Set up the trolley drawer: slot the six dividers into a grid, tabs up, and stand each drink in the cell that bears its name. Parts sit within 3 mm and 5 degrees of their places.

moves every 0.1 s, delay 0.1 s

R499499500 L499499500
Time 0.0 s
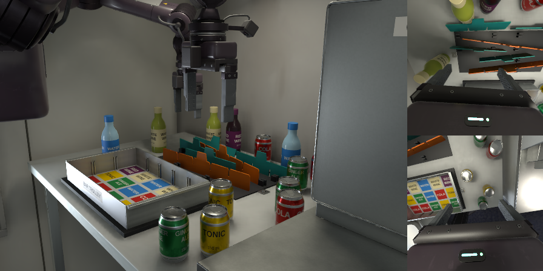C515 R503535412500600500554500416110e491449340 L488558528500600500554500416110e416466525

R499499499
R502499498500501499500
R507499495501502497500 L498500499
R512499491502504496500e496502491
R516499487503506494500e494503487
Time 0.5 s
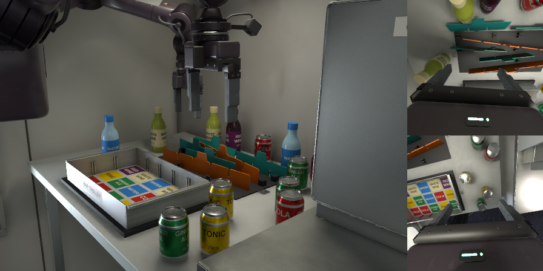C515 R505535411502600501552500415110e491449339 L488558528499600500554500416110e416466524

R521499484503507493500e493505484
R523499482504508492500e491507481
R525500480504509491500e491510480
R525501478504509491500e491514477
R524503476505509490500e489518476
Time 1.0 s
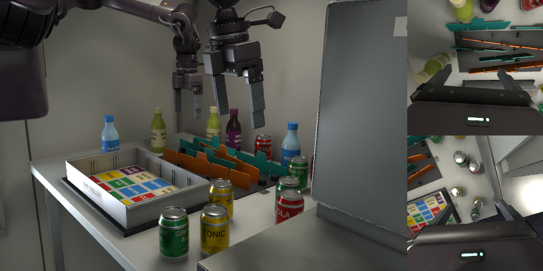C515 R518535401517598507539500408110e486453328 L488558528500600500554500416110e416466525

R523505477505509490500e489521476
R520508480506509491500e491525479
R517511484506508491500e493529481
R514513490506507491500e495531485
R510515496505505491500e499536490
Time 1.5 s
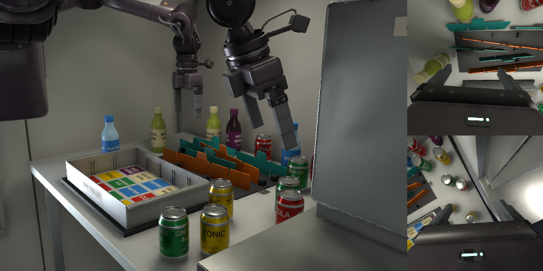C515 R530541391536592514523506403110e480472312 L488558528500600500554500416110e416466524

R507515504505503492500e502537494
R503515512505501492500e505536498
R500514519505500492500e508540502
R498511526504498492500e513542508
R496508532504495491500e514540516
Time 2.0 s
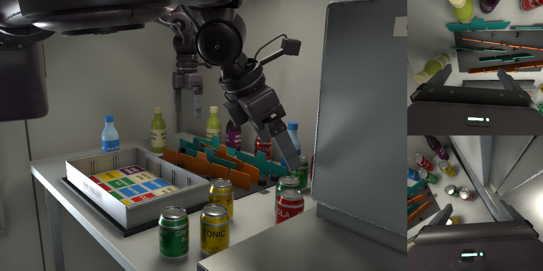C515 R533549399549584522523511403110e483492312 L488558528500600500554500416110e416466525

R494502539504493490500e517535521
R491499541503493490500e519531524
R490494542502492490500e521522527
R488492540502492490500e519518527
R487490538502492489500e518515527
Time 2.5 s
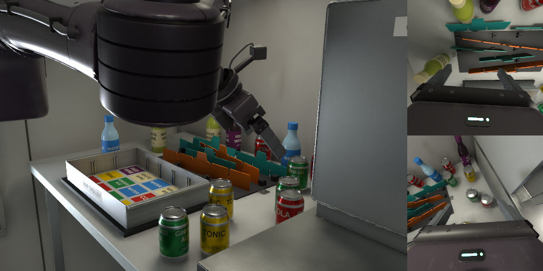C515 R530548419560574532537511408110e491504321 L488558528500600500554500416110e416466525

R487488535501491489500e516509526
R488487532501492490500e515506525
R488487527501493491500e512503523
R488488523501494492500e511502520
R489490518500495493500e509500517
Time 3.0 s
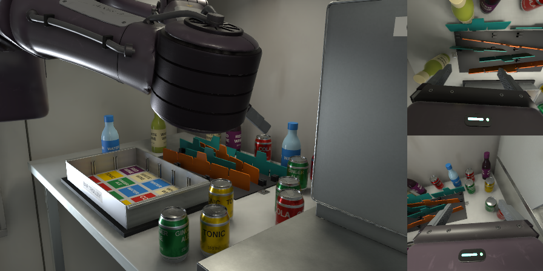C515 R524542437567561543552504414110e499509335 L488558528500600500554500416110e416466525

R492492513500496494500e506500512
R494494508500497496500e503500506
R496497503e502500503
hold
hold
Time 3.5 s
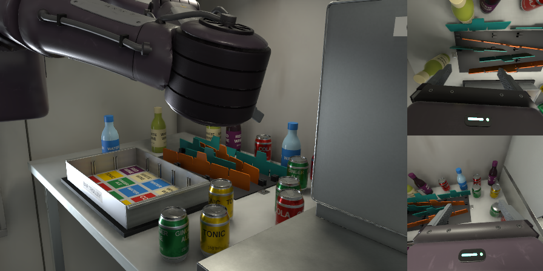C515 R521540442569556547556500417110e502509340 L488558528500600500554500416110e416466525

hold
hold
R498499500
R497498500
hold
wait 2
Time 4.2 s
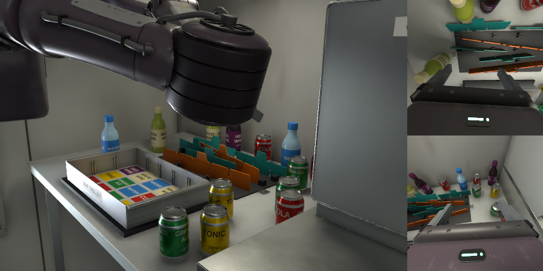C515 R521539442569556547556500417110e503509341 L488558528500600500554500416110e416466525

B500497500
B501486500
B503472500
B504460500
B504456500
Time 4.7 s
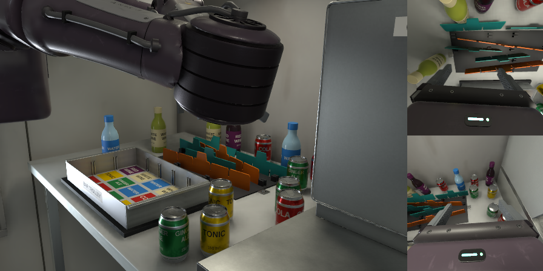C515 R525539437569556546556499417110e506509336 L492559523500600499555500416110e420466520

R501500496 B504460500
B503472500
B501488500
hold
hold
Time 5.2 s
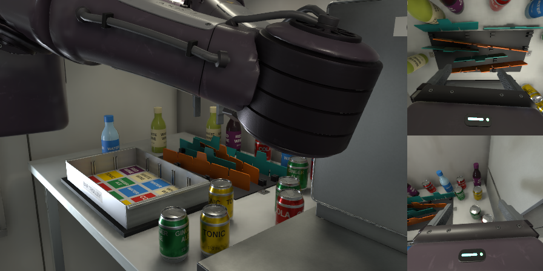C515 R536540423569556547556500417110e518509324 L503558510499600500554501416110e430466507

hold
hold
hold
hold
hold
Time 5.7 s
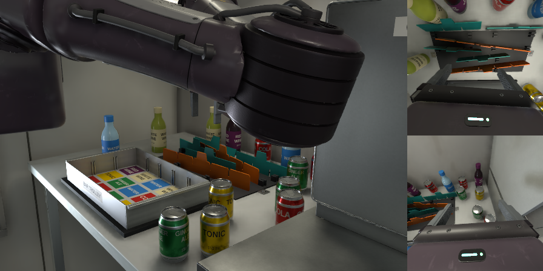C515 R535539423569556547556500417110e517509323 L502558510499600500554500416110e430466507

hold
hold
hold
hold
hold
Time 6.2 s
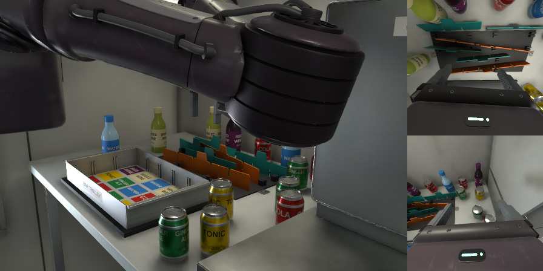C515 R535539424569556547556500417110e517509323 L502558510500600500554500416110e430466506

Re498497497 Le504500499
R498499500
Re497494494 Le504498499
Re496493492 Le505497499
Re495491491 L499500499e505496499
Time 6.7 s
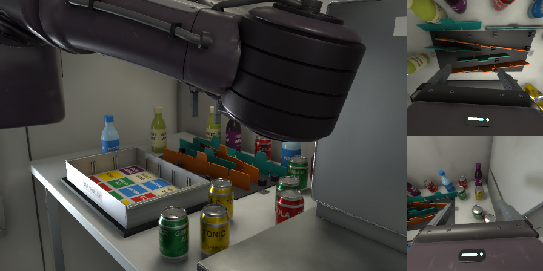C515 R535539424569556547556500417110e516507321 L502558510500600500554500416110e431465507

R498500500e495489491 Le505497499
Re495487490 Le505497499
Re495485489 Le505496499
Re495482489 Le505495499
Re495480490 Le506495499
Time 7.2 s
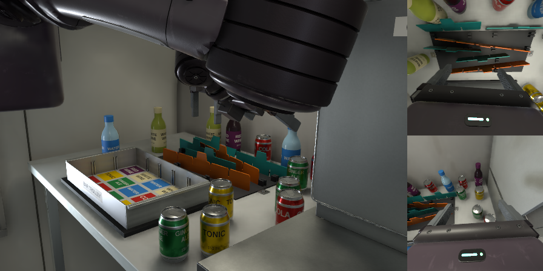C515 R535540424569556546556500417110e513501316 L502559510499600500554500416110e432462507

Re496480492 Le506494499
Re497479494 Le506494498
Re499479497 Le506494498
Re500480500 Le506494498
Re502482502 Le506494498
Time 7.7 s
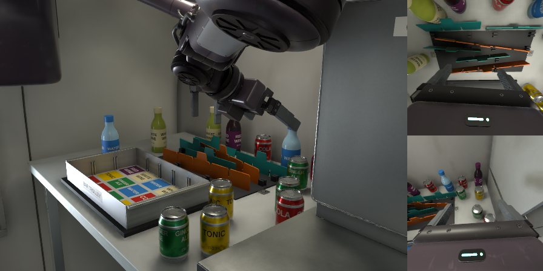C515 R535540424569556546556500417110e511489312 L502559510499600500554500416110e433458507

Re503483505 Le506494498
Re504484507 Le507494497
Re504485508 Le507494497
Re504487509 Le506495497
Re504488509 Le506495496
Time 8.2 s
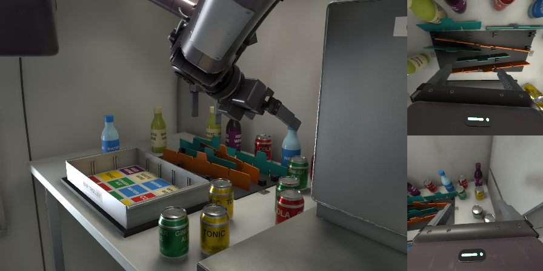C515 R535539424569556547556500417110e512480314 L502559510499600500554500416110e436454507

Re504488509 Le507495496
R498499499e503489509 Le507495496
Re503490508 Le506495496
Re503491508 Le506496496
Re502492508 Le506497495
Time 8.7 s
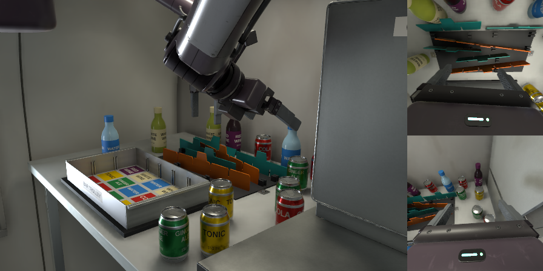C515 R535539424569556547556500417110e514473318 L502559510499600500554500416110e438450506

Re501492508 Le506497495
Re501493507 Le506498495
Re501494506 L499499500e505498495
Re501495505 Le505498496
Re501495504 Le504499496
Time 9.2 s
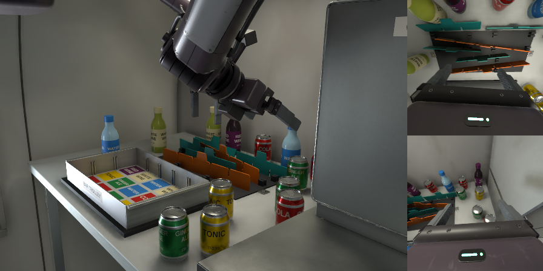C515 R535539424569556547556500417110e515468322 L502559510500600500554500416110e439447504

Re501495504 Le504499496
R498498500e500496504 Le504499496
Re500497503
L498498500
hold
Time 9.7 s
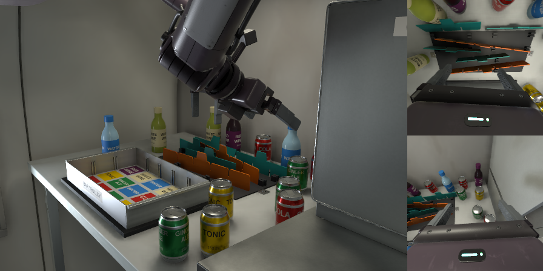C515 R535539424569556547556500417110e515466323 L502559510500600500554500416110e440446503

hold
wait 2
L501499498500501499500
L506500493500502498500
L513501487500503496500
L520501481500505493500e506511495
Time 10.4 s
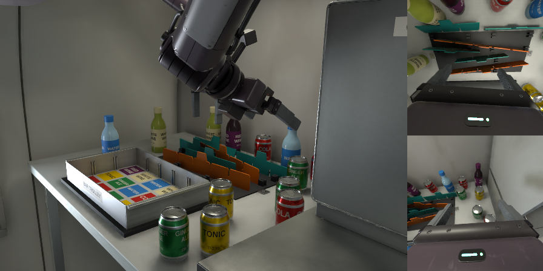C515 R535539424569556547556500417110e515466323 L504559509501600500553499415110e440446503

L527500475501507491500e504514494
L532499471501508489500e504515493
L537496466501508488500e507517490
L541493464501507486500e505518490
L543489463502506485500e505520489
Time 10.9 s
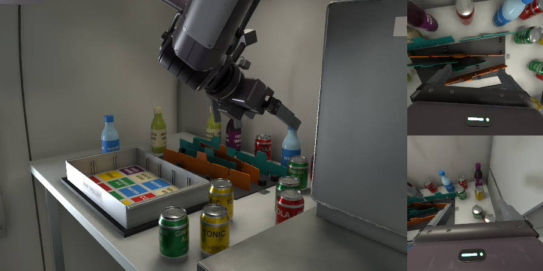C515 R535539424569556547556500417110e515466324 L520559495518598500541492409110e442452500

L543484463503505484500e504521489
L542480466503503484500e503522488
L541476471503500484500e503523487
L537473478503497486500e502523486
L531472486503494487500e501524486
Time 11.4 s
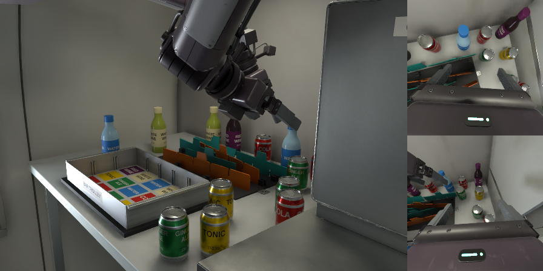C515 R535539423569556547556500417110e515466324 L546548475548588503532486406110e444466493

L524474494504492490500e499523486
L517476503504490493500e498523485
L509480511503488496500e498522485
L502486518502486499500e497520485
L495492520501486502500e497519485
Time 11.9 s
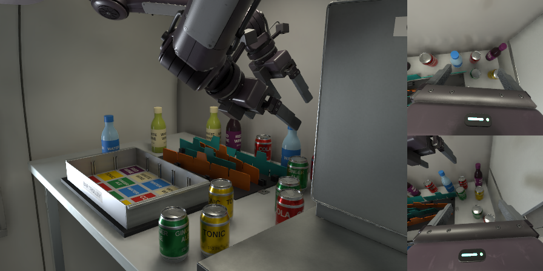C515 R535539424569556547556500417110e515466324 L557537474557580517544487411110e443476488

L488497523501486504500e496517486
L482501523500487506500e496516488
L478505522499488508500e496513489
L477508519498490508500e497512489
L477509516498491508500e497509490
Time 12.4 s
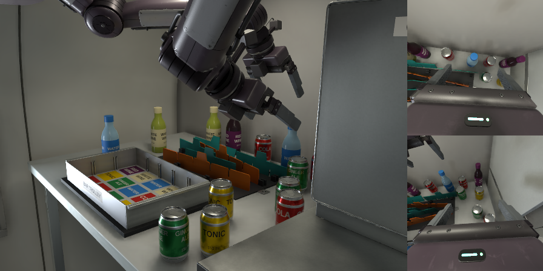C515 R535539424569556547556500417110e515466324 L549537487541586530567494426110e439487480

L478509513498492508500e498507492
L481508510498494507500e500504494
L485506507498496505500e500503496
L490503504499498503500
hold
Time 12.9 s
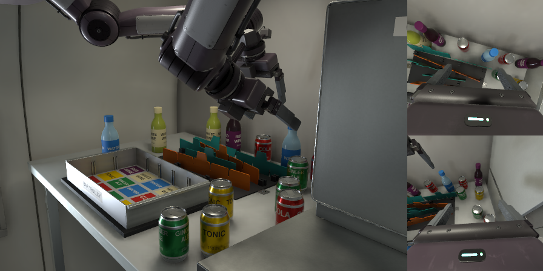C515 R535539424569556547556500417110e515466324 L540542493526592530576500435110e437491477

hold
L498499500
hold
B501500499
B508502496
B519504491
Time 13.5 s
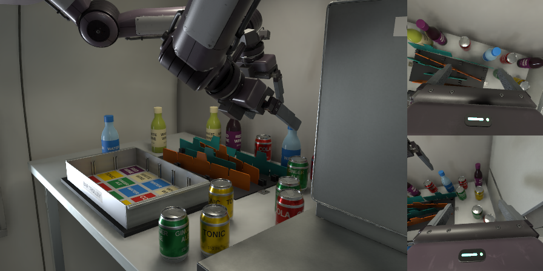C515 R535539423569556547556500417110e515466324 L540542493526592531576500435110e437491477

B529506487
B536508484
B537508484
B533507485
B525505488
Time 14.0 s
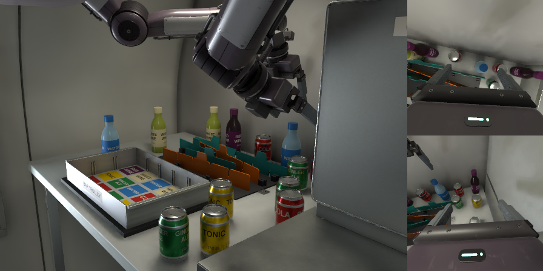C515 R550540430571556543552500414110e523466330 L559543498527592529572500431110e453491486

B514503493
hold
hold
hold
hold
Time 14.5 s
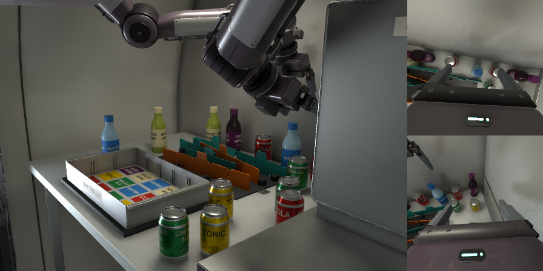C515 R553539429572556542550500413110e527466332 L563541498528591529571500429110e459492490

hold
hold
hold
hold
hold
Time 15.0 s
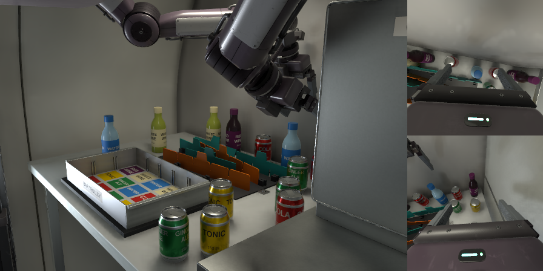C515 R554539430572556542550500413110e527466332 L564542499528592529571500429110e460491490

hold
hold
Le500502495
Le498506492
Le498506492
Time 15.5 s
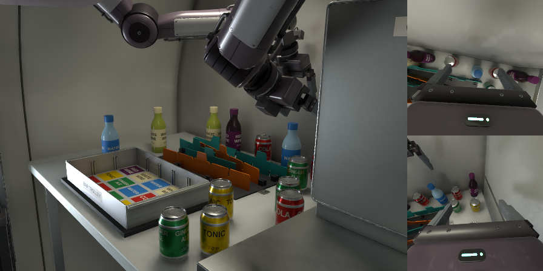C515 R554539430572556542550500413110e527466332 L564542499528592528571500429110e459492490

Le499504493
hold
hold
hold
R495500500499502502500 L497500502500496500460
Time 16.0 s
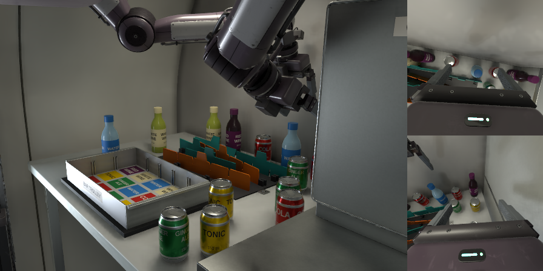C515 R554539430572556542550500413110e527466332 L564542499528592529571500429110e458494487

R492500498498505504500 L495500502500491500460
R491500497497506505500 L494500501501489500460
R490499497497507505500 L492501502502488499500
R490500497498507505500 L490503503502486499460
R491500498498506505500 L487504504502485500460
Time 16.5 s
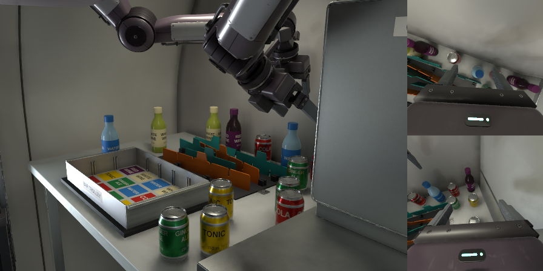C515 R551539429571563532541500409110e526467331 L561543499523591535582501443073e458494487

R492500498498505504500 L486505505502485500460
R492499497498505504500 L484506505502484500460
R492500498498505504500 L482507505502483500473
R492500498499504504500 L481508505501483500500
R492500499499504504500 L481510506500483501500
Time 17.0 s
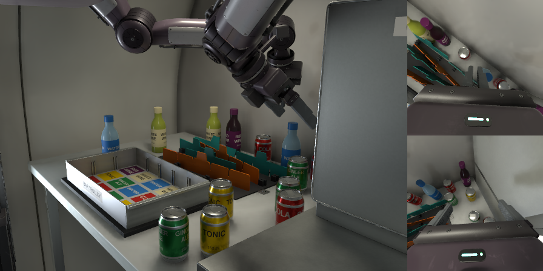C515 R547540427568570523532500405110e521474329 L554546502511589543596502471010e457495487

R492500498499505503500 L480511507498483501500
R492500498499505504500 L480512506496483501500
R492499498499505504500 L480514506495483500500
R490500497498506505500 L481514506494484499500
R490499498498507506500 L481514506492485499500
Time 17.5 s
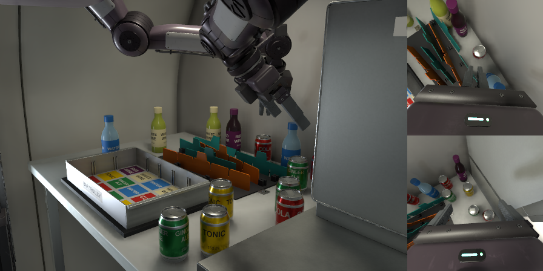C515 R544540426564575515523500403110e512484328 L544554505496592539600503503010e455497486

R487500497499509508500 L482515506491485498500
R486500496499511509500 L482516506490486498500
R485500496499512509500 L483515507490486497500
R485499496499512509500e470525519 L484515507490487496500
R485499496500511510500e471522519 L484515508490488495500
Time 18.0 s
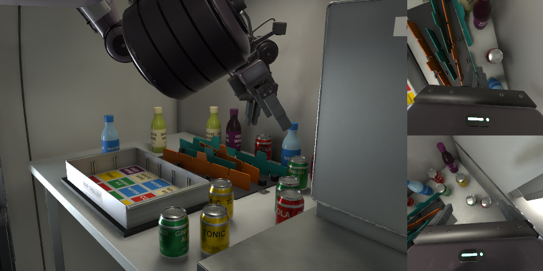C515 R536540424550586501502501400110e492503334 L534563509492598517595502532010e449502482

R484500496500511510500e475518517 L483514509491489495500
R484499497500511509500 L483513508493491495500
R485499497501510508500 L484512508494492496500
R487499497501509508500 L484512508495493497500
R489499498501509507500 L485510508496494497500
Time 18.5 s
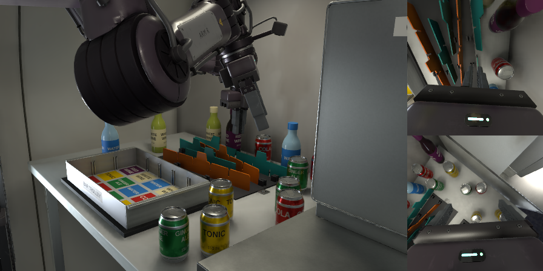C515 R529540422535593495484500401110e482509340 L526570514498600503588500547010e444506479

R492499499501505504500 L490506505
hold
R499499499500500500500 L499499499500500500500
hold
hold
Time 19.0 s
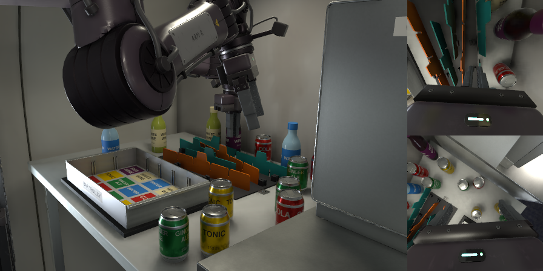C515 R527540422530595493478500403110e478511343 L523572515500600500586500551010e441508477

L499499500
hold
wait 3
R500500500 L499498499
hold
hold
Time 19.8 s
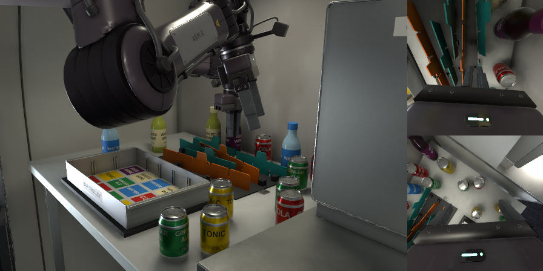C515 R527540422530595493478500402110e479511343 L523572515500600500586500551010e441508477

L498499500
hold
L498499499
L495499496
L490499493
L484500490
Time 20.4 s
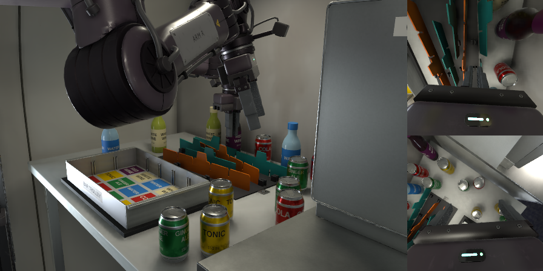C515 R527540422530595493478500402110e479511343 L522572514500600500586500551010e440508477

L481501487
L485505490
L492510494
L497519498
L499525499
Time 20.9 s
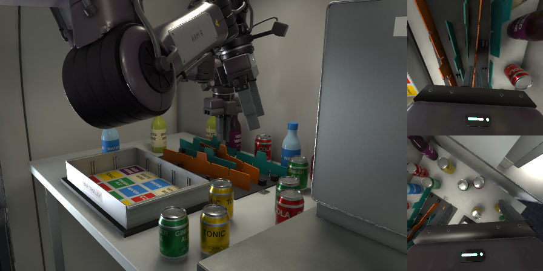C515 R527540422530595493478500402110e479511343 L515575510500600500586500551010e433512473

L499521500
L499513500
L499505499
L499500499
hold
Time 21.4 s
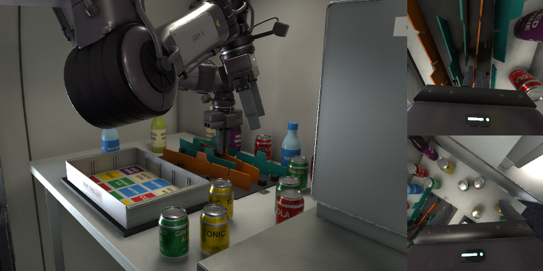C515 R527540422530595493478500402110e479511344 L515584510500600500586500551010e434511473

L499500500500500500490
hold
hold
hold
hold
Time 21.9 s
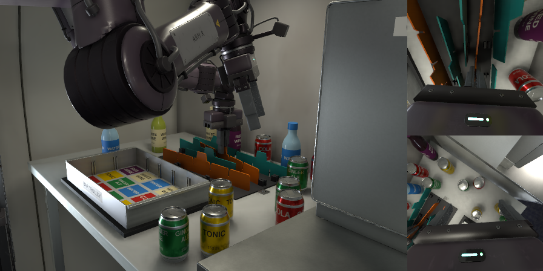C515 R527540422530595493478500402110e479511344 L515584510500600500586500551002e434511473

hold
L499498499
L499493499
L499486500
L498474500
L496464498
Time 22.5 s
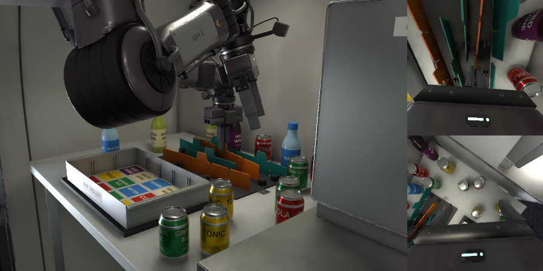C515 R527540422530595493478500402110e479511344 L515580510500600500586500551002e434511473

L491458494500499500500
L486458489
L477467482500498500500
L469478477500497500500
L463489473499497501500
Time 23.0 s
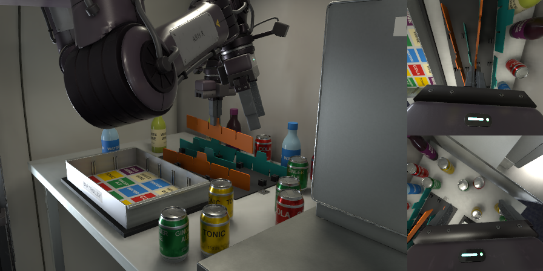C515 R527540422530595493478500402110e479511344 L506559502501600501585499553002e421515472

L460496470499497501500
L459500468500497500500
L459501468500497500500e456498489
L459500468500497501500e456494491
L459500469500497501500e456491496
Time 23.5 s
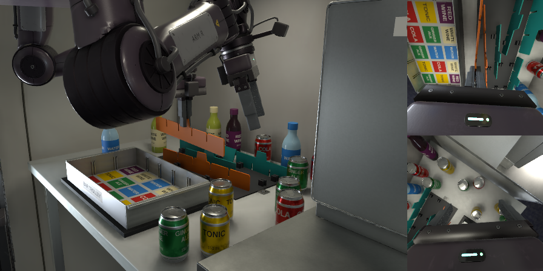C515 R527540422530595493478500402110e479511344 L486558487501600500582499558002e401515467

L459502469500497500500
L460506469500497500500
L464511472500497500500
L471515478
L482515486499499500500
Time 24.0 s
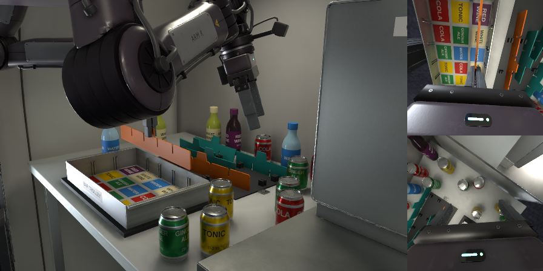C515 R527540422530595493478500402110e479511344 L465562471500600501578499562002e377508468

L492512494
L498507498
hold
hold
hold
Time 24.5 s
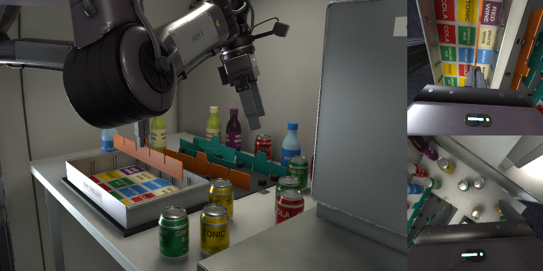C515 R527540422530595493478500402110e479511344 L462566469500600500578500563002e373505466

hold
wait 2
L499505499501500501500
L499511499
L499515500
L499517500
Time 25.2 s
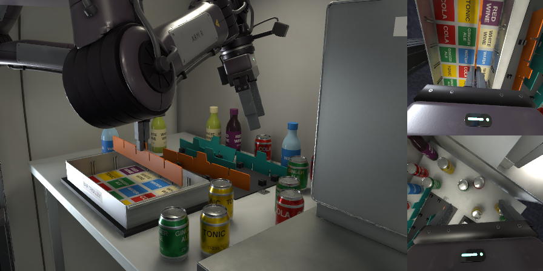C515 R527540422530595493478500402110e479511344 L462571469499600501578500563002e373506466

L499517499
L499518500
L499518500
L499517500
L499515499
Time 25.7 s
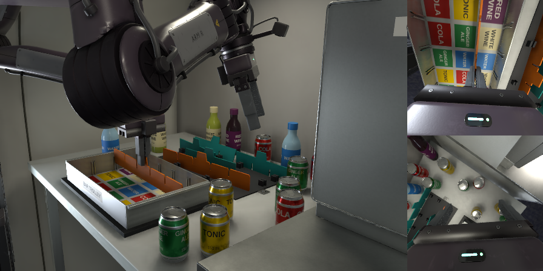C515 R527540422530595493478500402110e479511344 L462581469499600500578500563002e375507460

L499512500
L499506500
L499502500
hold
hold
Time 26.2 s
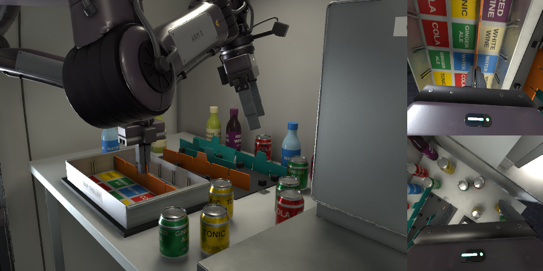C515 R527540422530595493478500402110e479511344 L462584469500600500578500563002e376507458

hold
hold
L499499500500500500500
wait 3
L499500500501500500517
L499500500501500501500
L498500500501500501500
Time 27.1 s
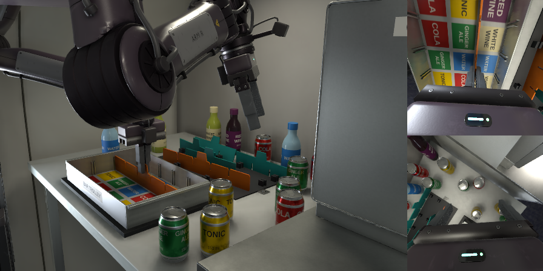C515 R527540422530595494478500402110e479511344 L462584469500600500578500562002e376507458

hold
hold
L500499500
L500495500
L499489499
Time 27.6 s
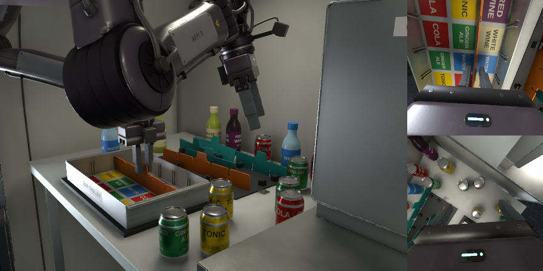C515 R527540422530595493478500402110e479511344 L462584469499600501578500562019e376507460

L499480499
L500474500
L506478503500499500500
L513485507500498500500
L524492513500497500500
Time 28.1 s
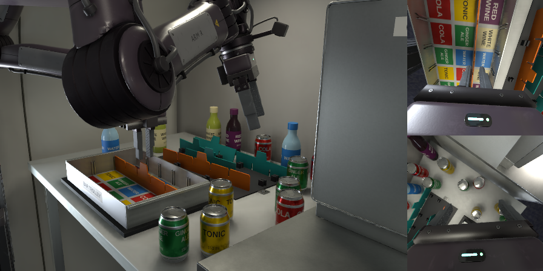C515 R527540422530595493478500402110e479511344 L464573470499600501578500563019e375507465

L533498518500497500500
L539500521500496500500
L541499522500495500500
L538499521500496499500
L531499518500497499500
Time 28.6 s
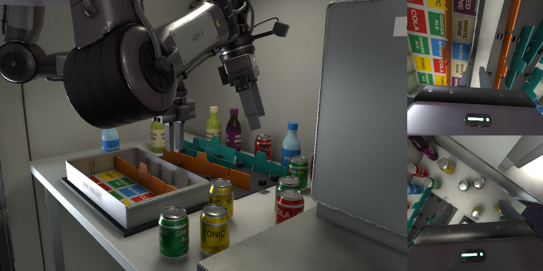C515 R527540422530595493478500402110e479511344 L484572480499600501573500569019e394514465

L521499513500498499500
L513499507500498499500
L505499503
L501499501500500500500
hold
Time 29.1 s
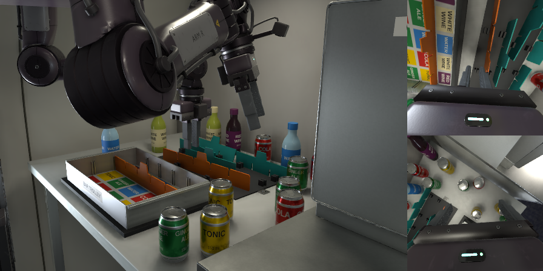C515 R527540422530595494478500402110e479511344 L493572485500600501570500571019e405515466

hold
hold
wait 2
L503500504
L509501509
L514504514
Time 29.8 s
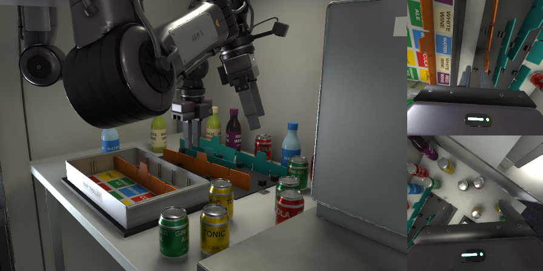C515 R527540422530595494478500402110e479511344 L494572487499600501571500571019e406515466

L516508517
L511516512500499499500
L504523504
L499522500
L498515499
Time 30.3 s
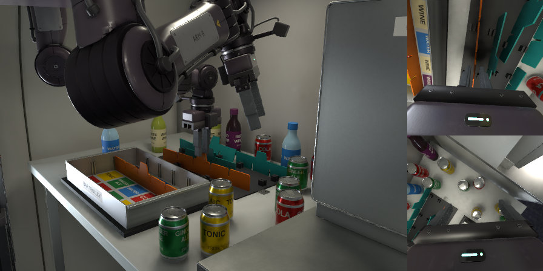C515 R527540422530595493478500402110e479511344 L500581492500600500570500571019e415515465

L498508500
hold
hold
L500499499500500500481
hold
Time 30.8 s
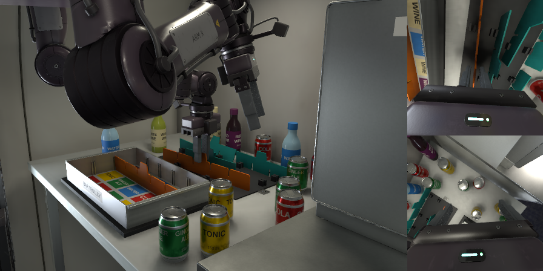C515 R527540422530595493478500402110e479511344 L499584492500600500570500571019e415515464

L499499500
hold
hold
hold
L499498500
L499492500
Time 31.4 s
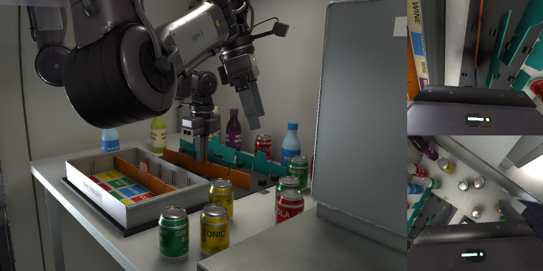C515 R527540422530595494478500402110e479511344 L500584492500600500570500571002e415515464

L498485499
L495475497
L490467493500501500500
L479468486500502500500
L468474479500502500500
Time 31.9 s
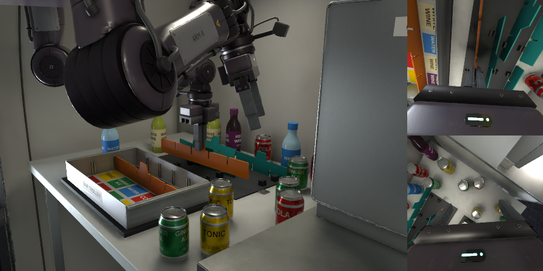C515 R527540422530595493478500402110e479511344 L498574491500600500570499571002e411516466

L460482473500502500500
L456489470500503501500e455492498
L454494469500503501500e454488498
L454497469499503500500e454485502
L454499469499503500500e455481507
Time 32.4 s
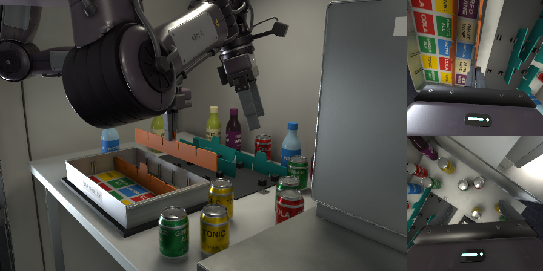C515 R527540422530595493478500402110e479511344 L477565477500600501574499568002e387512467

L455500470500503500500e458478512
L457501471500503500500e464477517
L462503474500503501500e471478520
L473504481e482484515
L484504489500501500500e491491508
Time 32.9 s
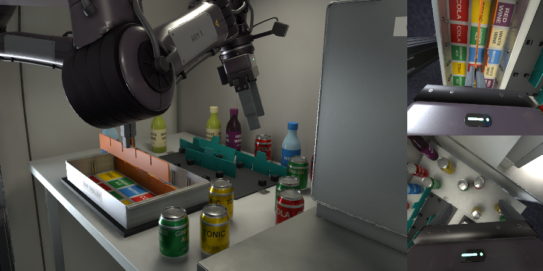C515 R527540422530595493478500402110e479511344 L453565461500600500577500563002e366500475

L492503494e496497501
hold
hold
hold
hold
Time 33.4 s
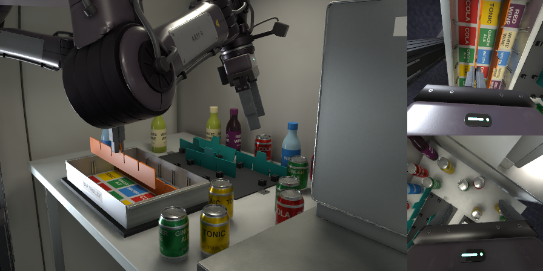C515 R527540422530595493478500402110e479511344 L449567458500600500578500563002e363497477

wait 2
L500505500
L500511500500500500500
L499515499
L499517499
L499517500
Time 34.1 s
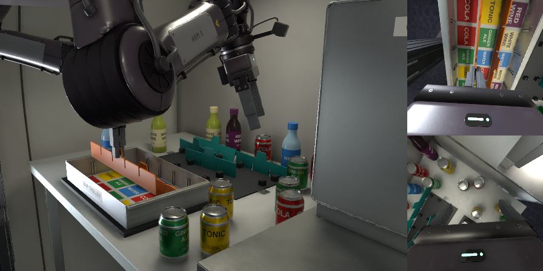C515 R527540422530595493478500402110e479511344 L449571458500600500578500563002e363498474

L499517500
L500517500
L499517499
L499515499
L499512499
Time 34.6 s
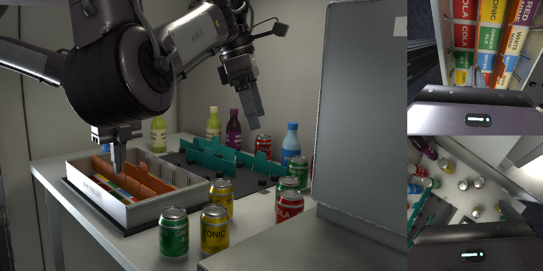C515 R527540422530595493478500402110e479511344 L449582458500600500578500563002e364500465

L499506500
hold
hold
hold
L500501500
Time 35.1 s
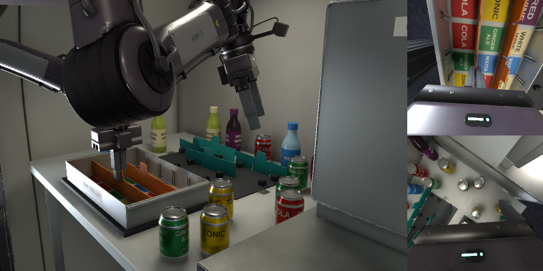C515 R527540422530595493478500402110e479511344 L449584458500600500578500563002e365500464

hold
L499501500500500500517
L499500499
hold
hold
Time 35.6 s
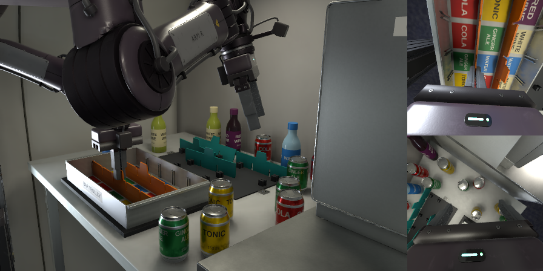C515 R527540422530595493478500402110e479511344 L449584458500600500578500563002e365500464

hold
hold
L500497500
L500491500
L499483500
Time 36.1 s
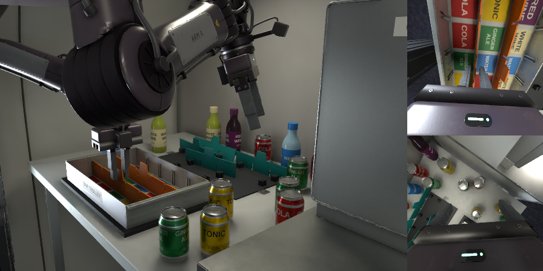C515 R527540422530595494478500402110e479511344 L449583458500600500578500563019e365500464

L499475500
L504475502
L511483508
L521491515500499500500
L532496522500498500500
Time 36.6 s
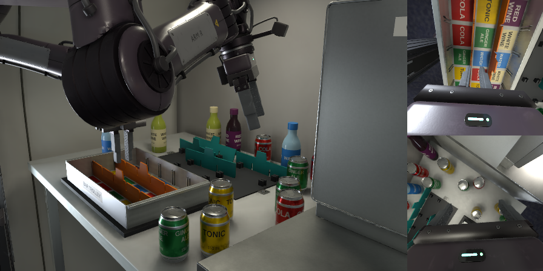C515 R527540422530595493478500402110e479511344 L452573461500600500578500563019e365500470

L539499526500498500500
L541500528500498500500
L541499529500498500500
L542499530500497500500
L542499530500497499500
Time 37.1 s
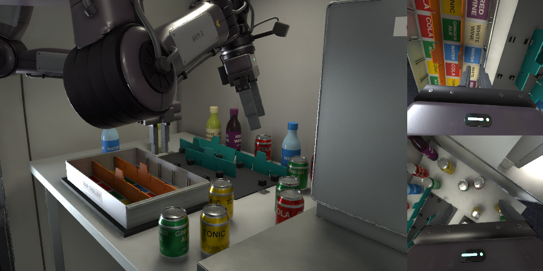C515 R527540422530595494478500402110e479511344 L475572476499600500575501566019e384511463

L542499530501498499500
L539499528501498500500
L536499526500498500500
L529499521500498499500
L519499513
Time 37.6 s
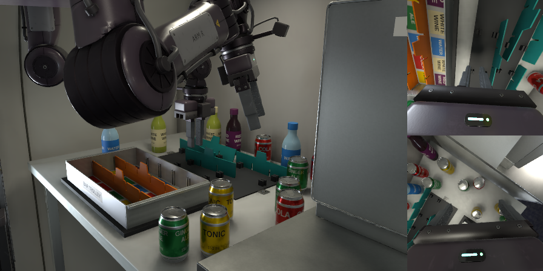C515 R527540422530595493478500402110e479511344 L497572491499600500572501569019e409516466

L509499506
L502499503
hold
hold
hold
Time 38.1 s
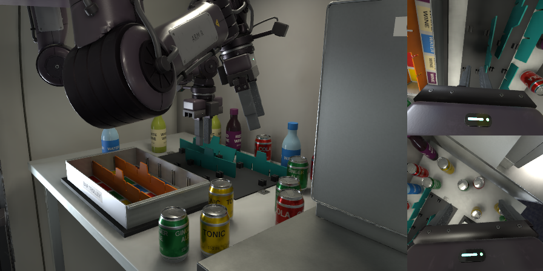C515 R527540422530595493478500402110e479511343 L501572494500600500572500570019e415515467

hold
hold
hold
L502500503
L506502507
L512505512
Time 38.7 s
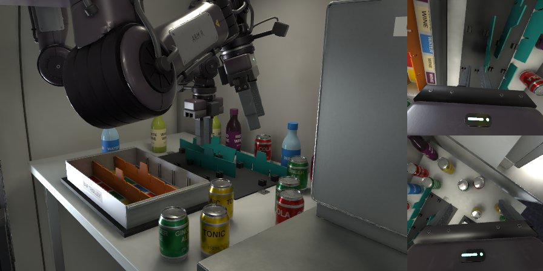C515 R527540422530595494478500402110e479511344 L502573495500600500572500570019e415515467

L516509515
L512513512
L506517507
L501523502
L499526500
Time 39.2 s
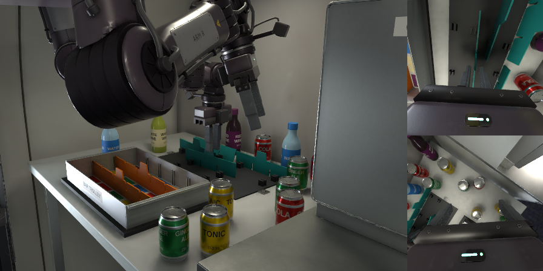C515 R527540422530595493478500402110e479511344 L508580501500600500572500570019e424514468

L499520500
L499513500
L499506499
hold
hold
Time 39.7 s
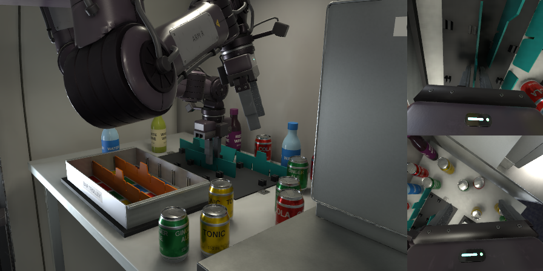C515 R527540422530595493478500402110e479511344 L508589500500600500572500570019e426514467

L499499500500500500481
hold
hold
hold
hold
hold
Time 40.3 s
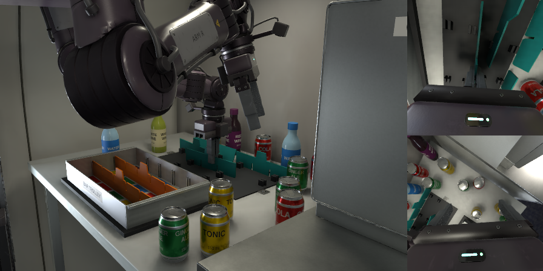C515 R527540422530595493478500402110e479511344 L508588501500600500572500570002e426514467

L498496500
L499490500
L498480499
L496469498500502500500
L490465497500506500500
L483470496500511501500
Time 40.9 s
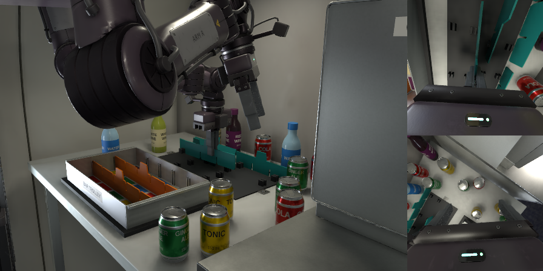C515 R527540422530595493478500402110e479511344 L507580500500600500573500569002e423514467

L477479494500514501500
L474486493500517500500
L473491492500518500500
L472495492500518500500
L472498492500518500500
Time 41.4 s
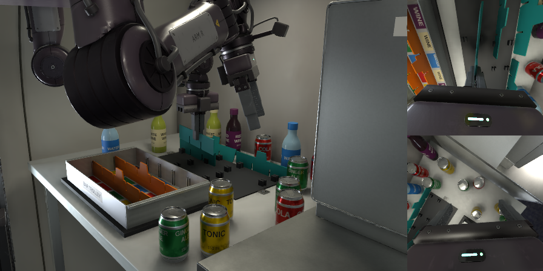C515 R527540422530595493478500402110e479511344 L495569497500600501589500546002e410516466

L473499492500518501500
L473500493500518501500
L473500493500518500500e479496483
L473500492499517500500e479495482
L472499492499517500500e479493485
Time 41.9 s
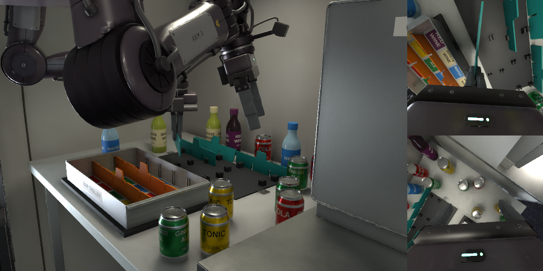C515 R527540422530595493478500402110e479511344 L481569493500600501599500513002e396514459

L473499492500518500500e479492486
L473500492500518500500
L473500492500518500500
L472500492500518500500
L473500492500518500500
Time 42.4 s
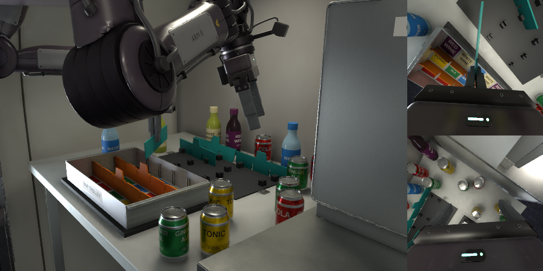C515 R527540422530595493478500402110e479511344 L466569489500600500598500479002e384509451

L473499492500517501500
L473499492500517501500
L472500492500518500500
L473500492500518500500
L473500492500518500500
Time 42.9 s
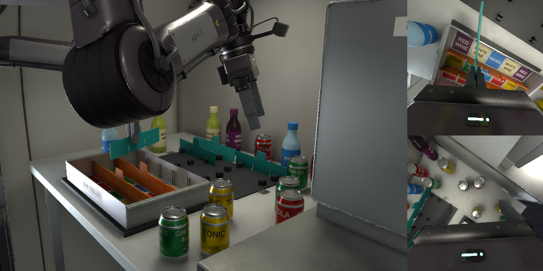C515 R527540422530595493478500402110e479511344 L451569485500600500585500448002e373502443

L473501493500517500500
L476502493500515500500
L481503494500512500500
L487503496500509500500
L493503498
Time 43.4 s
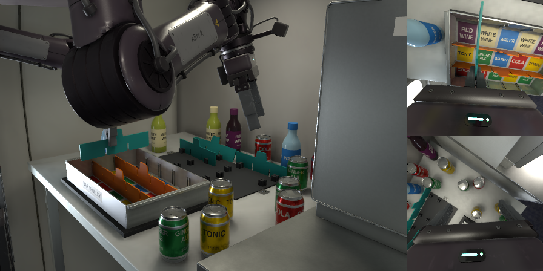C515 R527540422530595493478500402110e479511344 L438570481500600500565500424002e362492440

L497502499500501500500
hold
hold
hold
hold
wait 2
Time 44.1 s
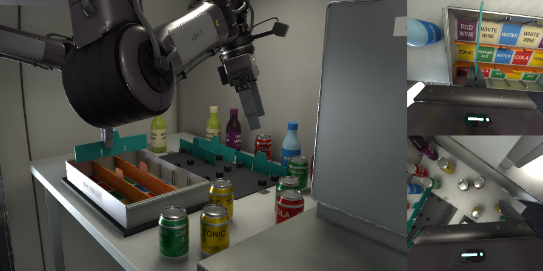C515 R527540422530595493478500402110e479511344 L437571481500600500563500422002e361492440

L500505500
L500511500
L499515499
L499517499
L499518500
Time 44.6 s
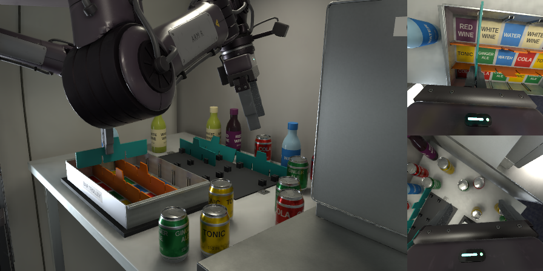C515 R527540422530595493478500402110e479511344 L437576481500600500563500422002e360493444

L499518500
L499517499e498504518
L499517499e499504517
L499515500
L499512500
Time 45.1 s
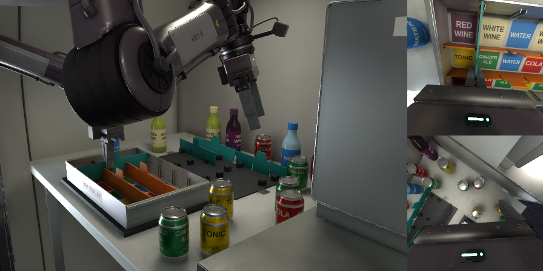C515 R527540422530595493478500402110e479511344 L437586481500600500563500422002e359494453

L499506499
L500502499
hold
hold
L499500499500501500517
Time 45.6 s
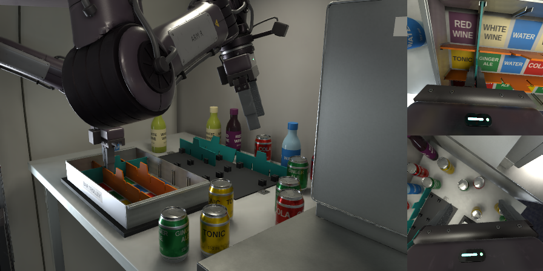C515 R527540422530595493478500402110e479511344 L437589481500600500563500422002e360495455

hold
hold
hold
hold
L499499499
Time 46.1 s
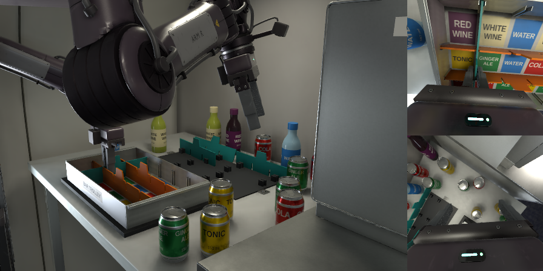C515 R527540422530595493478500402110e479511344 L437589481500600500562500422019e360495455

L500493500
L500486500
L500475499500499500500
L501467500500498500500
L505470505500495499500
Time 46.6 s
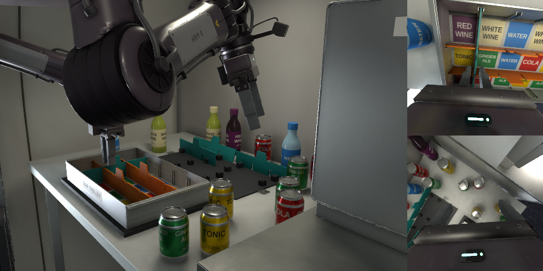C515 R527540422530595493478500402110e479511344 L437580481500600500563500422019e359494451

L510480509501491499500
L516489513501487499500
L520494517501483498500
L521498519501482497500
L521499519502482497500
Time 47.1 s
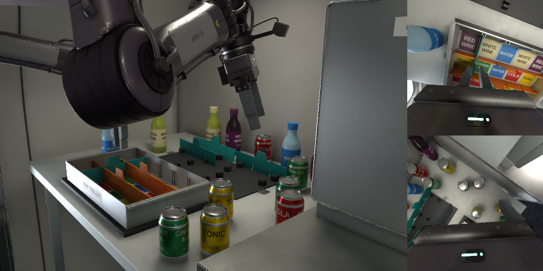C515 R527540422530595493478500402110e479511344 L446572489503600502581498441019e371500440

L521499519502482497500
L520499519501482497500
L520500518500482498500
L521500518500482498500
L522499518500482498500
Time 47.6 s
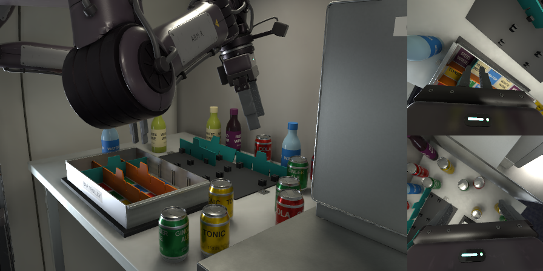C515 R527540422530595494478500402110e479511344 L457572498506600504595496469019e379506444

L521499518500482499500
L520499518499482499500
L520499518499482499500
L520499518498482500500
L520500518498482501500
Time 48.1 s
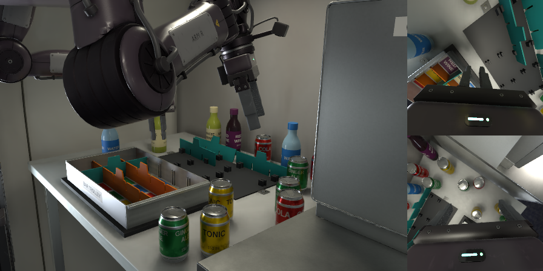C515 R527540422530595493478500402110e479511344 L469572508506600505600494503019e392512451

L520500518498482501500
L520499518498482501500
L520499517498482501500
L519499517498483502500
L518499516499484502500
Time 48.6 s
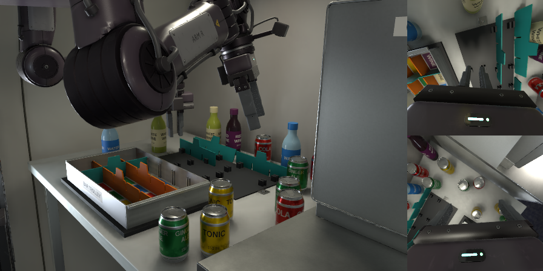C515 R527540422530595493478500402110e479511344 L481573518502600502593497538019e406515461

L516499514499485501500
L511499510499489500500
L507498506500494500500
L503499502500497500500
hold
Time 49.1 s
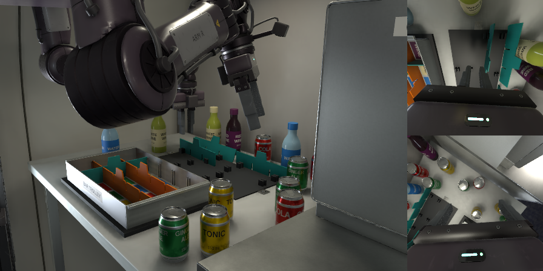C515 R527540422530595493478500402110e479511344 L488572524500600500583500556019e415515469

hold
hold
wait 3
L504499503
L510500507
L517503511
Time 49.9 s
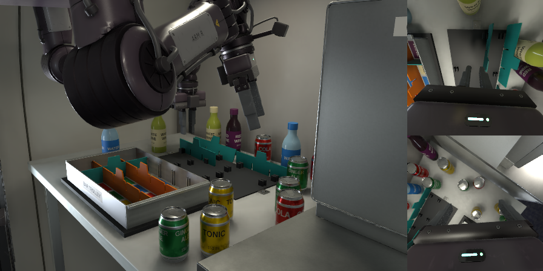C515 R527540422530595493478500402110e479511344 L490573526500600500583500556019e418515471

L519508513
L512516509
L504522503
L499521499
L498515499
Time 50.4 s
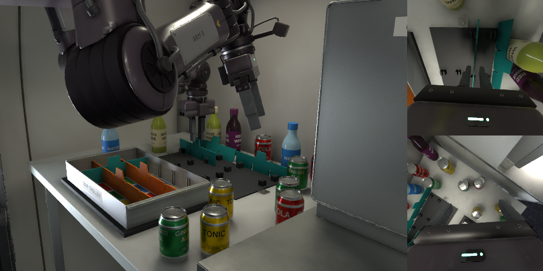C515 R527540422530595493478500402110e479511344 L496581530500600500583500556019e425514474

L499508499
hold
hold
L499499499501500500481
hold
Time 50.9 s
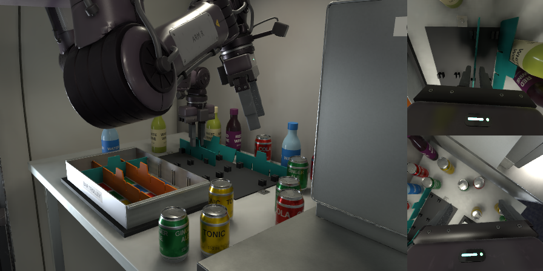C515 R527540422530595493478500402110e479511344 L496584530500600500583500556019e425514474

hold
hold
hold
hold
L500498500
L500493500
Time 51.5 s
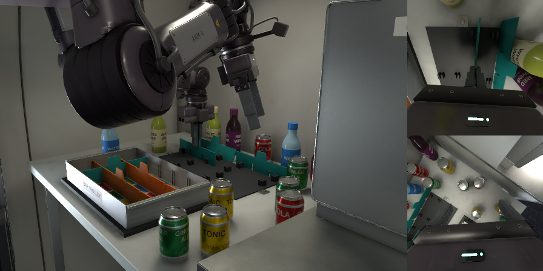C515 R527540422530595493478500402110e479511344 L495584530500600501583500556002e425514474

L499484499
L497470497500502499500
L494462493499505499500
L488466485499510500500
L484475479500514500500
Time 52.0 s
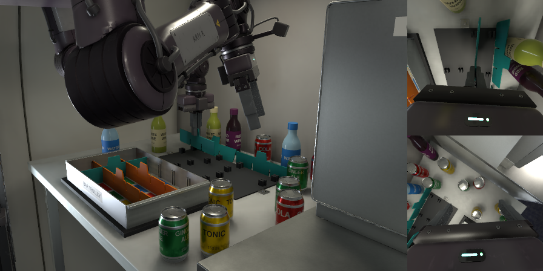C515 R527540422530595493478500403110e479511344 L494573528500600501585499553002e422514473

L481484475500517500500
L480491473500519501500
L480495472500519501500
L479498473500519500500
L479499473499519500500e480498478
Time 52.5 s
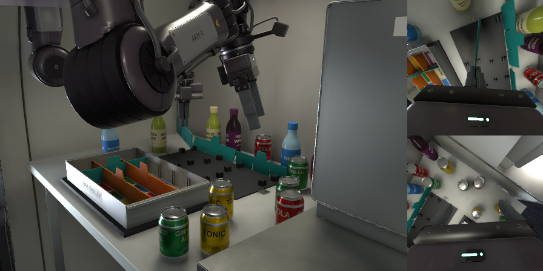C515 R527540422530595493478500402110e479511344 L485565515500600501597500524002e409516465

L479500473499519501500e480496479
L480500473500519500500
L480500473500519500500
L480500473500518500500
L480500473500518500500
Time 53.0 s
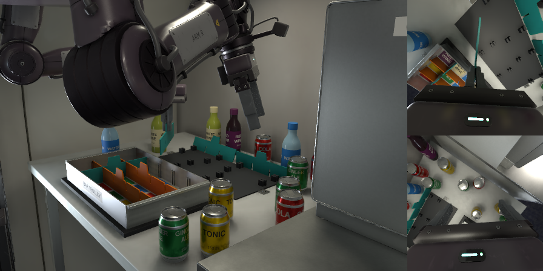C515 R527540422530595493478500403110e479511344 L474565501500600501599500487002e395513454

L479500473500519500500
L479499473500519500500
L479499474500519501500
L480500473499519501500
L479501473499519500500
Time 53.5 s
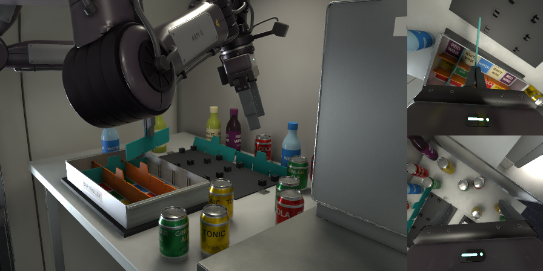C515 R527540422530595493478500402110e479511344 L463564486500600501588500453002e380507449

L480501473500518500500
L481501475500517500500
L482502478500516500500
L487504484500512500500
L492505490500507500500
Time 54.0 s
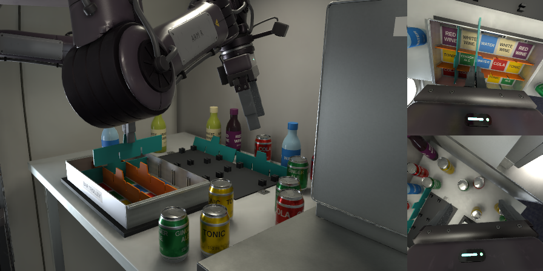C515 R527540422530595493478500402110e479511344 L451565471500600501566500425002e363498456

hold
hold
hold
L499499499500500500500
hold
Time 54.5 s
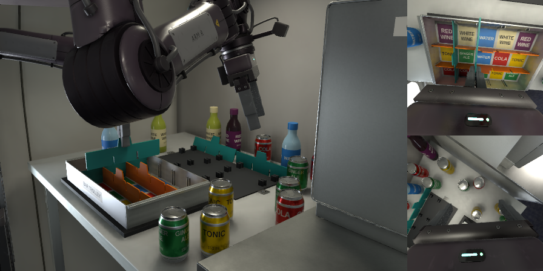C515 R527540422530595493478500402110e479511344 L450567470500600500563500422002e363498457

hold
L499500500
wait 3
L499505500
L499511500
L499515500
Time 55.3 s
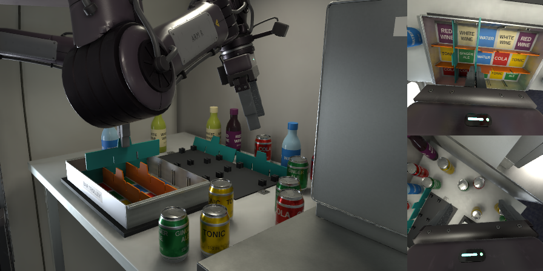C515 R527540422530595493478500402110e479511344 L450568470500600500563500422002e363498459

L500517499
L500518499
L499517499
L499517500
L499517500
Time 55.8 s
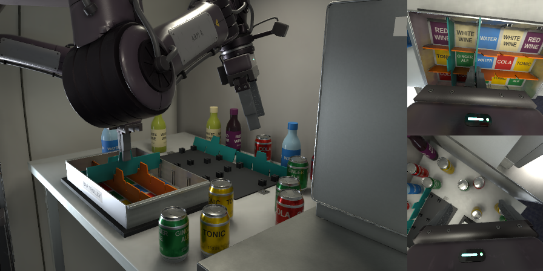C515 R527540422530595493478500402110e479511344 L450577470500600500563500422002e364499464

L499515499
L499511500
L499506500
L499502499
hold
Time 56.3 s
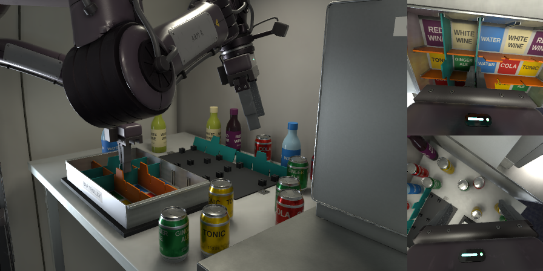C515 R527540422530595493478500402110e479511344 L450584470500600500563500422002e365500467

hold
L499500500
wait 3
L499500499500500500517
L499501499
hold
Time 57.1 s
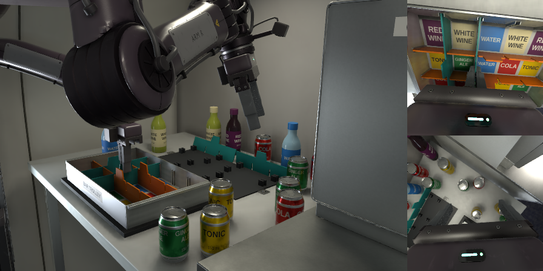C515 R527540422530595493478500402110e479511344 L450584470500600500563500422002e365500467

hold
hold
L500499499
L500494499
L500487500
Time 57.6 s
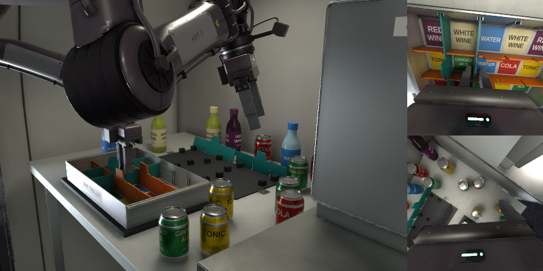C515 R527540422530595493478500402110e479511344 L450583470500600500563500422019e365500467

L501479501500499500500
L504475502500497500500
L512481505500492500500
L519490509500488500500
L526496512500484500500
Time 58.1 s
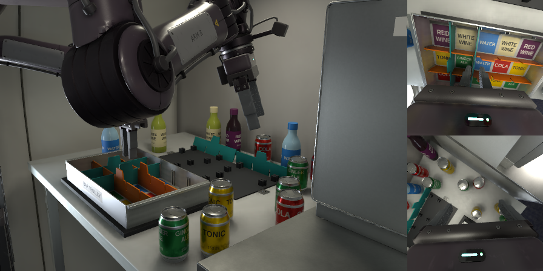C515 R527540422530595493478500402110e479511344 L454574471501600500569500427019e366500460

L529499514500482500500
L530500515500482500500
L530499515500482500500
L529499514500482500500
L529499514500482500500
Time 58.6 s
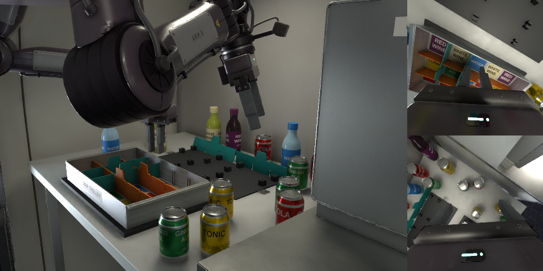C515 R527540422530595493478500402110e479511344 L471574480500600500589500454019e382509457

L530499514500482500500
L530499515501481499500
L530500515501481499500
L529500515500482500500
L529499515500482500500
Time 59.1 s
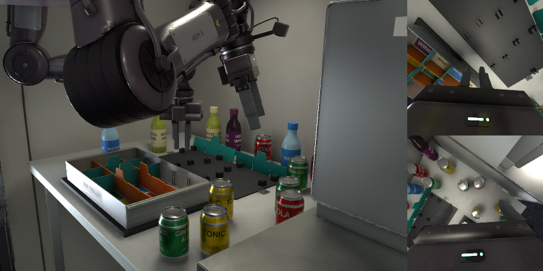C515 R527540422530595493478500402110e479511344 L488574488500600500599500488019e399514461

L529499514500482500500
L530499514500482499500
L530499515500482499500
L529499515501482500500
L529499514501482500500
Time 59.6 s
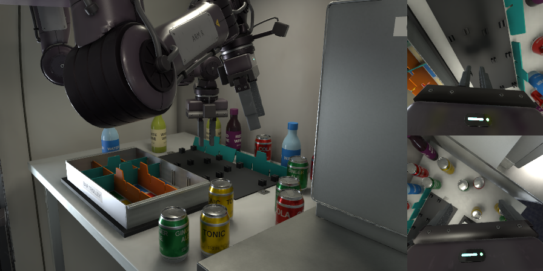C515 R527540422530595494478500402110e479511344 L506574497500600500596500526019e420515468

L529499515500482499500
L529499515500482499500
L528498513500483500500
L524498511500485500500
L517499508500489499500
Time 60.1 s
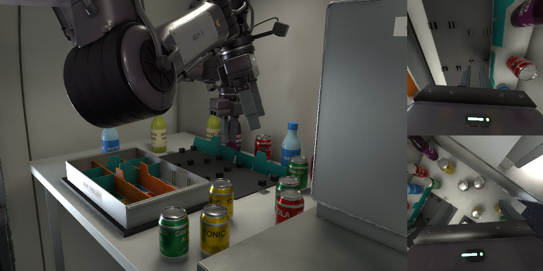C515 R527540422530595493478500402110e479511343 L521574504499600500584501554019e435511472

L510499505501493499500
L503499502
L500499501
hold
L499499500
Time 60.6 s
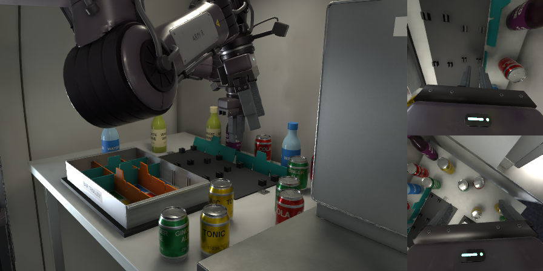C515 R527540422530595493478500402110e479511343 L525574506500600500579500561019e441508473

hold
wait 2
L503501503
L509504506
L515510509500499500500
L517518509
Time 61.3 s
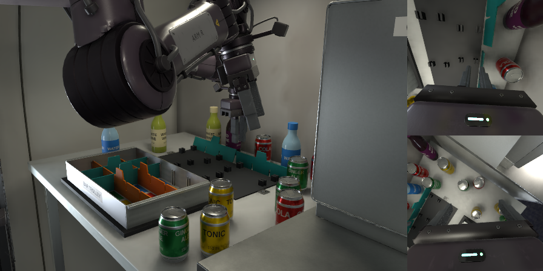C515 R527540422530595494478500402110e479511343 L528575508500600500579500561019e444507474

L511525506
L503528502
L499523500
R498499499 L498515499
L498507500
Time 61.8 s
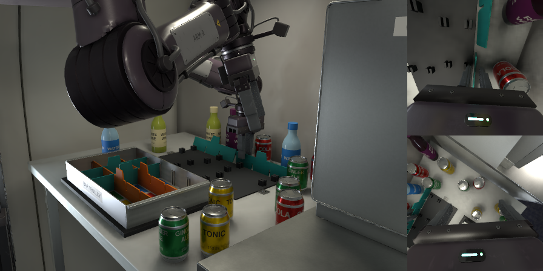C515 R527540422530595494478500402110e479511343 L532589510500600500579500562019e455500477

hold
hold
L499498500500500500481
hold
hold
hold
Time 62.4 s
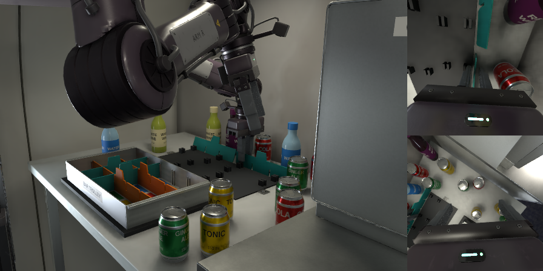C515 R527540422530595493478500402110e479511343 L532590510500600500579500562019e455499477

hold
hold
L498498500
L498493500
L498487500
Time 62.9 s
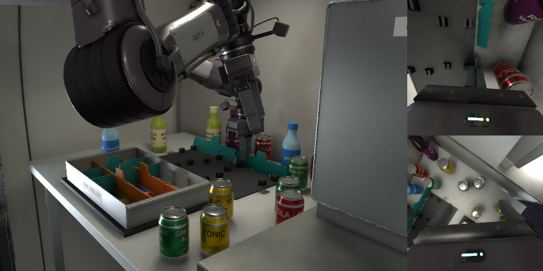C515 R527540422530595494478500402110e479511343 L532589510500600500579500562002e455499477

L497479498500501500500
L495473497500502500500
L492471495500505500500
L489474492499508500500
L485478490499511500500
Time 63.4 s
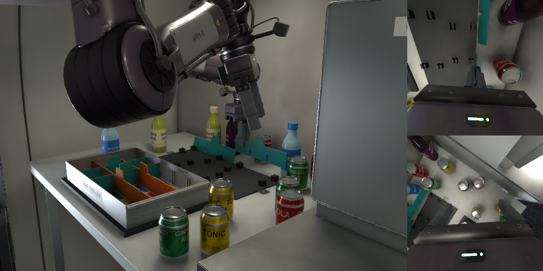C515 R527540422530595494478500402110e479511343 L530577508500600501582500557002e449504475

L482482488500513500500
L479488485500515500500
L477492484500516501500
L476495483500517501500
L476497483500518500500
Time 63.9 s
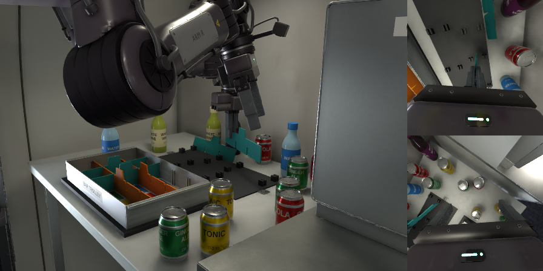C515 R527540422530595493478500402110e479511343 L520569501500600501594500533002e435511472

L476499483500518500500
L476500483499517500500
L476500482499517500500
L476500483500518500500
L477499483500518500500
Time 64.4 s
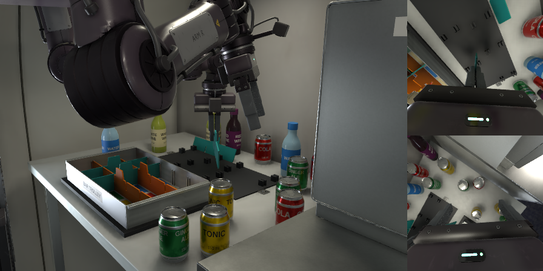C515 R527540422530595493478500402110e479511343 L507569491500600500600500499002e421515468

L476499483500518500500
L476500483500518500500
L476500483500517501500
L477500483500517501500
L477500483500518500500e479498489
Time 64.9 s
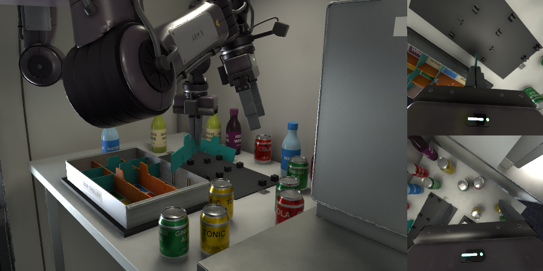C515 R527540422530595493478500402110e479511344 L494569482500600500594500466002e407515464

L476500483499518500500e479497489
L476499483499517500500e478496492
L476500483500517500500e478495495
L476501483500518500500
L478501484500517500500
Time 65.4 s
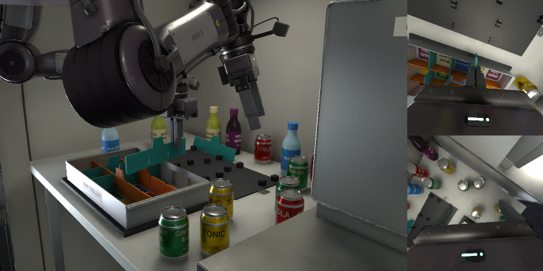C515 R527540422530595493478500402110e479511344 L480569472500600500575500434002e391513460

L481502485500514500500
L486503490500510501500
L491504494499506501500
L496503497
hold
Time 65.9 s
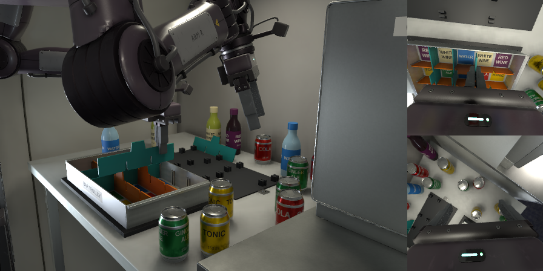C515 R527540422530595493478500402110e479511344 L474571467500600500563500422002e385511461

hold
L499499500
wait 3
L499505499
L498511499501501499500
L498515500
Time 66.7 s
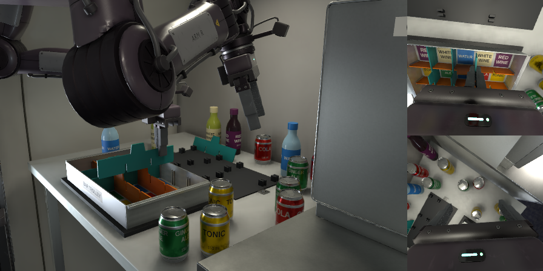C515 R527540422530595494478500402110e479511344 L474573467500600500563500422002e385511461

L499517500500500500500
L500517500
L500517500
L499518499
L499517499
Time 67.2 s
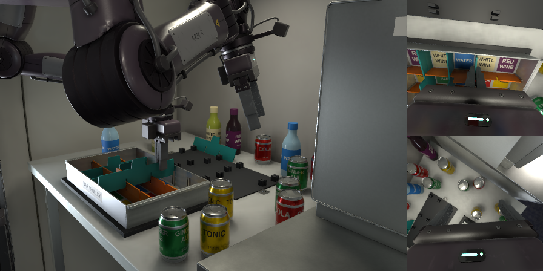C515 R527540422530595493478500402110e479511344 L474582467500600500562500422002e385511466

L499515500
L499512500
L499506500
L499502499
hold
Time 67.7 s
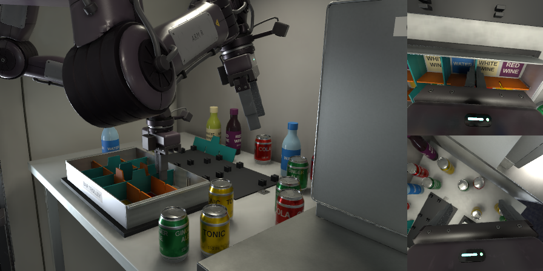C515 R527540422530595494478500402110e479511344 L474589467500600500563500422002e387511469

hold
hold
L499499500
hold
hold
hold
L499500499500500500517
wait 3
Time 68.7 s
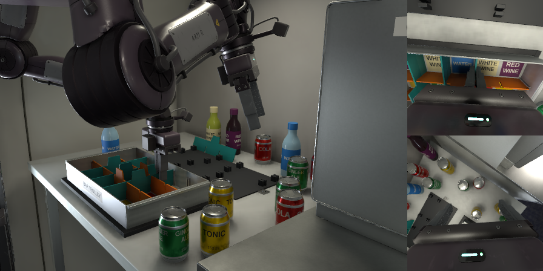C515 R527540422530595494478500402110e479511344 L474589467500600500562500422002e387511469

hold
L499499500
L499494500
L499487500
L499476500
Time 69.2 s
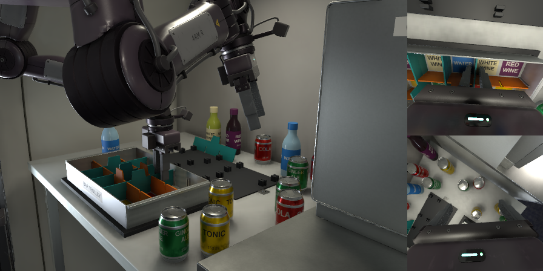C515 R527540422530595493478500402110e479511344 L474587467500600500562500422019e386511468

L500468502500498500500
L501471509499494500500
L501480516499491501500
L502489523499487501500
L503495529499484501500
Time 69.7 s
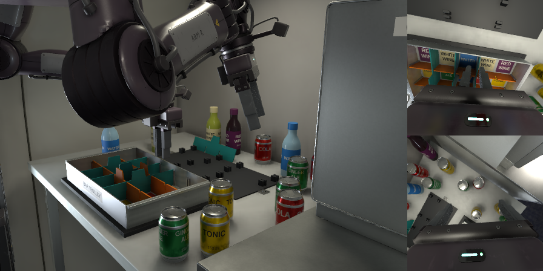C515 R527540422530595493478500402110e479511344 L474574472500600499570499429019e386511460

L504498532499483501500
L504499532499482501500
L504500532499482501500
L504500531499482501500
L504499532499482500500
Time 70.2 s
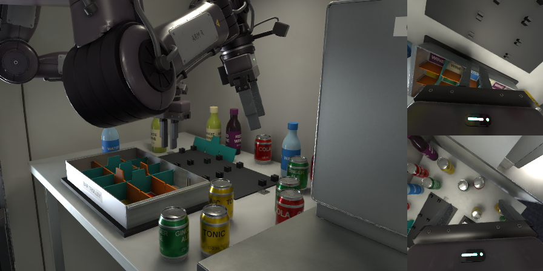C515 R527540422530595494478500402110e479511344 L477573490498600496590500456019e395513454

L503499532499483500500
L503499531499483501500
L504499531499482501500
L504499532499482500500
L504499532499482500500
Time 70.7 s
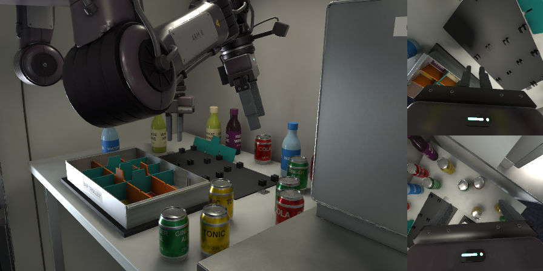C515 R527540422530595493478500402110e479511344 L480573509500600492600500492019e409515457

L504499531499483500500
L504499532499483500500
L504499532499482500500
L505499532499482499500
L505499531500483499500
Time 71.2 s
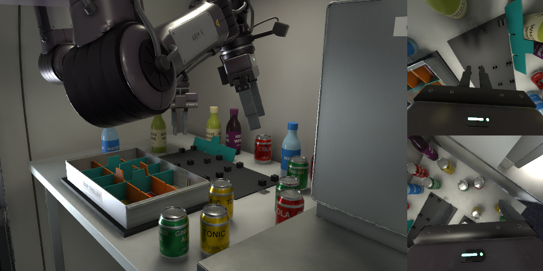C515 R527540422530595493478500402110e479511344 L483573527503599489597500526019e421515466

L504499531500483500500
L504499532499482500500
L504499531499482499500
L504499529499484499500
L504499525499486499500
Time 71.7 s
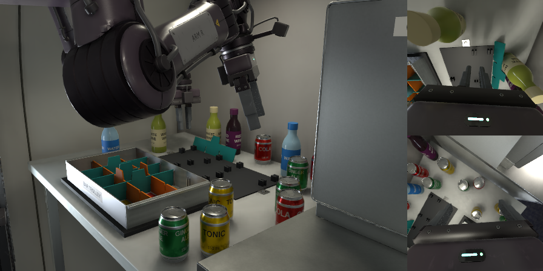C515 R527540422530595493478500402110e479510343 L486573543507599489585500553019e428513474

L502499518500490499500
L501499511500494500500
L500499504500497500500
hold
hold
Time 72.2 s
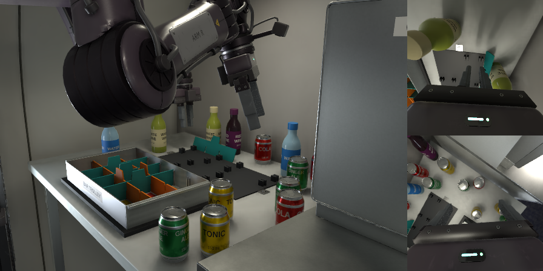C515 R527540422530595493478500402110e479510343 L487573550509599489577500564019e433510481

hold
hold
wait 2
L504499503
L510499507
L517499513
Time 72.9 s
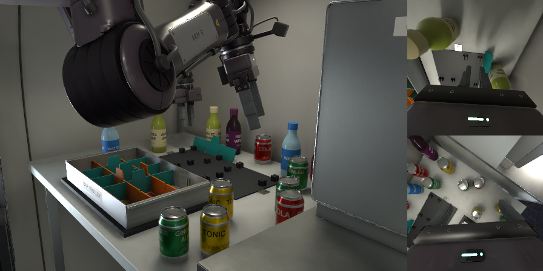C515 R527540422530595493478500402110e479510343 L488573551509599489577500564019e433510481

L522501517501500500500
L517506513
L508512506
L502517500
L500518499
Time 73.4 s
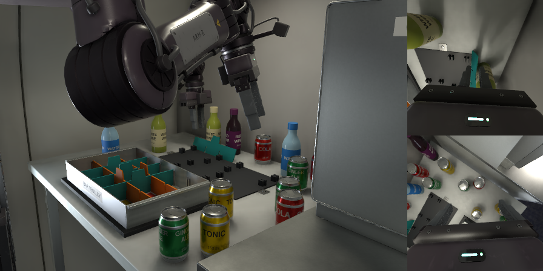C515 R527540422530595493478500402110e479510343 L497578558509599490577500564019e440504490

L499519499
L500519500
L500517499
L500513499
L499506499
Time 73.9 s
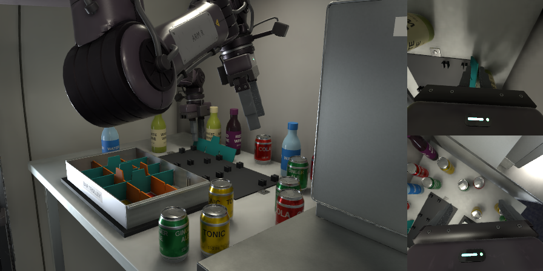C515 R527540422530595493478500402110e479510343 L497588558509599490577500564019e442502494

L498501498
L497499497
L495499495
L494499495
L495499495
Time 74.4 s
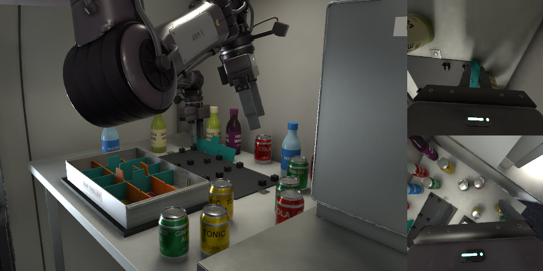C515 R527540422530595493478500402110e479510343 L495590557509599490577500564019e442502493

L497499496
hold
hold
L499498499500500500481
hold
L499499499
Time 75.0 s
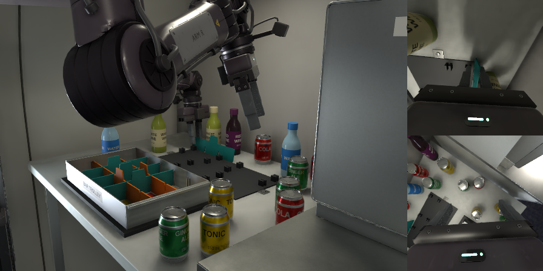C515 R527540422530595493478500402110e479510343 L495589556509599490577500564019e441504491

hold
hold
hold
hold
hold
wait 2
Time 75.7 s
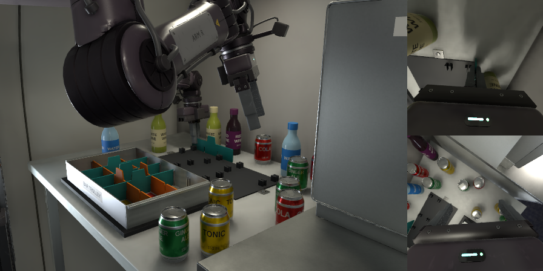C515 R527540422530595493478500402110e479510343 L494590556509599490577500564002e441504491

hold
R499500498
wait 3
R501501500500498500461 L499492499
R503504501500496499500 L499485498
R506508501500492497500 L499476496500501500500
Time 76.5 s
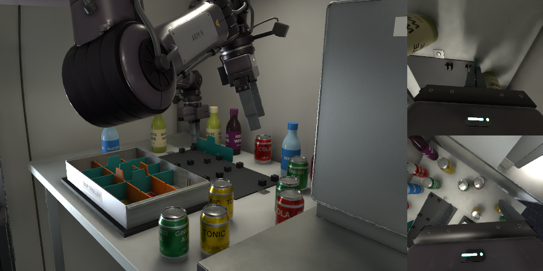C515 R527540422530595494479500402110e478510343 L494588556509599490577500564002e440504491

R510511502499488495500 L499470492500503500500
R511514503500486495500 L499469483500507501500
R513516504500484495500 L498473475499511502500
R513517504500483494500 L497478469499514502500
R513516504501484494500 L496484465499515502500
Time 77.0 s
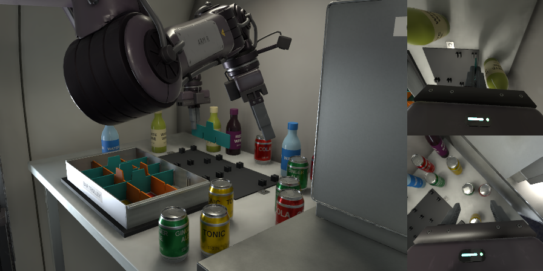C515 R533547424538593500501500400071e481508339 L494574549506599489583501556002e436508484

R513516505502484494500 L496490463499517502500
R512516505502483494500 L496494462499518502500
R512516506502483494500 L496497461499518503500
R512516506502484495500 L496498461499517503500
R511516506503484495500 L496499461499517502500
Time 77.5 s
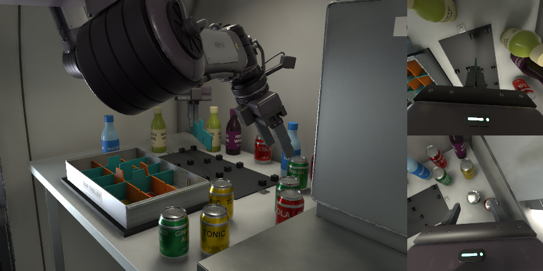C515 R540556427546587516532500405071e487503332 L492569529498599487596505527002e427513474

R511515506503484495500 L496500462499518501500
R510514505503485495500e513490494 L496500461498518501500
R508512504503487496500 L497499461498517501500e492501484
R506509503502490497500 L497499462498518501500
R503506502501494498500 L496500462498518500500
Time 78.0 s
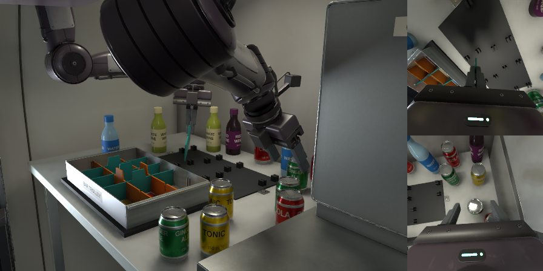C515 R547565430547582533558500418071e493498328 L491569508491599487599508494002e420515465

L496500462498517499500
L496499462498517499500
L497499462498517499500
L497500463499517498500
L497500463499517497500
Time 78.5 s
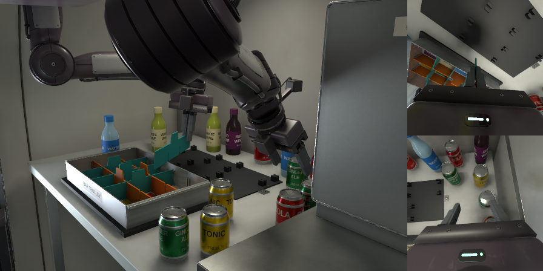C515 R548566431546581536562500422071e494498328 L489569485488599489590506458002e411515457

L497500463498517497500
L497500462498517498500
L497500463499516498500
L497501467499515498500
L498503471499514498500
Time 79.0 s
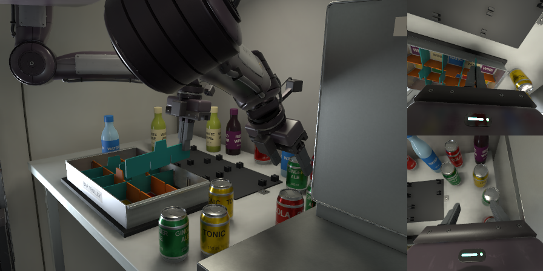C515 R548566431546581536562500422071e494498328 L488569466489599490575502433002e405514454

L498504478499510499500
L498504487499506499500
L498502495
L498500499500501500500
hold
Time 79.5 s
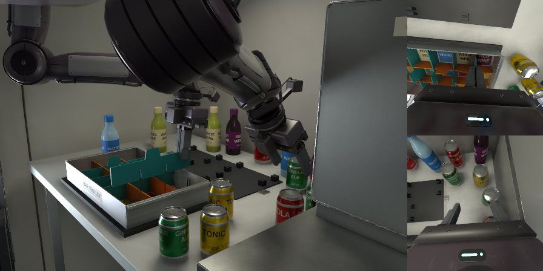C515 R548566431546581536562500422071e494498328 L487571456490599491563499422002e403514455

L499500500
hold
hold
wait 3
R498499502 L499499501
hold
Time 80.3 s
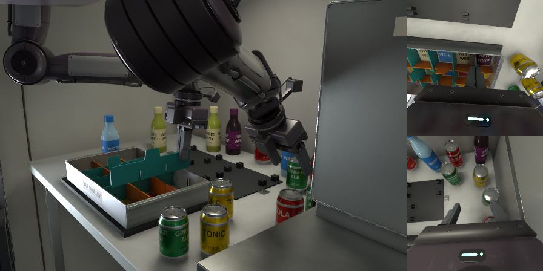C515 R548566431546581536562500422071e494498328 L488571456490599491562500422002e403514455

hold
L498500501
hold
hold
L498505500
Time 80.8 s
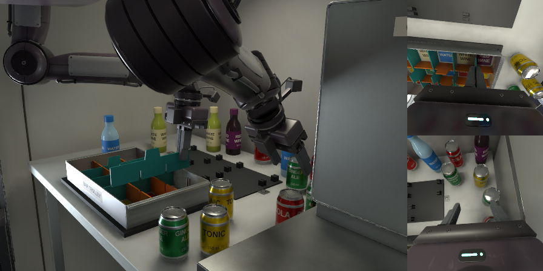C515 R548566431546581536562500422071e494498328 L487571456490599491562500422002e403514455

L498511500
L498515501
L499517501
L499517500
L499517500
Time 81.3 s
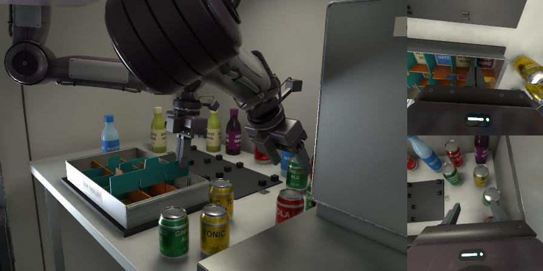C515 R548566431546581536562500422071e494498328 L487578456489599491562500422002e404514457

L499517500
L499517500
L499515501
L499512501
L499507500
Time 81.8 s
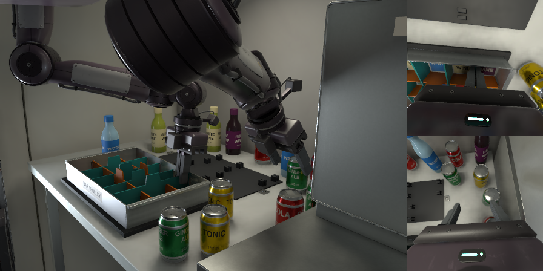C515 R548566431546581536562500422071e494498328 L487587456489599491562500422002e405515459

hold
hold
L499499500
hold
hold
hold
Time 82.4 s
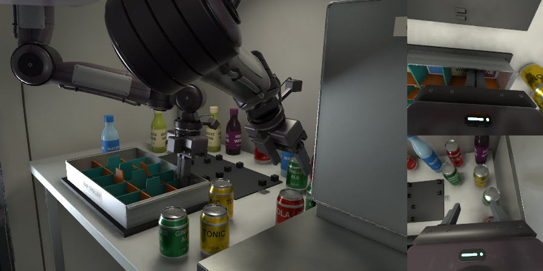C515 R548566431546581536562500422071e494498328 L487588456489599491562500422002e405515460

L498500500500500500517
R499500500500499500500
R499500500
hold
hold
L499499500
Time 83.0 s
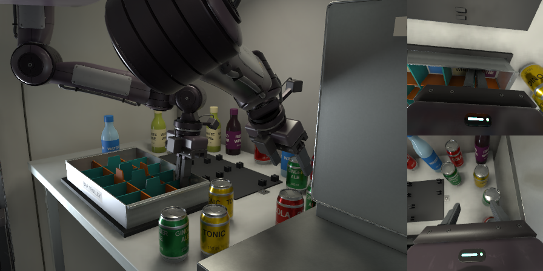C515 R548566431546581537563500422071e494498328 L487589456489599491562500422013e405515460

R500499500500502500500 L499493500
R502499499500504500500 L499485500
R505499498500506500500 L501474503
R508499497500509500500 L506465508501500498540
R511499497500511500500 L516465519503502496540
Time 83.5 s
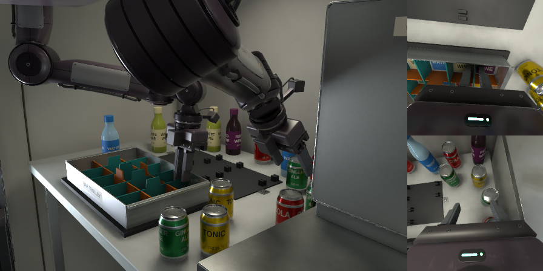C515 R549566430547581534558500419071e493499329 L488582456490599491562500422019e404515458

R512500496500513500500 L525471530505504495540
R513500496500514499500 L532480538505504493540
R513500496500514499500 L536488543506504492540
R513499496500514500500 L538493544506505492535
R512499496500513500500 L537495543506505491500
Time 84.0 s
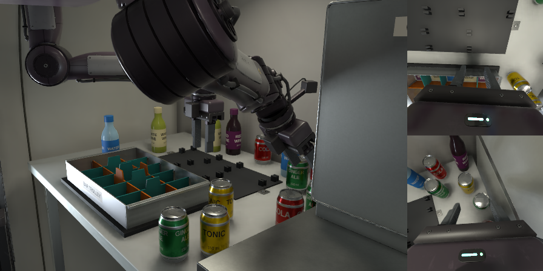C515 R557567428555581522537501407071e494502334 L503569473500600500558500418050e413515463

R510499496500512500500 L537497542506505491500
R508498496500510500500 L537498543506505491500
R505499497500507500500 L538498543505505490500
R503499499500504499500 L537499542505505490500
R501499499499502499500 L537499543505504490500
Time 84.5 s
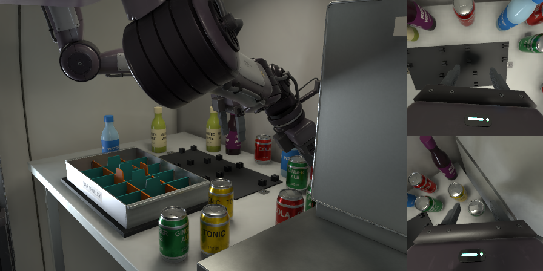C515 R562566426557581511517501402071e495503339 L524568496517598510549500413071e426513476

L537498542505504490500
R499500499500500500500 L535498539505505491500
L531498534504504492500e523483523
L522498524503503494500
L511498514502502496500
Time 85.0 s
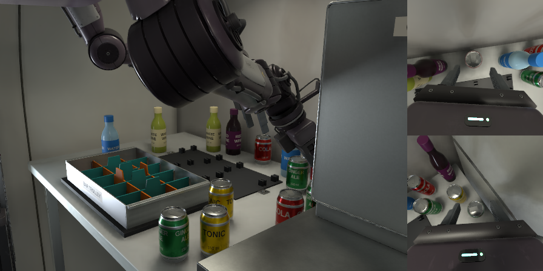C515 R563567426558581509516500401071e495503339 L546567520535592516541500409071e440504491

L504498505
hold
hold
R499499500 L498500500
hold
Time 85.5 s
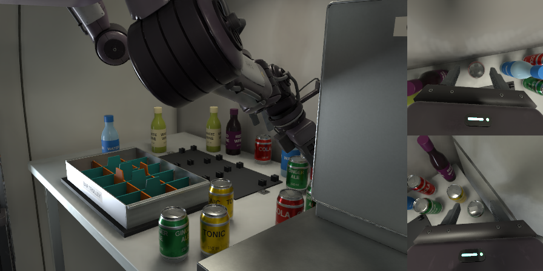C515 R563567426558581509516500401071e495503339 L548567522537591517540500408071e441503491

hold
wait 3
L499499499
L499499498
hold
hold
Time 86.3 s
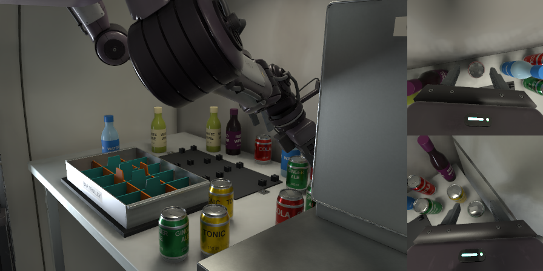C515 R563566426558581509516500401071e495503339 L548567522537591517540500408071e441504491

hold
R499505500
R499512500
R499522500
R499528500500500500477
R499524500
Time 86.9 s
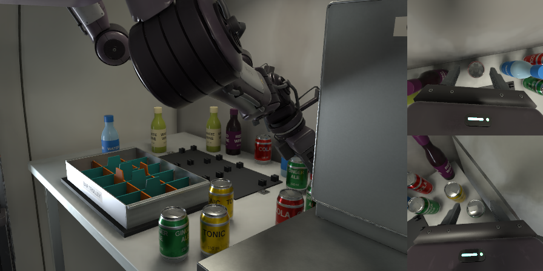C515 R563572426558581509516500401071e495504341 L548567522537591517540500408071e441504491

R499515500
R499506499
R498501499
R498501499
R498501499500500500495
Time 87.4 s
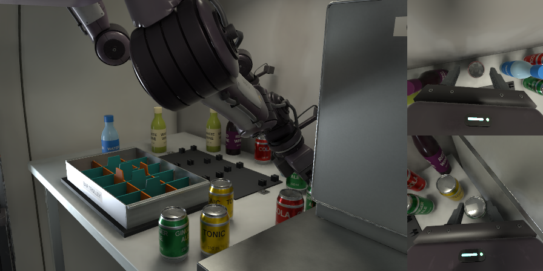C515 R563580426558581510515500401052e495505343 L548567522537591517540500408071e441504491

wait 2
R498496499e504498500
R497488500
R496473502500498500500
R490464504499496500500
R481464509500491500500
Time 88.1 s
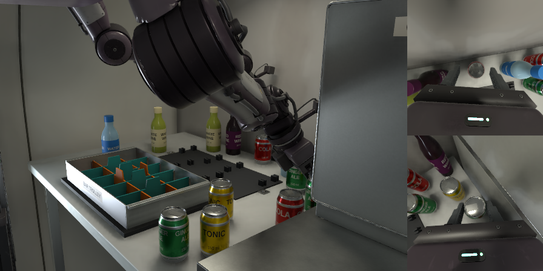C515 R562574426558581510517500401052e496504341 L548567522537591517540500408071e441504491

R473470513500486500500
R468479515500484500500
R466487516500483500500
R465494517500482500500
R465496518500482500500
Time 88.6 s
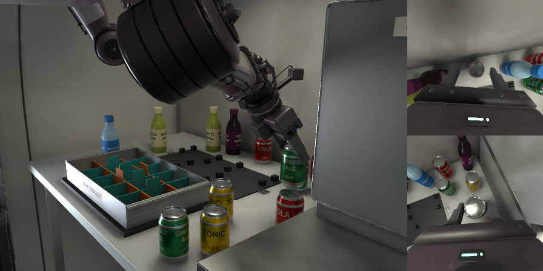C515 R548561433553581524541500409052e494501334 L548567522537591517540500408071e441504491

R464498517501482500500e503497497
R463499517501482500500
R464499516500482500500
R463499516500482500500
R463499516500482500500
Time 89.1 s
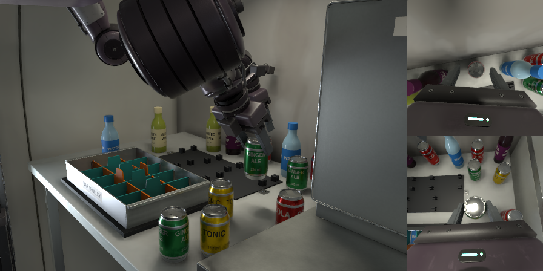C515 R527560444541581542572500430052e495500331 L548567522537591517540500408071e441504491

R463499516500482500500
R464499516500482500500
R464499516500482500500
R463500515500482500500
R464500515500482500500
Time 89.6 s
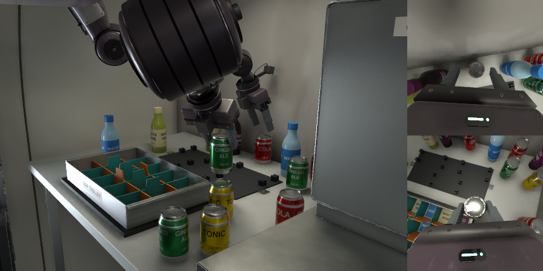C515 R509560452526581552590500456052e494501333 L548567522537591517540500408071e441504491

R463499515501482500500
R463499514500482500500e503504513
R463499514500482501500e503505516
R464499514500482501500
R463499514500482500500
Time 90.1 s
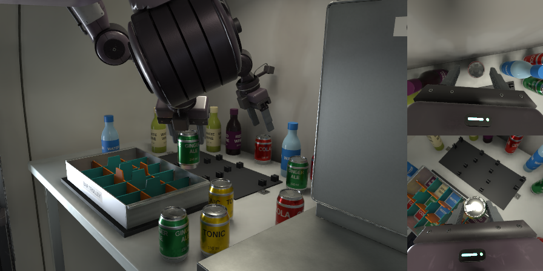C515 R490560460506581558599500489052e495503339 L548567522537591517540500408071e441503491

R463499514500483500500
R462499513500482500500
R463499513500482500500
R464499513500482500500
R463499513500482500500
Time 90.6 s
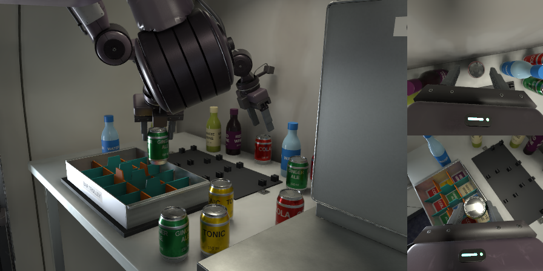C515 R468560469485581556596500526052e494508353 L548567522537591517540500408071e441503491

R464499513501482500500
R464499512500483501500
R467499511500484501500
R470499509500485500500
R479499506500489500500
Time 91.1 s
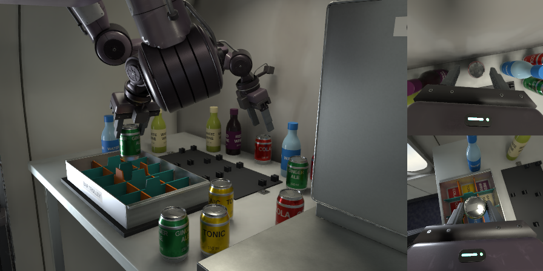C515 R449560476467581548583501556052e492510369 L548567522537591517540500408071e441503491

R487498503500494500500
hold
R499499499
R500499499501500500500
hold
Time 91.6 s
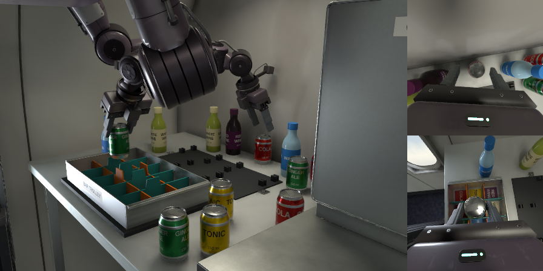C515 R444560478463581545578501562052e491510372 L548567522537591517540500408071e441503491

hold
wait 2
R500500498
R500500497
hold
R500499498
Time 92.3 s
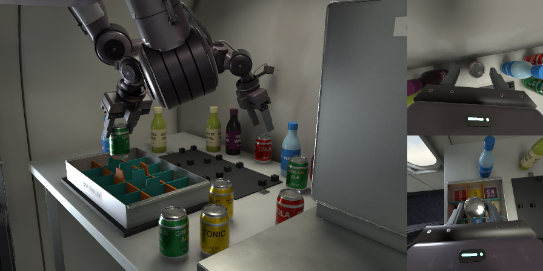C515 R444560478463581546578500563052e491510371 L548567522537591517540500408071e441503491

hold
hold
R499504499 L500503498
R499511499 L500508497
R499521499 L501513496
R499529500500500500500 L501516496
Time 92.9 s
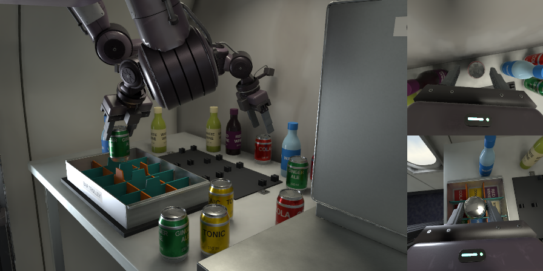C515 R444562478463581546578500563052e491510371 L548569522537591516540500408071e441503491

R499531500 L500518497
R499528499500500500500 L499518498
R499520499 L499514498
R499511499 L499508498500500499477
R499504499 L499504499
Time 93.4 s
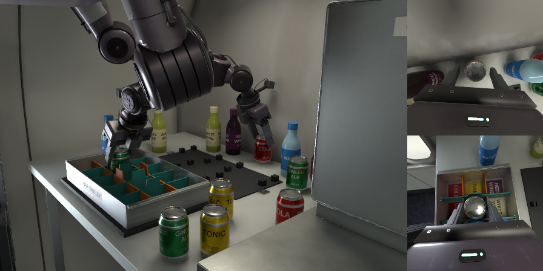C515 R444578478463581545578501563052e489511372 L548579521537591516540500408071e444502490

R500502498499500500512 L499502499500500500500
R500502498499500500500
R500503498
hold
hold
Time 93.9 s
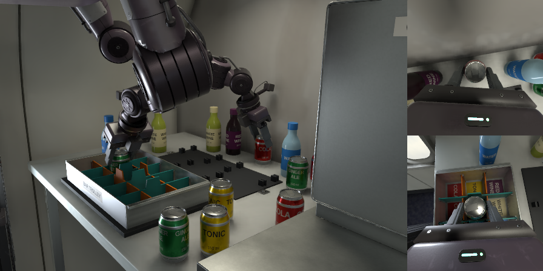C515 R444578478463581546578500563053e489511372 L548580521538591516540500408052e444502490

hold
hold
hold
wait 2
R499493499
R499485499
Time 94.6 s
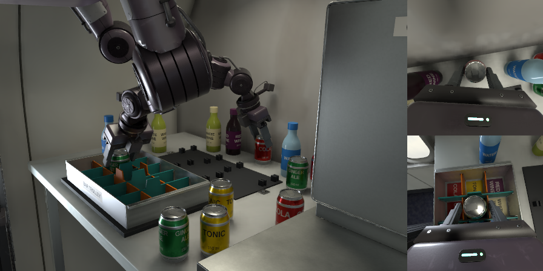C515 R444579478463581545578501563064e489511372 L548580521538591516540499408052e444502490

R500476499e507498499
R501471499500501500507
R510477498500503500500
R521487497500507500500
R536494497500511500500
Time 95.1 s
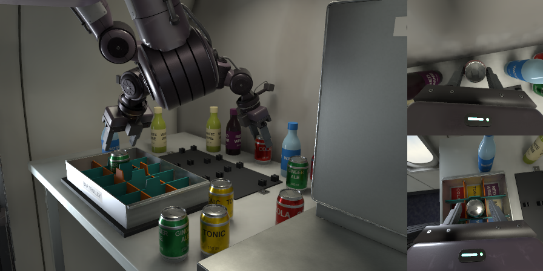C515 R446568478464581546579501561064e492510371 L548580521538591516540499408052e444502490

R547498496500515500500 L499499499
R554499495501517499500
R555500495501518499500
R555500495500518500500
R555500495500518500500 L499498499
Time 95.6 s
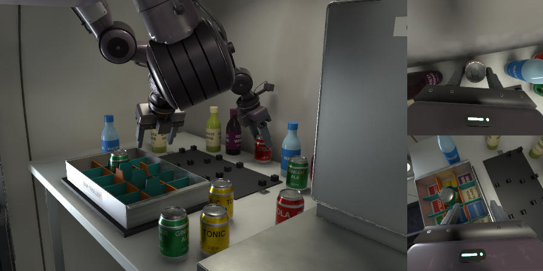C515 R471566476479581554593500536071e496508360 L548580521538591516540500408052e444502490

R555499495500518500500 L499493499
R555499495500518500500 L499486499
R555499494500518499500 L496477497500501500500
R556500494501518499500 L491470493500503500500
R555499494501518500500 L486470488500505500500
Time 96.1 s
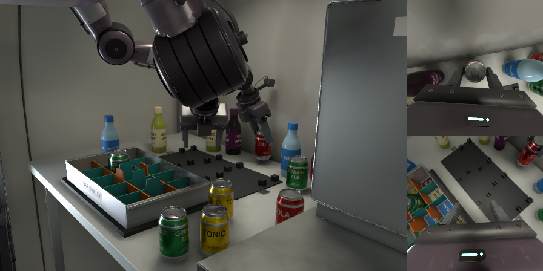C515 R502566473498581558600501503071e499506354 L548575520538591516540500408052e442503491

R555499494500518500500e508496502 L481475484500506500500
R555499493500518499500e509496505 L477480480500508500500
R556499493500518499500e507497507 L474484476500510500500
R556499493500518499500e507498510 L470488472500511500500
R554499494500518500500e507497512 L466491469500513500500
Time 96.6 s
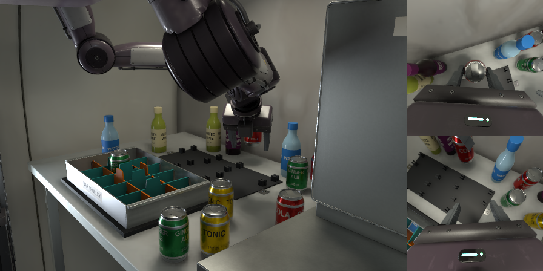C515 R534566470518581556595500469071e502504354 L538562511540591511527500404052e429510487

R550499494500517500500 L463494467500514500500
R545499494500515499500 L461497465500514500500
R532499495500511499500 L460499464500515501500
R519499496500507500500 L459500463500515501500
R508499498 L459500463499515500500
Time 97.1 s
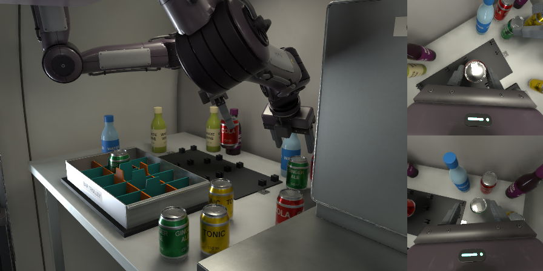C515 R559566467533581549582500443071e505503360 L518559494541591501502501400052e410514476

L459500463499515500500
R499499500500500499500 L459500463500515500500
L459501464500516500500
L459501463499516500500
L459500463499515500500
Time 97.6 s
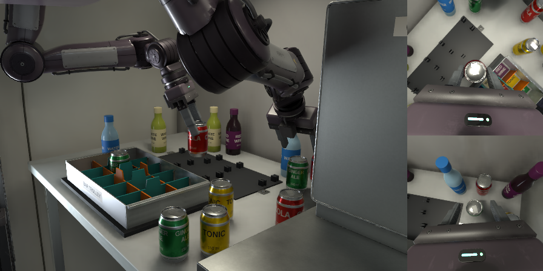C515 R562566467535581548581500441071e506503361 L496559474540591490474501404052e391512469

L459500463500515500500
L459500464500515500500
L462500467500513500500
L466500471500512500500
L476500479500509500500
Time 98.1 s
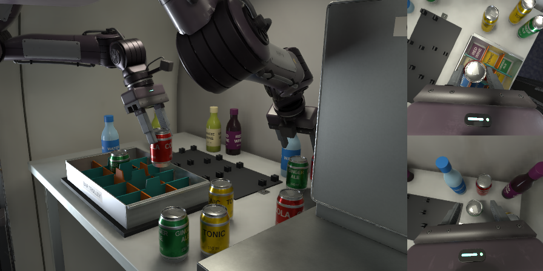C515 R561566467535581548581500441071e506503361 L474559455535591479448500414052e370503471

L486500488500505500500
L494499494
hold
R499499499
hold
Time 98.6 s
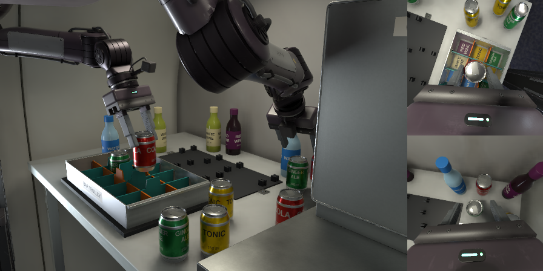C515 R562566467535581548581500441071e506503361 L467559449533591476441500419052e364498475

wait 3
L499501500
hold
L499500499
hold
hold
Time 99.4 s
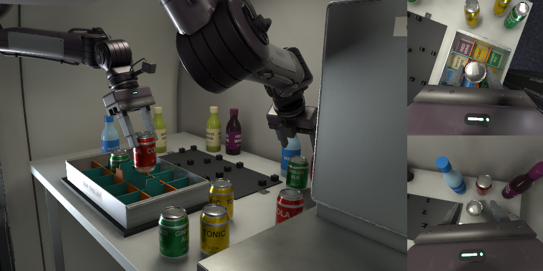C515 R561566467535581548581500441071e506503361 L467560449533591476441500419052e364498475

R499503500 L499504499
R499507501 L499511499
R499512502 L499522499
R499515502 L499530499
R499517501 L499532499
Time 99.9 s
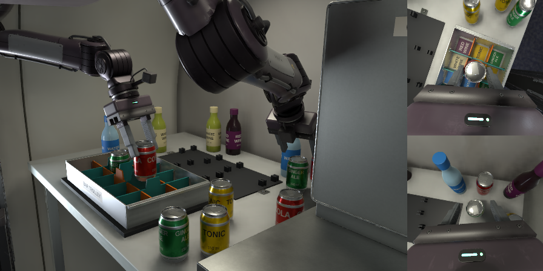C515 R562571468535581547581500441071e505503363 L467567449533591476441500419052e364498476

R499516500 L499529500499500500500
R499512499 L499520500
R499508499500500500477 L499511499500500500500
R499504499 L499504499
L499501499500500500512
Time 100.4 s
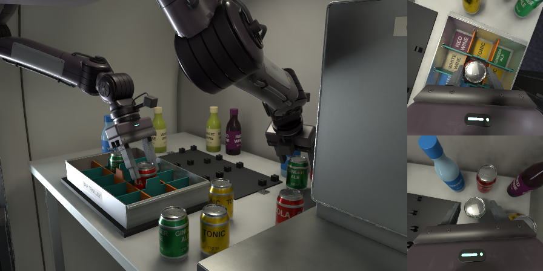C515 R561578468535581548581500441071e505504365 L467579449533591475441499419052e366499478

R499500499
L499501499
hold
hold
R500500500500500500496
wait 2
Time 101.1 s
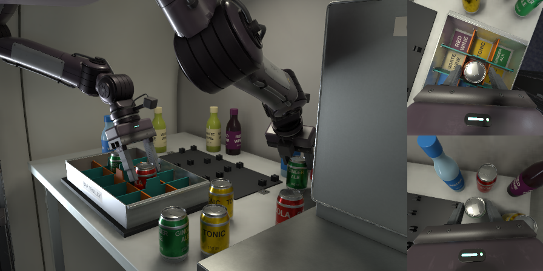C515 R561578468535581547581500441052e505504366 L467579449533591475441499419064e366499478

R499499499 L500499500
R499494499 L500493500
R499486499 L500485499
R497473499 L499471500501500499500e494497496
R493465497500499500500 L500460502501499499482
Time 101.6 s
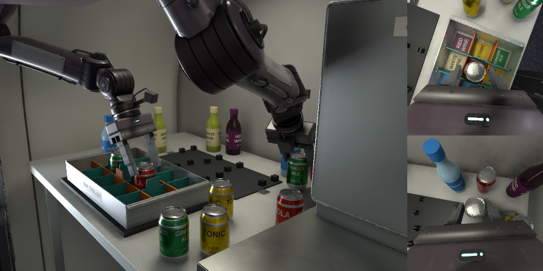C515 R561574468535581547581500441052e505504364 L467575450533591475441499419064e366499478

R485462493500497500500e502497483 L503453509501496497500
R478465490500496500500 L508453518501493496500
R471471488501494500500 L513458529500490495500
R464477486501493500500 L517466538500488493500
R459482483500492500500 L519475544499486493500
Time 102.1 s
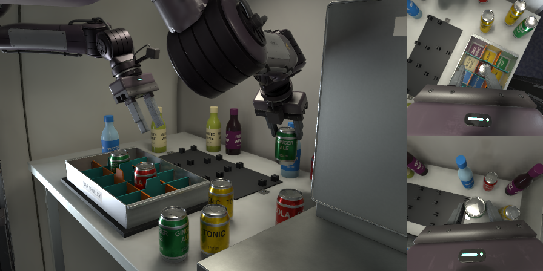C515 R550556463531581550585500447052e504503354 L472551460542589481452505413046e363498474

R455487482500491500500 L521483548498485493500
R453492481500491500500 L521491550498485494500
R452496481500491500500 L521496551498486494500
R451498480500491500500 L522497551498486494500e519511507
R451499479500490501500 L521498551498486495500e521511507
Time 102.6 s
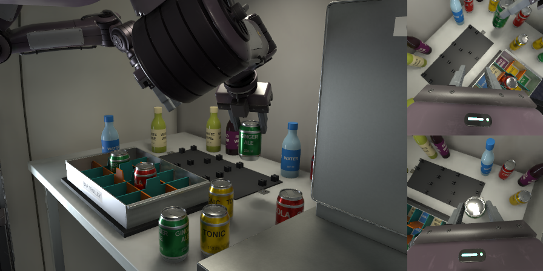C515 R526551453523581554592500462052e497502338 L484544487556582492478505403046e370502477

R451500479500490501500 L521498550498486495500
R451500480500491500500e494486474 L521499551498486496500
R451500480500491500500 L520499552498486496500
R452500479500491500500 L520498552499486496500
R452499479500491500500 L520498552500486496500
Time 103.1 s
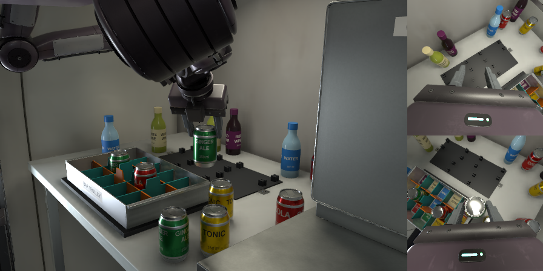C515 R499551442512581557598500479052e493495323 L496544516563577504504501400046e382507483

R453499480501491500500 L519499551500486496500
R454500480501491500500 L519500551500486496500
R455500481500491500500 L519501551500486496500
R458499482500492500500 L518505547501487497500
R462499484500493500500 L515509541502488497500
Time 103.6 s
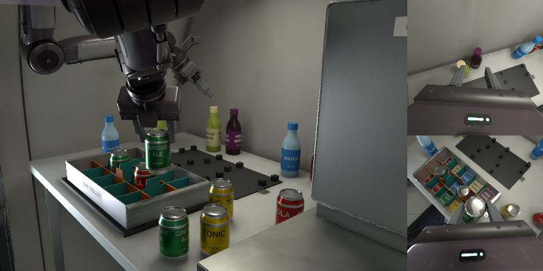C515 R472551431502581559600500497052e487487311 L508545547566572522532499405046e397509492

R472499488500495500500 L509511526502492498500
R483499492500497500500 L504510512501496499500
R492500495 L501506503
hold
hold
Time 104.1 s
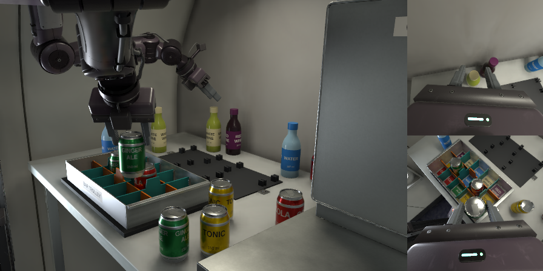C515 R464551427499581559600500502052e484485309 L511549554565571528540500408046e401509493

hold
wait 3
R498499500
hold
hold
hold
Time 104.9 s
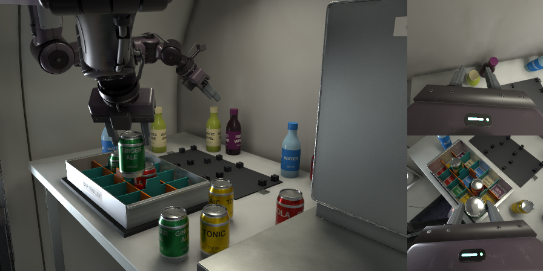C515 R464551427499581559600500502052e484485310 L511549554565571528540500408046e401509493

R499506499 L499503499
R499515499 L500507499
R499528499 L500513499
R500539499500499500500 L500516500
R500542499 L500519500
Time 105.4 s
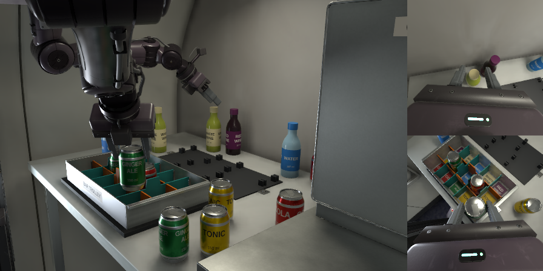C515 R464561427499581559600500502052e483487311 L511554554565571528540500408046e401509493

R500539499 L500517500
R499528498 L499513498
R499515498 L499508498500499500476
R499506499e502503503 L499505499
R499502499500500499512e503502502
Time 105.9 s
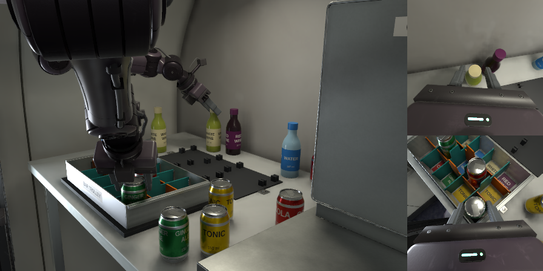C515 R464577428498581559600500503052e481493315 L512562554565571528540500409045e402509492

R500501499
L500499499
hold
R499500499
hold
R499499499 L499498499
R499493499 L499493499
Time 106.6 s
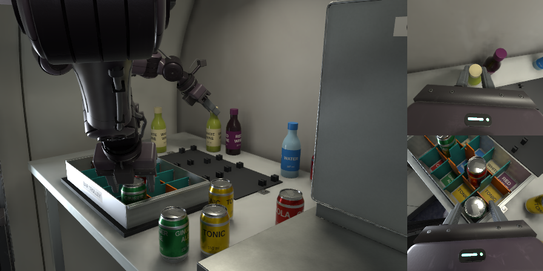C515 R464577427499581559600500503064e481493315 L512562555565571528540500409027e402510492

R500486499 L499484499
R501479499 L498469496501501500500
R504475499500501500500 L496458489501503500500
R514481499500504500500 L493456477500505499500
R527490500500507500507 L490460466500508499500
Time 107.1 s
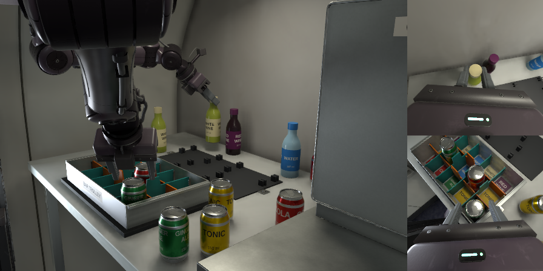C515 R465569427499581558600500502064e483490313 L511551552565571527539500408027e400509492

R542496500500510500500 L487470456500510500500
R552499501501513500500 L485479450500512500500
R555500501501514500500 L484487446500513499500
R555499501500513500500 L483493444500513499500
R552499500500512500500 L482497443500514500500
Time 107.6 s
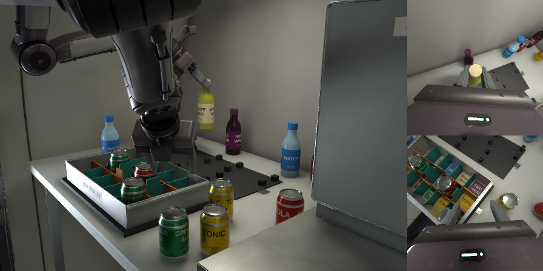C515 R488566428511581558598500482071e488488312 L504536529569571515521500402027e390509486

R546499500500512500500 L482498444500514500500
R533500500500509500500 L482499444500513500500
R520500500500505499500 L482500444500513500500e478493479
R509499499 L482500444500513500500e479492479
L482499444500514500500e479490481
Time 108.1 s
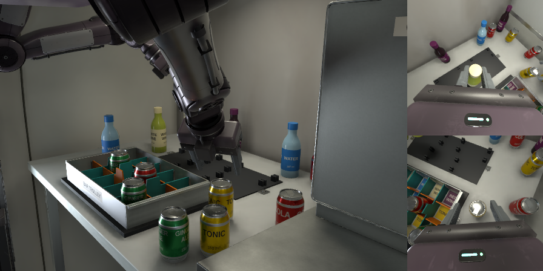C515 R510566428521581555593500465071e491488314 L494535499571571497496500400027e376506475

R499499500500500500500 L482499445500514500500
R498500500 L482499446499513499500
L482500449499512500500
L484500455500511500500
L488499467500508500500
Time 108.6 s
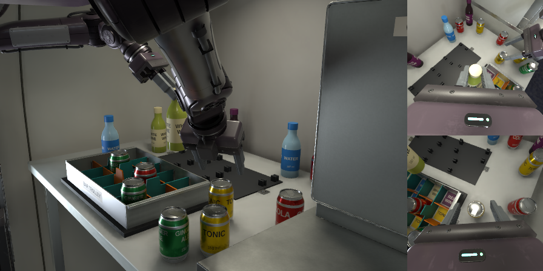C515 R510566428521581555593500464071e491488315 L485535469568571480472500404027e364499465

L493499480500505500500
L496499491
hold
hold
hold
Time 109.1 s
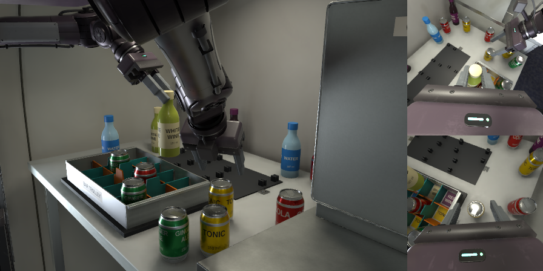C515 R510566428521581555593500464071e491488315 L481535459566571474464500407027e361496462

hold
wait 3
L499500501
hold
hold
hold
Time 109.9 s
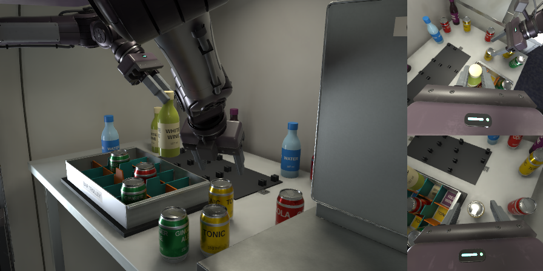C515 R510566428521581555593500464071e491488315 L481536460566571474464500407027e361496462

R499503500 L498506500
R499508500 L498515500
R499512499 L499528499499500499500
R499515499 L499538499e502501488
R499517500 L498542499500500500500
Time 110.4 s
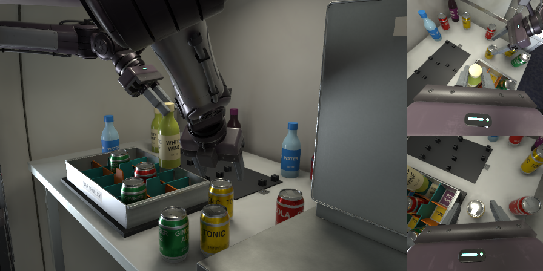C515 R510571428521581555593500464071e491489315 L481545460566570474464500407027e360496460

R499516500 L498539500
R499512500 L499527500
R499508500500501500477 L499515500
R499504499 L498506500
R499502499 L498502500500500500519
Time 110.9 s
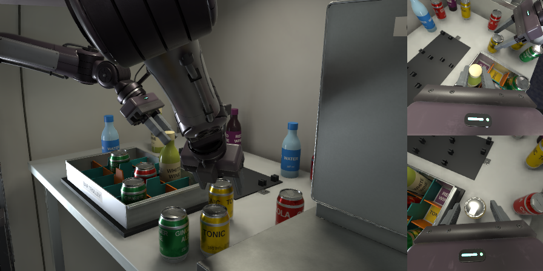C515 R510578428521581555593500463071e489492318 L481561460566570474464500407027e363497457

L499501500
hold
hold
hold
R499499500500500500495
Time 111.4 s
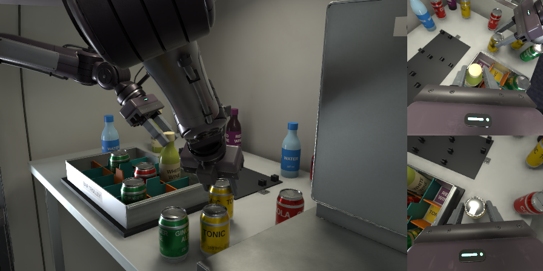C515 R510578428521581555593500463052e489492318 L481561460566570474464500407046e363498458

hold
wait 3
L499499500
R499495500 L499494500
R499489500 L499487500
R497480501501499500500e507491495 L498478500
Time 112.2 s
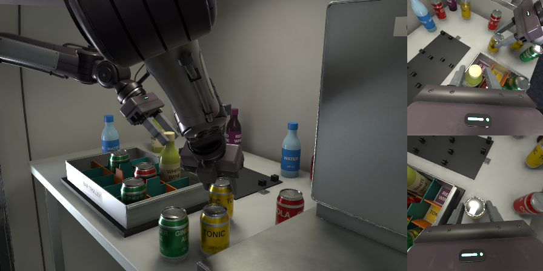C515 R510576428521581555593500463052e489492317 L481558460566570474464500407046e362497458

R494474501 L499473501
R490470502500498500500 L503478508500498500500
R484470503500497500500 L509487517500495500500
R478471505500496500500 L516494529500492500500
R472473507500495500500 L521498540500490500500e521517508
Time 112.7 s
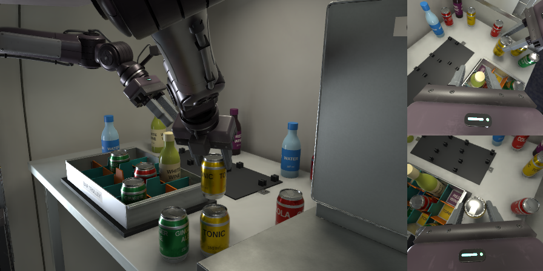C515 R505562429519581556594500467052e492487314 L484549465567571478469500405046e363498459

R467478508500493500500 L523499545500489499500e525518509
R464483508500493500500 L524500547500488500500
R463488508500493500500 L524500548500487500500
R462492507500493500500 L524499547500487500500
R462494507501493500500 L523499547500488500500
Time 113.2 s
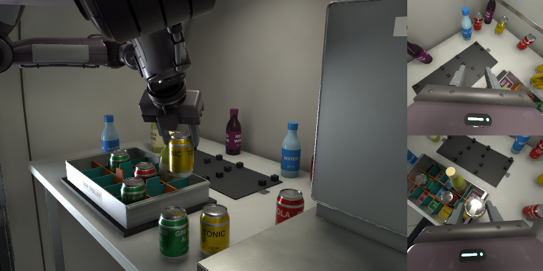C515 R485553434511581557598500480052e488489314 L499549493571571494493499400046e379508467

R463496507501493500500 L524499547500488500500
R464498507500493500500 L524499547500488500500
R465499507500493500500 L524499546501488500500
R466499507500493500500 L523499546501487500500
R467499506500494500500 L523499546500487500500
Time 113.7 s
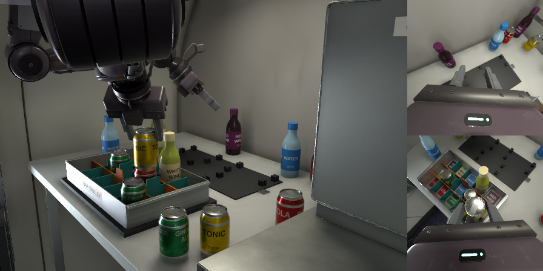C515 R468552437504581559600500492052e483494317 L512549516570571509513500401046e392512474

R470499505500495500500 L523498546500488499500
R473499504500495500500 L523499546501488499500
R479499503500496500500 L521499543501488500500
R486499502500497500500 L518498537500490500500
R492499501 L512498525500493500500
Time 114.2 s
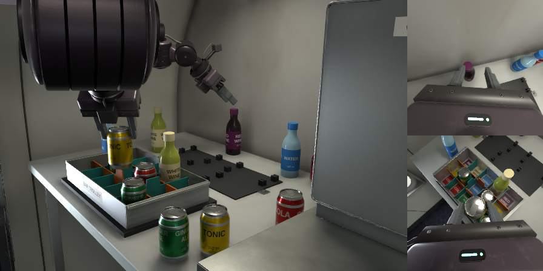C515 R454551440499581558600500501052e478499322 L525549541567570524535499406046e409513484

L507499514501496500500
R499499498501500500500 L502499505501498500500
L500498501
hold
hold
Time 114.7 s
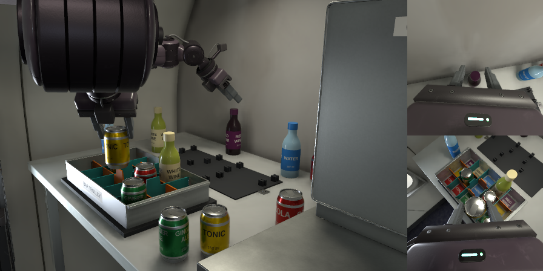C515 R453551441498581559600500502052e478500322 L528549547565570528540500408046e414512487

hold
hold
hold
L499498498
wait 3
R499506500 L500504499
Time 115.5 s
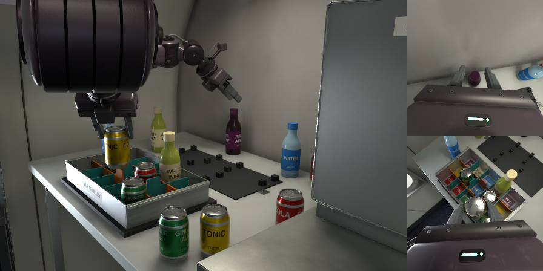C515 R453551441498581559600500502052e478500322 L528549547565570528540500408046e414512487

R499515499 L500508498
R499528499 L500513497
R499538499e501504506 L500517497
R499542499e500505508 L500519498
R499539499e498506509 L500518499
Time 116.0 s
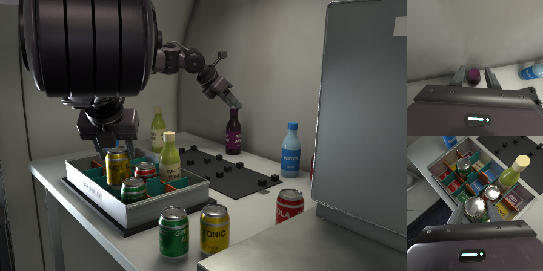C515 R453566441499581559600500502052e478501323 L528556546565570528540500408046e414512487

R500528498499500499500 L500513499500500500500
R499515498 L499509499500500500476
R499506499500500500500 L499504499
R499502499500500500512 L499502499
R499501499500500500500
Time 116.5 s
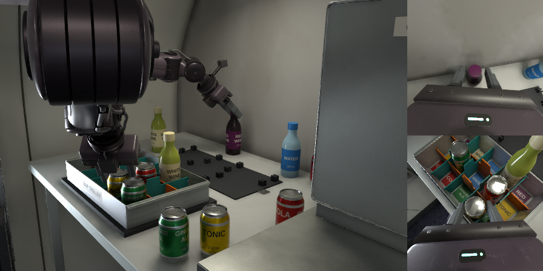C515 R453577441499581558600500502052e476503326 L529562546565570528540500408046e415512487

hold
hold
hold
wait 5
R500499499 L499498499
R500494499 L499494499
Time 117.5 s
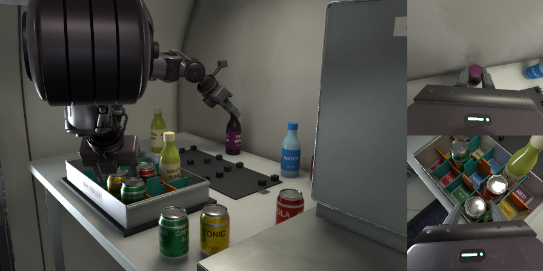C515 R453577441499581558600500502064e476503326 L529562546565570528540499408027e415512487

R500487499 L499487499
R500482498500501500500 L499475498
R503481496499502500500 L499466495500501500500
R509484491498506500500 L499462488500503500500
R516489486497510500500 L498462481500504500500
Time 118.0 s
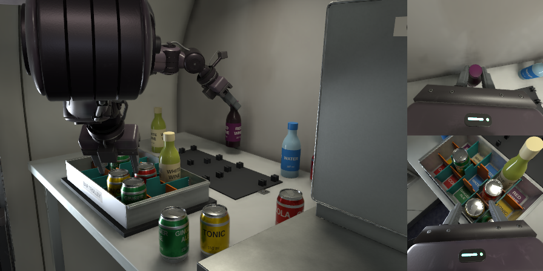C515 R454570440500582558600500501064e477501324 L528553545565571528540500408027e414512487

R522493481496513500500 L497466473500505499500e499503487
R525495479495516500507 L496471466500507499500
R526497478494517501500 L496480459501508500500
R526499477494516501500 L495487455501509500500
R527500477494516501500 L493494452500510499500
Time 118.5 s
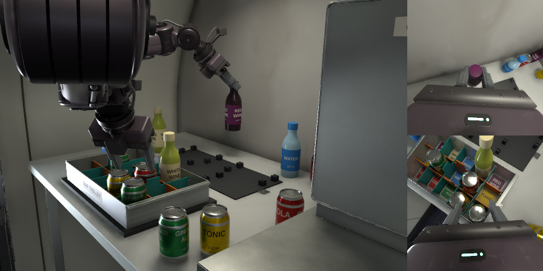C515 R466567430512586549597500475064e477497319 L527537530567571521529500404027e412514480

R526500477495517502500 L491498452500511499500
R525500478495517502500 L489499452500511500500
R525500478495517502500 L488499453500510500500
R524500478495516503500 L486499454500510500500
R523500479496515503500 L483499454500511500500
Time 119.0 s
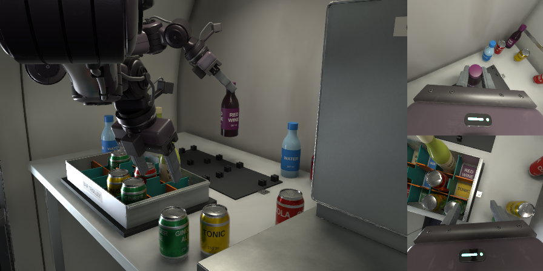C515 R481567418522591534584500446071e477493314 L522536504570571508511500401027e402514471

R521501481496514503500 L481499455499510500500
R519500482496513503500 L480499456499510500500
R518499484497513503500e489495494 L479499457500510500500
R517500485497512503500 L478500456500511499500
R516500485497511503500 L476500457500511499500
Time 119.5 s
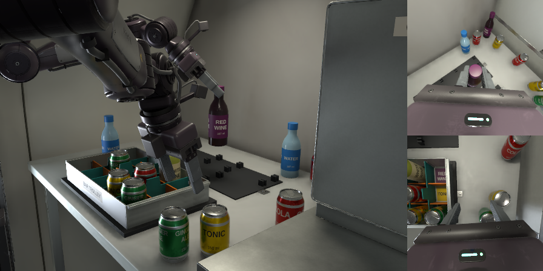C515 R493567408524595522567500426071e473489310 L512535479570571494491500400027e390512465

R514500486498510503500 L475499458500510500500e474490491
R514499487498510502500 L476499460500510500500e475489491
R514499487498510502500 L476499462500510500500
R515500487498510503500 L477499465500509500500
R513500487498510503500 L480499469500507500500
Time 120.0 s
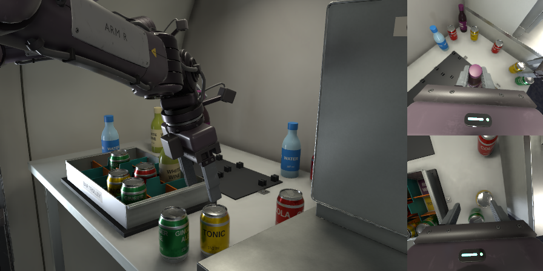C515 R501567400522597513551500414071e457491311 L499535457568571480472500404027e375506461

R510499490498508502500 L484500478500505500500
R506499494499504501500 L490499487499504500500
L495499493
R501500499500501500500
hold
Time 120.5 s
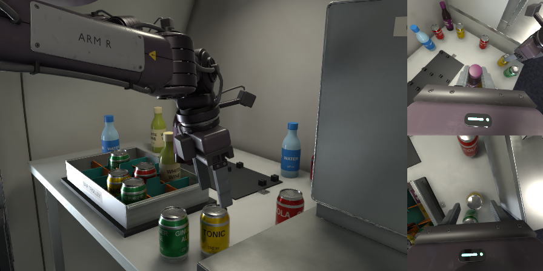C515 R506567395519598509541500409071e445495319 L492535446566571474464499407027e368502460

hold
hold
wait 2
R499499501 L499500501
hold
hold
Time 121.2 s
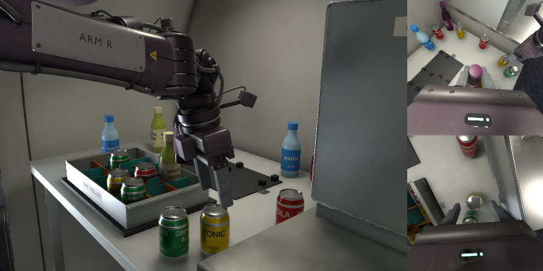C515 R506567395519598509540500408071e445495319 L492535446566571474464499407027e368502460

hold
R499503501 L498506500
R499507501 L498515500
R499511501 L499528500500500499500
R499513501 L499538500
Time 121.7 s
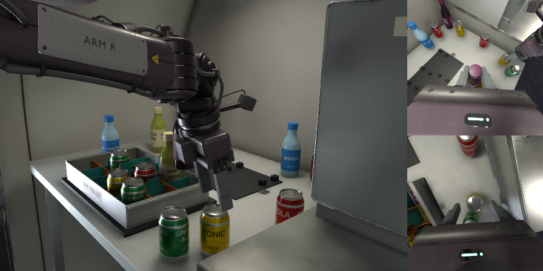C515 R506569396519598509540500408071e446495318 L492540446566570474464499407027e367501461

R499515501 L498542500
R499515501 L498539500
R499511500 L499528501e504503496
R499507500500500500477 L499515501e502502496
R499504500 L499506500
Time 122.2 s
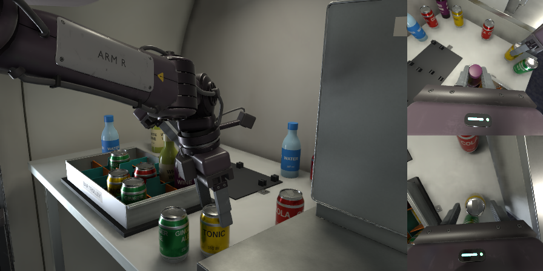C515 R506577396519598508540500408071e451496318 L492560447566570474464499407027e368502461

R499502500 L499502500500500500519
hold
L498500500
hold
hold
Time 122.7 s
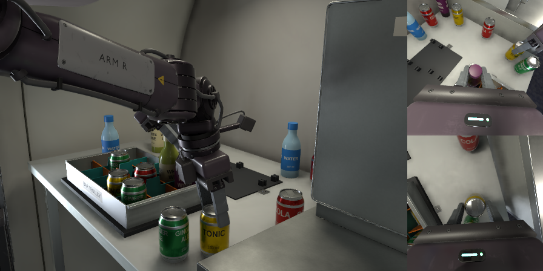C515 R506578396519598508540500408052e452496318 L492561447567570474464500407028e369502460

hold
R499499500500500500495
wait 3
L499499500
R499494500 L499494500
R499488500 L499487500
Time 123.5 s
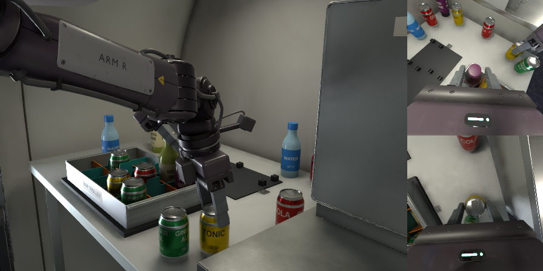C515 R506577396519598508540500408052e451496318 L492561446566570474464499407046e368502460

R498479502 L498479502
R496472504500501499500 L497473505500498500500
R493469507500503500500 L492477515500495500500
R492470511500505500500 L486485526500492500500
R489474515500507500500 L481492538500489499500
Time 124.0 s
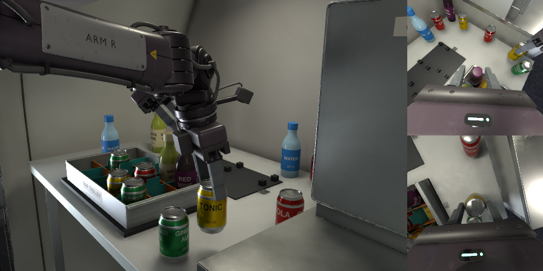C515 R504564398519598508537500407052e447495318 L490550451567570477469500405046e365500461

R488478517500507500500 L478497545500486499500
R488482517500507500500 L477500548500485500500e480481496
R488486517500508500500 L476500548500485500500e484482494
R487489517500508500500 L476500548500485500500
R487491517500508500500 L476500548501485500500
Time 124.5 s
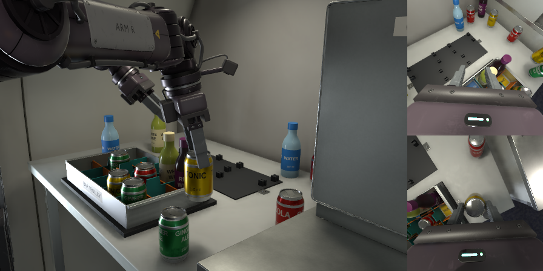C515 R498554408521598505523500403052e461497317 L477549476571570496495499400046e355490461

R486493518501508500500 L476500548501485500500
R485495520501509500500 L475500548500485500500
R484496521500510500500 L475500548500485500500
R484497522500510500500 L475500548500485500500
R483498523500510500500 L475499549500485500500
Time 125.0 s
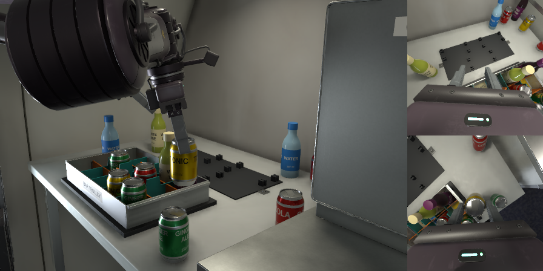C515 R490551418521598501506500400052e475502326 L464549503570570516523499403046e349483459

R483498523500510501500 L475500548500485500500
R483499523501511501500 L475500547501485500500
R482499523501511500500 L475499546501485500500
R483499522500510500500 L476499542500486500500
R485499520500509500500 L479499537500488500500
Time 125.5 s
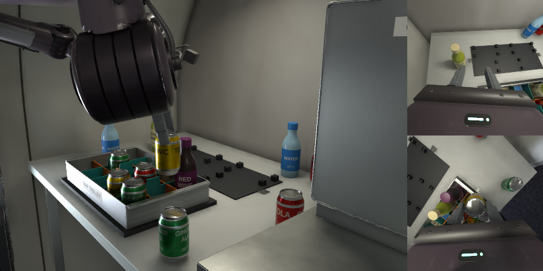C515 R480551433521598497484500401052e481510346 L450549532562570536551499414046e349483460

R488499514500507500500 L486499526501492500500
R492499508501505500500 L492499515501495500500
R496499503 L496498505
L499498499
hold
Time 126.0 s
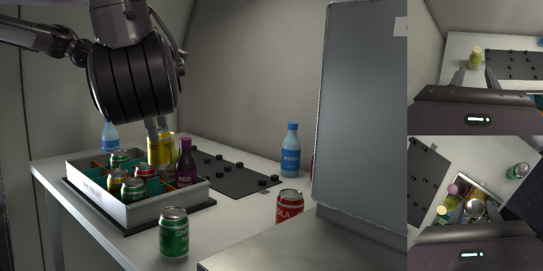C515 R477551438521598495477500403052e481512352 L445549540558570541558499419046e350484461

hold
R500499499
hold
hold
hold
hold
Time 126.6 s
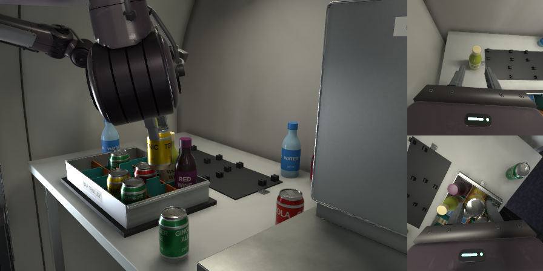C515 R477551438521598496477500403052e481512352 L445549540558570542558500419046e350484461

hold
R500499497 L500499498
R500500497 L500499497
hold
hold
hold
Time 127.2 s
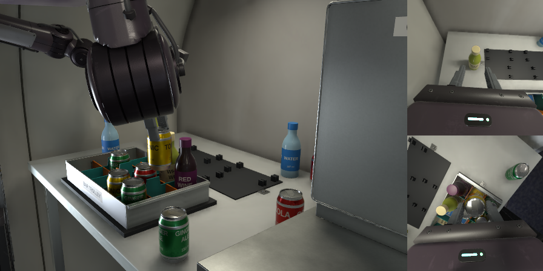C515 R477551437521598496477500403052e481512351 L446549540558570542558500419046e350484460

R500505499
R500514499
R500528498
R499538498
R499542498
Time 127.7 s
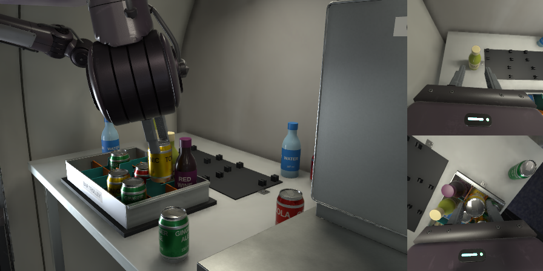C515 R477560437521598495477500403052e481512351 L446549540558570542558500419046e350484460

R500538499
R500527499
R500515499
R499506498
R499502498500500500512
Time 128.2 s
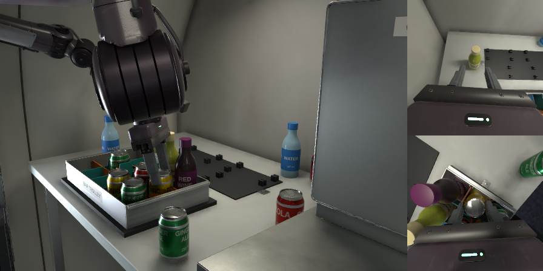C515 R477576437521598495477500403052e482511351 L446549540558570541558500419046e350484460

hold
R500500499
hold
hold
hold
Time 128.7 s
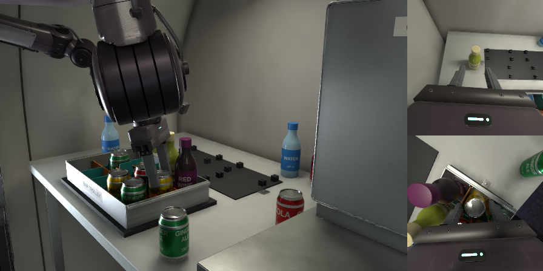C515 R477576437521598495477500403064e482512351 L446549540558570541558500419046e350484460

R499499499 L500499498
R499494498 L504499494500502500500
R500486498 L508499488500504500500
R501473498 L515498479500507500500
R502462497 L520499473500509500500
R505456492e493500492 L518499476500509500500
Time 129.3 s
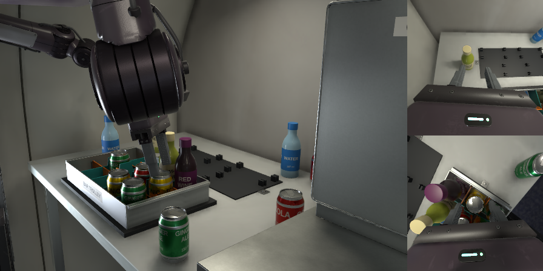C515 R477568437520598496477500403064e482511350 L451549533561570537552500414046e350484461

R510456486e491499487 L511499484500506500500
R515466479e494496481 L505499492
R518477475e496494477
R515489479e497494481 L500499498
R510496486e499496488
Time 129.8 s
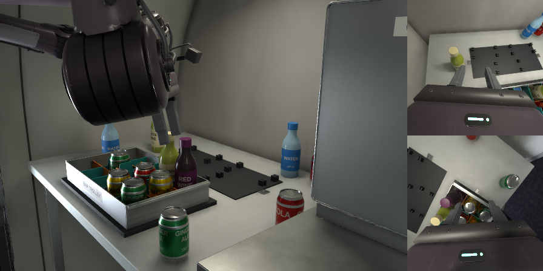C515 R485550428520598496477501403064e479510342 L455549528564570532545499411046e350485461

R505499493e500498494
Re500499499
hold
hold
hold
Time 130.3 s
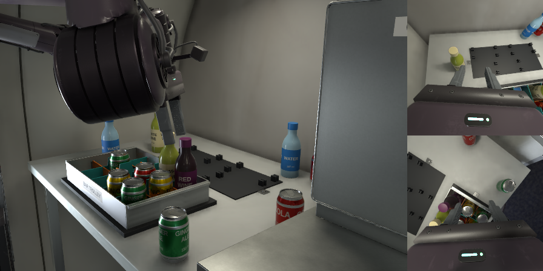C515 R486550426521598495477500403064e478508338 L455549528564570532545499411046e350485461

hold
B500500503
B498499511
B496497524
B494496536
B493495547
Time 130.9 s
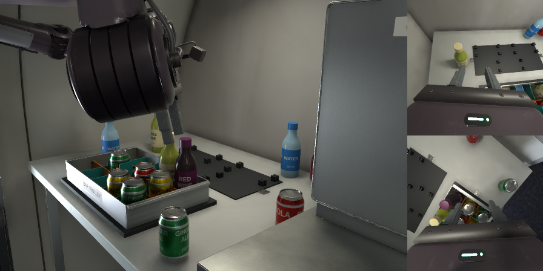C515 R485550428521598496481500402064e480508340 L449549529562570535550499413046e348485458

B491494556
B490493564
B489493570
B488492574
B488491576
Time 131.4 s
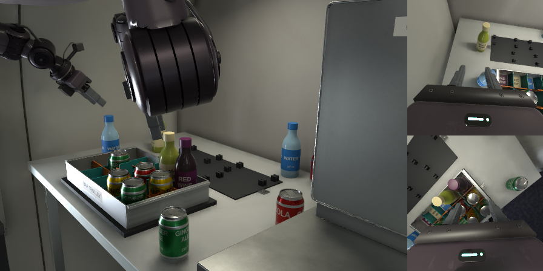C515 R476550436521598501505500400064e491508348 L417549525552570549569499427046e336485435

B489491575
B489492573
B489493569
B490493563
L500499499 B492494554
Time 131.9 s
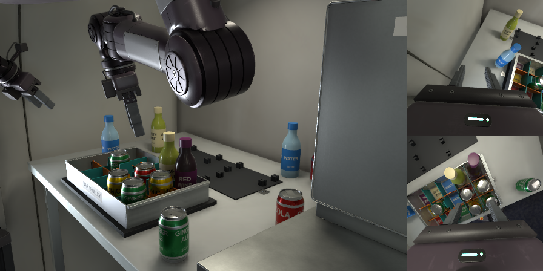C515 R463550442520598507532500405064e502508363 L382549512537570561586499449046e329485402

B493495544
B495497533
B497498521
B499499509
hold
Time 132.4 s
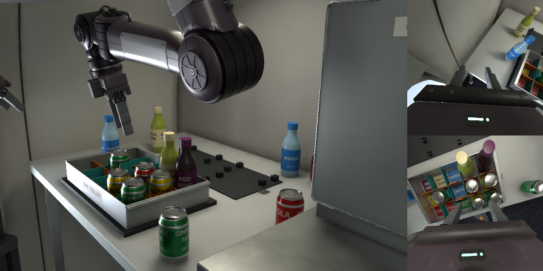C515 R456549444519598510544500410064e506508372 L367549502528570566592499461046e329485384

hold
hold
hold
hold
R501502496500502501500
R503505493499505502500
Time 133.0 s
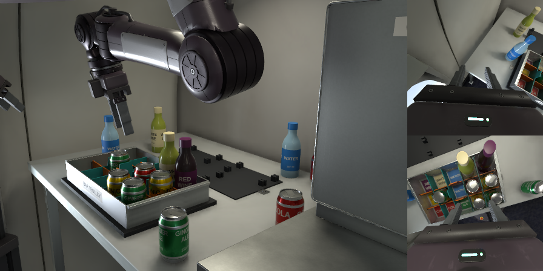C515 R456550444519598510544500410064e506508372 L367549502528570565592499461046e329485384

R505509488499509503500
R507513484499513504500
R508515481499516505500
R508517479498517506500
R508518478499517507500
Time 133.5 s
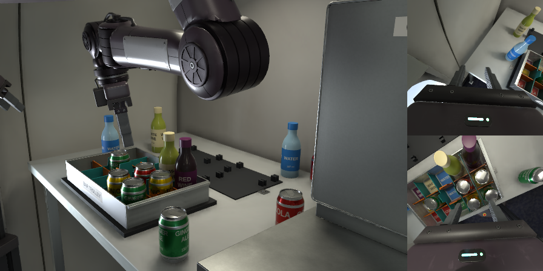C515 R459555438514599504526501403064e507506363 L367549502528570565592499461046e329485384

R507517479500517507500
R507516481500516506500
R506514484500514505500
R504510488500510503500
R503506493500506502500
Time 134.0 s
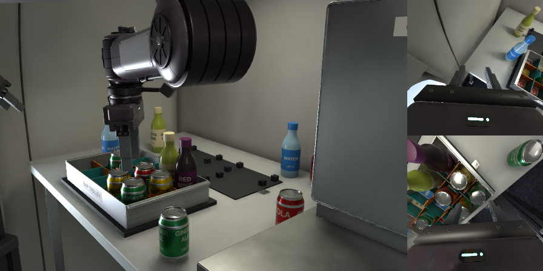C515 R463565427502600500495500400064e499501345 L367549502528570566592499461046e329485384

R502503497500503501500
hold
hold
hold
R501500499
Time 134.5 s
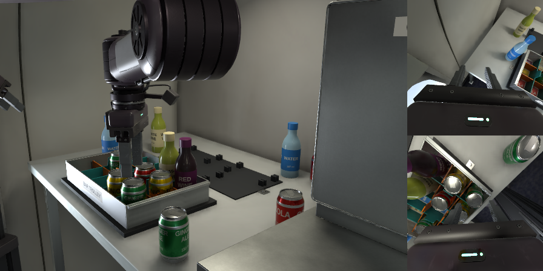C515 R464566426500600500489500401064e496499342 L367549502528570565592499461046e329485384

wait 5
R500500500
hold
R500500500
hold
hold
R500505500
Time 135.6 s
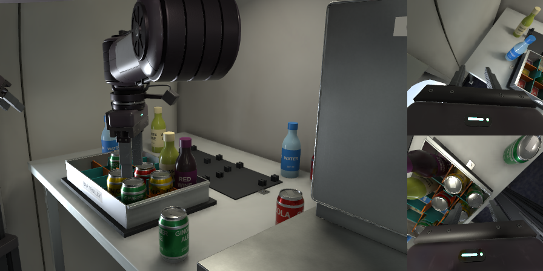C515 R464566426500600500490500401064e496500342 L367549502528570565592499461046e329485384

R500511500
R500520501501501500500
R500526500501501500484
R501522499
R500514499
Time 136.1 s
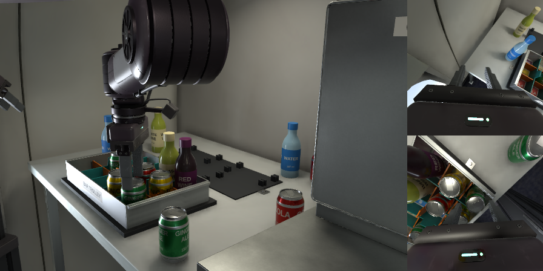C515 R463575426500600501489501401064e493501343 L367549502528570565592499461046e329485384

R500507500
hold
hold
R501502500500500500495
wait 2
R500499500
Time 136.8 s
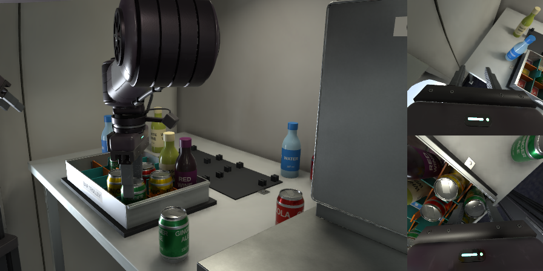C515 R463578426500600501489501401052e491501343 L367549502528570566592499461046e329485384

R500497501
R500494501
R500492501
hold
R500497500
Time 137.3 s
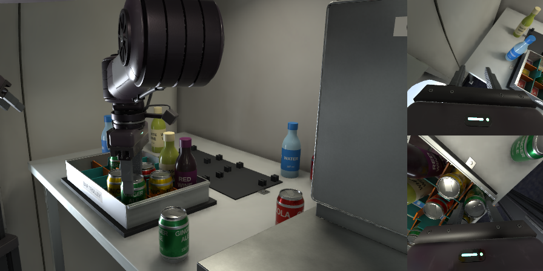C515 R463576427500600501489501401052e492501343 L367549502528570565592499461046e329485384

hold
hold
hold
R501503499500499500500
R501506499
R501506499
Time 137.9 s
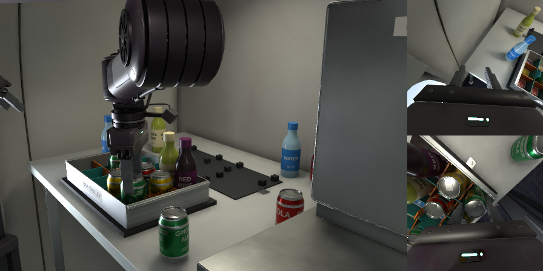C515 R463576427500600501489501401052e492501344 L367549502528570565592499461046e329485384

R501504500
R500502499
R500502499500500500512
R500503499
hold
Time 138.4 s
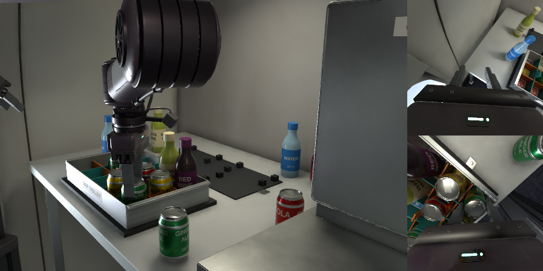C515 R463578427500600501489501401052e491501344 L367549502528570566592499461046e329485384

hold
hold
hold
hold
hold
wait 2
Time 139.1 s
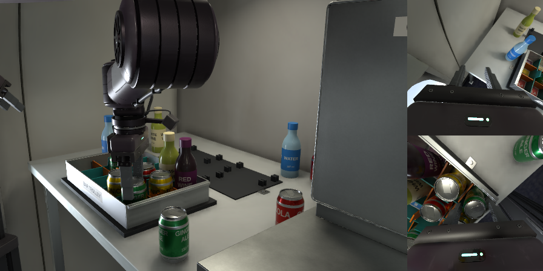C515 R463579427500600501490501401064e491502344 L367549502528570565592499461046e329485384

hold
R501495500
R500489500
R500483499
R499478502
R493479509
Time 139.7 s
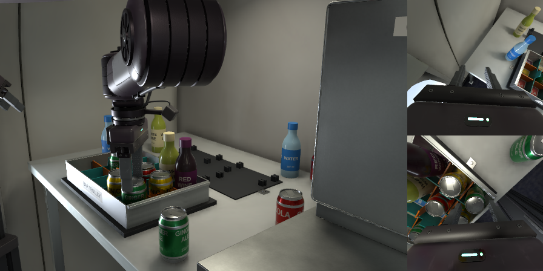C515 R463573427500600501490501401064e493501343 L367549502528570565592499461046e329485384

R486483517500500500507
R482490522
R480495523
R484497518
R490498511
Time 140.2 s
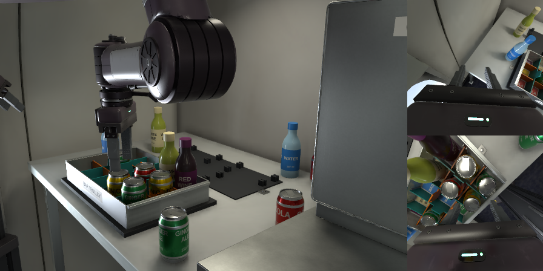C515 R455567437501600501490501401071e496507355 L367549502528570565592499461046e329485384

R496499504500500501500
hold
hold
R500500499
hold
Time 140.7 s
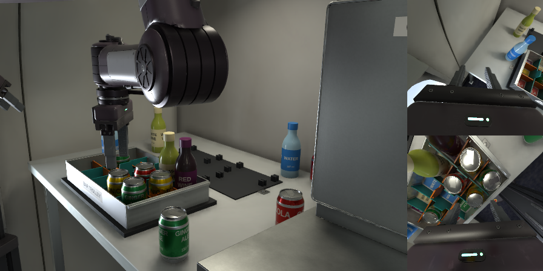C515 R453566439500600500490500401071e494509359 L367549502528570565592499461046e329485384

hold
hold
R501504499
R501510499
R500517499
R500521499500500500477
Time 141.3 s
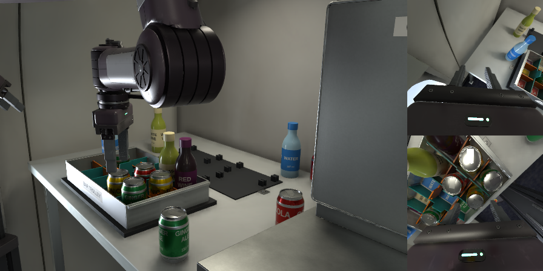C515 R453571439500600500490500401071e492509359 L367549502528570565592499461046e329485384

R501518499
R501512499
R501506499
hold
hold
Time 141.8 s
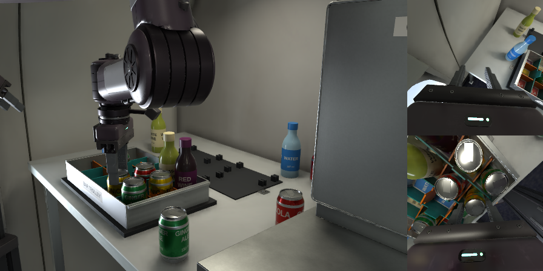C515 R453577439500600500490500401052e490509358 L367549502528570565592499461046e329485384

hold
R501500499500500500495
hold
R500497500
R500494501
R500492502
R500493501
R500495500
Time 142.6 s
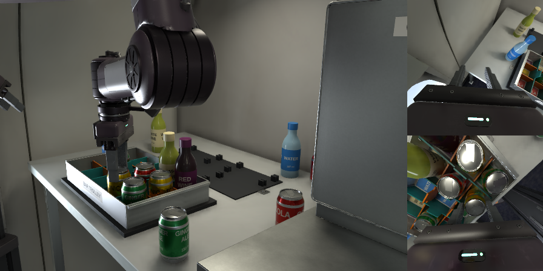C515 R453575440500600500490500401052e491509359 L367549502528570565592499461046e329485384

hold
hold
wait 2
R500502499
R500505499501500499500
R500506499
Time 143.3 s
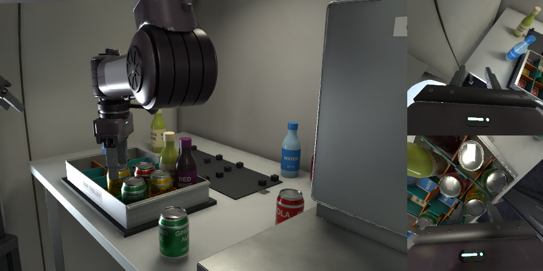C515 R452574440500600500490500401052e491509359 L367549502528570565592499461046e329485384

R501505499
hold
R500501499500501500512
R500501499
R501501499500500500500
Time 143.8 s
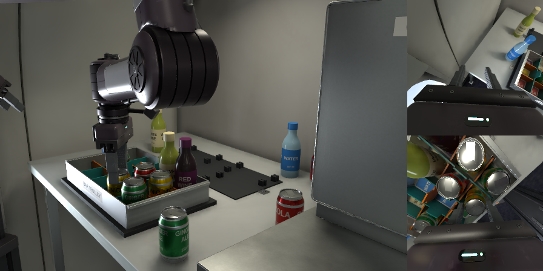C515 R452576440501600501489501401052e491510360 L367549502528570565592499461046e329485384

hold
hold
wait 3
R500499499
R500494499
R501488499
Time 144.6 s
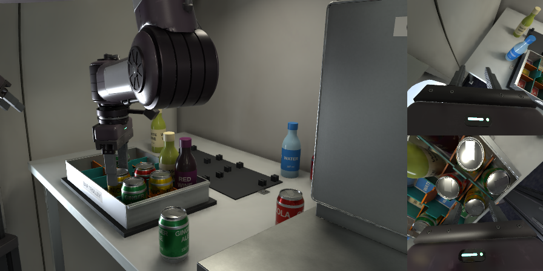C515 R452576440501600501489501401064e491510360 L367549502528570565592499461046e329485384

R502483498
R505482497
R515486494500499499500
R527490489500498497500
R539494484499497496500
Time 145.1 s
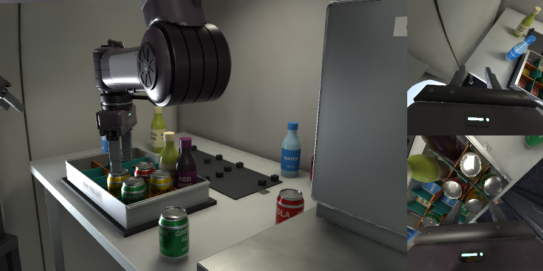C515 R457568438502600501490501400064e495508358 L367549502528570565592499461046e329485384

R547496481499497496500
R550498480500497495500
R550499481500497495500
R550500485500497495500
R550500488500497494500
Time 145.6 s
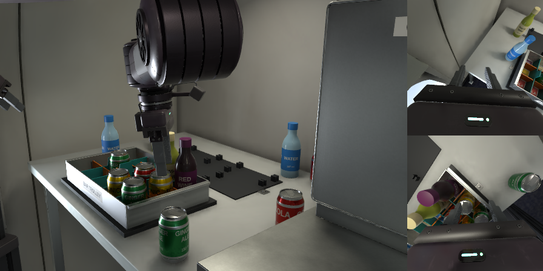C515 R483567429510599500496501400064e497500343 L367549502528570566592499461046e329485384

R551499493500497494500
R553499496500497494507
R554500498500497494500
R554500501500497494500
R554500505500497494500
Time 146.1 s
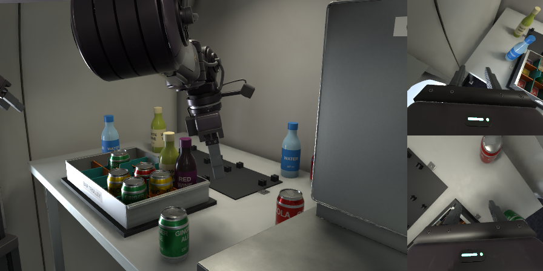C515 R511567425520598501502501400064e484498337 L367549502528570566592499461046e329485384

R553499507500497495500
R553499510501497495500
R552499512501497494500e509513523
R552499514500497494500e518512523
R552499515500497494500e520511525
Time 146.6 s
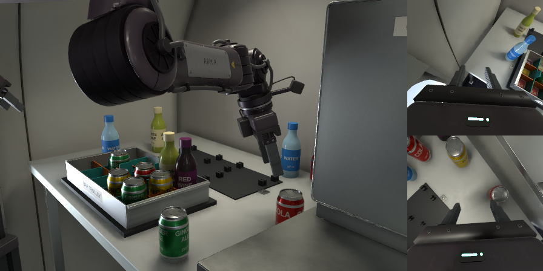C515 R543567432531595503509500400071e482507352 L367549502528570565592499461046e329485384

R551499517501497495500e522509525
R549498518501497495500e525506524
R545498517501497495500
R538498516501497496500
R526498511501498497500
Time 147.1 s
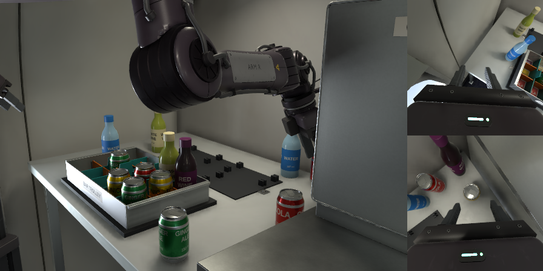C515 R569567441539592506515500401071e494511365 L367549502528570565592499461046e329485384

R514498506
R505499502
hold
hold
hold
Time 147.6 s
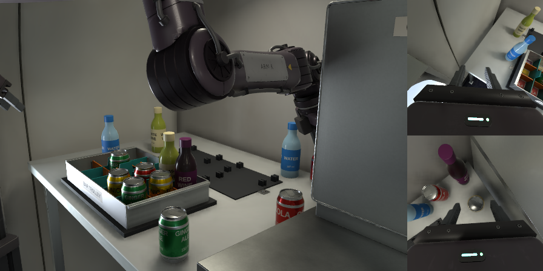C515 R573567443540591507515501401071e496511368 L367549502528570566592499461046e329484384

hold
R500499499
R500500499
R501505499
R502512499
R502521499500500499500
R502527499500500499477
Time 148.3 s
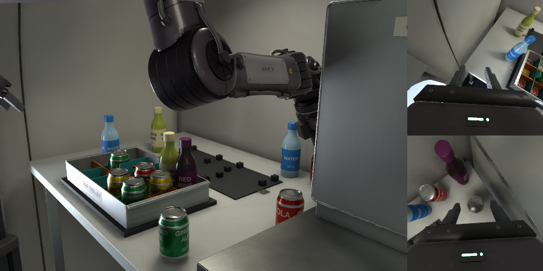C515 R573570443540591507515501401071e497511368 L367549502528570565592499461046e329485384

R501524498
R500516499
R499507499
R499501499
hold
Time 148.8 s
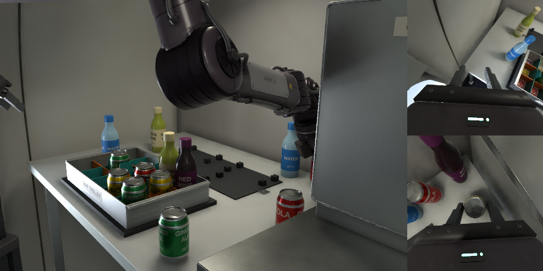C515 R574580443541591507515501401052e499510368 L367549502528570565592500461046e329485384

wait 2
R499498499500500500496
R499493499
R499484500
R497469501500499500500
R492457503500497500500
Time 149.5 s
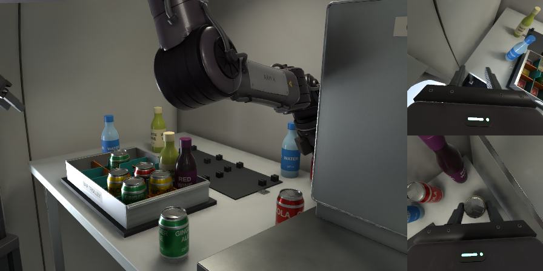C515 R574577443541591507515501401052e498510368 L367549502528570565592500461046e329485384

R482454509500493500500
R472458515500490500500
R462469521500486500500
R455481525500483500500
R451491526500482500500
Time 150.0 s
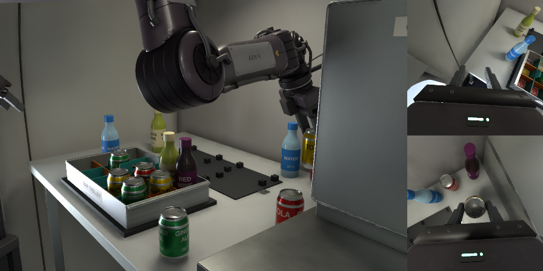C515 R562556450539591513531501405052e492511366 L367549502528570566592499461046e329485384

R450496526500482500500
R449499525500481500500
R448500524500481500500
R447500523500481500500
R447499521500481500500
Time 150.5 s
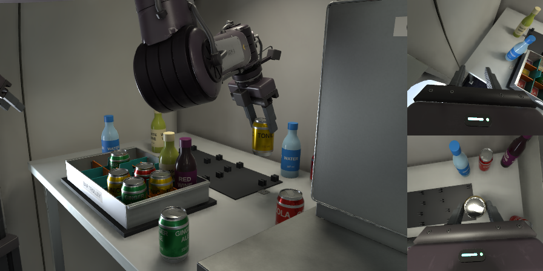C515 R534553464533591525562500421052e493510363 L367549502528570565592499461046e329485384

R447499520500481501500
R446499519501481501500
R445499518501481500500e512500511
R445499516500481500500e512501515
R446500515500481501500
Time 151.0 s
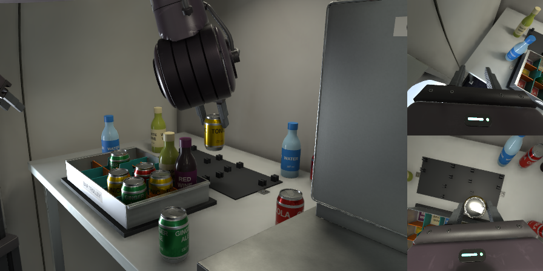C515 R505553476522591535586500448052e499510366 L367549502528570565592499461046e329485384

R445500514500481501500
R444499513500481500500
R443499512500481500500
R443499511500481501500
R444499510500481501500
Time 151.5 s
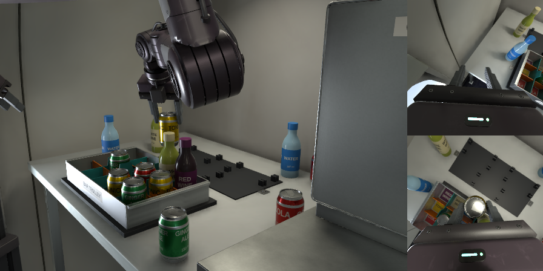C515 R471553484506591540599499486052e499512380 L367549502528570565592499461046e329485384

R444499509501482500500
R444499508501482500500
R448499507500482500500
R453498506500484501500
R467498504500489501500
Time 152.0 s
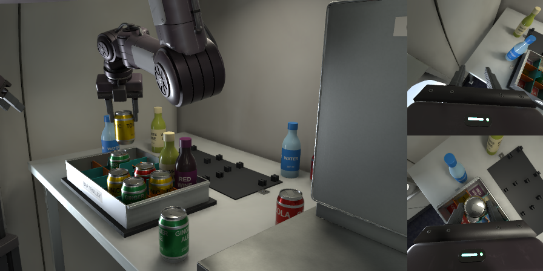C515 R443553489494591541599499517052e494513391 L367549502528570565592499461046e329485384

R481498501500493500500
R492499499
hold
hold
hold
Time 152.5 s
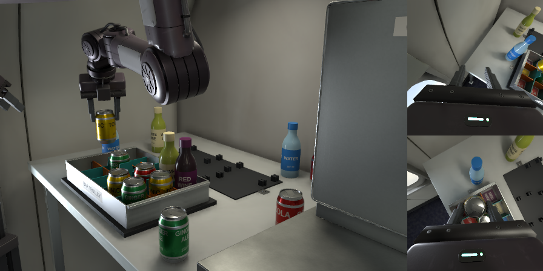C515 R433553491489591539596499529052e489513396 L367549502528570565592499461046e329485384

hold
R501505499
R501514499
R501527499
R501538499500500501500
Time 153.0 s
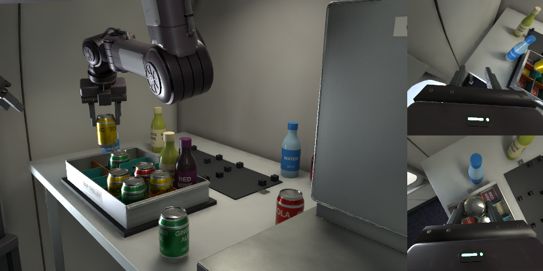C515 R433558491489591540596499528052e491513396 L367549502528570565592499461046e329485384

R502541500
R501538499501500501500
R500527499
R500515498e503498505
R501505498
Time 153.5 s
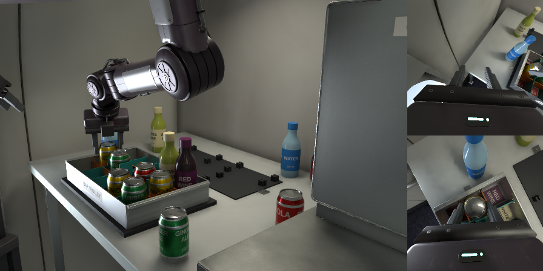C515 R433577492488591540596500528052e495512399 L367549502528570565592499461046e329485384

R501501499500500500512
hold
R500500498
hold
hold
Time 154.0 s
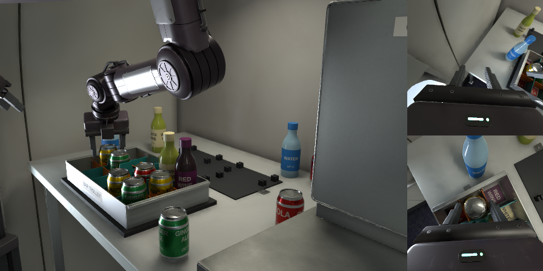C515 R433578491488591540596500529064e495511400 L367549502528570565592499461046e329485384

R501500499
hold
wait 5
R501498498
hold
hold
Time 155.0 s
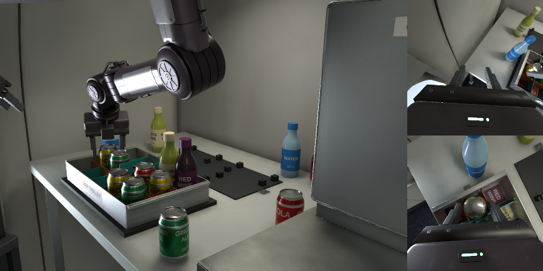C515 R433578491488591540596500529064e495511400 L367549502528570565592499461046e329485384

R500500499
R500499499
R500493499
R501486499
R503474499500501500500
R507464498500502500507
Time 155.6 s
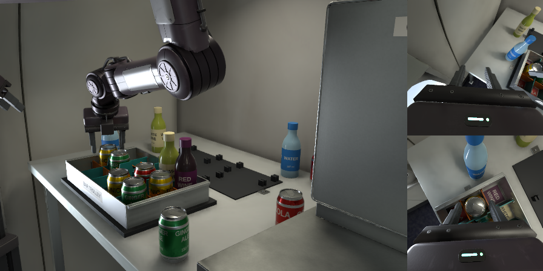C515 R433574491488591540596500528064e495512399 L367549502528570565592499461046e329485384

R517464495500505500500
R529471493500508500500
R541482491500511500500
R550492489500514500500
R554498488500515500500
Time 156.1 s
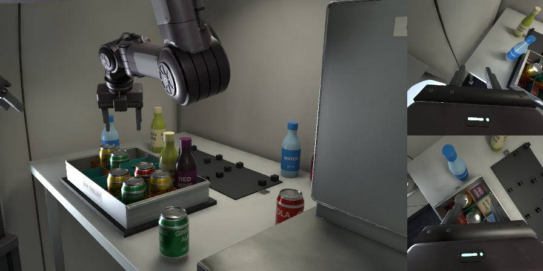C515 R448559488494591541599500514071e497512390 L367549502528570565592499461046e329485384

R554499489500515500500
R554499489500516500500
R554500489500516499500
R554500489500515499500
R554499489500515500500e501497483
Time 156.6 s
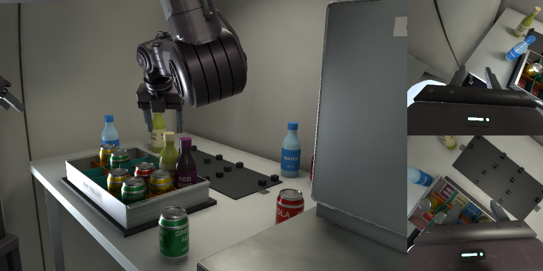C515 R478559482506591541599500485071e502511375 L367549502528570565592499461046e329485384

R554500489500516500500e499498486
R554499491500516500500e496499489
R554499491500515500500e493500493
R554500491500515499500e493501496
R554500492500516499500e494502501
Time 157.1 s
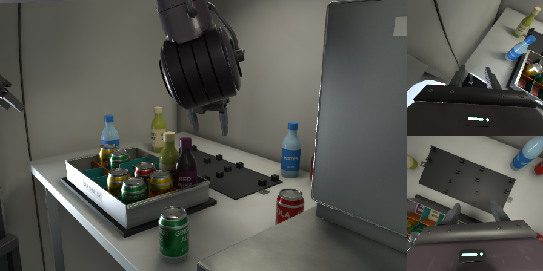C515 R511559477518591537589501454071e499510368 L367549502528570565592499461046e329485384

R554499493500516500500e496502505
R554499494500515500500e499502510
R554499495500515499500e502502512
R554499496500515499500e506502515
R554499497500515500500e510500518
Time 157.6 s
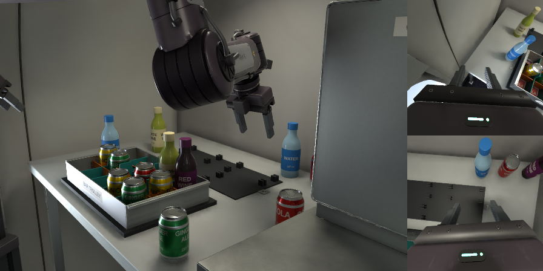C515 R538559474527591531574501433071e497511371 L367549502528570565592499461046e329485384

R554499499500516500500
R554499501500516500500
R554499504500515499500
R551500506500514499500
R543506506500512499500
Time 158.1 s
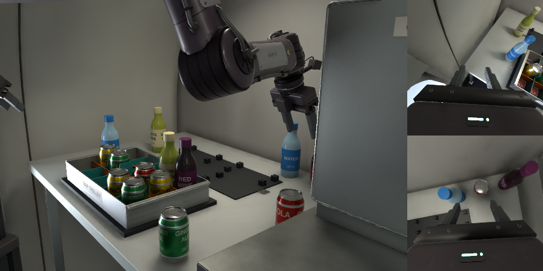C515 R567560476535591521551500414071e505510383 L367549502528570565592499461046e329485384

R532512505500509500500
R518514502500505500500
R507513500500502499500
R501507499501501499500
hold
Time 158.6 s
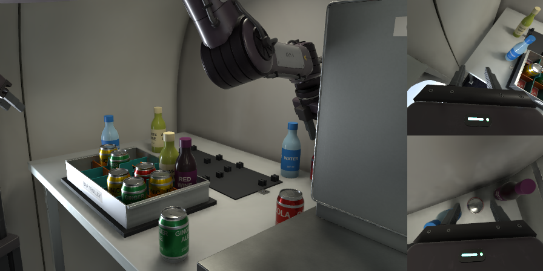C515 R580566477537591516541500409071e513506392 L367549502528570565592499461046e329484384

hold
R499500500
hold
hold
hold
hold
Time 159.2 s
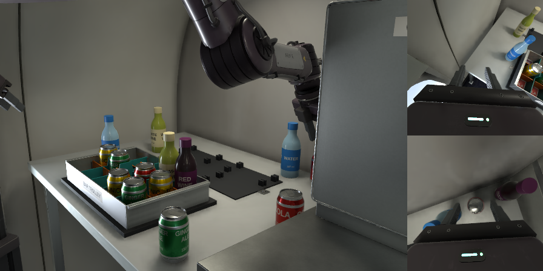C515 R580567478537591517541501409071e513506392 L367549502528570565592499461046e329484384

hold
R499499499
R498499499
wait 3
R499504499
R499510499
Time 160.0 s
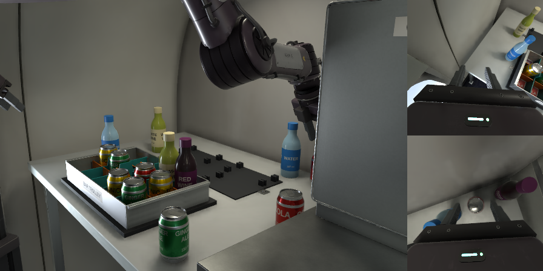C515 R579567478537591517541501409071e513506391 L367549502528570565592499461046e329484384

R499517498
R499522499500500500477
R499520499
R500513499
R499506499
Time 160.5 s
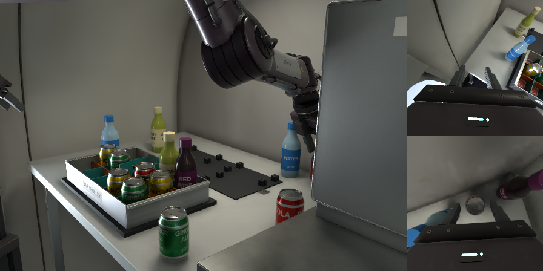C515 R579576478537591517541500409071e513506393 L367549502528570565592499461046e329484384

hold
R499499499
hold
R500499499500500500496
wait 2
R499499499
hold
L498500500
hold
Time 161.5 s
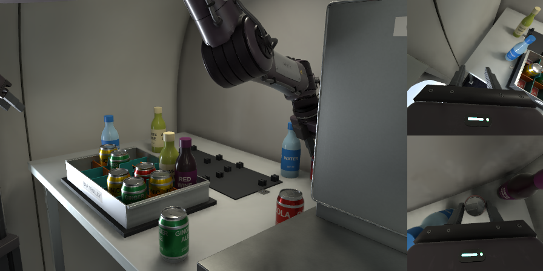C515 R579578477537591517541500409052e513506393 L367549502528570565592499461046e329484384

hold
hold
R500493499 L505499502500501500500
R499484499 L513499505500503500500
R496472500500499500500 L523500511500506500500
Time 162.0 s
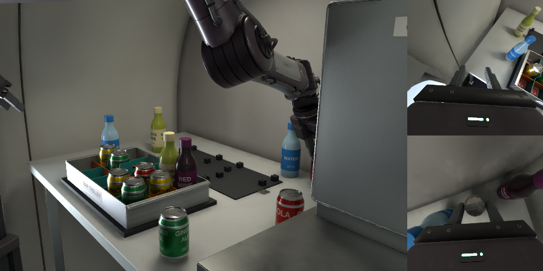C515 R579577477537591517541500409052e513506393 L368549503529570565592500460046e329485385

R491463500500498500500 L531500516500507500500
R482461500500497500500 L538500519500508500500
R472465500500495500500 L542499521500510500500
R463471500500493499500 L544499523500510500500
R457476500500492499500 L545499523500510500500
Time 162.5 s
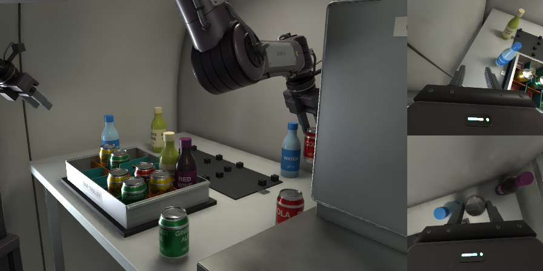C515 R572559478536591519545501411052e508509388 L386549512537570561585500448046e329495400

R452484501500491500500 L544499522500510500500
R450489501500490501500 L543499521500510500500
R448494500500490500500 L544499521500510499500
R447497500500490500500 L544499521500510499500
R446499500500490500500 L544499521500510500500
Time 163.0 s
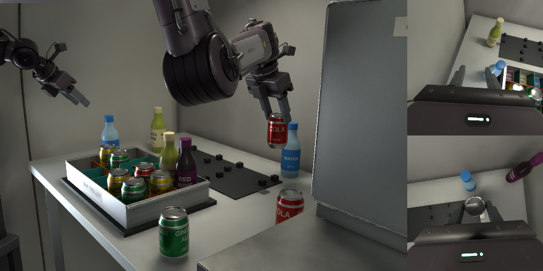C515 R546551478533591525560500420052e499512380 L411549525548570552574500433046e336505423

R446499500500490500500 L544499521500510500500
R447499500500490500500 L544499521500510500500
R447499500500490501500 L544499521500510500500
R447500500500490501500 L542498521500510500500
R447500500500490500500 L541498520500510500500
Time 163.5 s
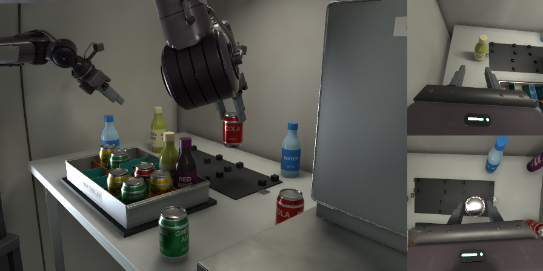C515 R517551479528591530574500432052e499511372 L435549537557570542560500420046e351509446

R447499500500489500500 L540499519500509500500
R447499500500489500500 L538499518500508500500
R446499500500490501500 L534499516500508500500
R447499500501490501500 L530498514500507500500
R446499500501490500500 L522498510500505500500
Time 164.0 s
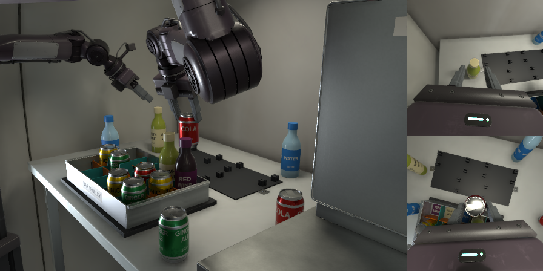C515 R485551479520591535586500450052e508509377 L459549549564571531544500410046e371503467

R447499499500490500500 L513498506501503500500
R446499499500490500500 L505499502
R445499500500490500500
R446499500500490500500
R446499500500489501500
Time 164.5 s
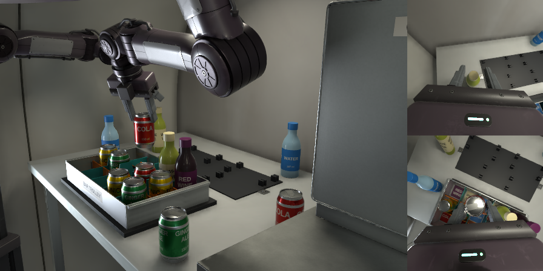C515 R455551480514591539594499467052e507509393 L464549552565570529540500408046e374501470

R447499499500490501500
R448499499500490501500
R452498499500491500500
R457498499500492500500
R469499499500494500500
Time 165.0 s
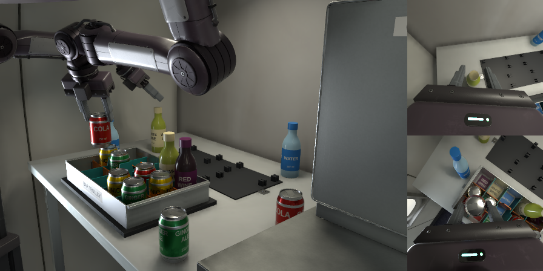C515 R427551480507591540599499485052e496510406 L464549552565570529540500408046e374501470

R482499499500496501500
R493498498
hold
R501499498
hold
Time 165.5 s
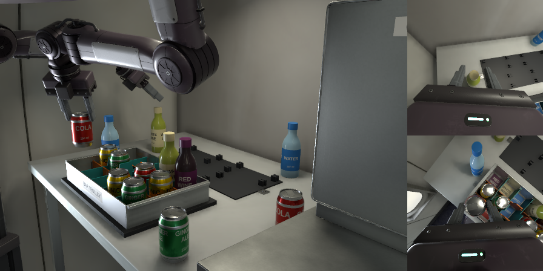C515 R420551480504591541599500490052e493510408 L464549552565570529540500408046e374501470

hold
hold
hold
hold
R502499498 L501498498
hold
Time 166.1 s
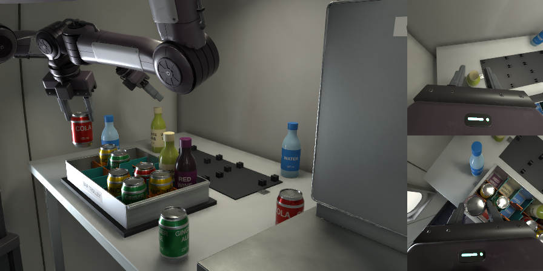C515 R420551480504591541599500489052e493510408 L464549552565570529540500408046e374501470

L501499498
hold
hold
R500506499 L500503499
R500515499 L500508499
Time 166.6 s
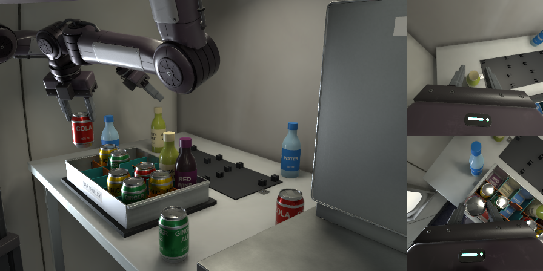C515 R420552480504591540599500489052e493510408 L464549552565570529540500408046e374501470

R501528499501500500500e506496508 L501513498
R501538499e507495511 L501517498499500500500
R501541499e504495510 L501519498
R500538498 L500517499
R500527498 L500514498
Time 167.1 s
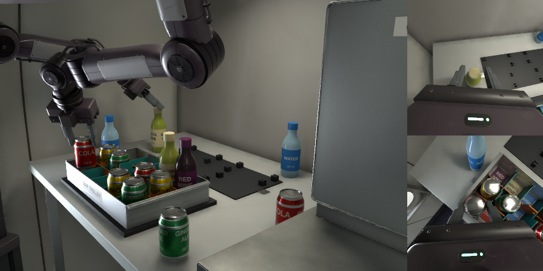C515 R421570480504591541599500489052e496508412 L464558552565571528540499408046e375501470

R500515498 L500509498501500500476
R500506498 L500504498
R501502498500500500512 L500501498500500500500
hold
R500501499 L500499499
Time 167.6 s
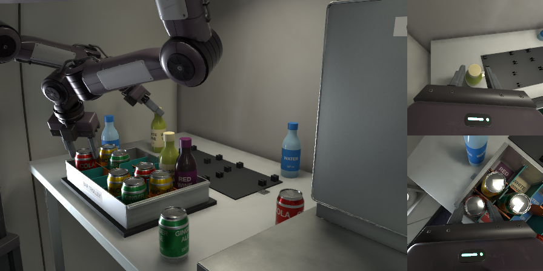C515 R421576480504591541599500489052e495507413 L464562552565571528540499408046e376501470

hold
hold
hold
hold
hold
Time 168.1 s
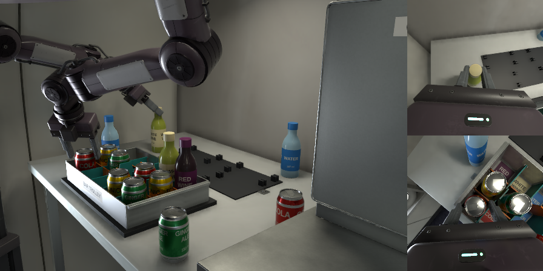C515 R420577480504591541599500489064e495507413 L464562552565570528540499408027e376500470

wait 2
R501492498 L500495498
R501483498 L500490498
R503471498 L500483498501500500500
R507461499500501500482 L500479496
R519457501499504500500 L500475493
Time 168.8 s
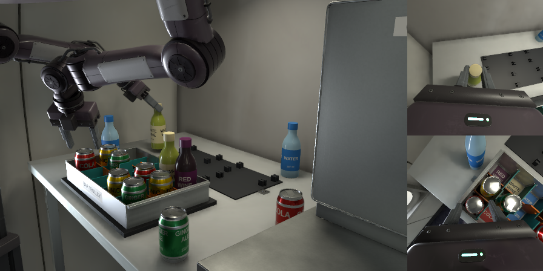C515 R421567480504591541599500489064e496508411 L464557552565571528540500408027e375501469

R532460502498507500500 L500473490500501500500
R543470503498509500500 L501473486500502500500
R550479504499511500500 L500475482500502500500
R554487504499512500500 L500477478500503500500
R556493504498512500500 L500480474500503499500
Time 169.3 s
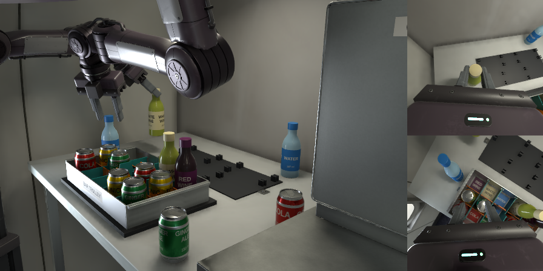C515 R442550482509592537597501474046e499511399 L463544545565571527538500407027e371503467

R555497504498511501500 L499484470501503499500
R555499504498511501500 L498487467501504500500e494508485
R554500504498512500500 L498489466500504500500
R554499505498512500500 L499492465500504500500
R555499506498512500500 L499495464500505500500
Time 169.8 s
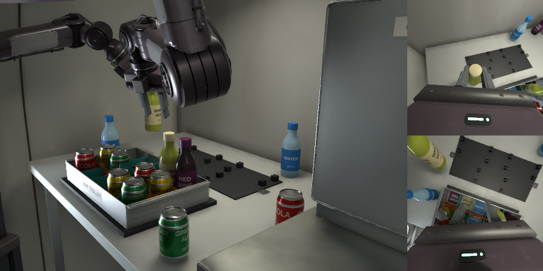C515 R473549485515594530589501454046e497513386 L462537528567571523532500405027e367507459

R554500505498512501500 L498496463500505500500
R554500505499512501500 L498497462500504500500
R554499504499512501500 L498498462500504499500
R554498504498511501500 L498499462500505499500
R554499505498511501500 L498499463500505500500
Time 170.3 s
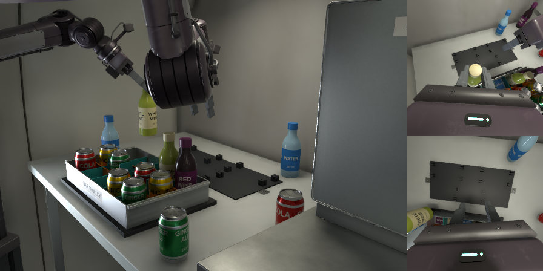C515 R506550488518596522575501434046e490514387 L461535506569570516523500403027e359510447

R554499506499512501500 L498499465500504500500
R554499505499512501500 L499499468500504500500
R554499505499512501500 L499499472500503500500
R554499505499512501500 L498500476500503500500e497502488
R554499504499512501500 L498500482
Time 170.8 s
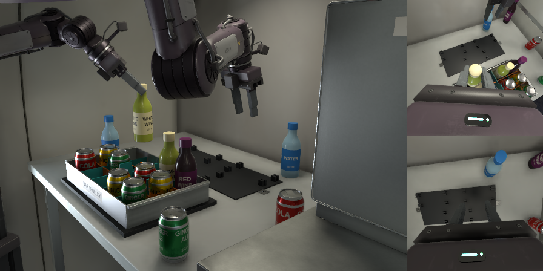C515 R533550491520597516560501420046e493513397 L461535491570571512517500401027e355511440

R553499504499511501500 L499498488
R550498504499510501500 L499499493500501500500
R543498504499509501500
R530498503499507501500 L499499499
R517498501500505500500
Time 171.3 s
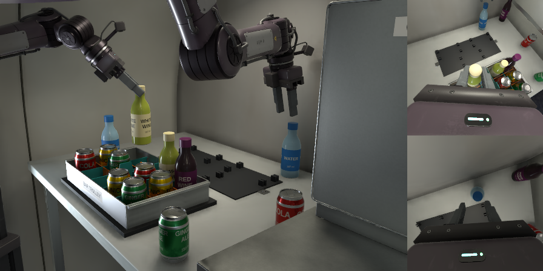C515 R560550494519598509543500410046e503506409 L460536487570571511515500401027e354512437

R507498499
hold
hold
hold
hold
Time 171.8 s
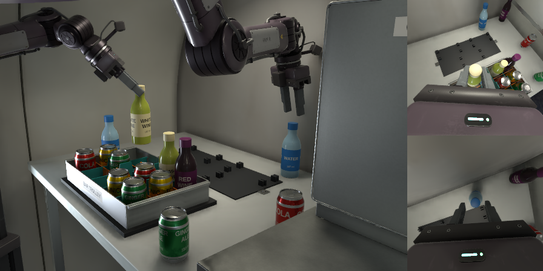C515 R563550494519598509541500409046e506504411 L460535487570571511515500401027e354512437

hold
hold
R498498499
R497498500 L498499499
hold
hold
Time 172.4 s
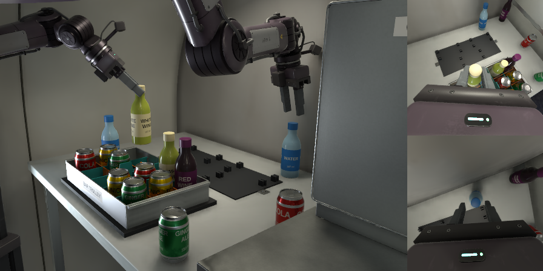C515 R562550494519598509541500409046e506504411 L460535487570571511515500401027e354512437

hold
R499503499 L499506500
R499507498 L499515500499500499500
R499512498 L499527499
R499515498 L498538499
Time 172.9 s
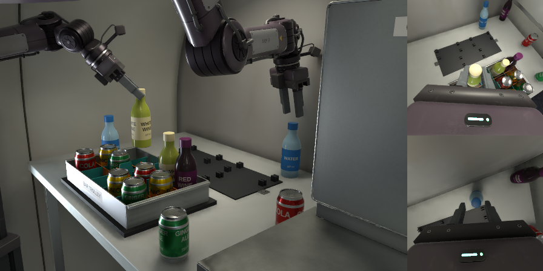C515 R562551495519598509541500409046e506505411 L460539487570570510515499401027e353511436

R499517499e506497501 L498542499
R499516499 L499540498
R499512499 L499528499
R499508499500500500477 L499515499
R499503499 L498506499
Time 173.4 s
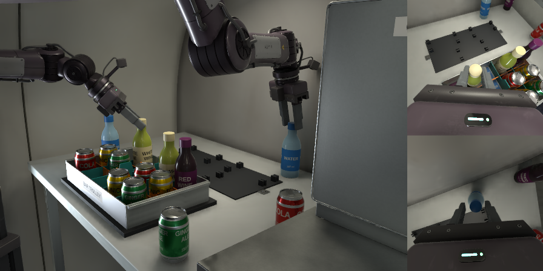C515 R562560494519598509541500409046e507504410 L460559487571570510515499401027e351512431

R499501499 L499502499500500500519
L499500499
hold
hold
L499500499
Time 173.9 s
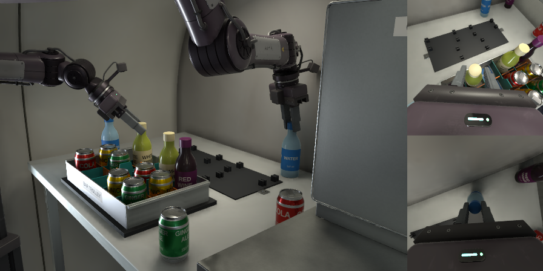C515 R562562494519598509541500409027e507504410 L460561487570570510515499401046e352512431

hold
R499498499500500500495 L499499499
R499493499 L499493500
R499485499 L499486500
R497472500 L497477501500499500500
R493461500500499500500 L494472503500498501500
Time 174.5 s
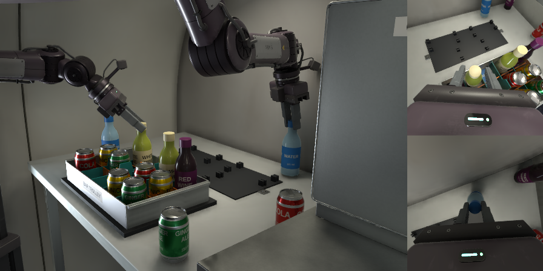C515 R562559494519598509541500409027e507504411 L460558487570570510515499401046e351511432

R485455500500497500500 L486477511500494502500
R476456500500494500500 L478487521500490503500
R465465501500492500500 L470495529499486504500
R455476502500490500500 L466499533498483504500e497499500
R449487501500489500500 L464500535498482504500e498500500
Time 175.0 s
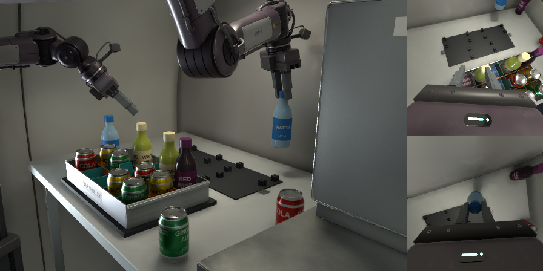C515 R553538495518598510548500412027e501506412 L452549496565574520530499405046e348510433

R448494500500488500500 L464500534498483505500e499499504
R447499497500488500500 L466500532498484505500
R448500494500488500500 L471500528498486504500
R448500491500488500500 L479500520499489503500
R448499489500488500500 L487500511499493502500
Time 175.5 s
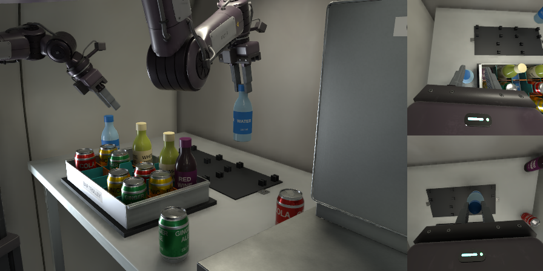C515 R525535494516598514566500425027e488511406 L433549515550580534557499418046e347510434

R450499486500488500500 L494500504
R451499484500487501500
R451499482500487501500e480504482
R451499481500488500500e483503481
R452499480500489500500
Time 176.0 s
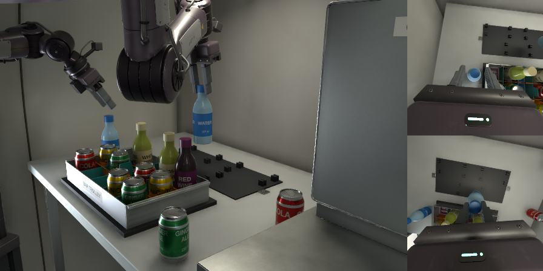C515 R497535487512598518582500443027e478514395 L430550518546581536562499422046e347510435

R453500479500488500500
R458500480500489500500
R464499481500491500500
R474499486500493501500
R485499491500496501500
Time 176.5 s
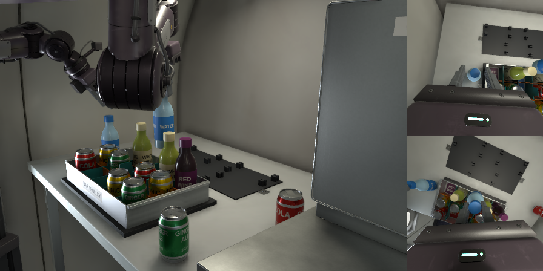C515 R471534476508598520592500462027e474515383 L430550518546581536562499422046e348510435

R494499496500498500500
hold
hold
hold
R500499498
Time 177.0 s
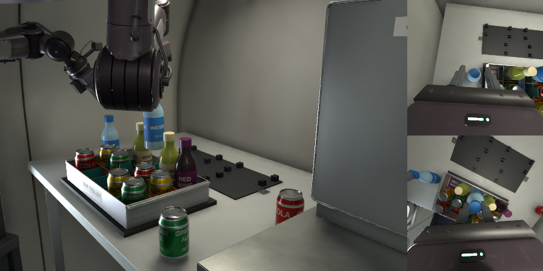C515 R468535475507598520593500464027e473515382 L430550518546581536562499422046e348510435

hold
hold
hold
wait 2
R502499499 L501499498
hold
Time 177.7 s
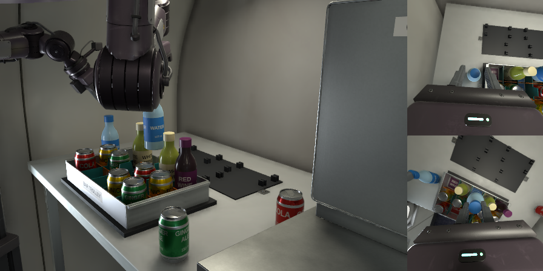C515 R468535475507598520593500464027e474515382 L430550518546581536562499422046e348510435

hold
R500499498 L501499499
hold
R500501498 L500500499
R500506499 L500503498
R500514499 L501508498
R501527498 L501513498
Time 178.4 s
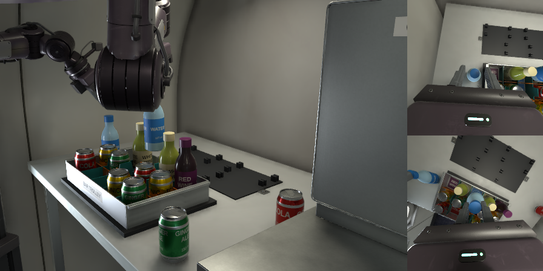C515 R468536475507598520593500464027e474515382 L430550518546581536562499422046e347510435

R501539498 L500517498
R500542498 L500518498
R500539498 L501517498
R500528498500500501500 L500513499
R500515499 L500509499501499500476
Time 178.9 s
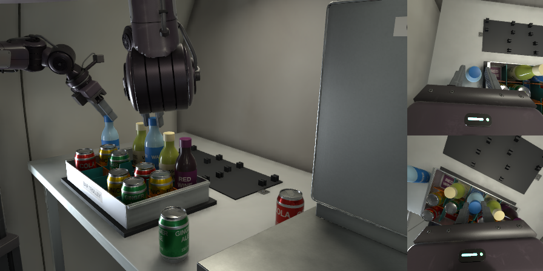C515 R468556475508598520593500464027e486514378 L431559518546581536562499422046e346510434

R500505499 L500504499
R499502499500500500519 L499501499500500500500
L500500499
hold
R500501499500500500500
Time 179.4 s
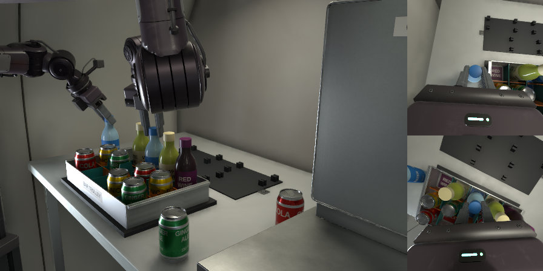C515 R468560475507598520593501464027e489514378 L430562518546581537563500422027e346509433

hold
hold
hold
hold
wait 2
R501498499 L500499499
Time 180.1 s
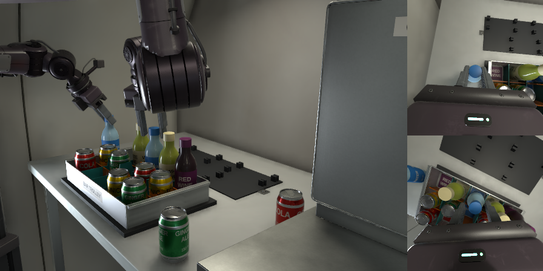C515 R468561475507598520593501464046e489514378 L430562518546581537563500422027e346510433

R501493499 L500495499
R500486498 L500489499
R500476498 L500481499
R504468498501501500500 L500476497
R516470497501504500500 L500473496
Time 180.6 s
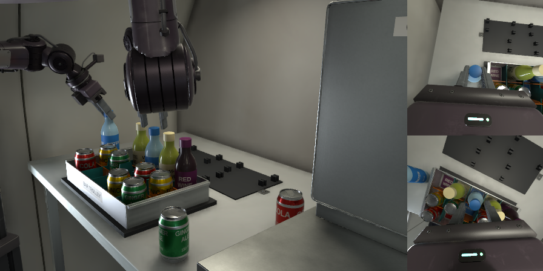C515 R469551475507598521593501464046e483515378 L430555517546581537563499422027e346510434

R530478495501507499500e485500498 L500472495500501500500
R543487494502510499500 L500473493500502500500
R552495493502512499500 L500475491
R555498493502513498500 L500477489501502500500
R555499492502513498500 L500478487501503500500
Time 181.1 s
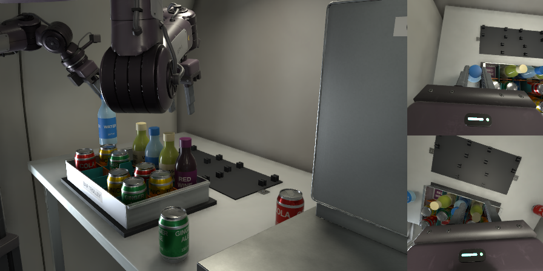C515 R490545472511597521586501449046e478514375 L430543514547581536561499421027e348510434

R555499492502513498500 L498483482500504500500
R555499493502513498500 L498488478500504500500
R555499493502513498500 L500492473500506500500
R555499492502513498500 L505494469500508500500
R555499492502513497500 L511497465500509500500
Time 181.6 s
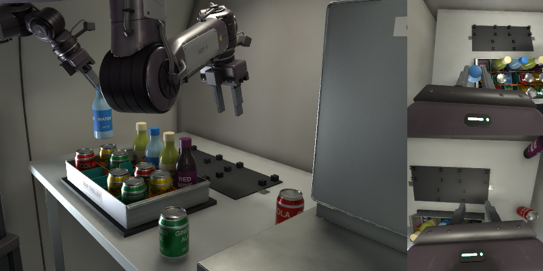C515 R520545469519596521571501429046e479514376 L430536503550581532554500416027e347510432

R556499492502513497500 L516499462500510500500
R556499492502513497500 L521499461500510499500e504502487
R555499492502513497500 L524499463500510499500e508504490
R555498492501513497500 L526499464500511500500e510504495
R555499492501513498500 L527499465500511500500
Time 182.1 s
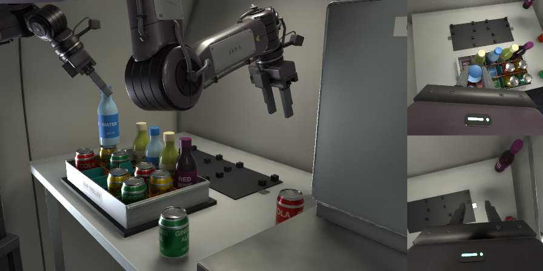C515 R550545465529594518551501414046e486515381 L440536483555581522537500407027e347510426

R554499492501512497500 L526499468500510500500
R554499491501513497500 L525499470500510500500
R554499491501513497500 L522499473500509499500
R553500492501513497500 L519499477500507499500
R548503492501512497500 L513499483500505500500
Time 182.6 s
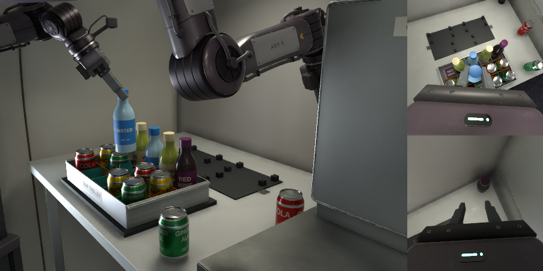C515 R581545460536593511529500404046e501511387 L454535467558581511519500402027e352512425

R542506493501510497500 L508499489500503500500
R528509495500506498500 L503499494
R512509497500503499500 L499499498500501499500
R502505499
L497500499500500500500
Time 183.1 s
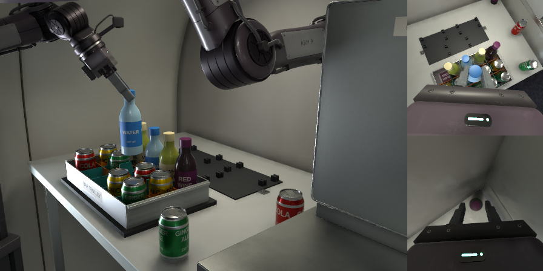C515 R598550458540592507516500401046e512507390 L458535463559581509515500401027e355513425

hold
hold
hold
hold
hold
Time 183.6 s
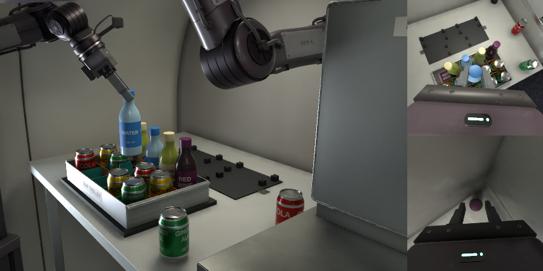C515 R598550458540592507516500401046e513506390 L458535463558581509515500401027e355513425

R496498500 L497499500
hold
hold
hold
R499502499 L498506499
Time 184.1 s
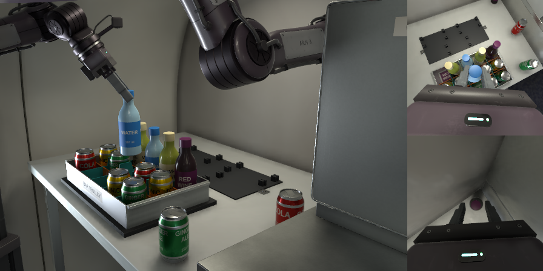C515 R597550458540591507516500401046e512507389 L457535463558581509515500401027e354513425

R498507499 L499515499
R497512499e505498497 L499528499
R498515500500500499500e505498497 L498538499500500499500
R499516499e503499499 L497542499
R498516500 L497539500
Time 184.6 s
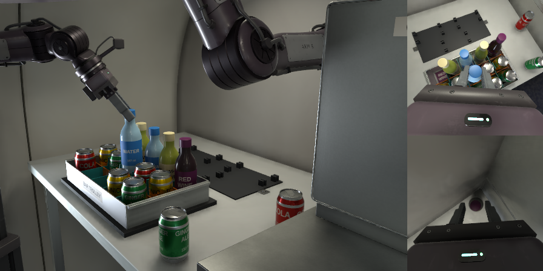C515 R597556458540591507516500401046e513506388 L458550463559580508515499401027e346510425

R498513500 L498529500
R499508499500500500476 L499516499
R499504498 L498506499
L498502499500500500519
hold
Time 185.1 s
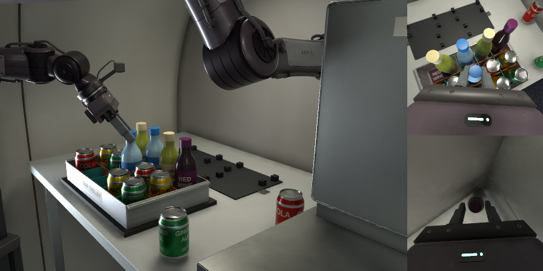C515 R597562458540591506516500401046e514506388 L457561464559580509515500401027e343509426

R498499500 L499501499
hold
L499500499
hold
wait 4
R499493500 L499493500
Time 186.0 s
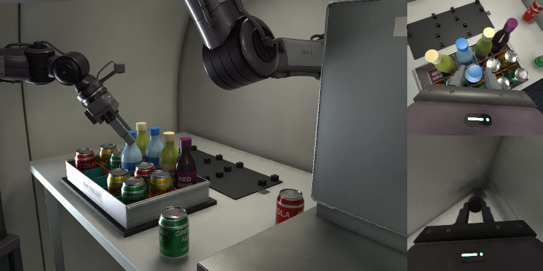C515 R597562458540591506516500401027e514506388 L457561463559580509515499401046e343509426

R499484500 L498485500
R498469501 L498477500
R494457501 L499473501
R486450504501498500500 L500478510
R478450508500496500500 L501488521500501500500
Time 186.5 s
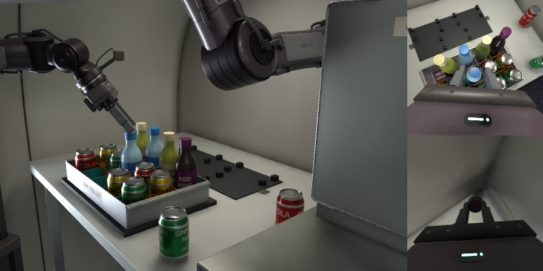C515 R596550459540591506516500401027e513507389 L457552464559580509515500401046e344509426

R470456513500494499500 L504495535
R462464517500492499500 L506498545500502500500
R454475519500490500500 L507499550e531504533
R450483520500490500500 L506499551500502500500e529500535
R448490520500490500500 L506499550
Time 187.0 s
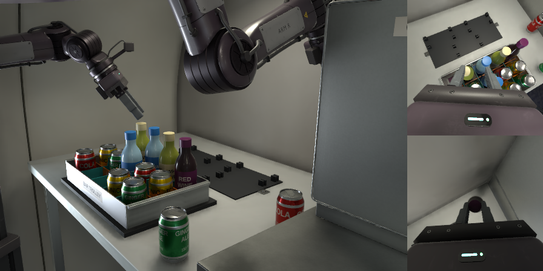C515 R579530466539591512528500404027e505510392 L460549484559581507513500401046e357512437

R447494520500489500500 L505498550500501500500
R446498521500489500500 L505499548500502500500
R447499521500489500500 L506499546
R447499520500489500500 L505499544501501500500
R447499520501489500500 L505498542501501500500
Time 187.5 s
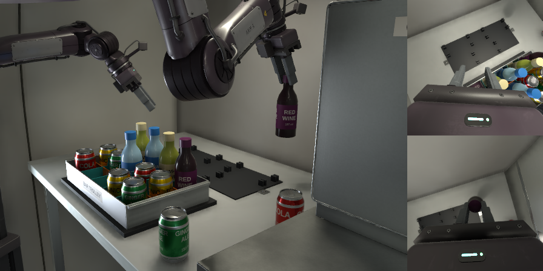C515 R551527478536591519547500412027e498512391 L465549511559581505509499400046e369508457

R447499519501489500500e492501505 L504498538500501500500
R446499518500489500500 L504499536500501500500
R446499517500489500500 L504499534501501500500
R447499517500489500500 L503499530501501500500
R447498516500489501500 L502498522
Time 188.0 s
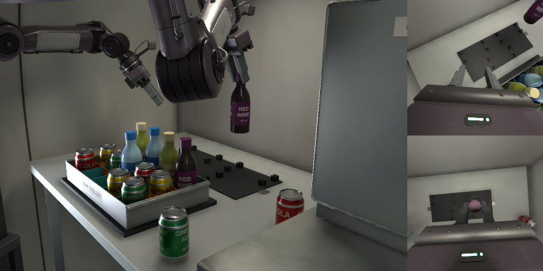C515 R519527489531591527565500424027e495513393 L468549535559581504507500400046e380496475

R446498515500489501500 L501498514
R445499514501489500500 L500499506
R445499513501489500500
R446499511500490500500
R446499510500490500500
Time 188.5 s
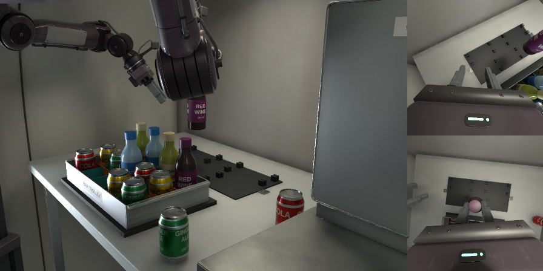C515 R493527497526591533578500438027e493512398 L469549541559580504506500400046e382493478

R445499509500489500500
R445499507500489501500
R445499504500489501500
R447501501501490500500
R456508499501492500500
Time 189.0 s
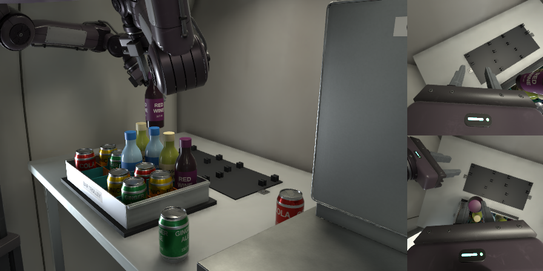C515 R462527502518591536589500455027e488511407 L468549541559581504507500400046e382493477

R467515498500494500500
R482517498500496500500
R494514499
R500508499
hold
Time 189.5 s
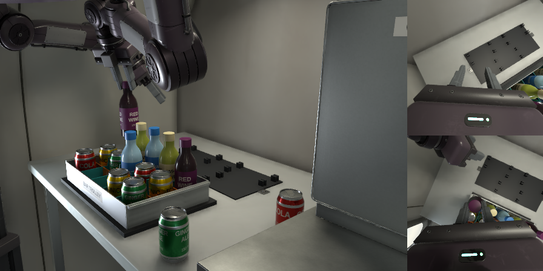C515 R447534503515591539593500464027e489510411 L468549541559581504507500400046e382493477

hold
hold
hold
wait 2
R502499498 L502498498
hold
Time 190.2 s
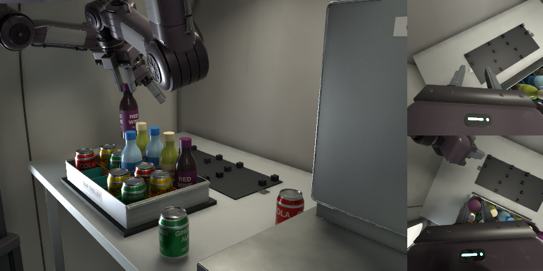C515 R447535503515591539593500464027e489510410 L468549541559581504507500400046e382493477

R502498498 L501499498
R501498498 L500499498500501500500
hold
R500500499
R500505499
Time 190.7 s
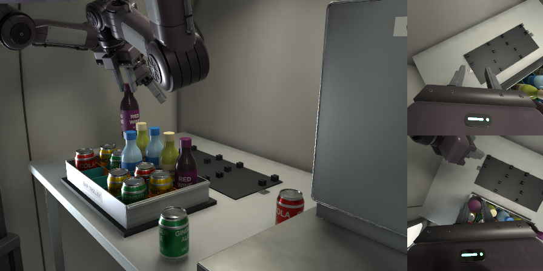C515 R448535502515591539593500464027e489510410 L469549540559581503506500400046e382493478

R500512498
R500525497500500501500
R500538497
R500542496
R500540497
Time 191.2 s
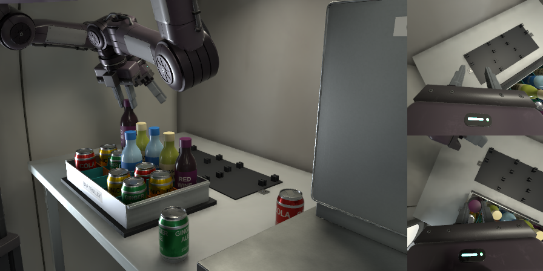C515 R447551502515591539593500464027e495509409 L469549540559581503506500400046e382493478

R500528498
R500516498500499500500
R499507498 L500499498
R499502498500500500519
hold
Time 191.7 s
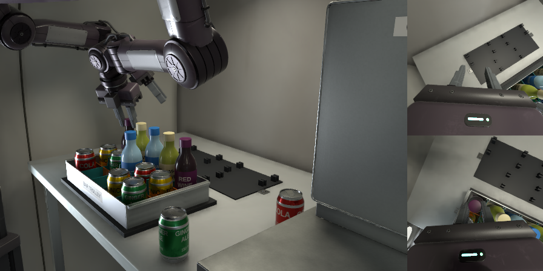C515 R447560502514591539593500464027e497508410 L469549540559581503506500400046e382493478

R500501499
hold
hold
hold
hold
hold
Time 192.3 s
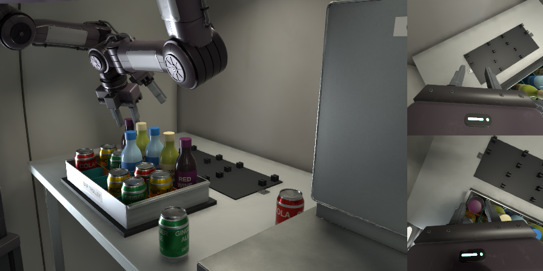C515 R447561502514591538593500464046e496508410 L469549540559580503506500400046e382493478

hold
hold
R501493499 L500499499500499500525
R501485498
R501477498
R503473497500501500500
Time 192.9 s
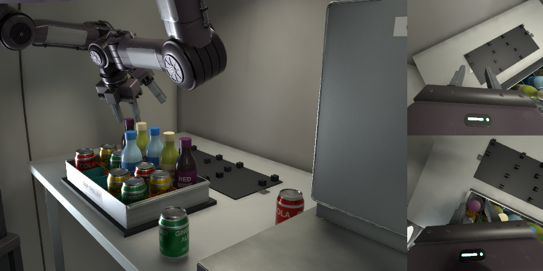C515 R447556501514591538593501464046e496508410 L469549541559581504507500400046e382493478

R512479492500505500500
R524489485500509500500
R537496477500513500500 L500499498
R545499472500516500500 L500499497
R549500470500518500500 L501499491500501500500
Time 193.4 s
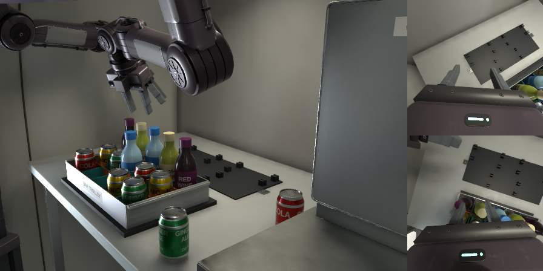C515 R460549494520591536587501450046e499510402 L469549540559580504507500400071e382493478

R549500469500519499500e515499470 L502499484500502500500
R549500469500518499500e512499469 L504500471500504500500
R548500469500518500500e511497467 L505500459500506500500
R548499469500518500500 L506500450500507500500
R548499469500518499500 L507499445500507500500e496518476
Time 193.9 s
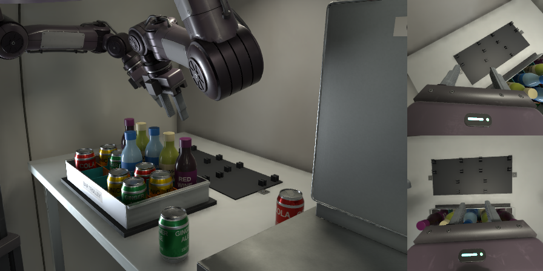C515 R487549478530591527564501424046e508509383 L471549526559581499499500400071e379498472

R548500470499518499500 L508500444500507500500
R548500470499519500500 L508500445500507500500
R547500470500519500500 L507500446500508500500
R546499470500518499500 L507500446500508500500
R547499469500518499500 L507500445500507500500
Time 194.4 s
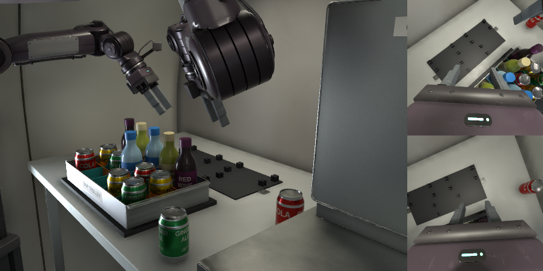C515 R516549459538592513531501405046e508505363 L476549493558581491484500401071e375508456

R547499469500518499500 L507500445500507500500
R546499469500518500500 L506500445500508500500e500508478
R545499470500518500500 L506501445499508500500
R542500473499516499500 L506501446499507500500
R537499476499514499500 L506500446500507500500
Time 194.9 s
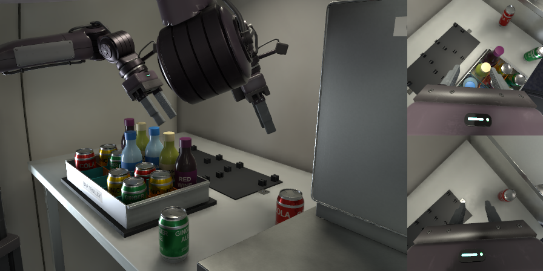C515 R539549444540592501501500400046e500505355 L479550466556581483472500404071e374512446

R526499483500511500500 L507500446500508500500
R514499490500506500500 L506500446500508500500
R505499495500503499500 L506500446500507499500
R500499498 L506500445500507499500
L506500445500507500500
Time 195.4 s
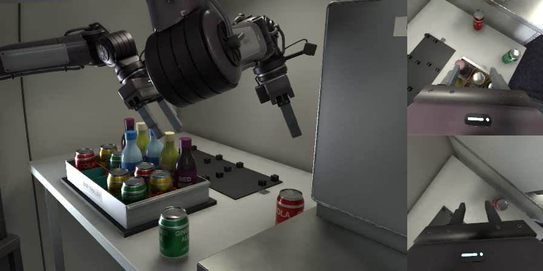C515 R550550437540592495487500401046e497506355 L484550433554581475458500409071e373515435

L506500445500508500500e505501484
L506501445500508500500
R499499500 L506503446499507500500
L505509448499507500500
L504516452500507500500
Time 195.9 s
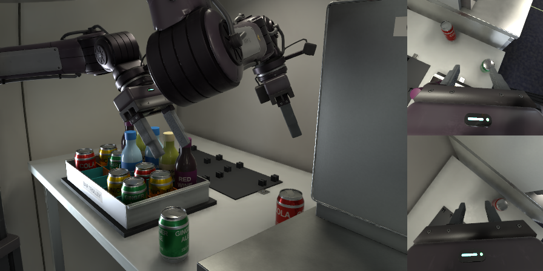C515 R550550437540592495487500401046e497506355 L487551406550581468447499415071e375515429

L503525463500505499500
L502531476500503499500
L500527488
L499517496
L498508499
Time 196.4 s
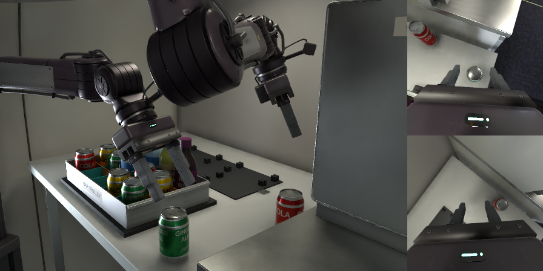C515 R550550438540592495487500401046e498506355 L489565392547581465441500419071e377515431

hold
hold
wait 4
R497499500 L498500500
hold
R498499500 L498499500
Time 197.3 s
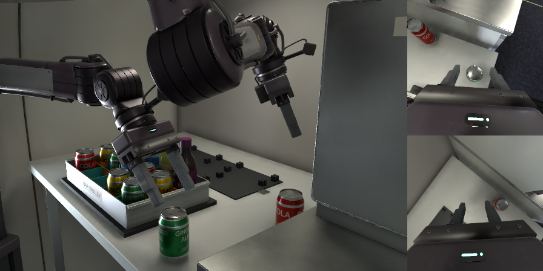C515 R550550438540592495487500401046e498506355 L489566392548581465441500419071e377515431

hold
hold
L499505499
L499511498
L499519498
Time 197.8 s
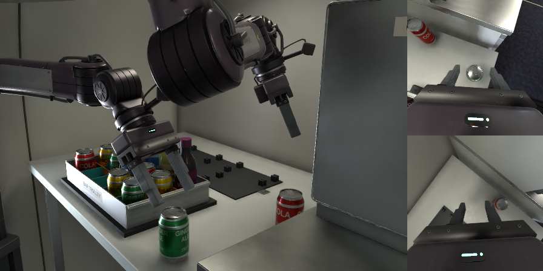C515 R549550438540592495487500401046e498506355 L488567392548581465441500419071e377515432

L498525499500501500477
L498521500
L499513500
L499506499
hold
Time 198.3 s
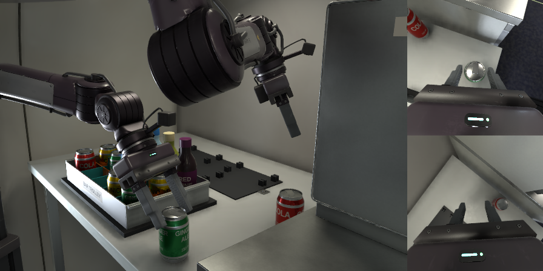C515 R549550438540592495487500401046e498506355 L488577391547581465440500420053e378515432

hold
L498502500501499500495
hold
R499499499500500500525 L499501500
R498501496500502501500 L499496500
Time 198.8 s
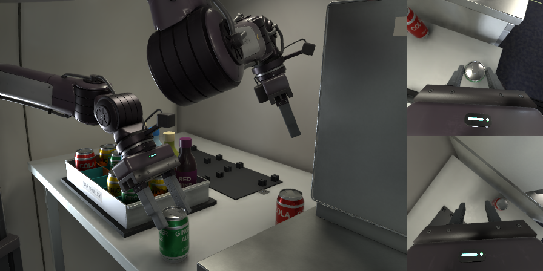C515 R549550438540592495487500401046e498506355 L488577391548581465441500419052e378515432

R497504492500504502500 L498488500
R495509486501508503500 L497474501
R493513479501511504500 L495463505500499500500
R493516475501514505500 L489459513500497500500
R492518473502515506500 L482461521500495500500
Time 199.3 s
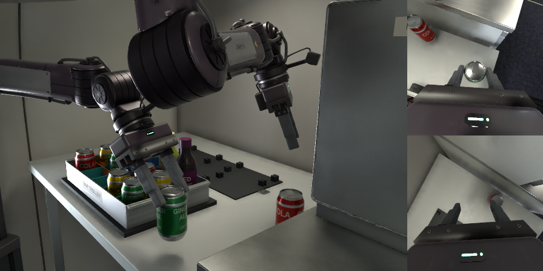C515 R548555431533594491473500404071e493507354 L487565393548581466442500418052e376515432

R492519472503516506500 L476469529499493500500
R492518472503516505500 L473477536499491499500
R493517475502514505500 L470485539500490500500
R494515479502512504500 L468490540500490500500
R496510485502509503500 L469495541500490500500
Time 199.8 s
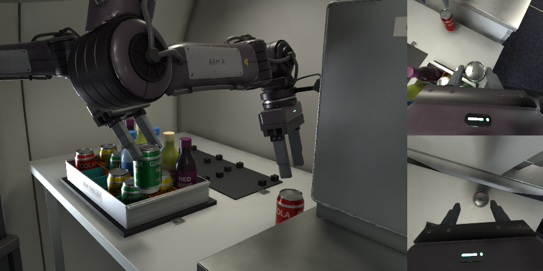C515 R544565416519597488447500415071e477508354 L473552412553581473455500411052e361514432

R497505490501505502500 L469498541500489500500
L468499541500489500500
L468500540500490500500
R499499499 L468500540501490500500
L469499540501490500500
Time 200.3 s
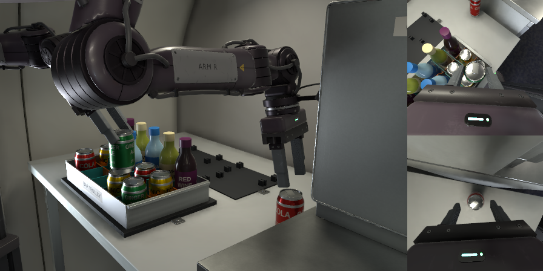C515 R543567413516598488441500419071e471509356 L457551435557581484474500404052e342508435

L471499537500491500500
L474500532500492500500
L482499522500494500500
L490499513500496500500
L495499505
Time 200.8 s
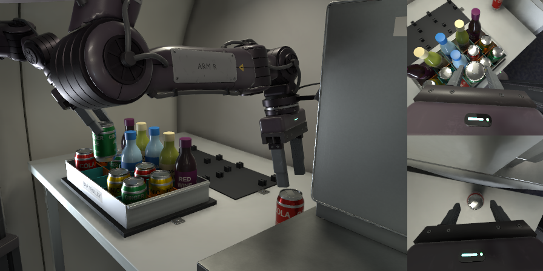C515 R543567413516598488442500419071e471509355 L444551452558581493488499401052e329499438

hold
L500499499
hold
hold
L499500499
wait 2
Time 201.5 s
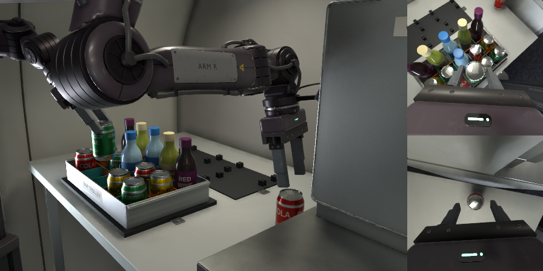C515 R543567413516598488442500419071e471509355 L443551452558581493489499401052e328499438

hold
hold
R500500499
R501500499 L500500499
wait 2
R499499499
hold
R499501499 L499502499
R499505499500501500500 L499509499
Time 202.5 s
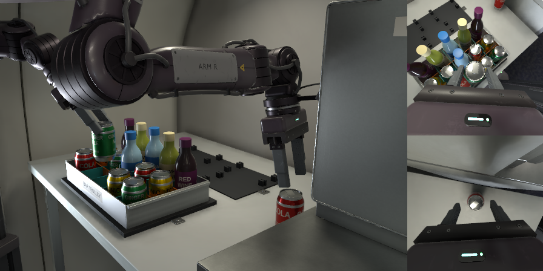C515 R544567413516598488442500419071e471509356 L443552452558581493489500401052e328499438

R499509499 L500521499
R499513499 L500533499
R499515499 L500540499
R500515499 L500541499501500500500
R499513499 L499534499
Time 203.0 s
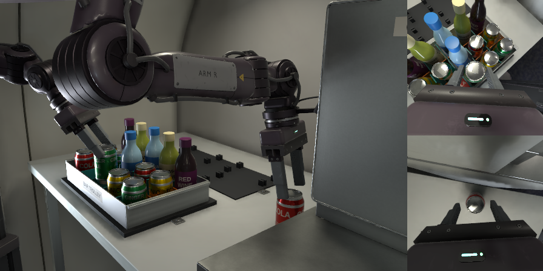C515 R543575413516598487441499419071e471509356 L444570452558581493489500401052e330501434

R499509499501500499500 L499521499
R499505499501500499477 L499510499
R499503499 L499503499
L499501499500500500512
R500500500
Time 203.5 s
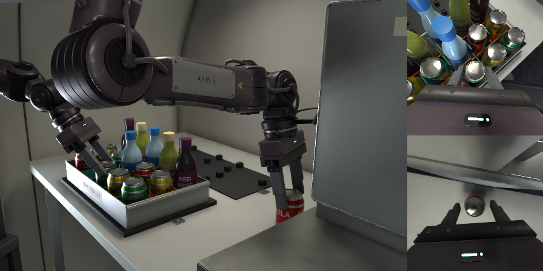C515 R543578413517598488441501419071e471509356 L444576452558581494489500401052e332502434

hold
hold
hold
hold
hold
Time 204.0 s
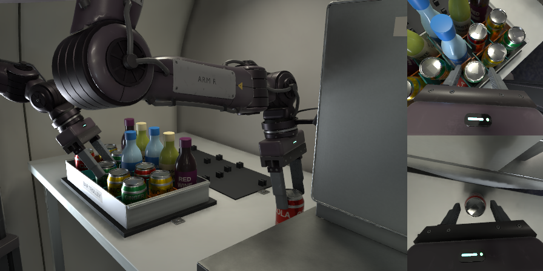C515 R543578413517598488441501419064e471509356 L444577452558581493489500401064e332502434

hold
hold
hold
R499493499500500501495 L500494500
R499485499 L500486500
R497472500500499500500 L499474501500499500500
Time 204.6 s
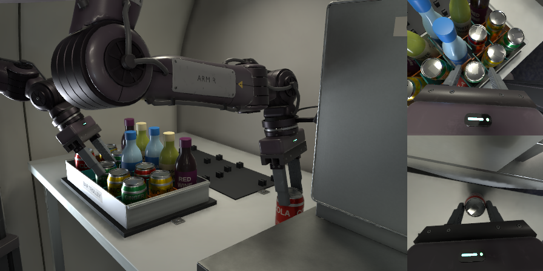C515 R543576413516598488441500419052e471509357 L444575452558581494489500401064e332502434

R493460499499497500500 L499464504500498500500
R484455500499493500500e494494488 L500459513500497500500
R474458501500488501500e488492486 L502460524500494500500
R466469501499485501500e487488481 L503467536500491500500
R460480502499483502500e490485477 L505476544500490500500
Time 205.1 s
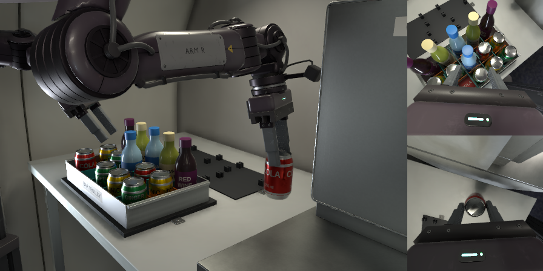C515 R535556413517598490453499412052e467506351 L445556460559581498496500400064e330500438

R459489501499482502500e493483475 L506484549500489500500
R460494501499482502500e497483475 L506489551500488500500
R461498502499482502500e505483476 L506494552500487500500
R460500504500482503500e512483477 L506497553500487499500
R461500505500482503500e519485480 L505498553500487499500
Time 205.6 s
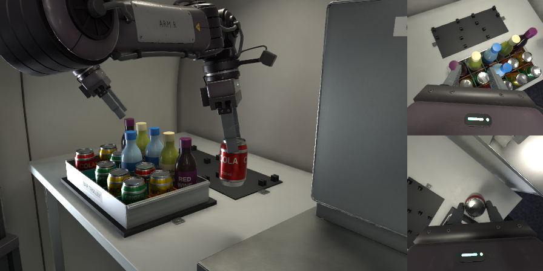C515 R513551415517598494485496401052e466497337 L448549489557581511519500402064e339503447

R461500506500482503500e525489485 L505499553500487500500
R462500508500482502500e530493491 L505499552500487500500
R463500510500482502500e532497498 L505499552501487500500
R463500512501481502500e532502505 L505499548501488500500
R463500513501481502500e530507510 L504499542500490500500
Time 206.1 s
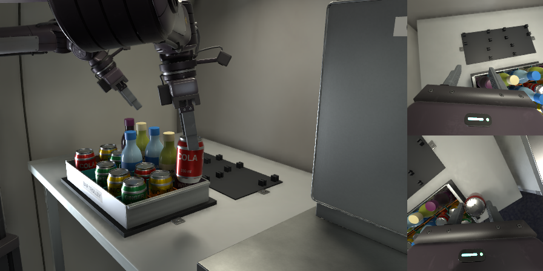C515 R492551420514599499519496402052e482491330 L451549518554581524542499409064e350504457

R465500514501482502500e525511516 L502499529500493500500
R465500515501482502500e520514521 L501498517501495500500
R466500516502482501500e515517524 L499499507
R467499518502481501500e509519527
R467499520502481501500e502520530
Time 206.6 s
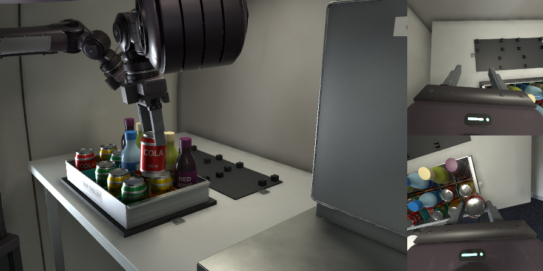C515 R473551428511599506552499415052e497497339 L452549530551581530551500414064e356503462

R467499522502482500500e497520531
R468500523502482500500
R469500524502482500500
R470499525502482500500
R471498525502482499500
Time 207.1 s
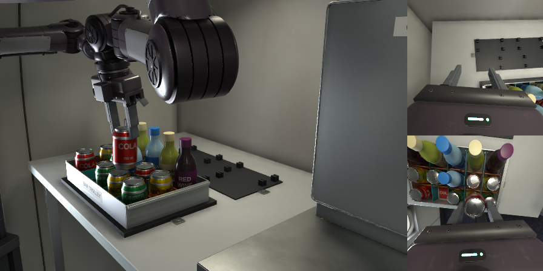C515 R456551441508599513579501438052e497507356 L452549530551581530551500414064e356503462

R471499526502482499500
R472499528502482499500
R472499529502482499500
R472499528502482499500
R474499526502483500500
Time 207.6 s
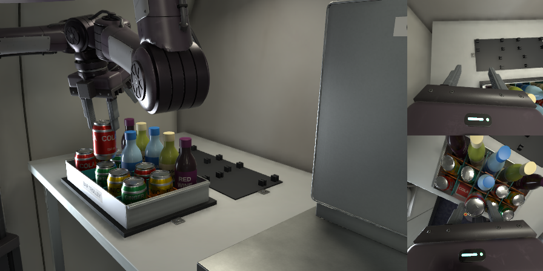C515 R440551457506598519595500469052e489514374 L452549530551581530551500414064e356503462

R477498523502485500500
R484498516501490500500
R491498509501494500500
R497499502500497500500 L501499498
hold
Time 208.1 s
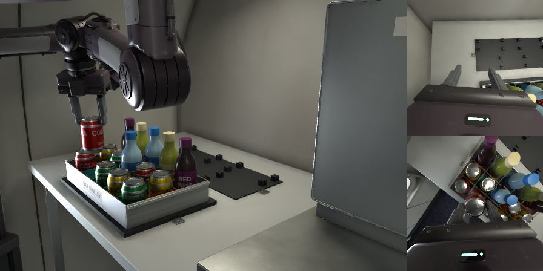C515 R431551467502598521599500489052e482515386 L452549530551581530551500414064e356503462

R501499498
hold
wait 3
L501498499
R501499498 L502498499
hold
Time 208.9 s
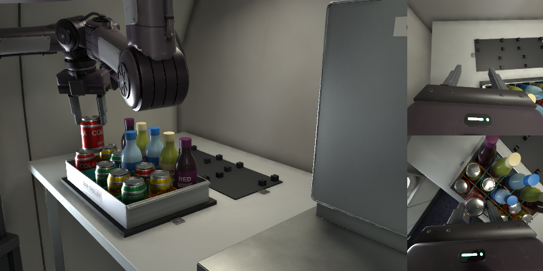C515 R431551467502598521599500489052e481515386 L452549530551581530551500414064e356503462

hold
R501499499
L500499498
R500503499
R500510498
R501521498
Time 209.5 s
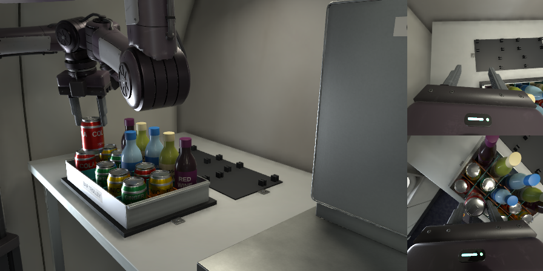C515 R431552467502598521599500489052e482515386 L452549530551581530551500414064e356503462

R500533499
R501541500
R501542499
R501534498
R500521498
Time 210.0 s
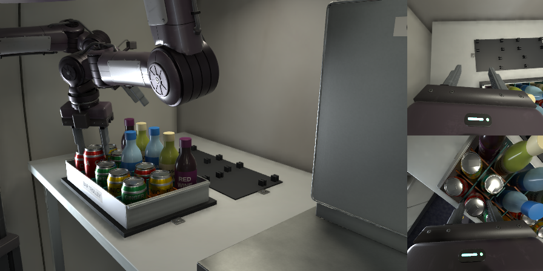C515 R431572467502598521599500489052e492513392 L453549530551581530551500414064e356503462

R500510498
R500503498
R500501499501500500512
hold
R501501499
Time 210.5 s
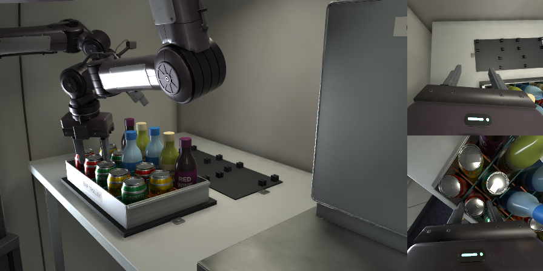C515 R431576467502598522599500489052e495512395 L452549530551581530551500414064e356503462

hold
hold
hold
R500496499
R500489499
R500477499
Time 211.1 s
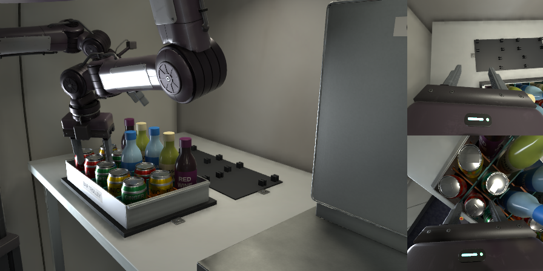C515 R431576467502598521599500489064e495512395 L453549530551581530551500414064e356503462

R500463499
R499455498
R500454498e470505486
R501462499
R501474500
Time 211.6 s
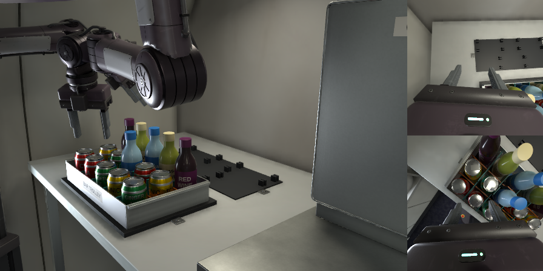C515 R431557467502598522599501490064e486515388 L453549530551581530551500414064e356503462

R501486499
hold
hold
hold
hold
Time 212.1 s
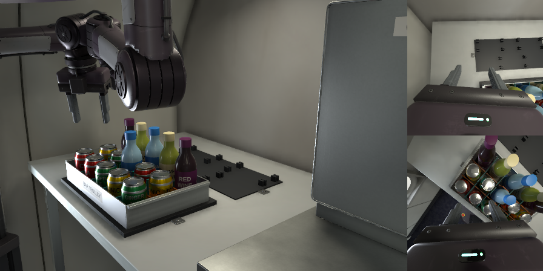C515 R431550467502598521599500489064e480515386 L453549530551581530551500414064e357503462

R500499499
hold
hold
hold
hold
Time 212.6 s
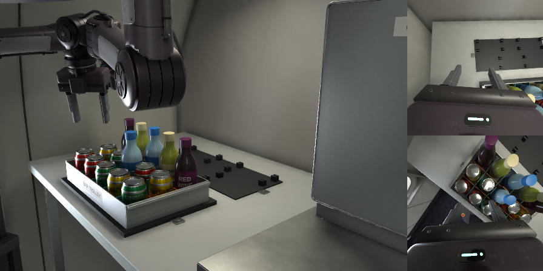C515 R431549467502598521599500489064e480515386 L452549530551581530551500414064e357503462

hold
hold
hold
hold
hold
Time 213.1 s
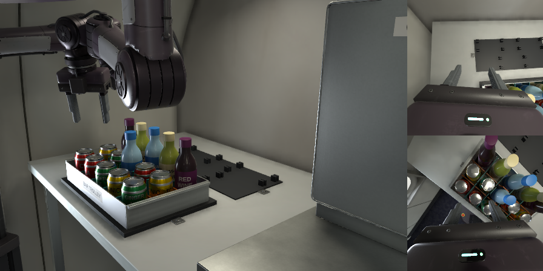C515 R431549467502598521599500489064e480515386 L453549530551581530551500414064e357503462

done
